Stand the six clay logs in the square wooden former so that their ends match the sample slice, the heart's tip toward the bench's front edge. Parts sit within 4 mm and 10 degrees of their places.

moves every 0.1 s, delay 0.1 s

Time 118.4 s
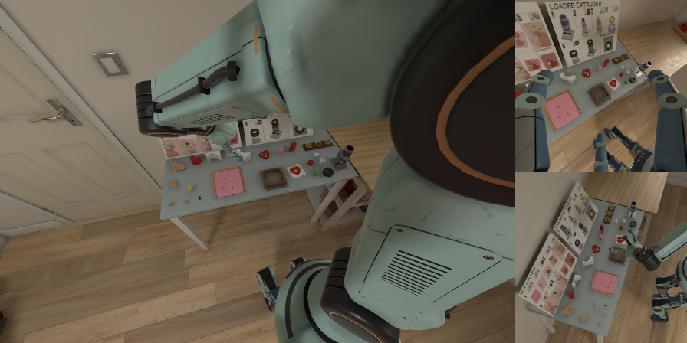C554 R491583351541567562576513436142t500418647i571541647m429541647e534508272

hold
B502502498
B508508494
B516515488
B524522482
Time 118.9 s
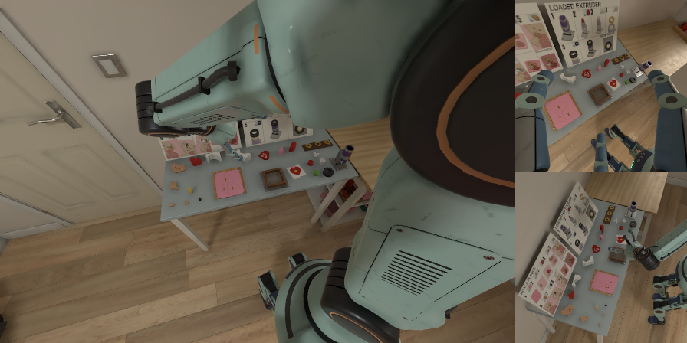C554 R491583351541567562576513436142t500418647i571541647m429541647e534508272

B530527477
B534531474
B536532473
B535532473
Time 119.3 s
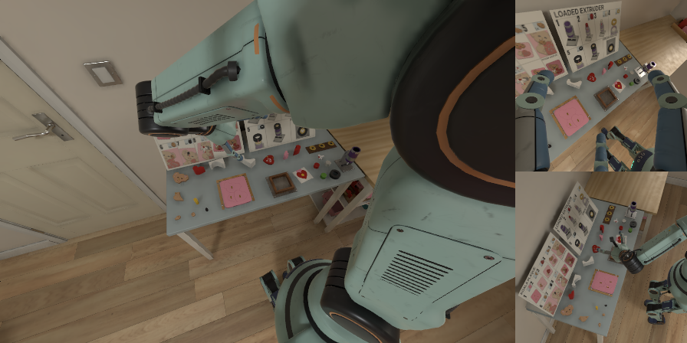C554 R491583351541567562576513436142t500418647i571541647m429541647e537508271

B532529475
B527524479
B521519484
B513512490
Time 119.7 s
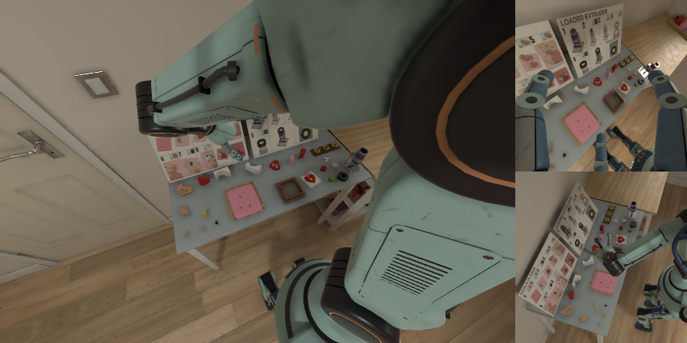C554 R491583351542567562576512436142t500418647i571541647m429541647e536508271

hold
hold
hold
hold
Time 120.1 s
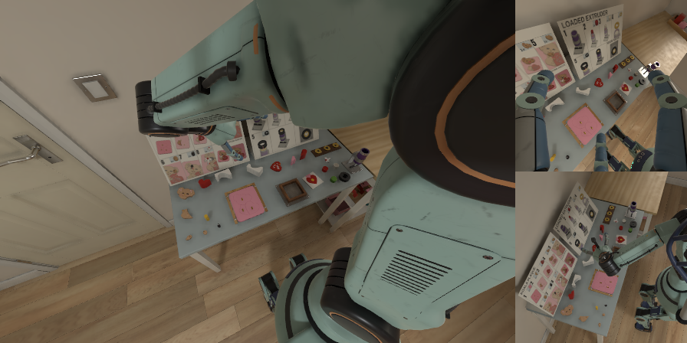C554 R491583351541567562576512436142t500418647i571541647m429541647e534508272

hold
hold
hold
hold
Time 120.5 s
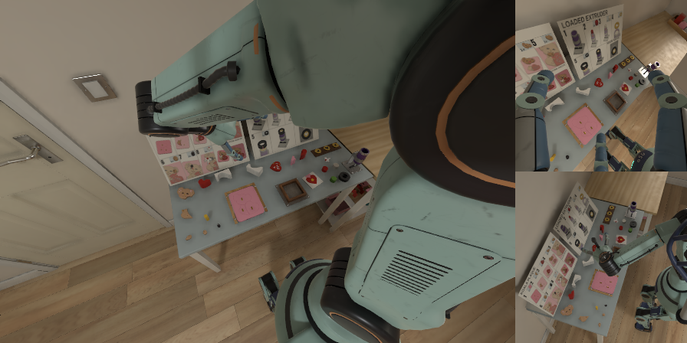C554 R491583351541567562576512436142t500418647i571541647m429541647e534508272

hold
R500501500
R500505500e500505500
R500512499e500512500
R500519499e501520500
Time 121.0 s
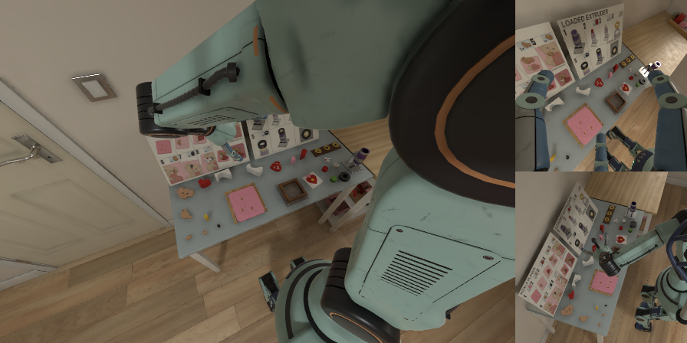C554 R491584350541567562576512436142t500418647i571541647m429541647e534508272

R500523499500500500500e500523501
R500526500e499523501
R500522501e500521501
R500519501e501520500
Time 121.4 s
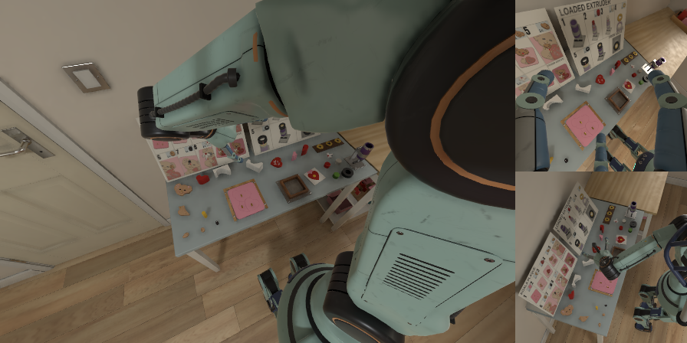C554 R491585350542567562576512436142t500418647i571541647m429541647e534508272

R500517500e501520500
R500519500e501520501
R500521501e500520501
R500521501e500520501
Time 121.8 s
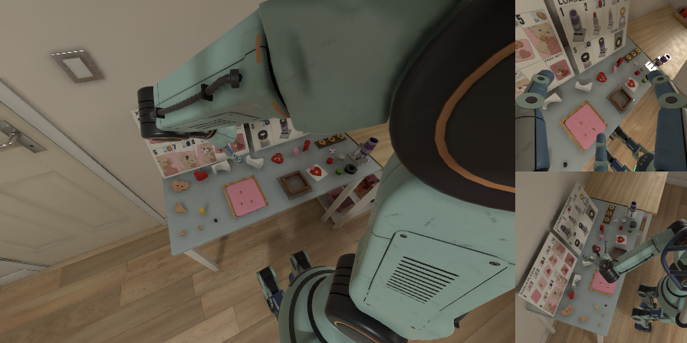C554 R491585350542567562576512436142t500418647i571541647m429541647e535509272

R500519500e501520501
R500514500e503520500
R500507500e503512500
hold
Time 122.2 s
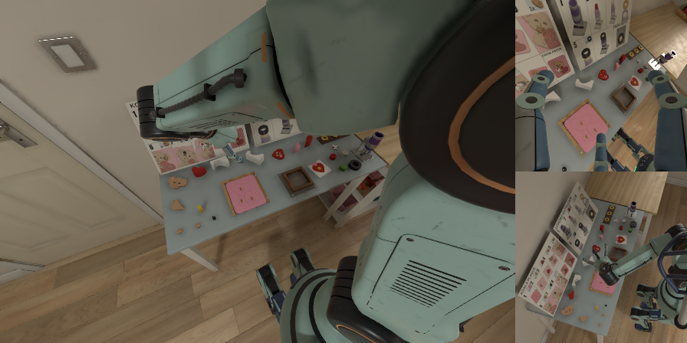C554 R492583349542567562576512436142t500418647i571541647m429541647e536508271

R500500500
hold
hold
hold
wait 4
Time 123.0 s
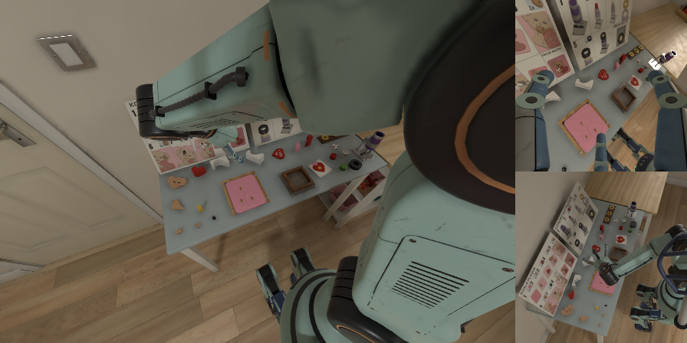C554 R492583349542567562576512436142t500418647i571541647m429541647e536509271

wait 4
R504507502498503503500t500508500i493496500m507496500
R510513505496507505500t500512500i490494500m510494500
R514517508495509507500t500511500i490494500m510494500
R515519508494511509500t500509499i491495499m509495499
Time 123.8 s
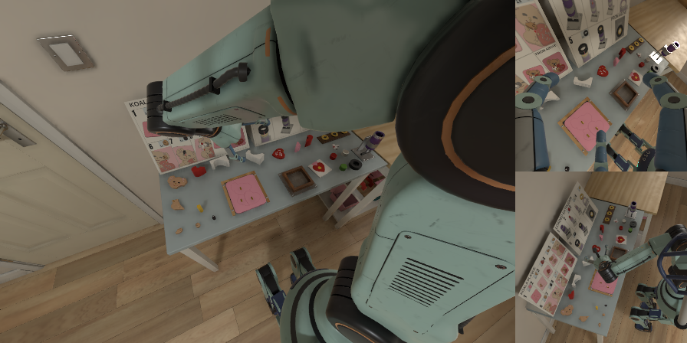C554 R494587350542571557571513431129t500428647i563536647m437536647e536509272

R516521509494512510500t500506500i491495500m509495500
R516521509494513511500t500505500i490495500m510495500
R517520510494514512500t500505500i490494500m510494500
R517519511495515512500t500507500i490494500m510494500
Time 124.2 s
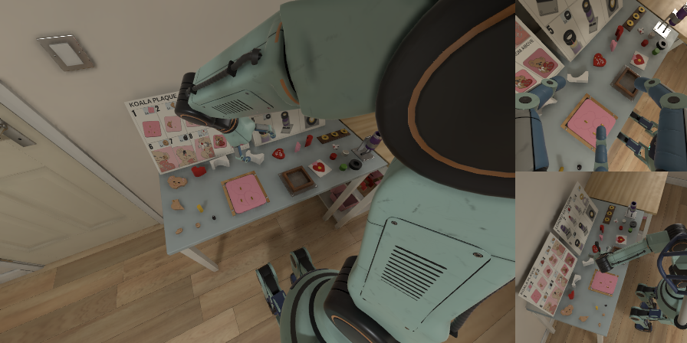C554 R502598354539583540551517416104t500436647i550529647m450529647e536510275

R516517511496516513500t500508500i490494500m510494500
R516515512498516513500t500508500i490494499m510494499
R516514513499516513500t500508500i490494495m510494495
R516513514499516512500t500508500i490494491m510494491
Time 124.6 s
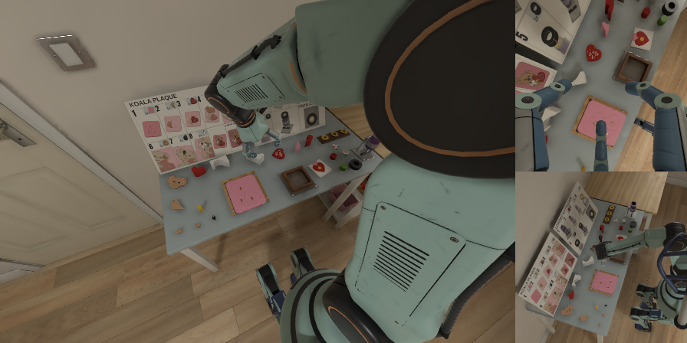C554 R508604358531590529530520407082t500445647i540523646m460523646e536511277

R517511515500516512500t500509500i489494487m511494487
R517510516500516512500t500511495i490494490m510494490
R518508517501516512500t500512491i490495494m510495494
R518507518502516511500t500512488i491495498m509495498
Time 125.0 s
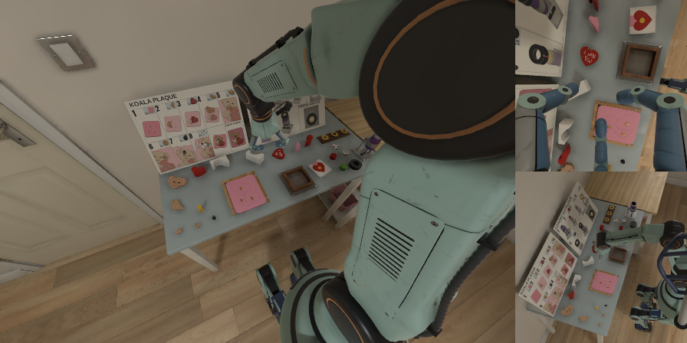C554 R515609364520595522502522402053t500457644i527515633m473515633e538512281

R519505519503516511500t500513490i495497499m505497499
R520504519503517510500t500510494i496498500m504498500
R521504520503516509500t500507497i498499500m502499500
R522504520503516509500t500505499
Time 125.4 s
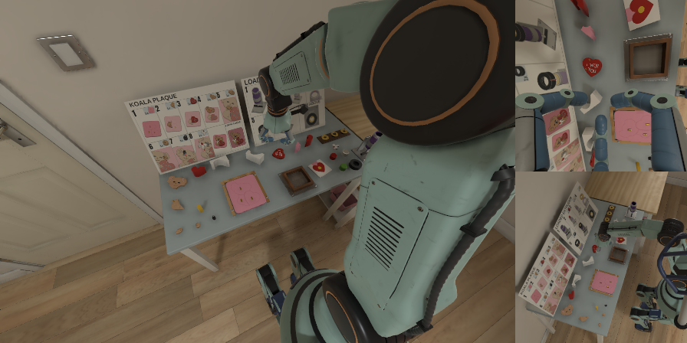C554 R523611372510597522475524406033t500472633i520512632m480512632e539512284

R523502520503516509500t500505500
R524502520503516508500t500499501
R525503521503516507500t500503500
R525503521502515506500
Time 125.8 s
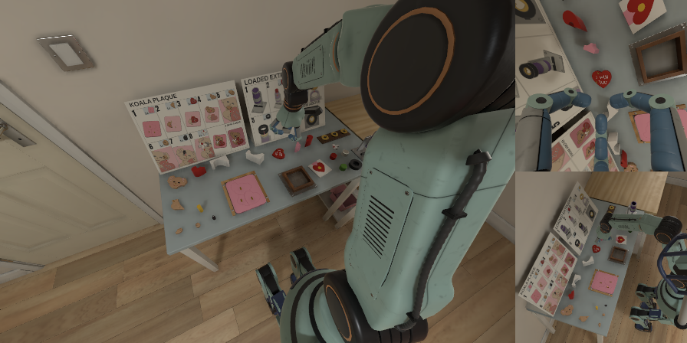C554 R533613381503597524450522416030t500475633i519511632m481511632e542514288

R525505520501514506500
R525508520499514506500
R524513520496513504500
R521518519493510503500
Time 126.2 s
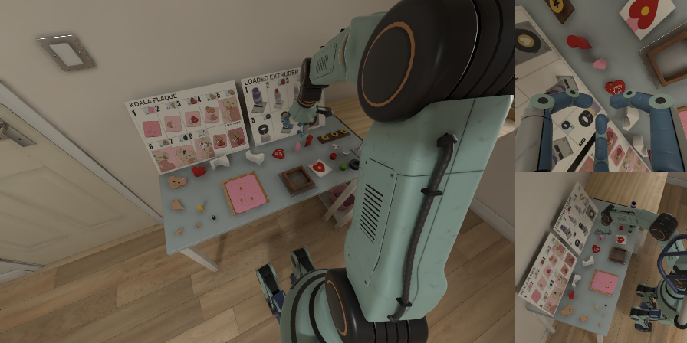C554 R545616391499598522430515430027t500478632i519511632m481511632e545519299

R515525515490507502500
R510529511488505500500
R505530506489503499500
R502527503491501499500
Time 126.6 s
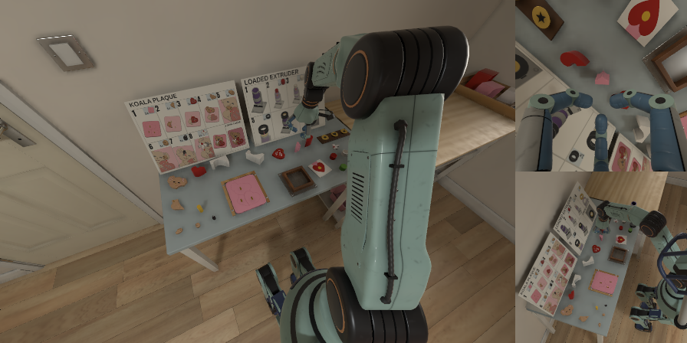C554 R550628396500600506424504435027t500478632i519511632m481511632e547530313

R501523500494500500500
R500518500497500500500
R500510500
hold
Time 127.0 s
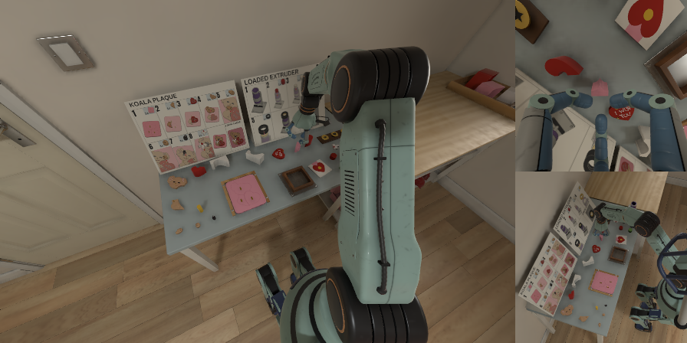C554 R550635396500600500424500435027t500478632i519511632m481511632e548535318

hold
hold
R502512500
R503523501500499500500
R503524501
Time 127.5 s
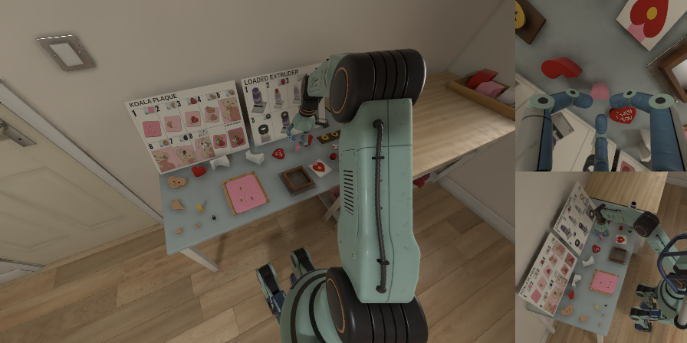C554 R551639396500600500424500435027t500478632i519511632m481511632e548536319

R501517501500499500500
R500510500
R500503500
hold
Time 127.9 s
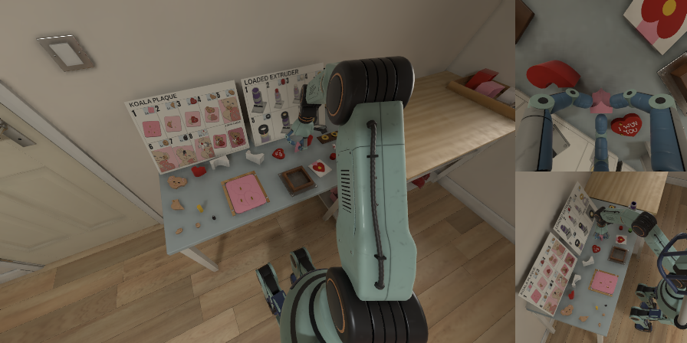C554 R551645396500600500425500434027t500478632i519511632m481511632e548539321

Rt500504500i496497500m504497500
hold
Rt500504500
Rt500504500i496498500m504498500
Ri496498500m504498500
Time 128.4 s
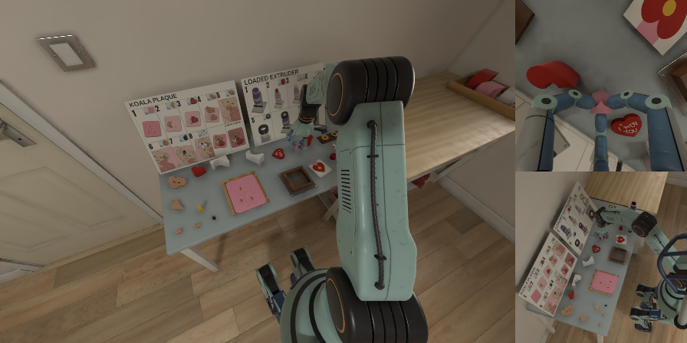C554 R551645396500600500425500434019t500482632i515509632m485509632e548539321

Rt500504500i496498500m504498500
Rt500500499i499500499m501499499
Rt500502498i496498497m504498497
Rt500503497i493497495m507496495
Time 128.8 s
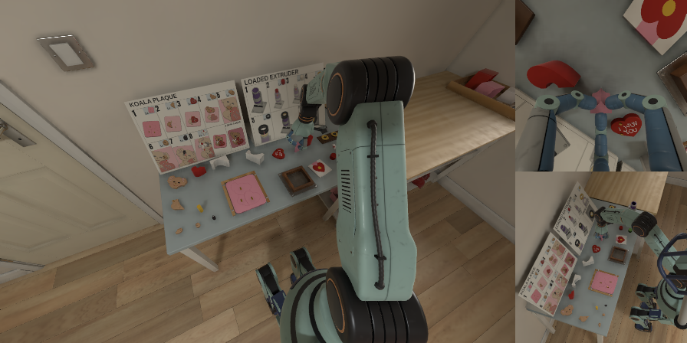C554 R551645396500600500425500434016t500484633i514507633m486508633e548539321

Rt500504497m508496495
hold
R500495500
R500490500
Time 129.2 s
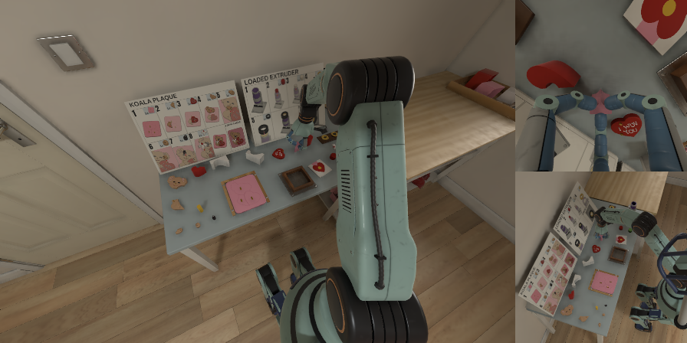C554 R551645396500600500425500434014t500484632i513506632m486507632e548539321

R500482500
R500475500
R500473500
R500476500
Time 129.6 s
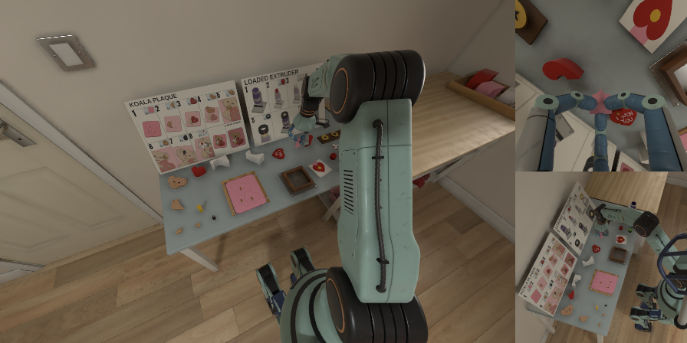C554 R551636396500600500425500434014t500484632i513506632m486507632e548536319

R500486500
R500495500
R500499500
hold
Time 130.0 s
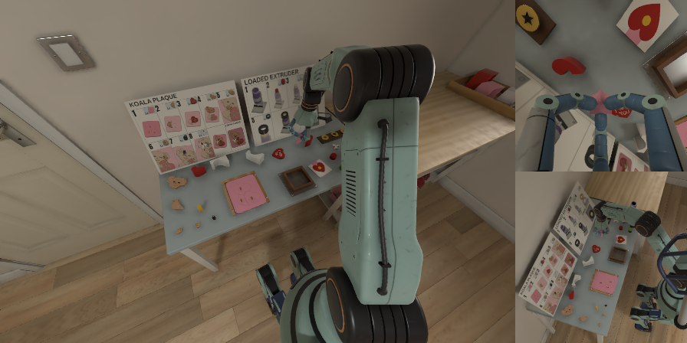C554 R551631396500600500425500434014t500484632i513506632m486507632e548534317

R499500498500501500500
R497500486500507500500
R494500472500514500500
R491500461499521500500
R490500456499527500500
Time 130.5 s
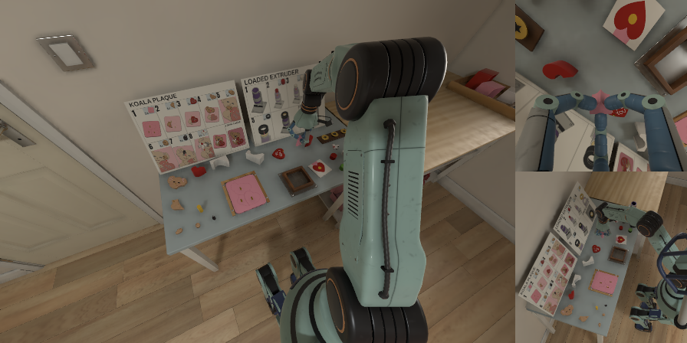C554 R550631390500600500418500442014t500484632i513506632m486507632e547530313

R490499455499531499500
R490500454498532499500
R490502456498529500500
R492505460498526500500
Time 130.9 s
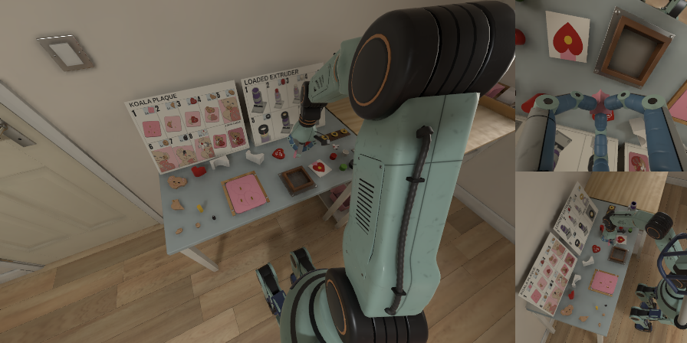C554 R545632371501600499402500483014t500485632i513506632m486507632e545520300

R494512471498520500500
R496518484499512500500
R499513495499506500500i493499495m507496495
R500505499
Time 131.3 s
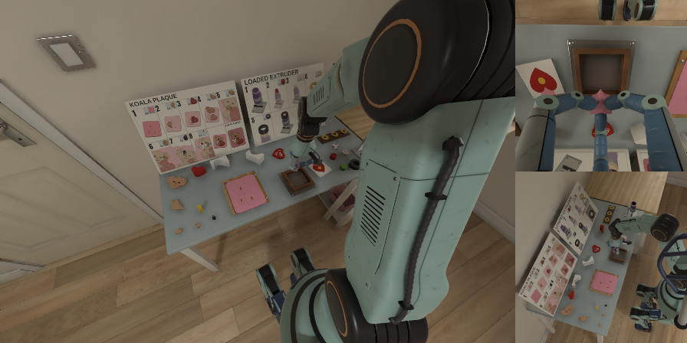C554 R543636358500600498401501512014t500485632i513506632m486507632e544517294

hold
hold
hold
R500500500500499499500
R500501500500498498500
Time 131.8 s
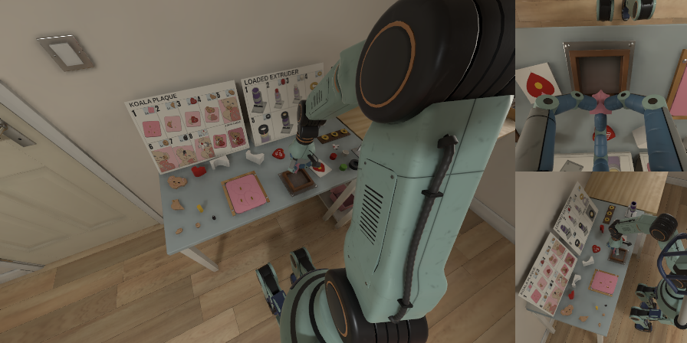C554 R543638358500600497401501514014t500485632i513507632m486507632e544517295

R500503500
R500505500
R500505499
R500504500
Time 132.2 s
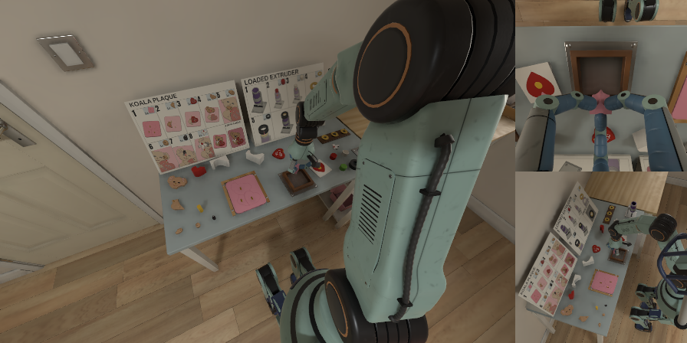C554 R543639358502600497401502512014t500485632i513507632m486507632e544518296

R500504501
R500505501
R499505501
R499505501
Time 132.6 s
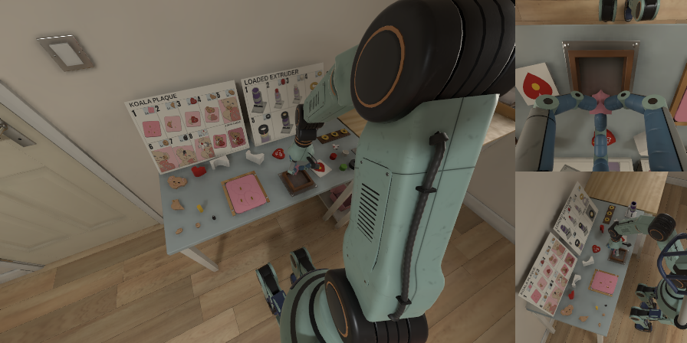C554 R543641358502600497401502512014t500485632i513507632m486507632e543519297

R500505501
R500505501
R500505500
R499504500
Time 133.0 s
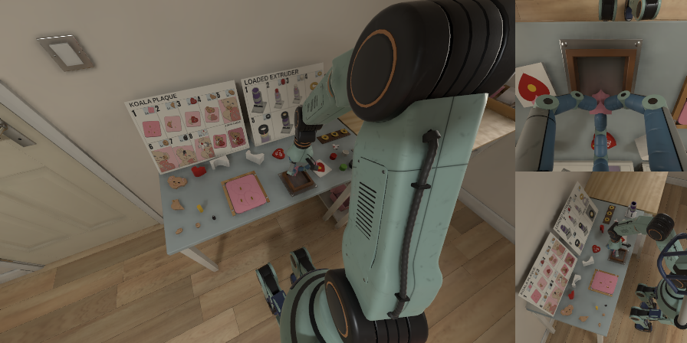C554 R542643358502600497401502512014t500485632i513507632m486507632e543520299

R500503500
Rt500503498i493500496
R500500500
hold
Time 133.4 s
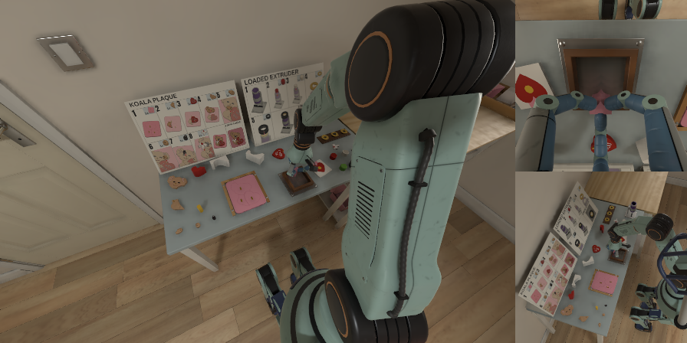C554 R542645358502600497401502512014t500485632i513507632m486507632e543520299

Rt500502499i495500498m506497497
Rt500501500i498500499m502499499
Rt500499500i501501500m499500500
Rt500496500i503502500m497502500
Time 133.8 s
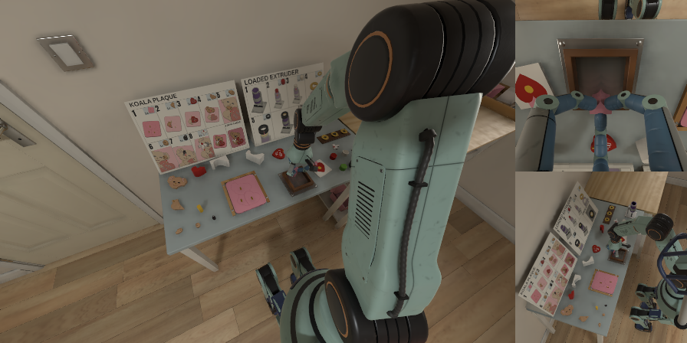C554 R542644358502600497401502512015t500484632i513507632m486507632e543520299

Rt500494500i505503500m496503500
Rt500494500i506504500m495503500
Rm497502500
Ri502502501
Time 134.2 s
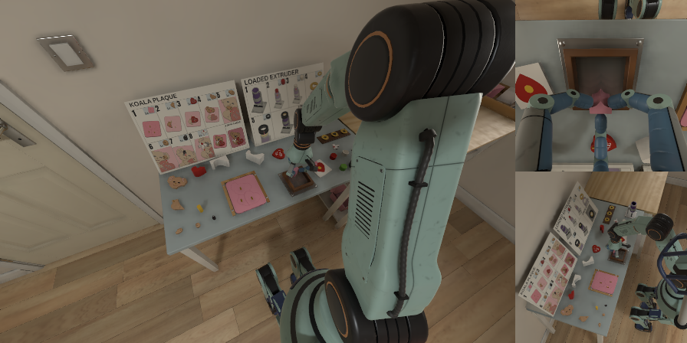C554 R542644358502600497401502512026t500478632i518510632m481510632e543520299

Rt500500501
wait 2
R495486502505501501500t500497500i503502500m497502500
R488474505512501503500
R474477511521503506500t500497500
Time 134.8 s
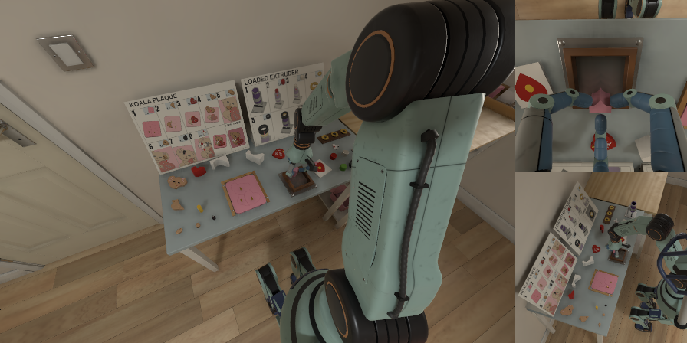C554 R542642358501600500401502513029t500477633i520511633m480511632e543519297

R462488518525505508500
R453495523517506507500
R450499525506506505500
R450502526492505501500
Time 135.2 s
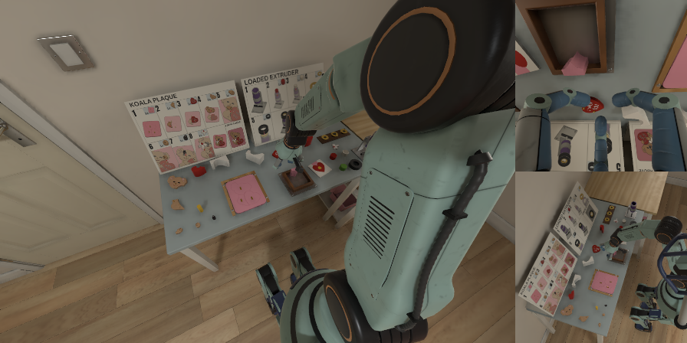C554 R524636368493595529403487519035t500475633i522513633m478513632e539516291

R453504525482505498500
R463509521479504496500
R475512515482503496500
R488509507490501498500
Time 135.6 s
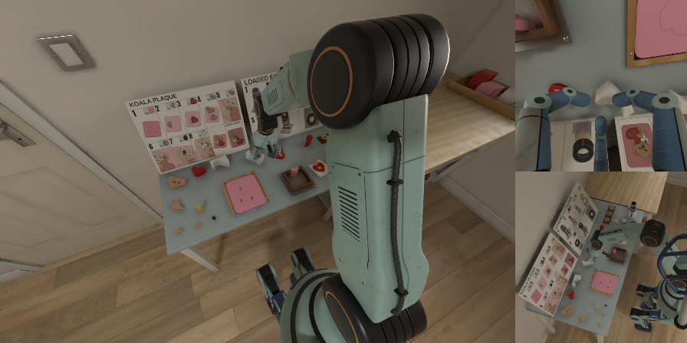C554 R508637376498600509404496527035t500475633i522513633m478513632e532525304

hold
hold
hold
R500508500
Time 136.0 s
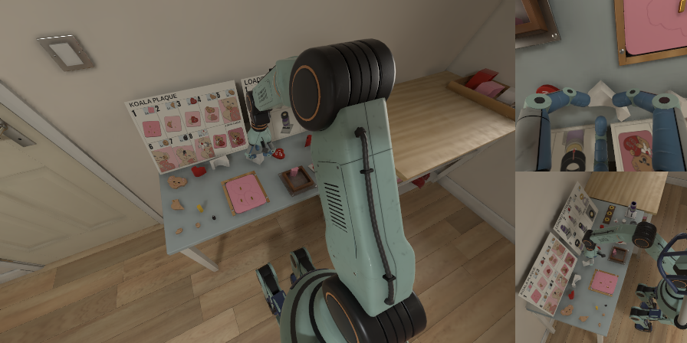C554 R504640378500600500404500528035t500475633i522513633m478513632e529531309

R500516500
R501516500
R501511500
R500506499
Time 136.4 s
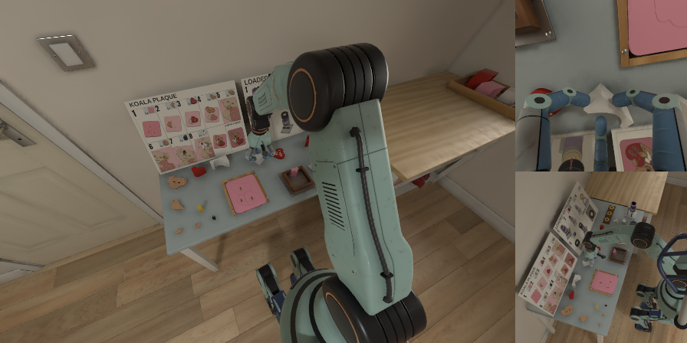C554 R505644378500600500404500528035t500475633i522513633m478513632e529532311

hold
R500500500
Rt500506500i496497500m504498500
hold
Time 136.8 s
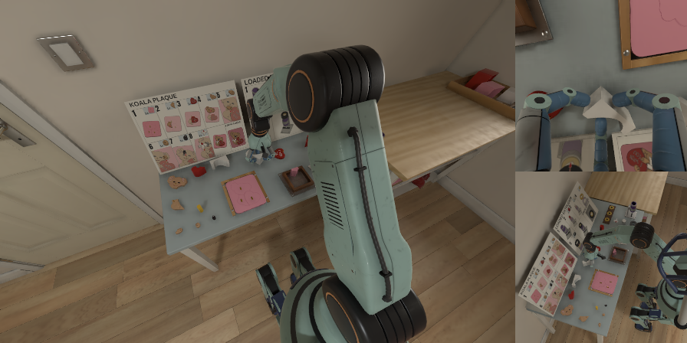C554 R505646378500600500404500528034t500475633i522513633m478512632e529533312

Rt500506500i496497500m504498500
Rt500504500i495497500m504498500
Ri495498500m504498500
Rt500499499i499500499m500500499
Rt500502497i495498496m505497497
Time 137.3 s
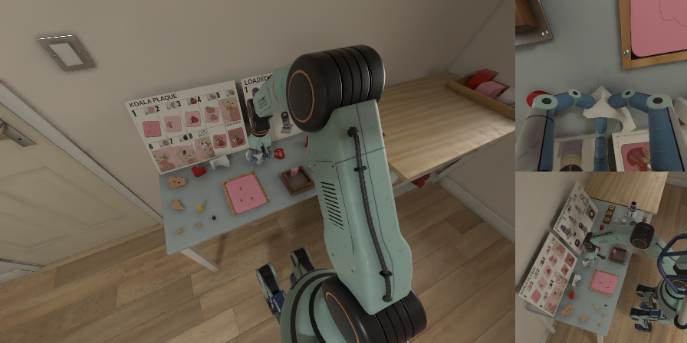C554 R505646378500600500404500528024t500481634i517510634m482510633e529533311

Rt500505495i491495493m509495493
Rt500508495i489493492m512493492
R500495500i489494493m511494493
R500489500
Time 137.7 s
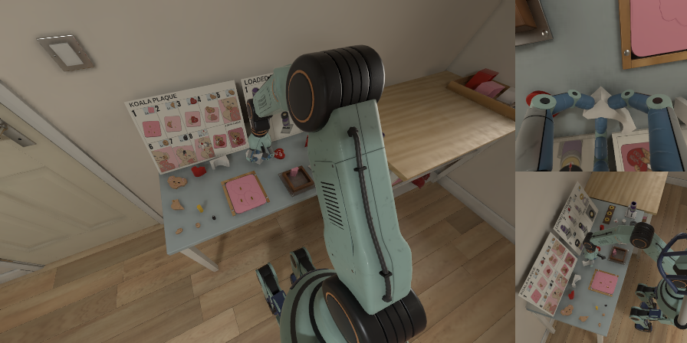C554 R505646378500600500404500528022t500481632i517509632m483510631e529533312

R500481500m510494494
R500476500
R500473500
R500476500
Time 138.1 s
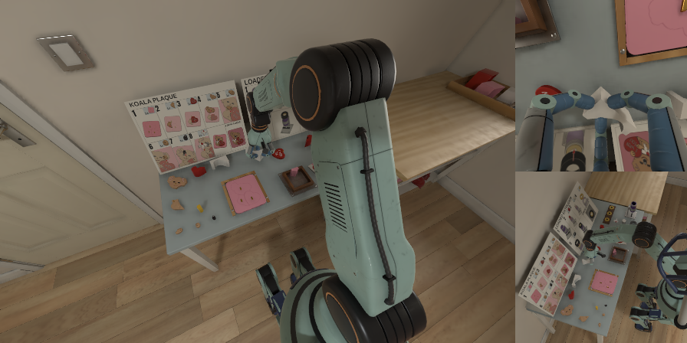C554 R505639378500600500404500528022t500481632i517509632m483510631e530530309

R500485500
hold
hold
hold
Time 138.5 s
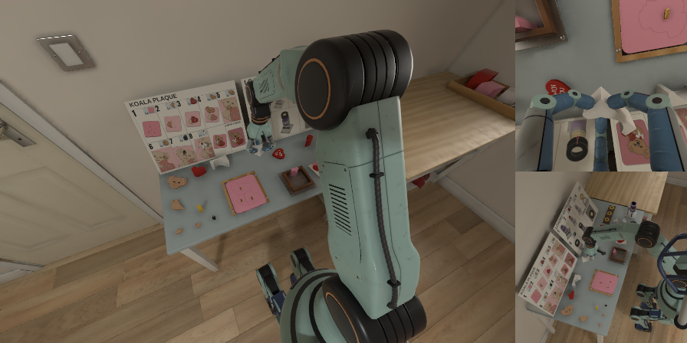C554 R505632377500600500404500528022t500481632i517509632m483510631e531528306

R512500489500504500500
R526500477500510500500
R535498468500516501500
R539499464499520501500
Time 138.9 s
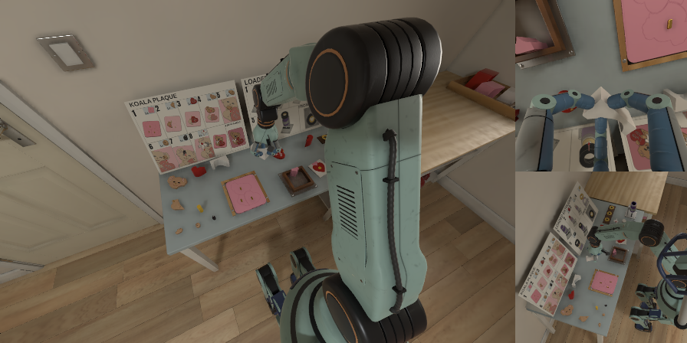C554 R512632371500600500407500537022t500481632i517509632m483510631e533524303

R541500462499522500500
R541500463499522500500
R540499463498522500500
R538500465498520500500
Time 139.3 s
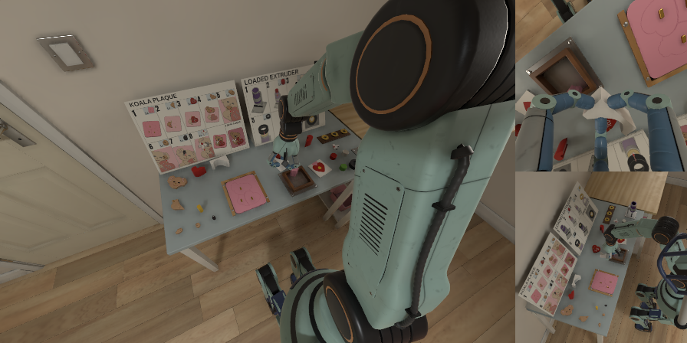C554 R529632355498600500424499565022t500481632i517509632m483510631e540515291

R530504472499514499500
R523507479499508499500
R512505489499504500500
R504501497
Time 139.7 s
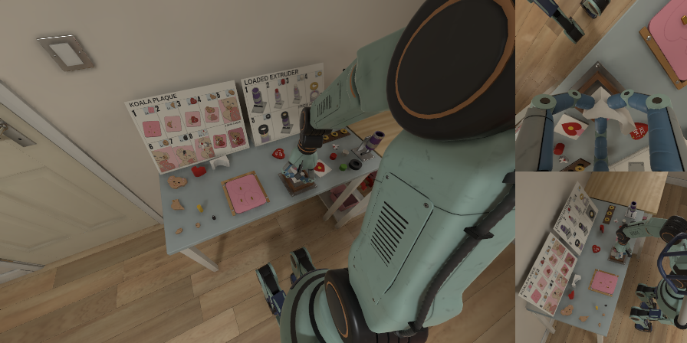C554 R541634344498600499438500578022t500481632i517509632m483510631e544511283

hold
hold
R500500500
R500501500500500499500
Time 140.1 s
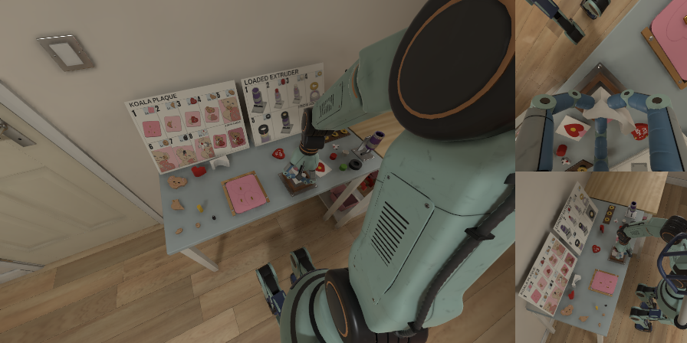C554 R542634343498600499438500579022t500481632i517509632m483510631e544511282

R500502499
R500504499
R500505500501500501500
R501505500
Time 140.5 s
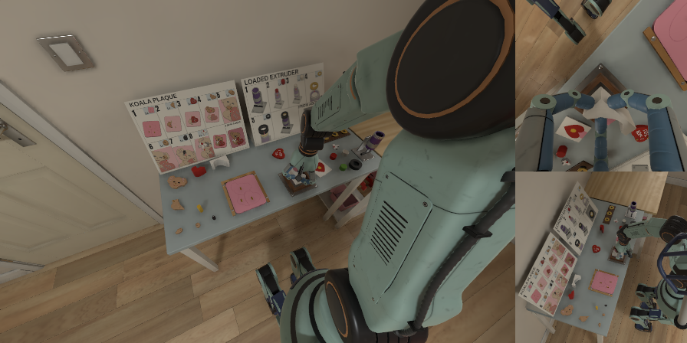C554 R542636343498600499438500579022t500481632i517509632m483510631e544512283

R501505500502501501500
R501506499
R501506499502500501500
R501505500502500501500
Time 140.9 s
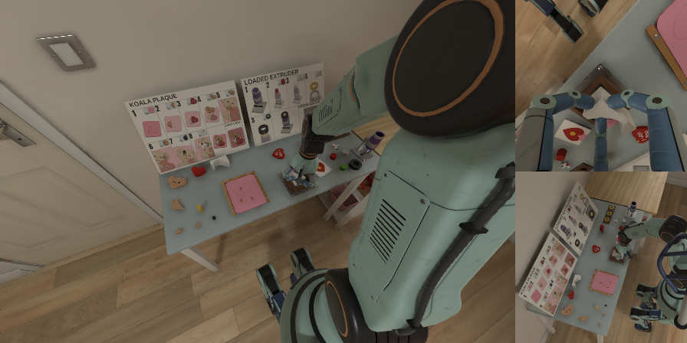C554 R542638343497600501439498579022t500481632i517509632m483510631e544512284

R501505500t500507496m510493494
R501505499
R501505499
R500505500
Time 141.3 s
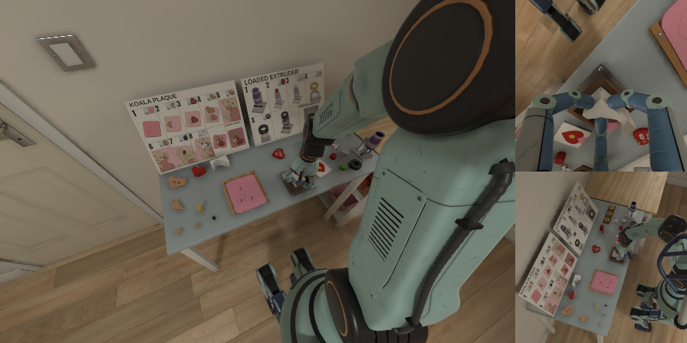C554 R542640343496600502439496579022t500481632i517509632m482510632e545512285

R499505501499500499500
R499505501498500499500
R499505501497500499500
R499505500
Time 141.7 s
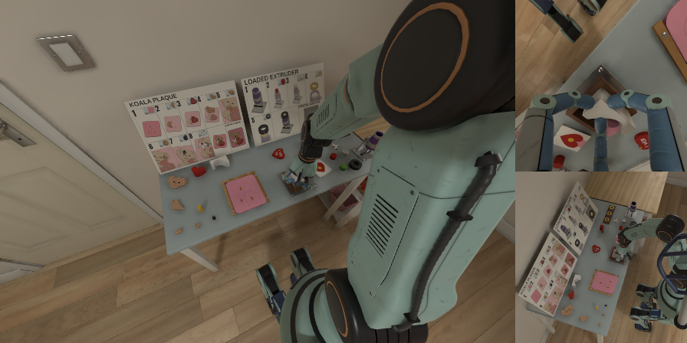C554 R542643343498600500439498579022t500481632i516509632m482509632e544513287

R499505500499500499500
R500505500
R500504500
R500502500
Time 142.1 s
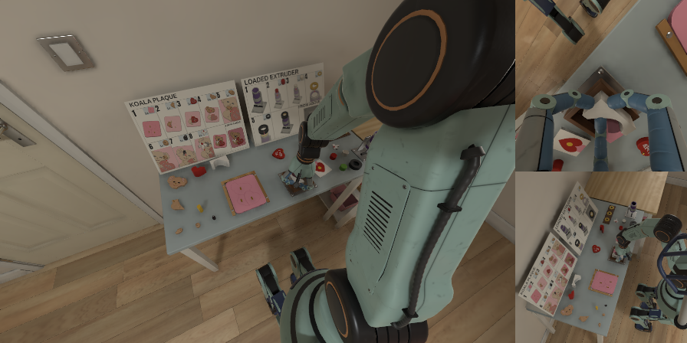C554 R542645343499600499439500579022t500481632i516509632m482509632e544515290

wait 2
Rt500504498i493496496m506495497
Rt500501500i499499500m501499500
Rt500498500i501501500m499501500
Rt500496500i503502500m497502500
Rt500496499i503502499m497502499
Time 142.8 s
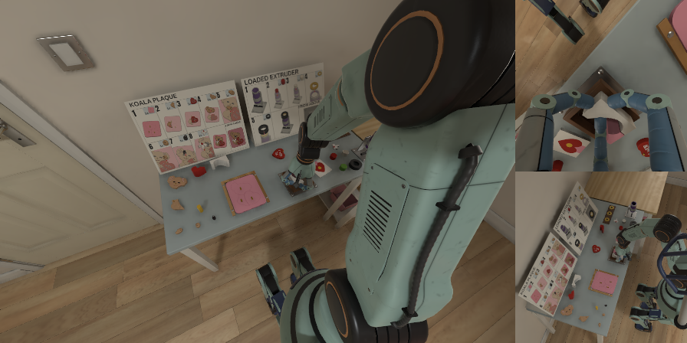C554 R542645343499600499439500579025t500480632i518509633m481510632e544515290

Rt500497500
Rt500498500i502502500m499501500
hold
Rm500501501
Ri501501501
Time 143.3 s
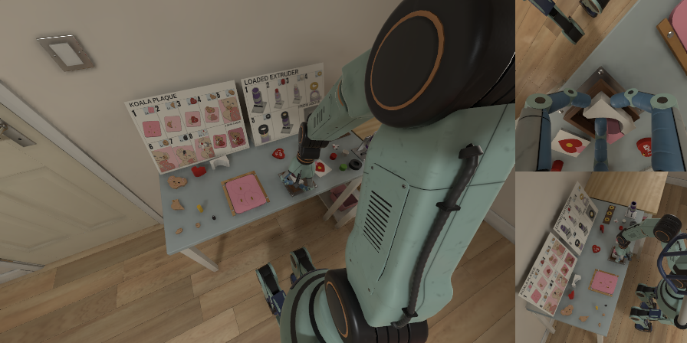C554 R542645343499600499439500579033t500476632i521512632m479513632e544515290

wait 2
R495486502502498501500t500499500i501501500m499500500
R487473505506495502500
R471475511511489504500
R456487517515484504500
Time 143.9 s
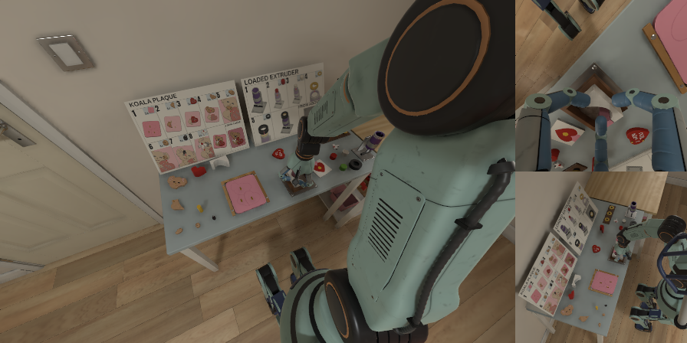C554 R535637346495600507432491573035t500475632i522513633m478513632e543512283

R449496521517480503500
R447499521516478501500
R447500521513477499500
R446500521510476497500
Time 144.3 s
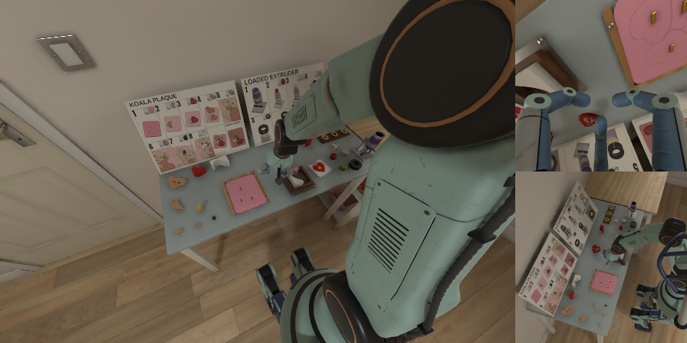C554 R516636354490596525416478549035t500475632i522513633m478513632e541512282

R446501522505475495500
R446501522501475493500
R446501523496476491500
R446501523492477491500
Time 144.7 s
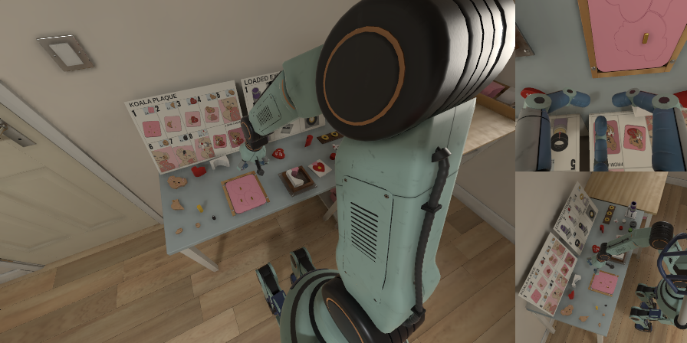C554 R493636364489596526402485514035t500475632i522513633m478513632e533517290

R448502523489479491500
R451503522487481492500
R460508518488486494500
R471512513491490496500
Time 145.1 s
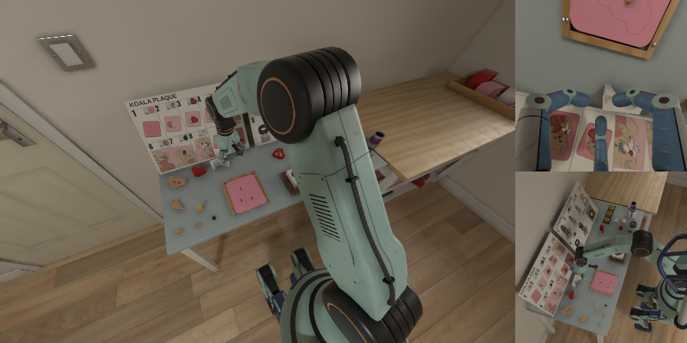C554 R471637373498600506401499486035t500475632i522513633m478513632e519532305

R485508506
R496503502499499500500
hold
hold
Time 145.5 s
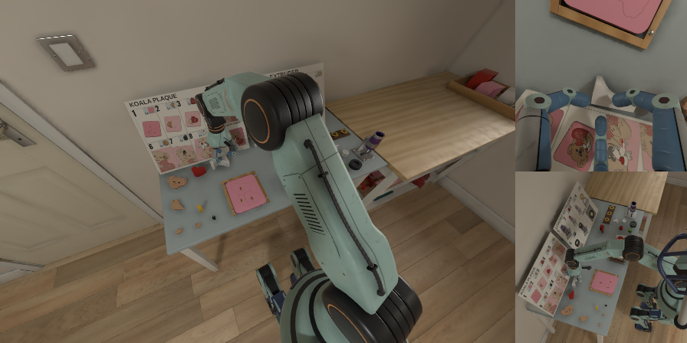C554 R466640375500600500402500479035t500475632i522513633m478513632e512542312

hold
hold
R501507500500499500500
R501515500
R501516501500499500500
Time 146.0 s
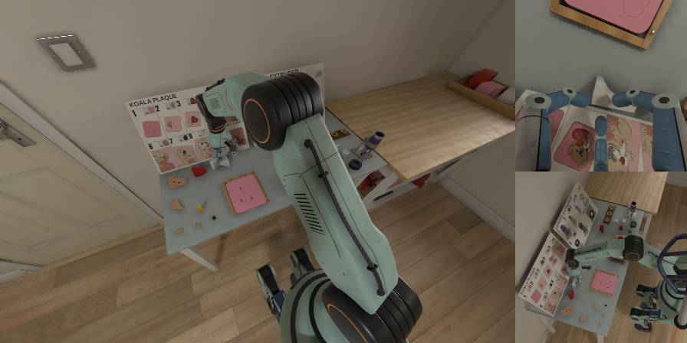C554 R466641375500600500402500479035t500475632i522513633m478513632e512542312

R500512500
R500506500
R500502500
hold
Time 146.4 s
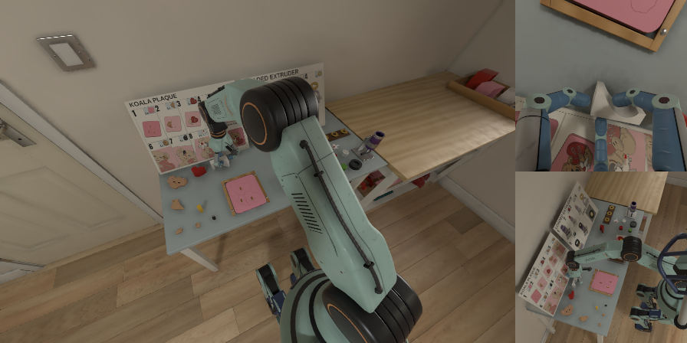C554 R466646375500600500402500478035t500475632i522513633m478513632e511544313

Rt500505500i496497500m504498500
hold
Ri496497500m504498500
Rt500503500i495498500m504498500
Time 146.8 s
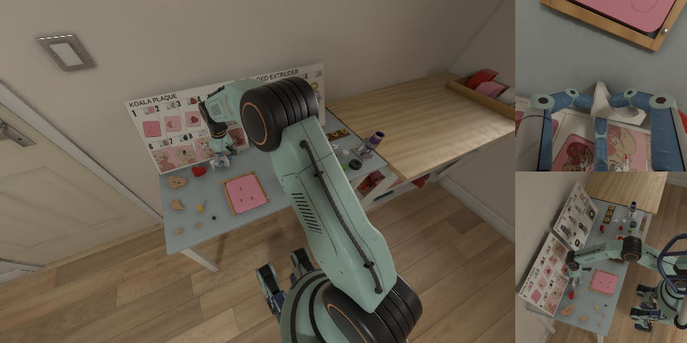C554 R466646375500600500402500478026t500479632i518510633m481511632e511544313

Ri495498500m504498500
Rt500503501i500500499m500501500
Rt500500499i497498497m503498498
Rt500503497i492496494m508496495
Rt500506495i487493492m512493492
hold
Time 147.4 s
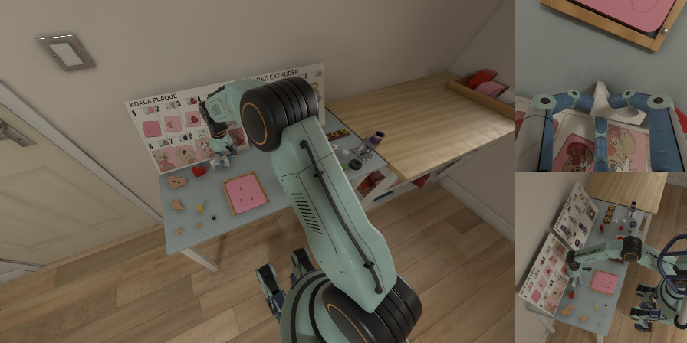C554 R466646375500600500402500478023t500480632i517509632m483510632e511544313

R500499500i489494493
R500495500
R500489500
R500481500
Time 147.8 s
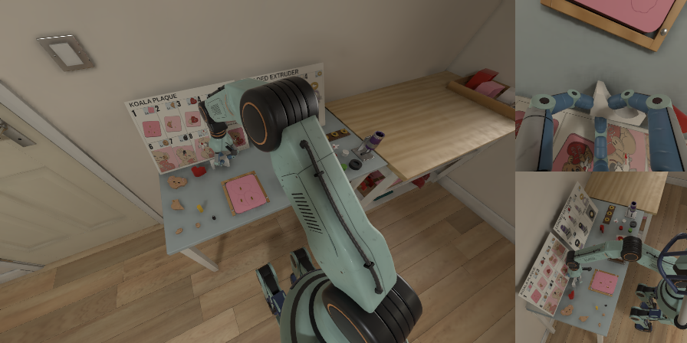C554 R466645375500600500402500478023t500480632i516509632m483509632e511544313

R500475500
R500473500
R500476500
R500486500
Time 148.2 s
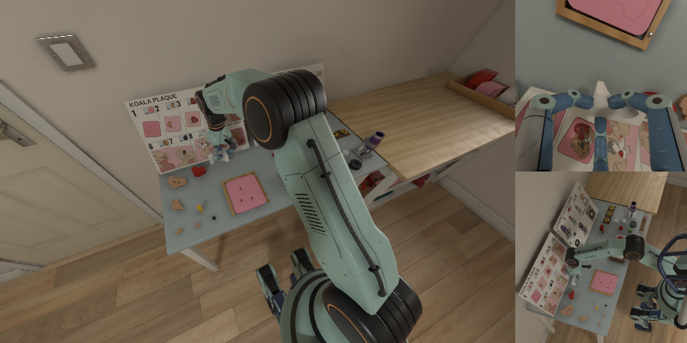C554 R466636376500600500402500478023t500480632i516509632m483509632e513540310

hold
R500499500
hold
R503500499500501500500
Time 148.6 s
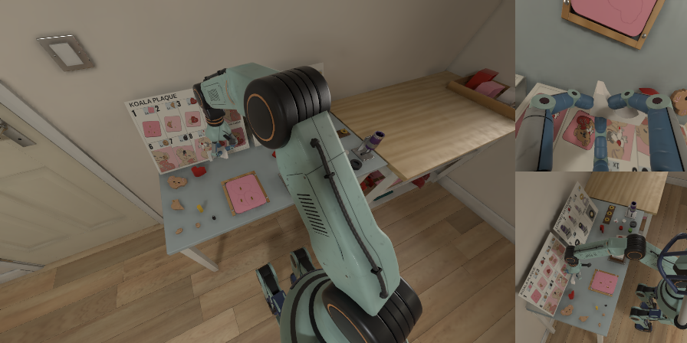C554 R466632376500600500402500478023t500480632i516509632m483509632e513539310

R517500495500507500500
R534500490500514500500
R548499486500521500500
R554499483500526500500
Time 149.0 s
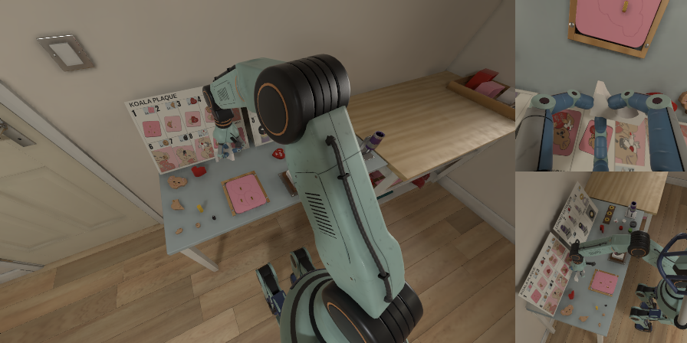C554 R476632372500600500400500493023t500480632i516509632m483509632e517534307

R555499483500530499500
R555499483500532499500t500507496i490494494m512495492
R555500483500534499500
R555500484500535499500
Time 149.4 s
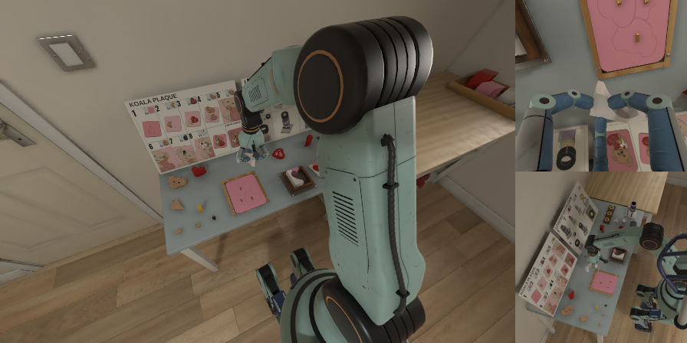C554 R503632364500600501410500544023t500480632i517509632m483509632e532521298

R555500484500535499500
R555499484500535499500
R555499483500534499500
R555500483500532499500
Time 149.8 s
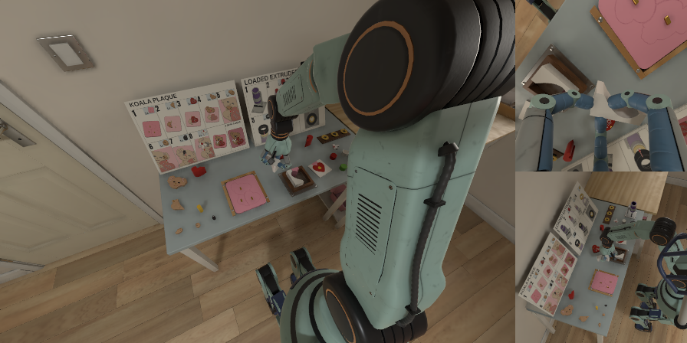C554 R524632358501600501439500579023t500480632i517509632m483509632e538517292

R555500484500529499500
R553501485500526498500
R544504487500519498500
R532507490500513499500
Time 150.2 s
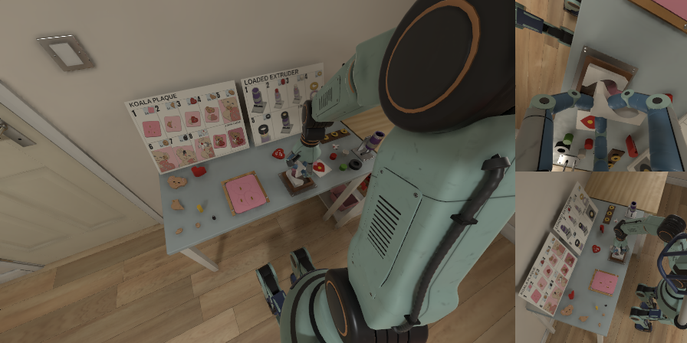C554 R547633351502600501477500597023t500480632i517509632m483509632e544513286

R518505495
R506502499
R500500500500500499500
hold
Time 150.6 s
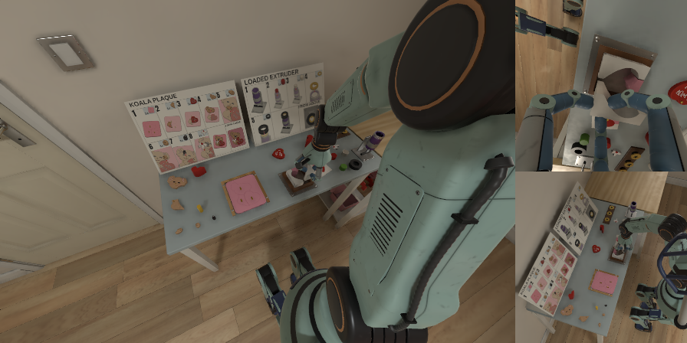C554 R554635349503600500485500599023t500480632i517509632m483509632e546513286

hold
R500500500
hold
R500501500500501501500
R501503499
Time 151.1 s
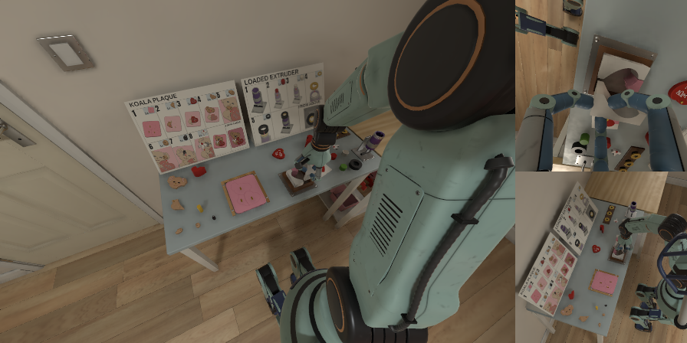C554 R554635349503600501485500599023t500480632i517509632m483509632e546513286

R501505499501500500500
R500506500502500500500
R499505500502500501500
R500505499502500501500
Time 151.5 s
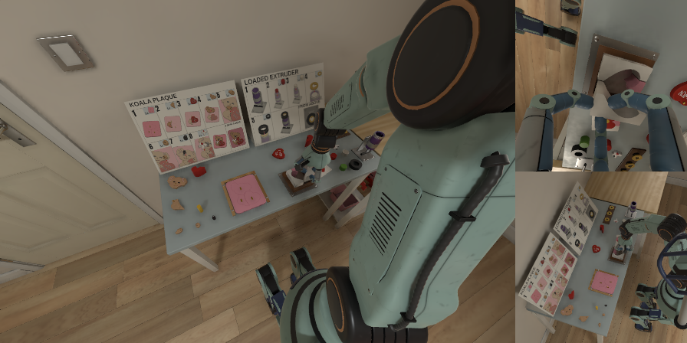C554 R554637349502600502486498599023t500480632i517509632m483509632e546513287

R500505499502500501500
R500506499
R499506499501500501500
R500505499
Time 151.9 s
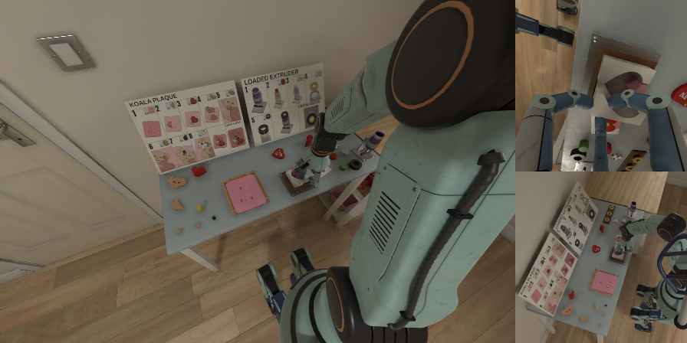C554 R554640348500600504486496599023t500480632i517509632m483509632e547513288

R500505499501499500500
R500505500500500499500
R500505500499500499500
R500505501498500499500
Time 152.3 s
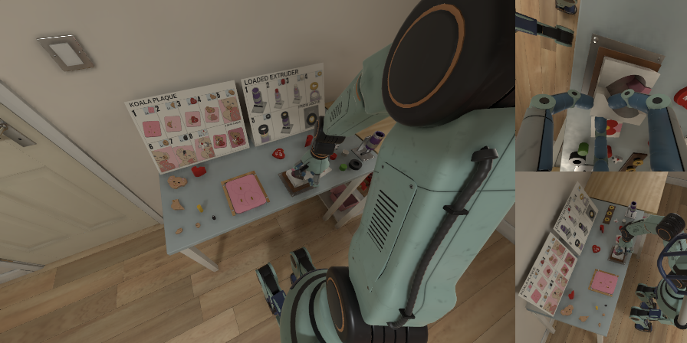C554 R554642348501600505486496599023t500480632i517509632m483509632e547514289

R500505501498500499500
R500505501498500499500
R500504501498500500500
R500505501499500500500
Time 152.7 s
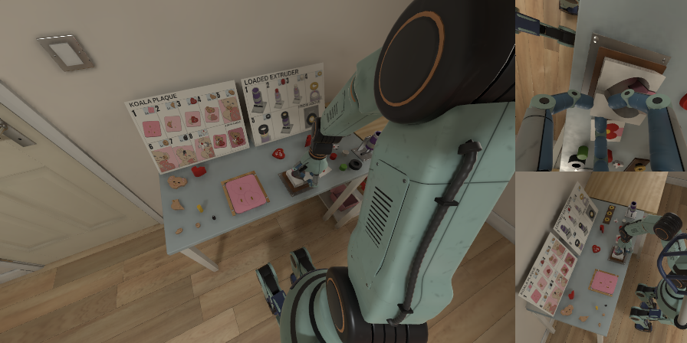C554 R554644348502600501485499599023t500481632i517509632m483509632e547515291

R500505501
R500503500
R501501500
Rt500507495i490494495
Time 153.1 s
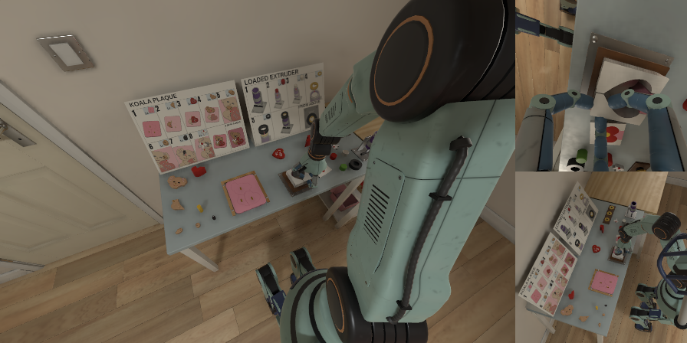C554 R553646349502600501486499599023t500480632i517509632m483509632e547516293

hold
Rt500506496i491495496m510495494
Rt500503498i496498498m504498497
Rt500499500i500501500m499500500
Rt500497500i502501500m497502500
Rt500495500i503502500m496502500
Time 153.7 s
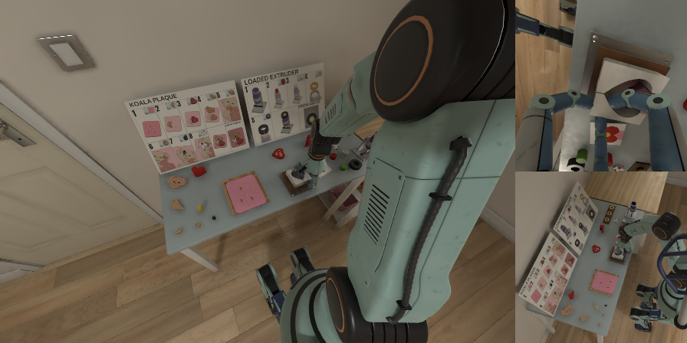C554 R554646349502600501486499599024t500480632i518510633m483509632e547516293

Rm497502500
Rt500498500
Ri501501500
Rt500500501i501501500
Rm499501500
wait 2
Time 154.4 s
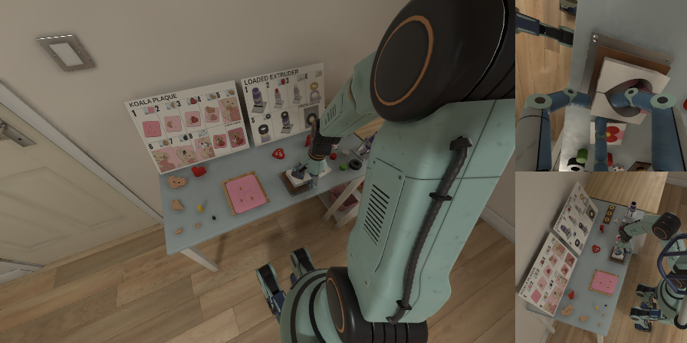C554 R554646349502600501486499599033t500476632i521512633m479512632e547516293

R493485500502499501500t500494500i505503500m495503500
R483471501504499503500
R464475502507498505500i504503500
R448488504510497506500
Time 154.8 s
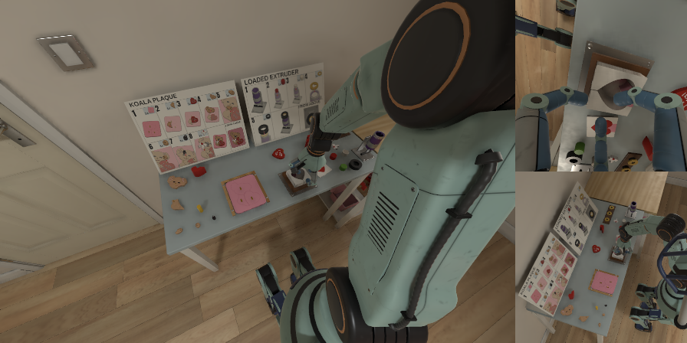C554 R548638349499600505485495599042t500470633i525514633m475514632e546513288

R440496505511497507500
R438499505511497507500
R437500505510496506500
R437500504509496506500
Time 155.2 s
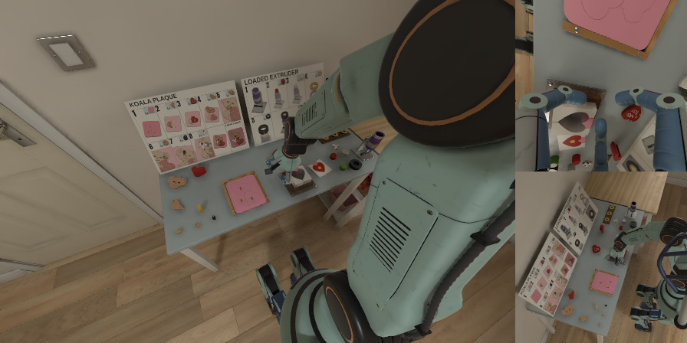C554 R519636352490597522480476595044t500469632i526515633m474515632e541511282

R436500505507496505500
R436500505504496503500
R435501505501496501500
R435501505499495499500
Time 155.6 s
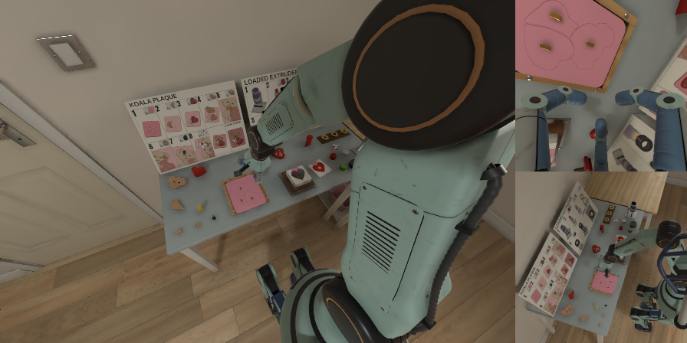C554 R496636354485595528477469592044t500469633i526515633m474515632e536513284

R435501506496495497500
R437501507494496496500
R437501507492497496500
R437500507490496495500
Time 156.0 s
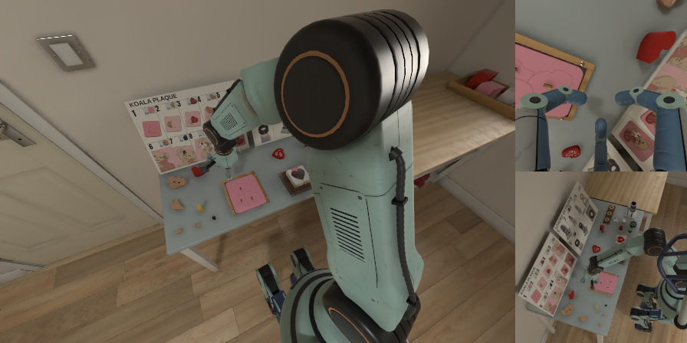C554 R465636357490598519469479593044t500469633i526515633m474515632e519524294

R438501506489496494500
R441503506489497494500
R452508505491498496500
R466512504494498497500
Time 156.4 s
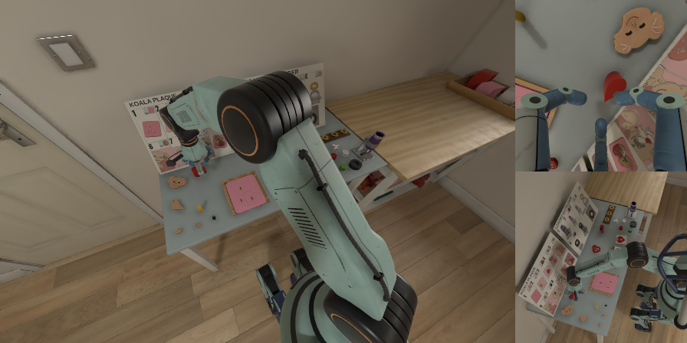C554 R443637359498600504464496593044t500469632i526515633m474515632e505538302

R482509502497499499500
hold
hold
hold
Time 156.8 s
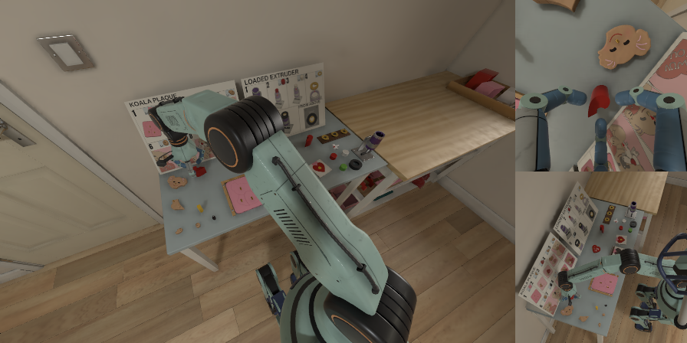C554 R436640359500600500463500593044t500469632i526515633m474515632e497548306

R500500501
hold
R501503501
R501508501
R501511501
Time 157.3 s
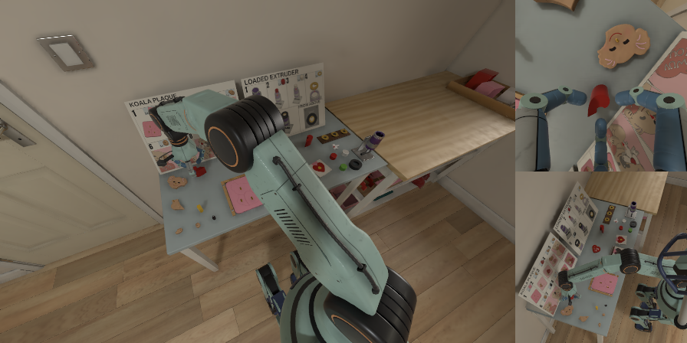C554 R436640359500600500463500593044t500469632i526515633m474515632e498548306

R501510500
R501507500
hold
hold
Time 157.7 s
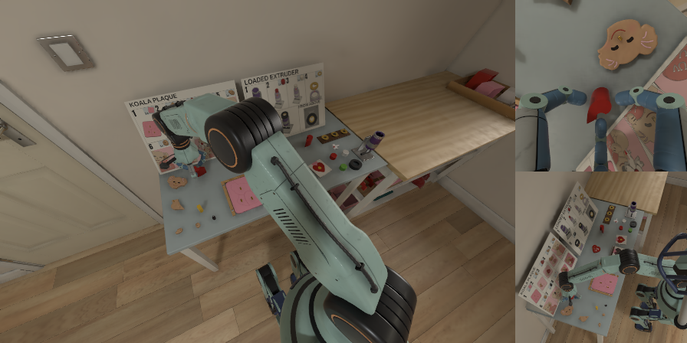C554 R437644360500600500463500593044t500469633i526515633m474515632e497550306

Rt500503500i496497500m504498500
hold
Rt500504500i496497500m504498500
Rt500505500i495498500m504498500
Ri495498500m504498500
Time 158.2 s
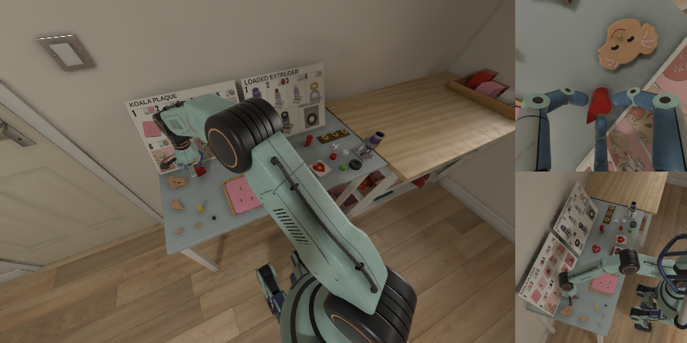C554 R437644360500600500463500593036t500473632i522512633m477513632e497550306

Rt500504500i495498500m504498500
Rt500503500i496497500m504498500
Rt500503500i496497500m504498500
Rt500503500i496497500m504498500
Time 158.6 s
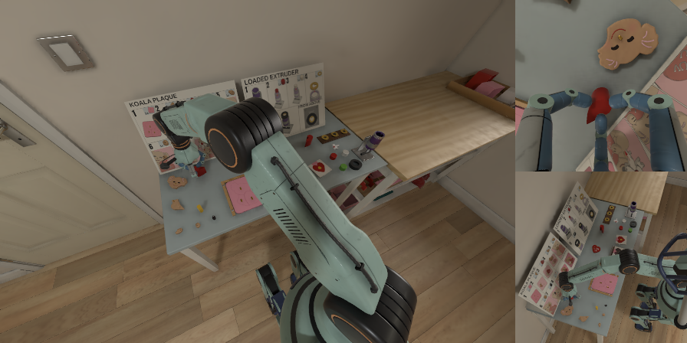C554 R437644360500600500463500593027t500477633i517510633m481511632e497550306

Rt500504500i498499500m501499500
Rt500504500i500501500m499500500
Rt500504500
Rt500500499i497498498m503498498
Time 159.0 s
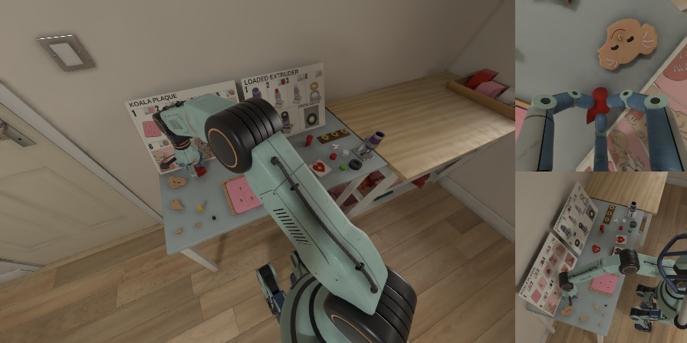C554 R437644360500600500463500593022t500481633i516509633m483510633e497550306

Rt500501497i494496496m507496496
R500499500t500502497i492495495m509495495
R500495500i492497496
R500490500t500504498
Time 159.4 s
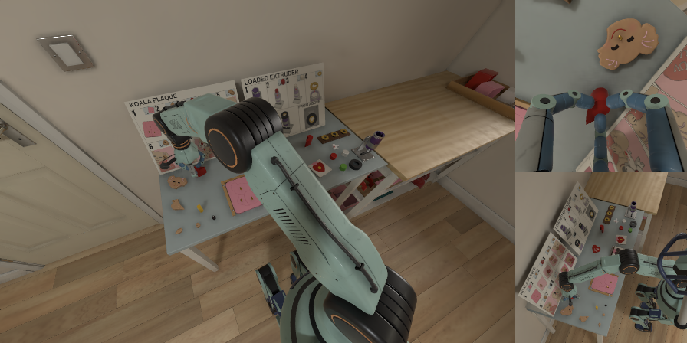C554 R437644360500600500463500593022t500481632i516508633m482509633e497549306

R500482500
R499475500i491498496
R500473500i491498495m509496495
R500476500t500505498
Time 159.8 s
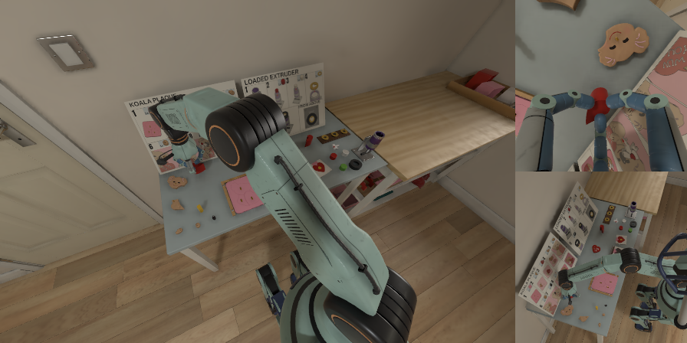C554 R436635360500600500463500593022t500481632i516508633m482509633e499546305

R500485500
hold
hold
R500500500
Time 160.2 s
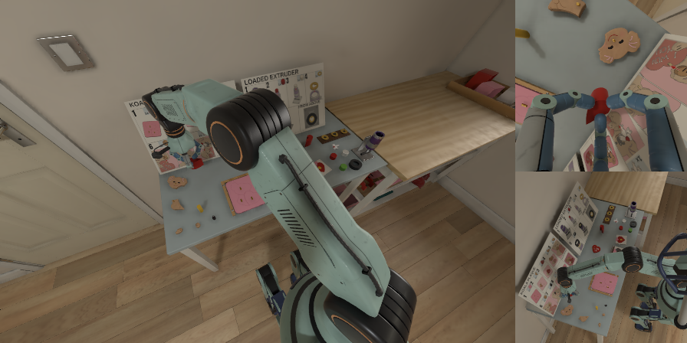C554 R437630360500600500463500593022t500481633i515508633m482509633e499545304

R503500500
R517500499500504500500
R534500498500508500500
R549498497500512500500
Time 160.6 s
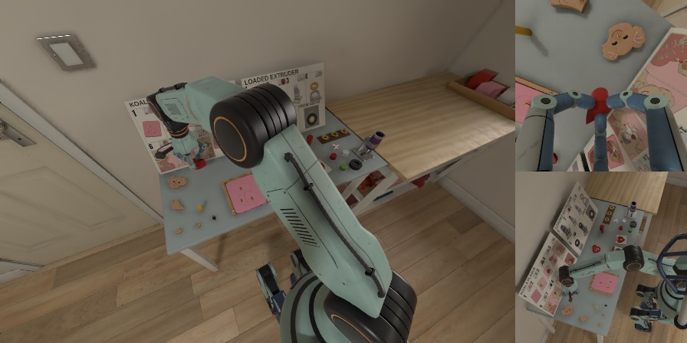C554 R442630359500600500467500594022t500481633i515508633m482509633e501543304

R556498497500515499500
R558499497500517499500
R558500497500518500500
R558499496500520500500
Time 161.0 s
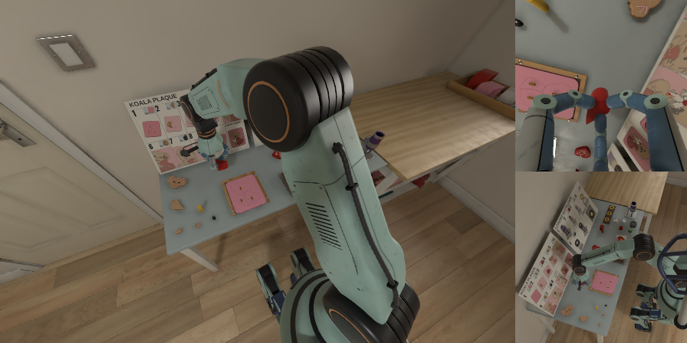C554 R465630358500600501489499599022t500481633i515508633m482509633e514530300

R558499496500521499500
R558500497500521499500t500504497i490498495
R559500497500521499500
R558499497500521499500
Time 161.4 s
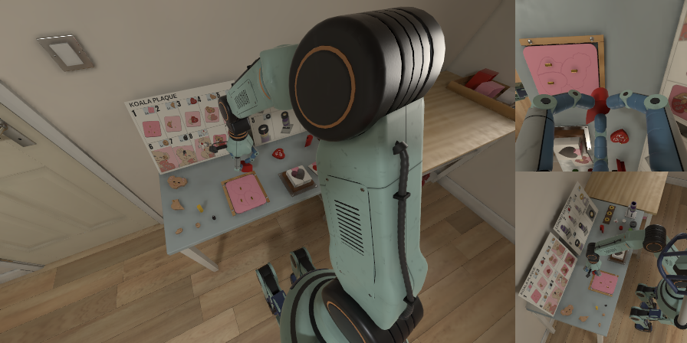C554 R491630356500600501520499598022t500481632i515508633m482510633e527521295

R558499497500521499500
R558499497500519499500
R558500496500518499500
R557500497500517499500
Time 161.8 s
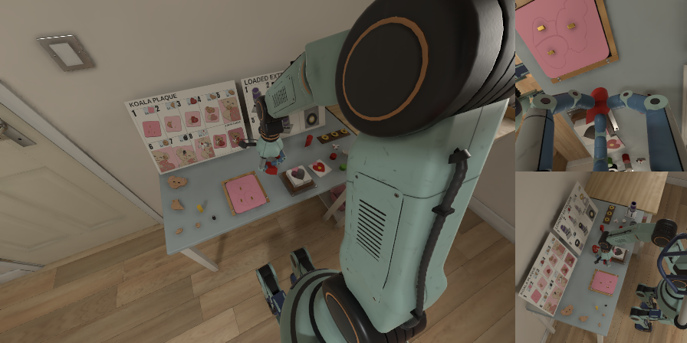C554 R516630355500600501548499588022t500481632i515509633m482509633e537516290

R555501497500515499500
R544504498500510499500
R533507499500507499500
R517505499
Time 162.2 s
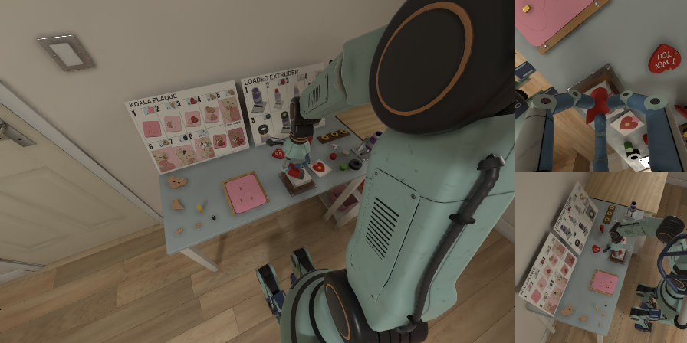C554 R537632354500600501564499577022t500481632i515509633m482509633e543513287

hold
R500500500
Ri491497495m510496494
hold
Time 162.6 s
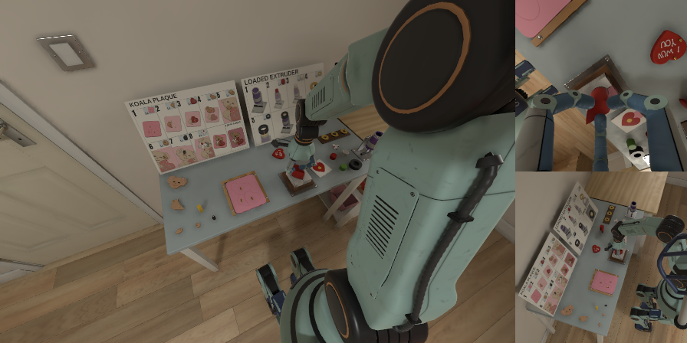C554 R540632353501600501566499576022t500481632i515509633m482509633e544513287

R500500500501500499500
R501500500502500499500
R500502500
R500504500
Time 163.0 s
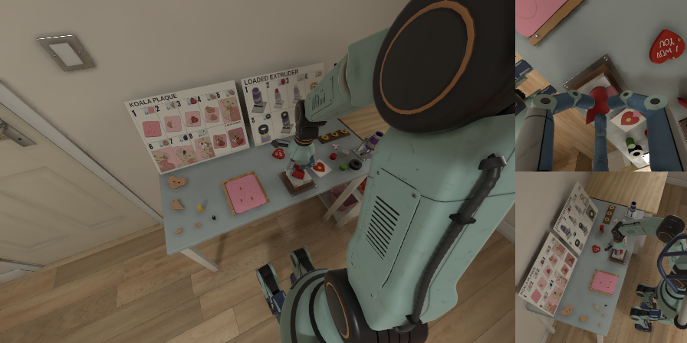C554 R540633353502600503566497575022t500481632i515509633m482510633e543513287

R500505500
R500505500
R500505500
R500505500
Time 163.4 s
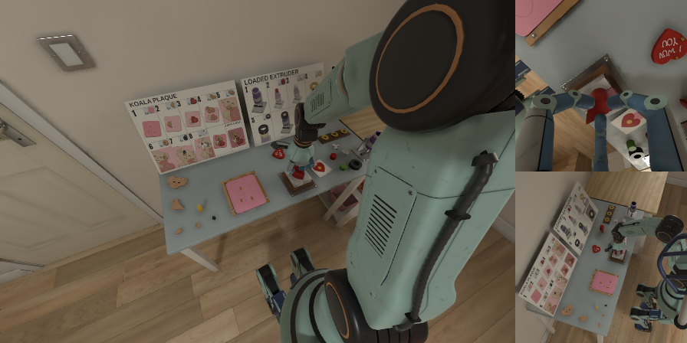C554 R540635353502600503566497575022t500481632i515509633m482510633e543514288

R500505500t500503499m511496494
R500505500
R499505500
R499505500
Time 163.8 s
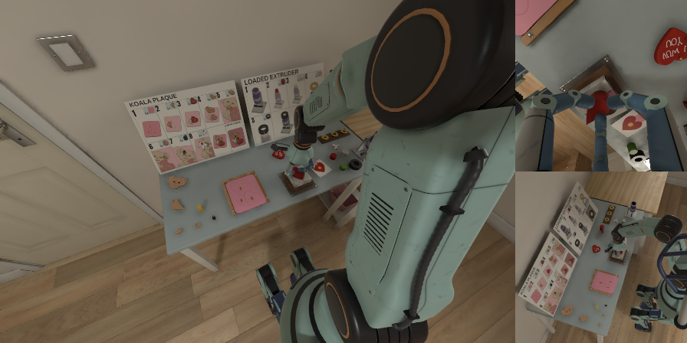C554 R540637353502600503566497575021t500481633i515509633m483509633e543514289

R500505500
R500505500
R500504500
R500504500
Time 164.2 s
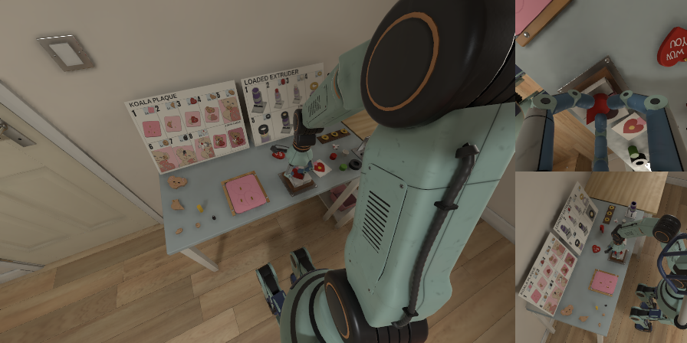C554 R540639353502600503565497575021t500481633i515509633m483509633e543515291

R500505500
R500505500
R500505500
R500505499
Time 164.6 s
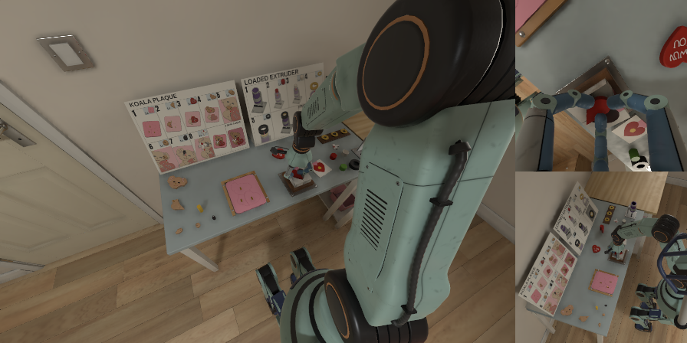C554 R540642354502600503565497575021t500481633i515509633m483509633e543516292

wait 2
R500500500
hold
Rt500503498i494497496m507497496
Rt500501500i498499499m503499499
Rt500499500i501501500m499501500
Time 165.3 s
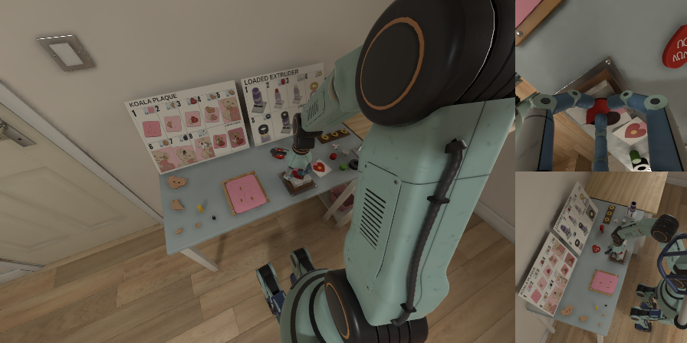C554 R540642353502600503565497575021t500481633i515509633m483509633e543516293

Rt500497500i503502500m497502500
hold
Rm498501500
hold
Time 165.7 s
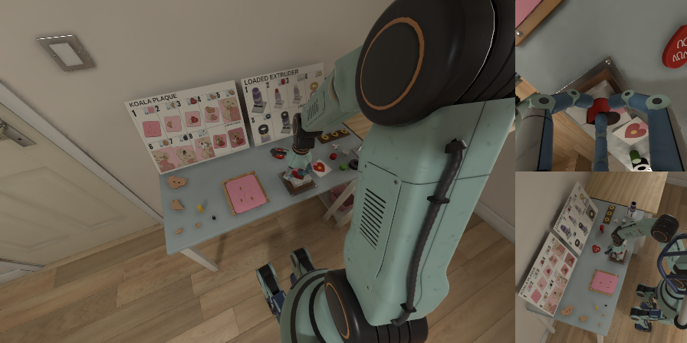C554 R540642353502600503565497575026t500479633i517510633m481511633e543516293

Rt500499500
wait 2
R500495500500495501500t500492500i508504500m493504500
R501491500499488502500
R502491497498484503500
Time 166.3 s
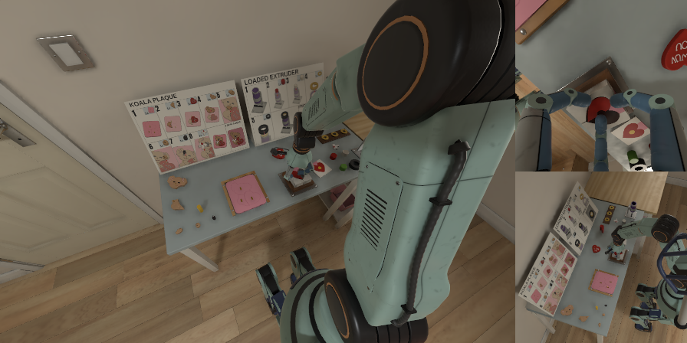C554 R540641353501600503561497579035t500474633i521513633m478513633e543516292

R503493494498482504500i503502499
R504495491498481504500
R504498489498480504500
R504501490498481504500
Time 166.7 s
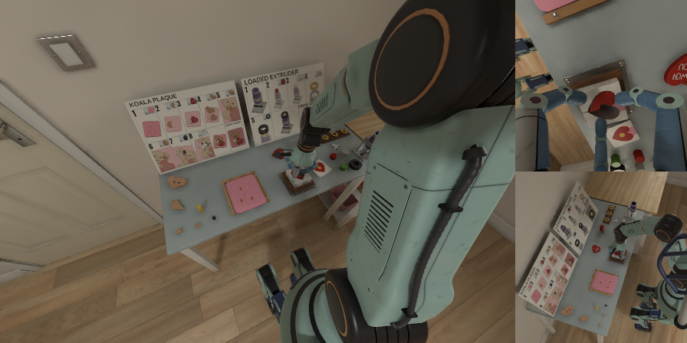C554 R541638350495600499537503593044t500470633i526515632m474515633e544515290

R503503492499484504500m500500499
R502505494499487503500
R502506496499490503500
R501505498500494502500
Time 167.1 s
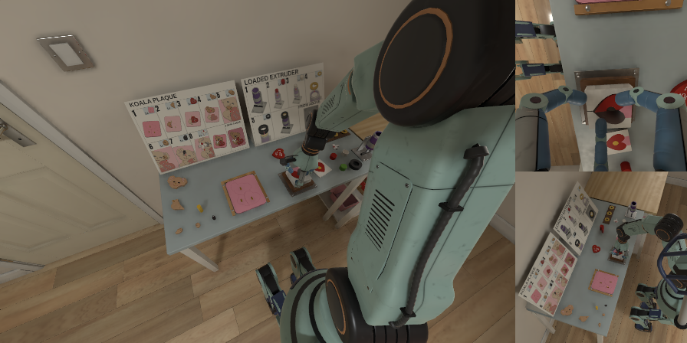C554 R542640347489599496513506599044t500469633i526515632m474515632e546515291

hold
hold
hold
hold
R500502500
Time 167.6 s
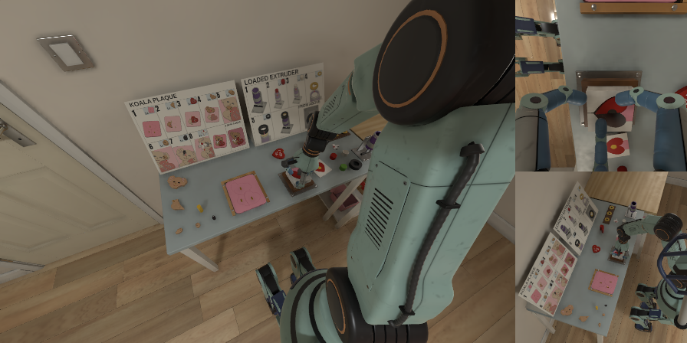C554 R542641347488599496512506599044t500470633i526515632m474515632e546515291

R500504500
R500504500
R499503500
R498502499
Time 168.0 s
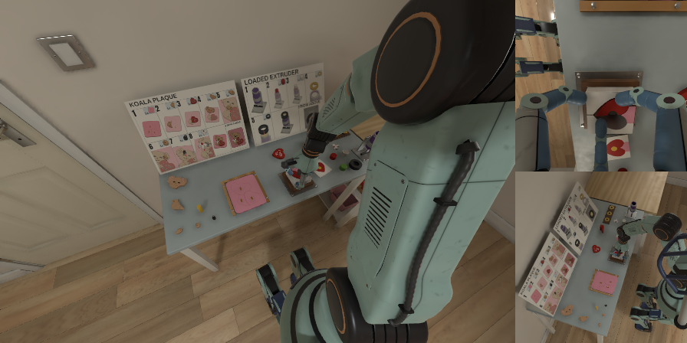C554 R542642347488599496512506599044t500470633i526515632m474515632e546515292

R497501498m500500501
R496501498
R496501499
hold
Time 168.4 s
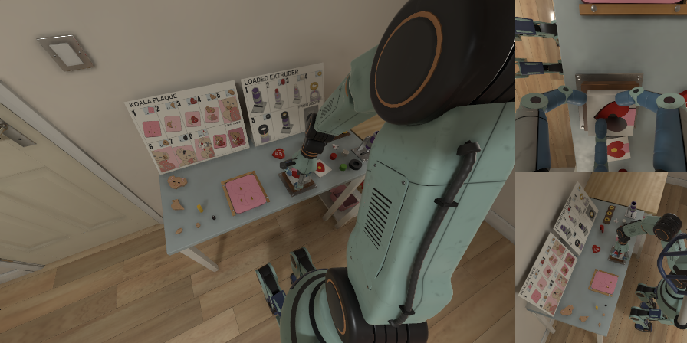C554 R541642346489599496512505599044t500470633i526515632m474515632e545515291

hold
hold
R501498500
R502495501500500499500
R501493500501500497500
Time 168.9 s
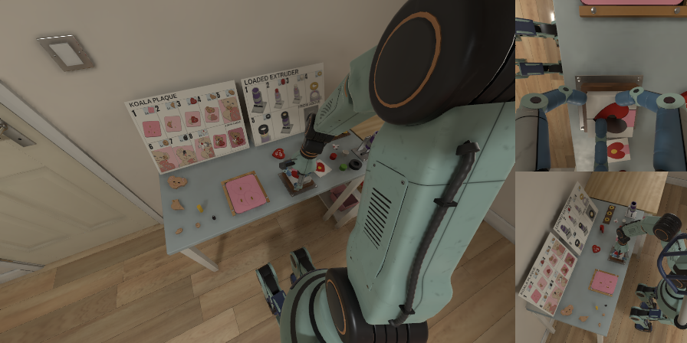C554 R541642346488599496512506599044t500470633i526515632m474515633e545515291

R499493500502500494500
R499493500503500493500
R499494500503500493500
R500497499502500495500
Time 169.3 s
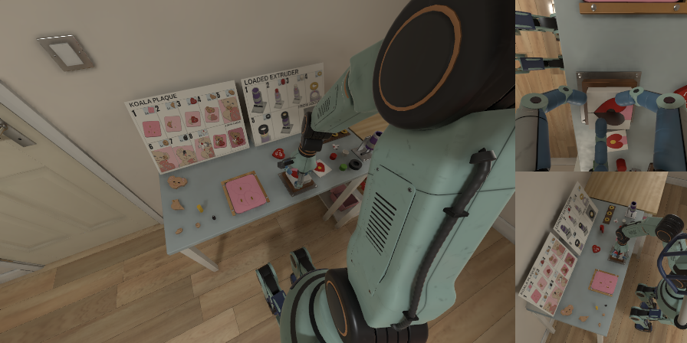C554 R541639346497600499512501599044t500470633i526515632m474515633e544513287

hold
hold
R500500501
R500499503501501500500
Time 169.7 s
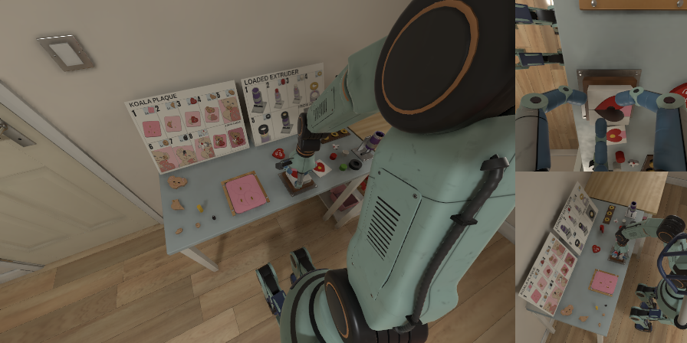C554 R541638346500600500512500599044t500470633i526515632m474515633e544513286

R505494512507505501500
R511490524514511501500
R516492534520517503500
R520497543523521505500
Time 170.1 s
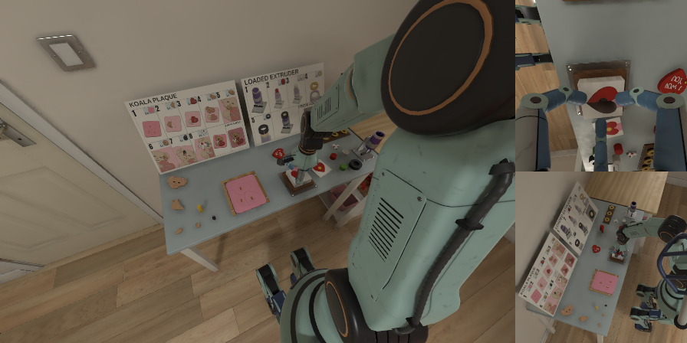C554 R543636352500599510520490597044t500470633i526515632m474515633e544512284

R522499547520523507500
R522500548516525508500
R522500549509527509500
R522501551501528511500
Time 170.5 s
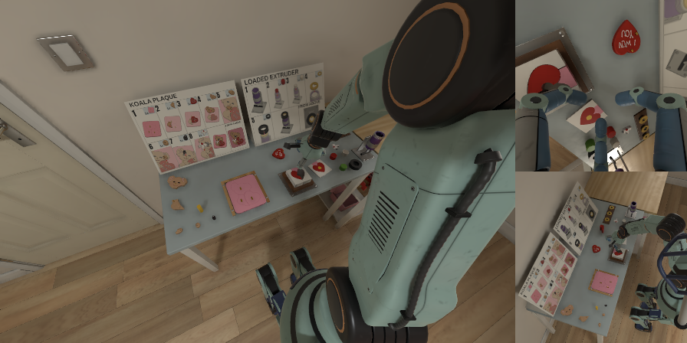C554 R552635372499593538552468579044t500470633i526515632m474515633e546514289

R521501552493527511500
R520501552486525509500
R520502550481523506500
R519504547479521504500
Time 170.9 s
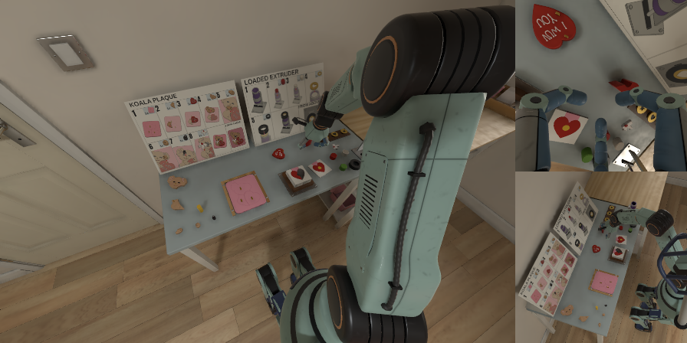C554 R562635396499597525585487550044t500470633i526515632m474515633e552529312

R515510537482517502500
R510514526486511501500
R505509513492506500500
R502503504
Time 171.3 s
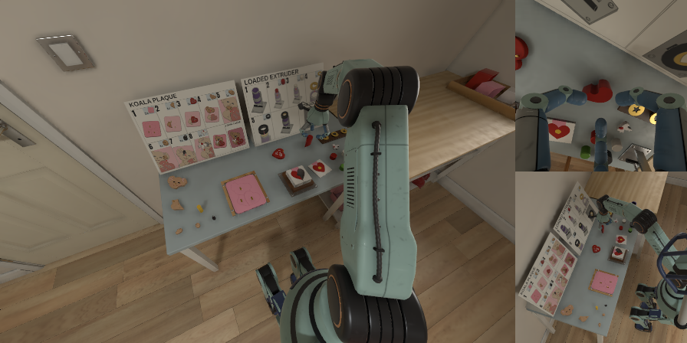C554 R568640409500600500595500532044t500470633i526515632m474515633e557549329

hold
hold
R499506500
R499511500
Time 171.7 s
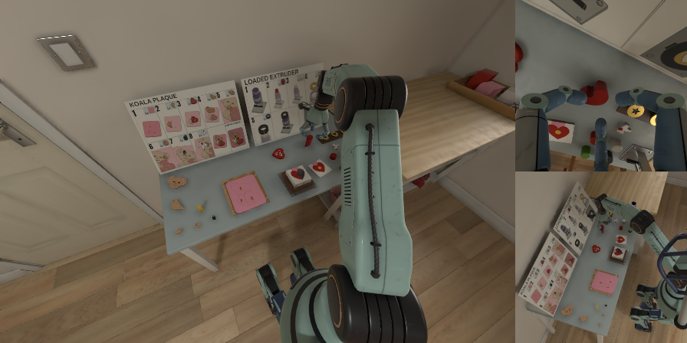C554 R568640410500600499595500531044t500470633i526515632m474515633e557549329

R499511500
R499508500
hold
R500501500
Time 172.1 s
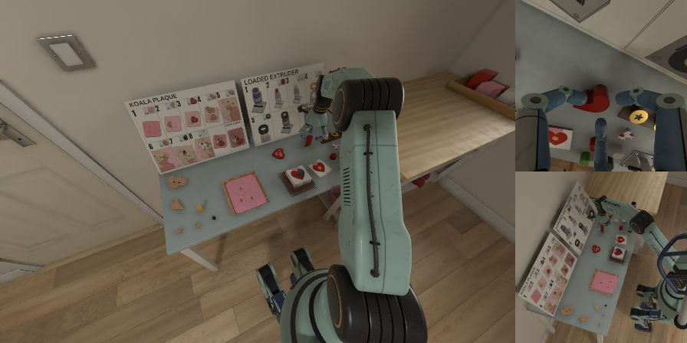C554 R568644409500600499595500531044t500470633i526515632m474515633e556551330

Rt500507500i496497500m505498500
hold
Rm505497500
Rt500504500i496498500m504497500
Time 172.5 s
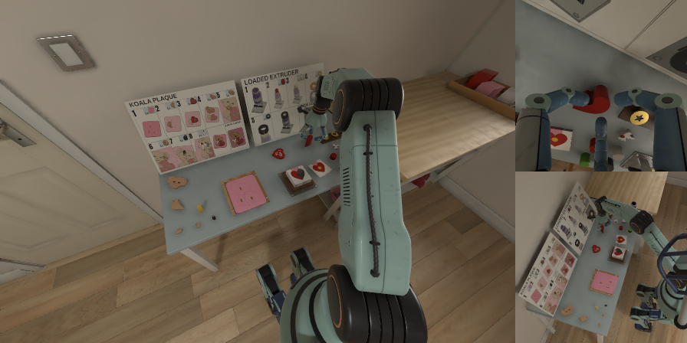C554 R568644410500600500595500531037t500474633i523514632m477514633e557551330

Ri496498500m504497500
Rt500503500i496498500m505497500
Rt500503500i496497501m505497500
Rt500503500i496497501m505497500
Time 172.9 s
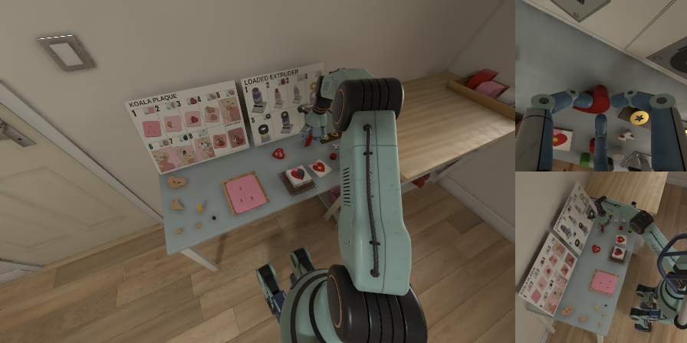C554 R568644410500600500595500531027t500478633i519511632m482511633e557551330

Rt500504500i496497500m505497500
Rt500500499i499499499m501499499
Rt500502498i496498497m504498497
Rt500504496i494497495m507496494
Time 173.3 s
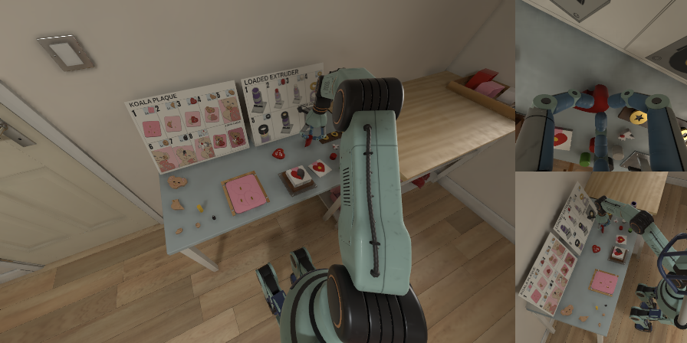C554 R568644410500600500595500531022t500480634i517509634m484509634e557551330

R500500500t500505496i492496495m508496494
R500495500
R500489500
R500481500
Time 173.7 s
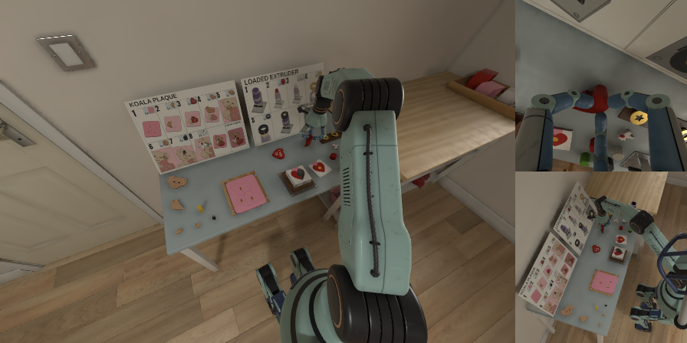C554 R568644409500600500595500531022t500480633i517509633m484509633e557551329

R500475500
R500473500
R500476500
R500485500
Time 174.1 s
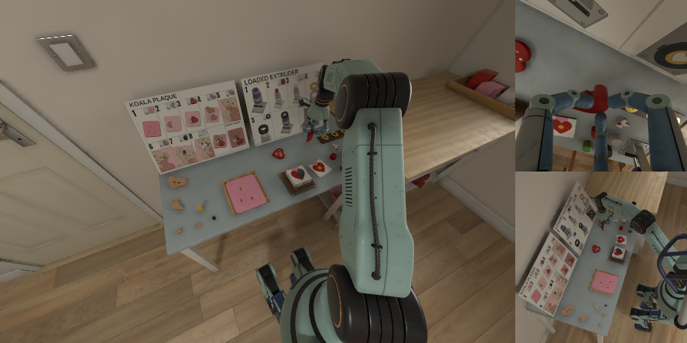C554 R568634409500600500595500531022t500480633i517509633m484509633e556547327

hold
hold
hold
R494500483500494500500
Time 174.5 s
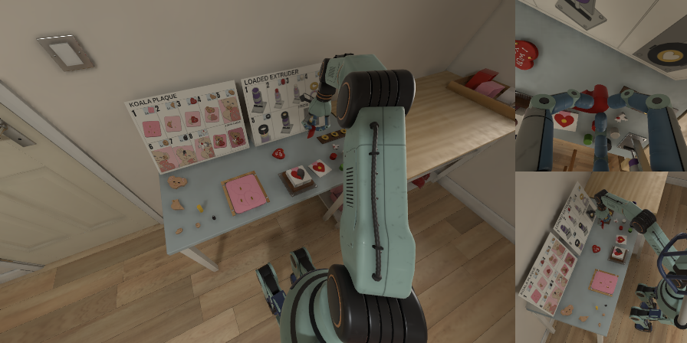C554 R568630409500600500595500531022t500480633i517509633m484509633e556546326

R487500464501489500500
R481498450501484500500
R479499444500479500500
R478499442500477500500
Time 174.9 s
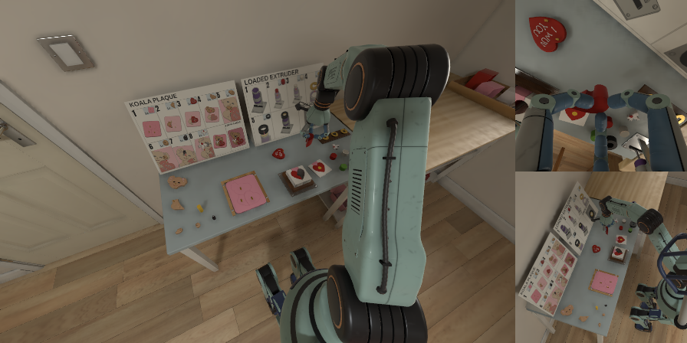C554 R562630393500600501587499549022t500480633i517509633m484509633e553534317

R478499442500476499500
R478499443499477499500
R480501446499480500500
R484504455499485500500
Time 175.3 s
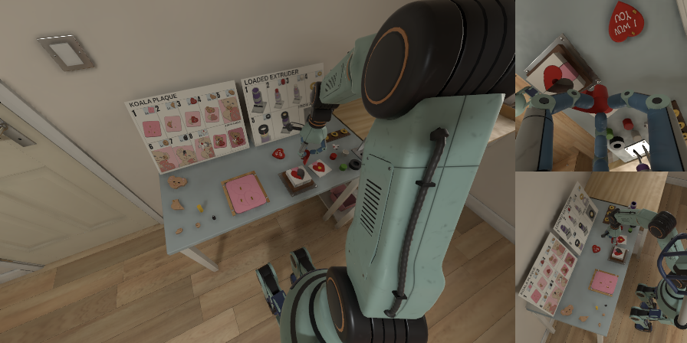C554 R553630369501600502566498575022t500480633i517509633m484509633e547519299

R488507467499490500500
R493506482499495500500t500505497i493497496m508495494
R497502494
hold
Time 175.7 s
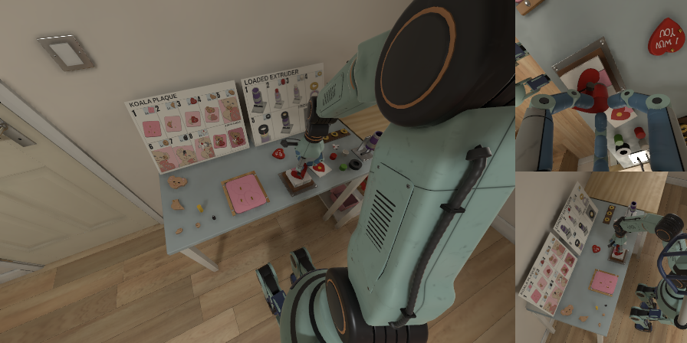C554 R548633356501600502556498583022t500480633i517509633m484509633e546514289

hold
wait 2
R500501500
R500503500500499500500
R500505500
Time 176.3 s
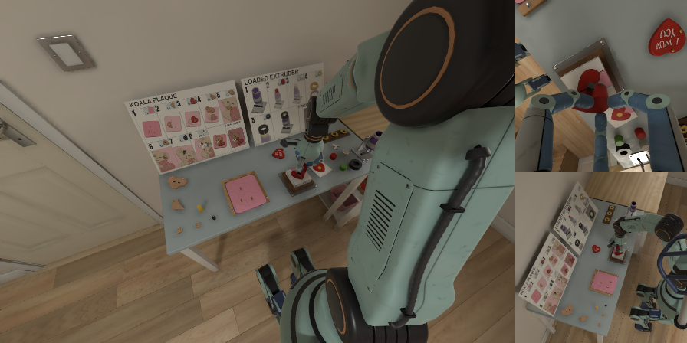C554 R548633356501600501556498583022t500480633i517509633m484509633e545514290

R500505500
R500505500
R500505500500501500500
R500505500
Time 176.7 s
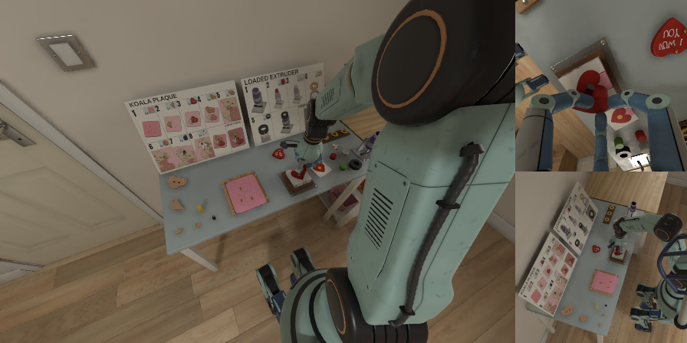C554 R548635357501600501555498583022t500480633i517509633m484509633e545515291

R500504500
R500504500
R500505500500501500500
R500505500
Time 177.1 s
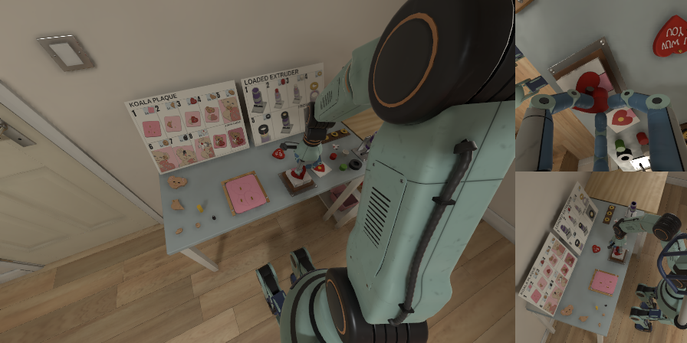C554 R548637357501600502556498583022t500480633i517509633m484509633e545516293

R500505500
R500505500
R500505500
R500504500
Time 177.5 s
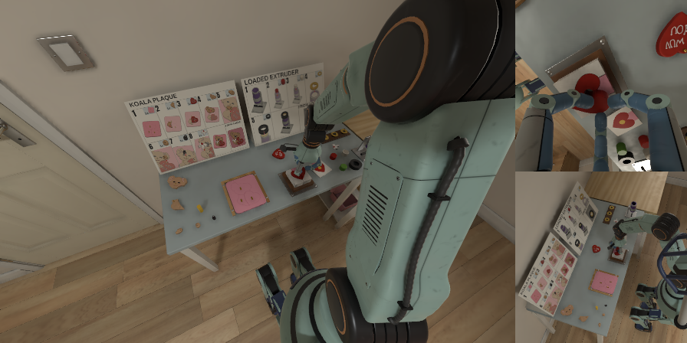C554 R548639357501600501557499582022t500480633i517509633m484509633e545516294

R500504500m508494494
R500505500
R500505500
R500504500
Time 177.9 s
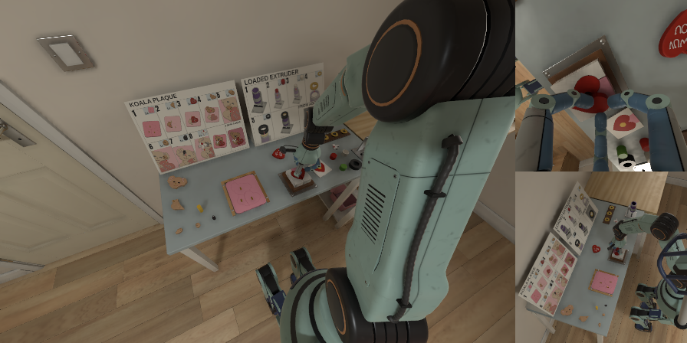C554 R548641357501600501557498582022t500480633i517509633m484508633e545517295

R500503500
R500501500
hold
hold
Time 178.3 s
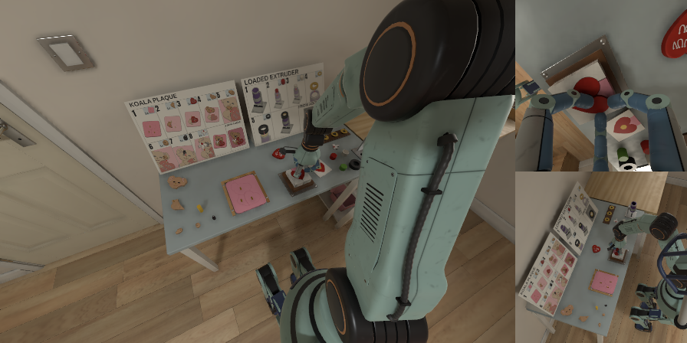C554 R548643357501600501557498582022t500480633i516509633m484508633e545518296

Rt500504498i495498497m506495495
Rt500501499i498499499m502498498
Rt500499500i501501500m499501500
Rt500497500i503501500m498502500
hold
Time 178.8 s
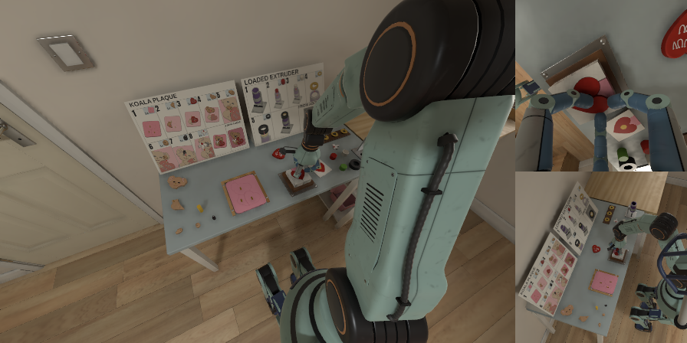C554 R548643357501600501557498582023t500479633i517509632m484508632e545518296

Rt500499500i502501500m497502500
hold
Rt500501500i500501500m499501500
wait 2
R489489495503500502500t500502499i498499499m502499499
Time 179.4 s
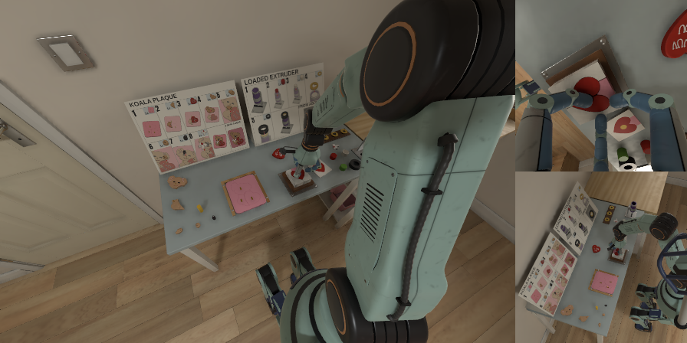C554 R548643357501600501557498582028t500478633i519511633m481511633e545518296

R476479490507500504500t500504498i495497497m505497497
R461482482510499506500t500501499i498499499m502499499
R450492478511498507500t500503499i497498498m503498498
R444498477511498508500t500499501i500500501m500500501
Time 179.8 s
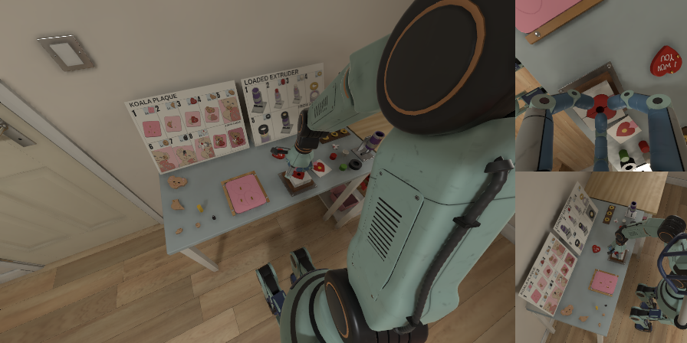C554 R535636352494599513556493583021t500480631i516509631m484509631e544513286

R442499476510498507500t500502499i498499499m502499499
R442499475508497506500t500499501i502501502m498501502
R441500475506497505500t500500501m499501502
R441500476503497503500i502501502
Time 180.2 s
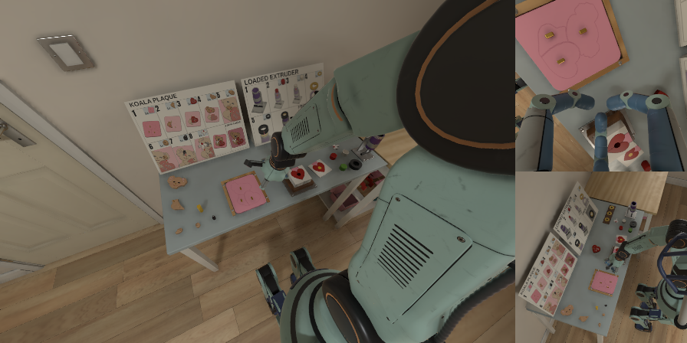C554 R510636342486595526554485583021t500481632i516509631m484509631e542509276

R440500476500497501500
R440501476497497499500
R440501477494497497500
R440501477491498495500
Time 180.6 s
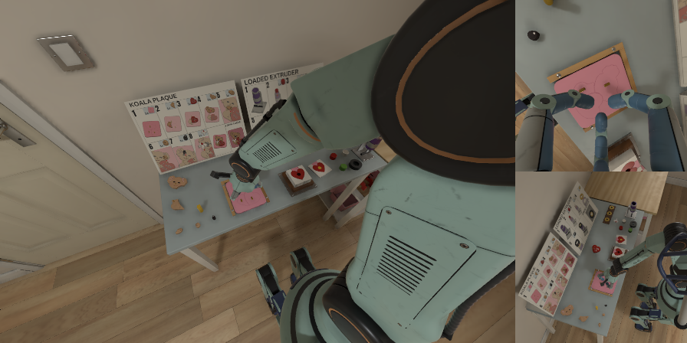C554 R486636332486596525551485585023t500481633i517510633m483510633e537510276

R440501477489498494500
R441502478488497494500
R445503480487498494500
R455508484489499494500
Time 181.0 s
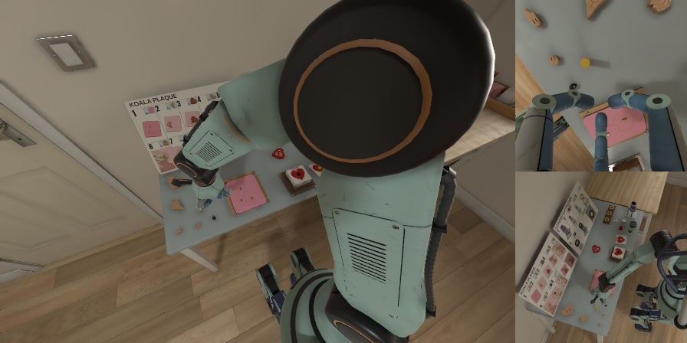C554 R461636322494599510547494588023t500481633i517510633m483510633e523516282

R467512488492499495500
R483509493495499498500
R495504498
hold
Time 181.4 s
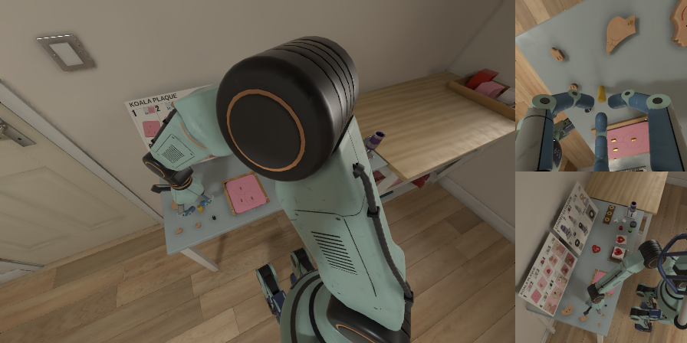C554 R449639317500600500546500589023t500481633i517510633m484510633e510524286

hold
R500505501
R500511501
R501511501
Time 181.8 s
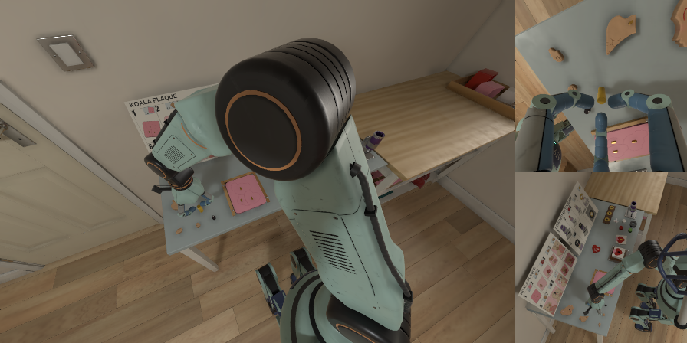C554 R449641318500600500546500589023t500481633i517510633m484510633e510524286

R501508500
R500504500
hold
hold
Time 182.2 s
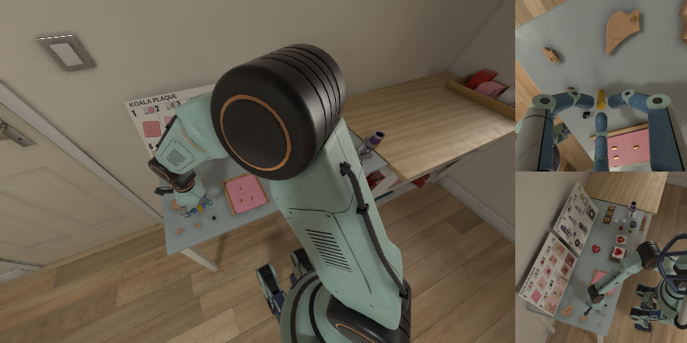C554 R449644318500600500546500589023t500481633i517510633m484510633e508526287

R500500500t500505500i495498500m505497500
hold
Rt500505500i495497500
Rt500504500i496497500m505497500
Rt500504500i496497500m505497500
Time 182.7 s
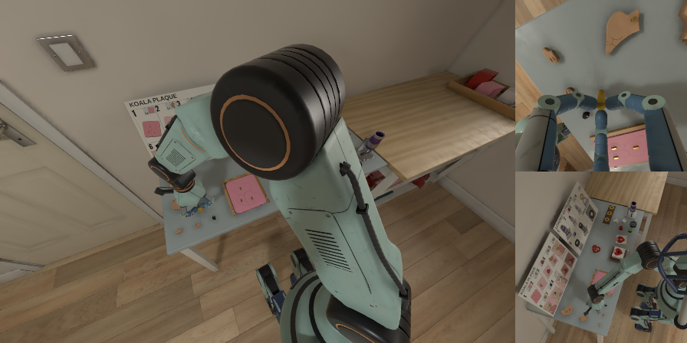C554 R449644318500600500546500589012t500486633i512507633m488507633e508526287

Rt500504500i495497500
Rt500500499i499499499m501499499
Rt500502498i496498496m504497496
Rt500504496i493496494m507496494
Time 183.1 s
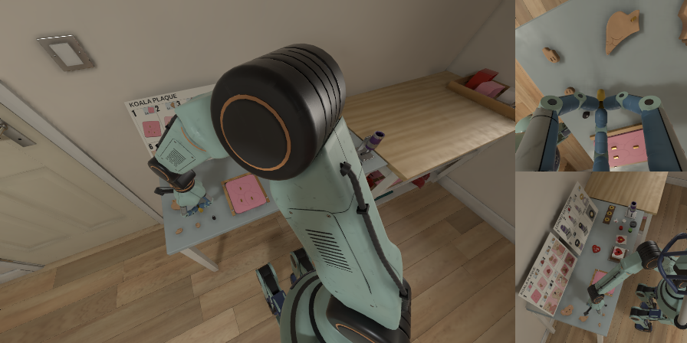C554 R449644318500600500546500589008t500487633i511506633m490506634e508526287

Rt500504497i494497495m506497495
R500499500i494497496
R500495500
R500490500
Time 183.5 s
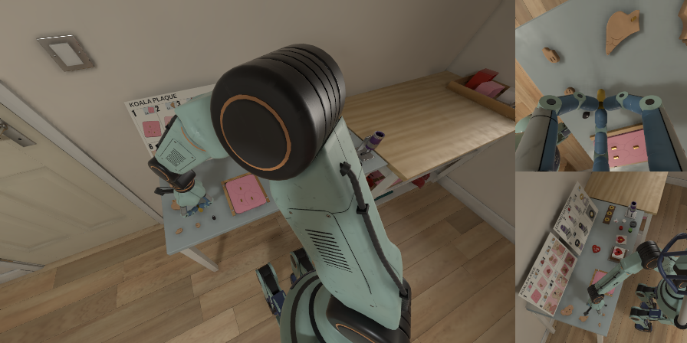C554 R449644318500600500546500589008t500487633i511506633m490506633e508526287

R500482500
R500476500
R500474500
R500476500
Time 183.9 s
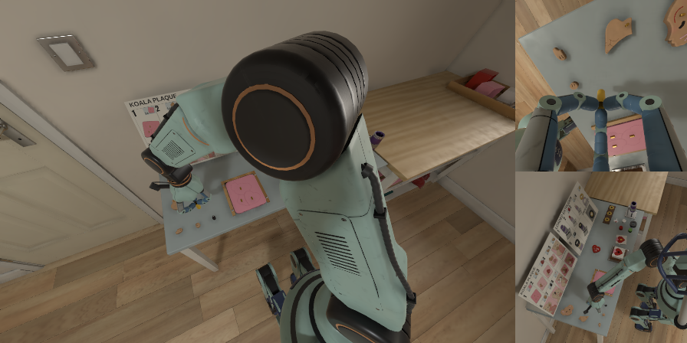C554 R450635318500600500546500589008t500487633i511506633m490506633e511523285

R500485500
hold
hold
hold
R516500507499499500500
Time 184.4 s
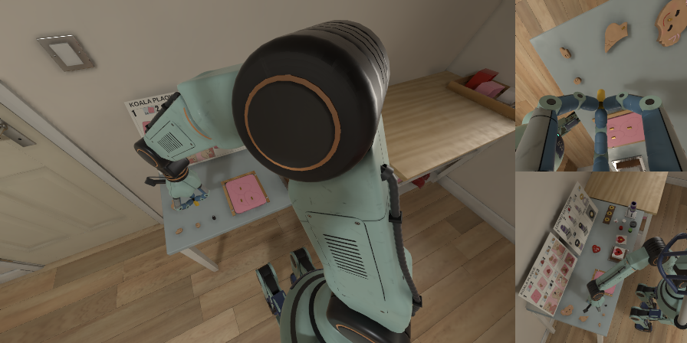C554 R450630318500600500546500589008t500487633i511506633m490506633e514521284

R533500514498499499500
R545499518497499499500
R550500520497499498500
R553500521496499498500
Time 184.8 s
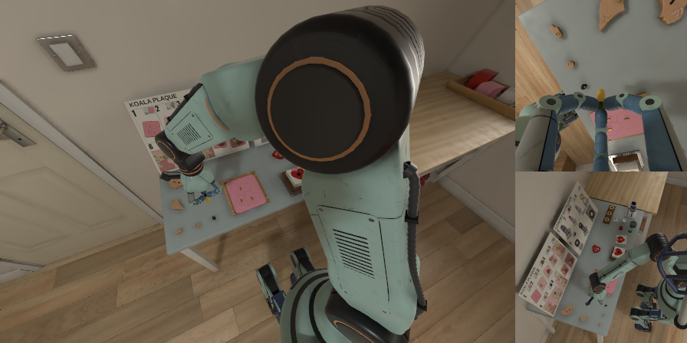C554 R464630323501600496545503589008t500487633i511506633m490506633e522517284

R554500522496499498500i493496495m507496495
R553500522496498497500t500505497i492496494m508496494
R554501521495498497500
R553501521495498497500
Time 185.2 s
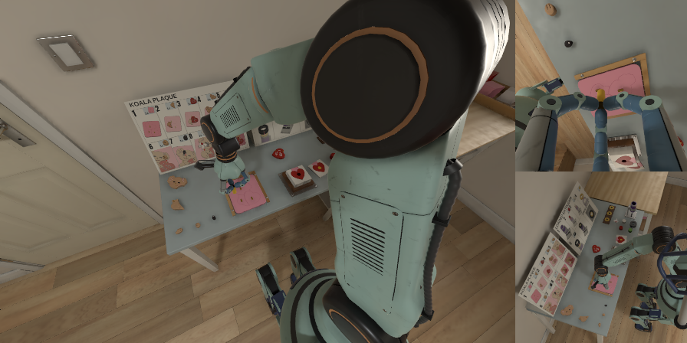C554 R487630332503599490543508590008t500487633i511506633m490506633e530516286

R554500522495498497500
R553500522495498497500
R554500522495498497500
R554501522496498498500
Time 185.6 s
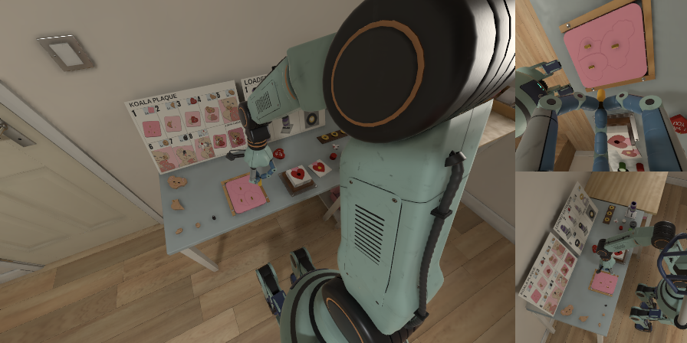C554 R508630340506598483541513590008t500487633i511506633m490506633e534516289

R553501522496499498500
R552501521496499497500
R550502520497498497500
R541505517498499498500
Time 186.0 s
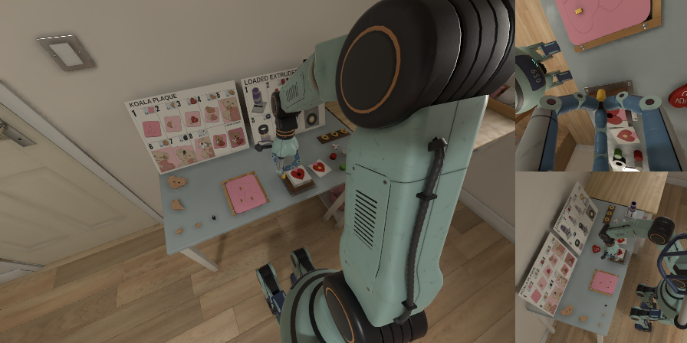C554 R531630349508597476539519590008t500487633i511506633m490506633e539518296

R529508512499499499500
R515506507
R505502502t500504498i494497496m506497496
R501500500500500499500
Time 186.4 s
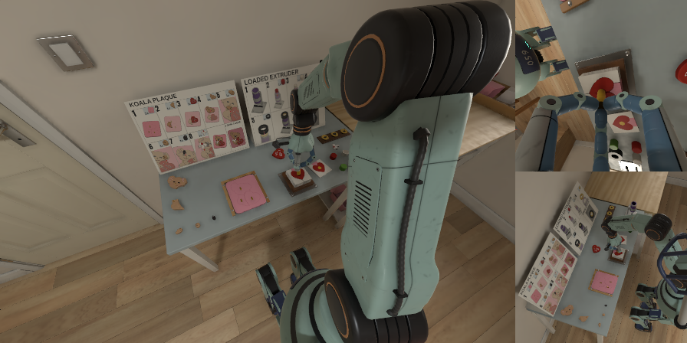C554 R544633354509596474538520590008t500487633i511506633m490506633e543521301

R500500500
hold
R500501500499500499500
R501502500
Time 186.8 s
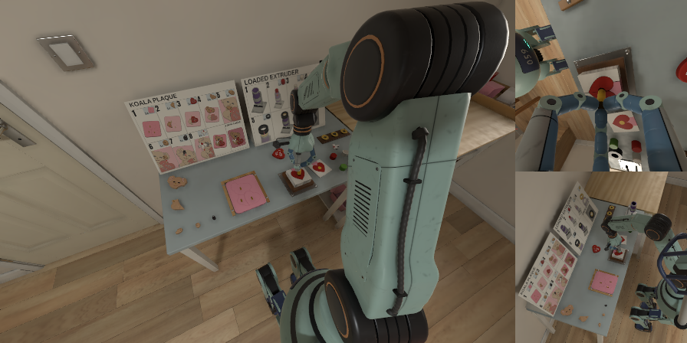C554 R544633354510596474538520590008t500487633i511506633m490506633e543521301

R500503500499500500500
R500503500
R500503500
R500502501501500500500
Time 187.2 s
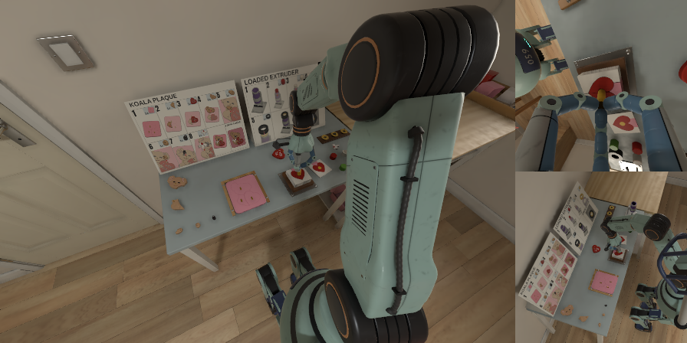C554 R544634354510596473538521590008t500487633i511506633m490506633e542522302

R500501499504500502500
R501501497508500504500
R502501495511500505500
R503502495512500505500
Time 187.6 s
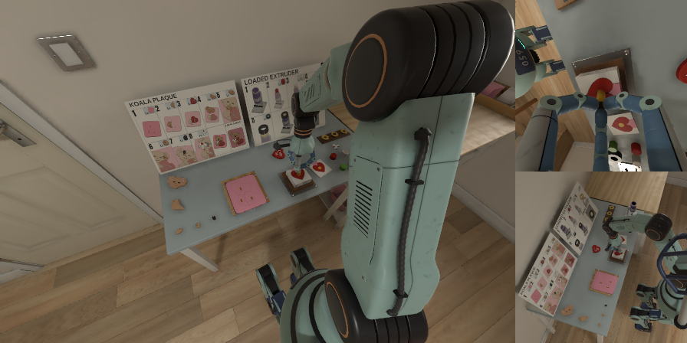C554 R544635354507598481538516591008t500487633i511506633m490506633e544519297

R502503496511500504500
R502504496509500504500
R501505497506500503500
R501505498504500501500
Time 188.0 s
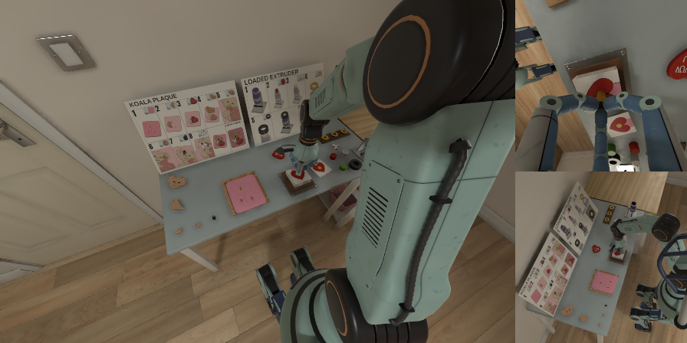C554 R545636353501600494537505593008t500487633i511506633m490506633e545516292

R500505499
R500504500
R500505500
R500505500
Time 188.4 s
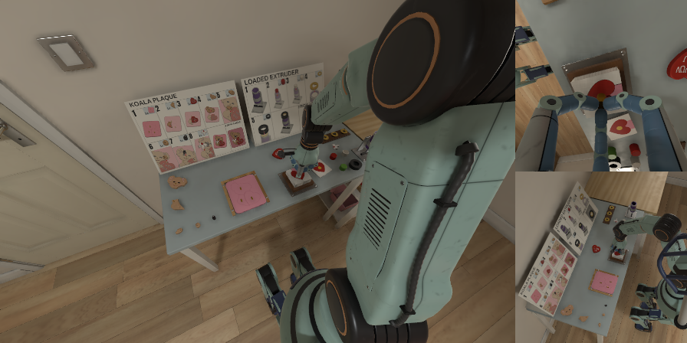C554 R545638352500600498537502593008t500487633i511506633m490506633e545516292

R500505500
R500504500
R500505500
R500505500
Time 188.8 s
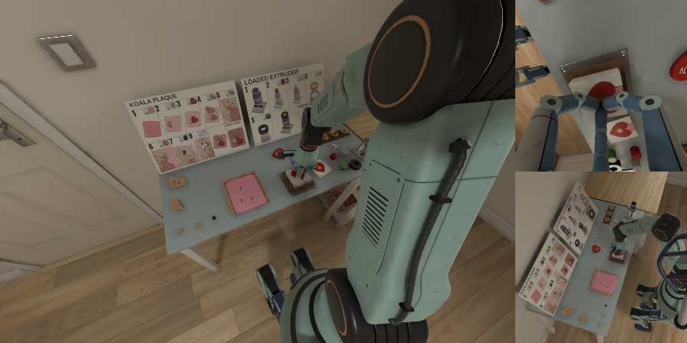C554 R545640352500600498537502593008t500487633i511506633m490506633e545516293

R500505500
R500504500
hold
hold
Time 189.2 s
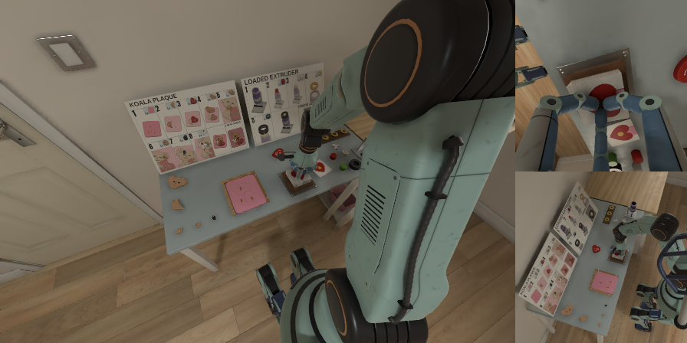C554 R545642352500600498537502593008t500487633i511506633m490506633e545517294

hold
Rt500502498i497498498m503499498
Rt500499500i499500500m501500500
Rt500498500i502501500m498501500
Rt500497500i503502500m497502500
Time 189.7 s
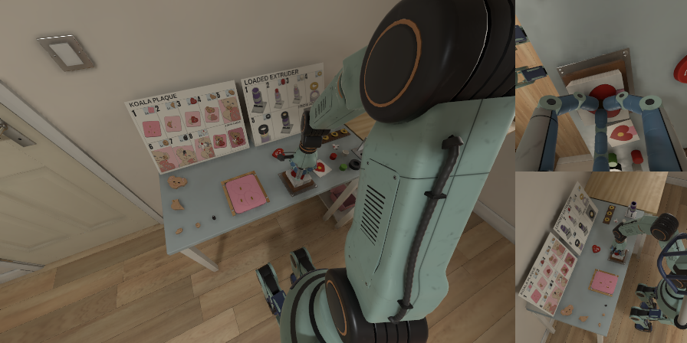C554 R545642352500600498537502593008t500487633i511506633m490506633e545517294

Rt500498500m496502500
Rm498501500
hold
hold
R500484500502500501500t500489500i509505500m491505500
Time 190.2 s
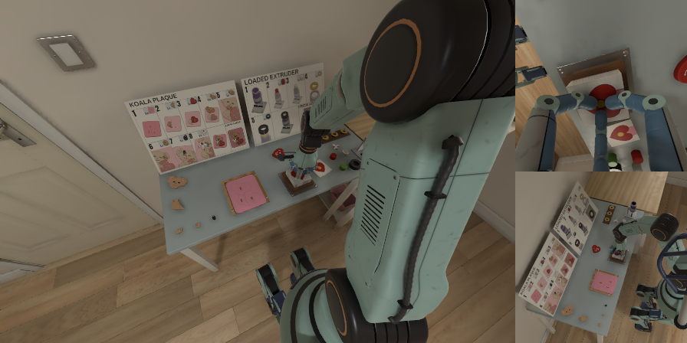C554 R545642352500600498537502593015t500485633i514508633m487508633e545517294

R500468499505500501500
R500461496512500501500m492505499
R501462493518500501500
R502464489522501502500
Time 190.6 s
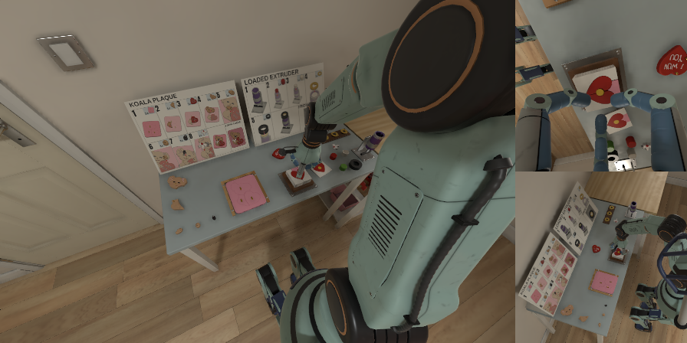C554 R545632352499600507537494593033t500475633i521512633m479512633e545511283

R502467486522501502500
R502472486518500501500i500500499
R501477489512500501500
R501487494506500501500
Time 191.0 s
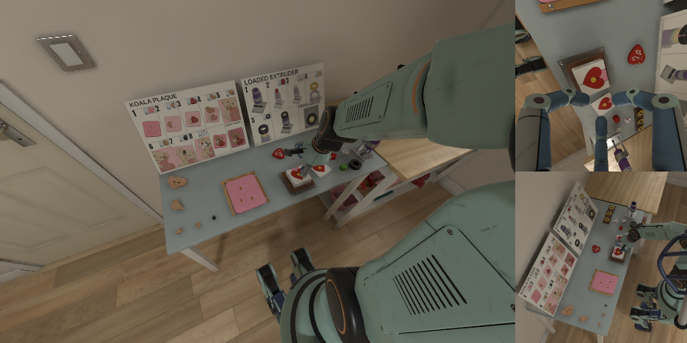C554 R546617348496593537538467586036t500474633i522513633m478513632e546505257

R500496498502500500500
hold
hold
hold
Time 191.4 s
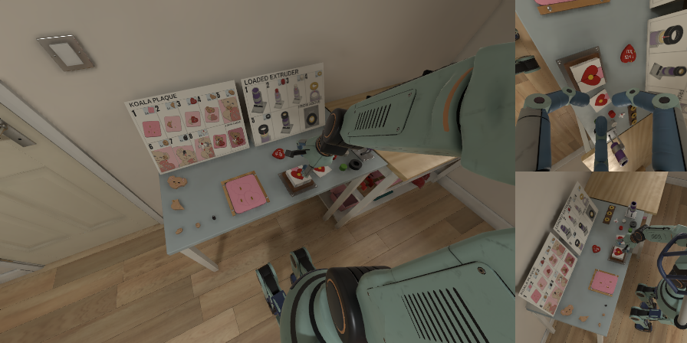C554 R546614346496591542538462584036t500474633i522513632m478513632e546505250

hold
hold
hold
hold
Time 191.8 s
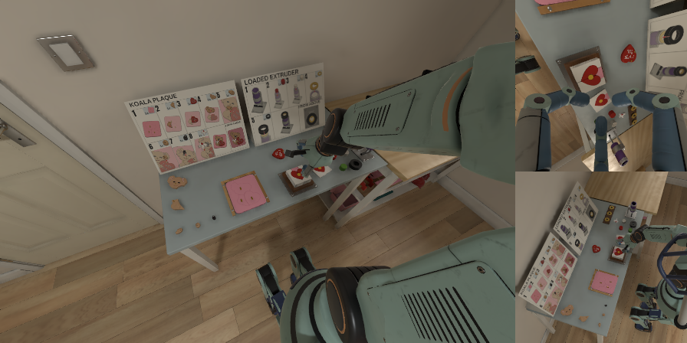C554 R546614346496591542538462584036t500474633i522513632m478513632e546505251

hold
hold
hold
hold
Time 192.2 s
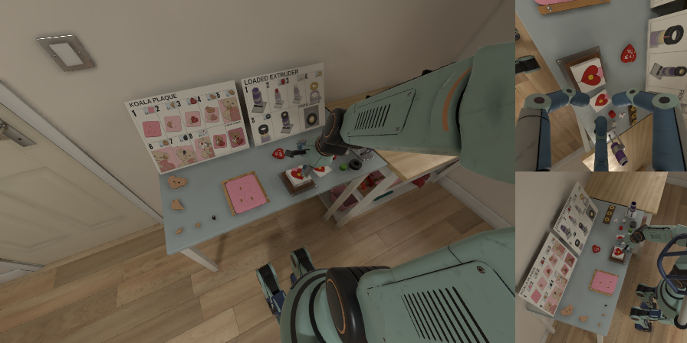C554 R546614346496591542538463584036t500474633i522513632m478513632e546505251

done
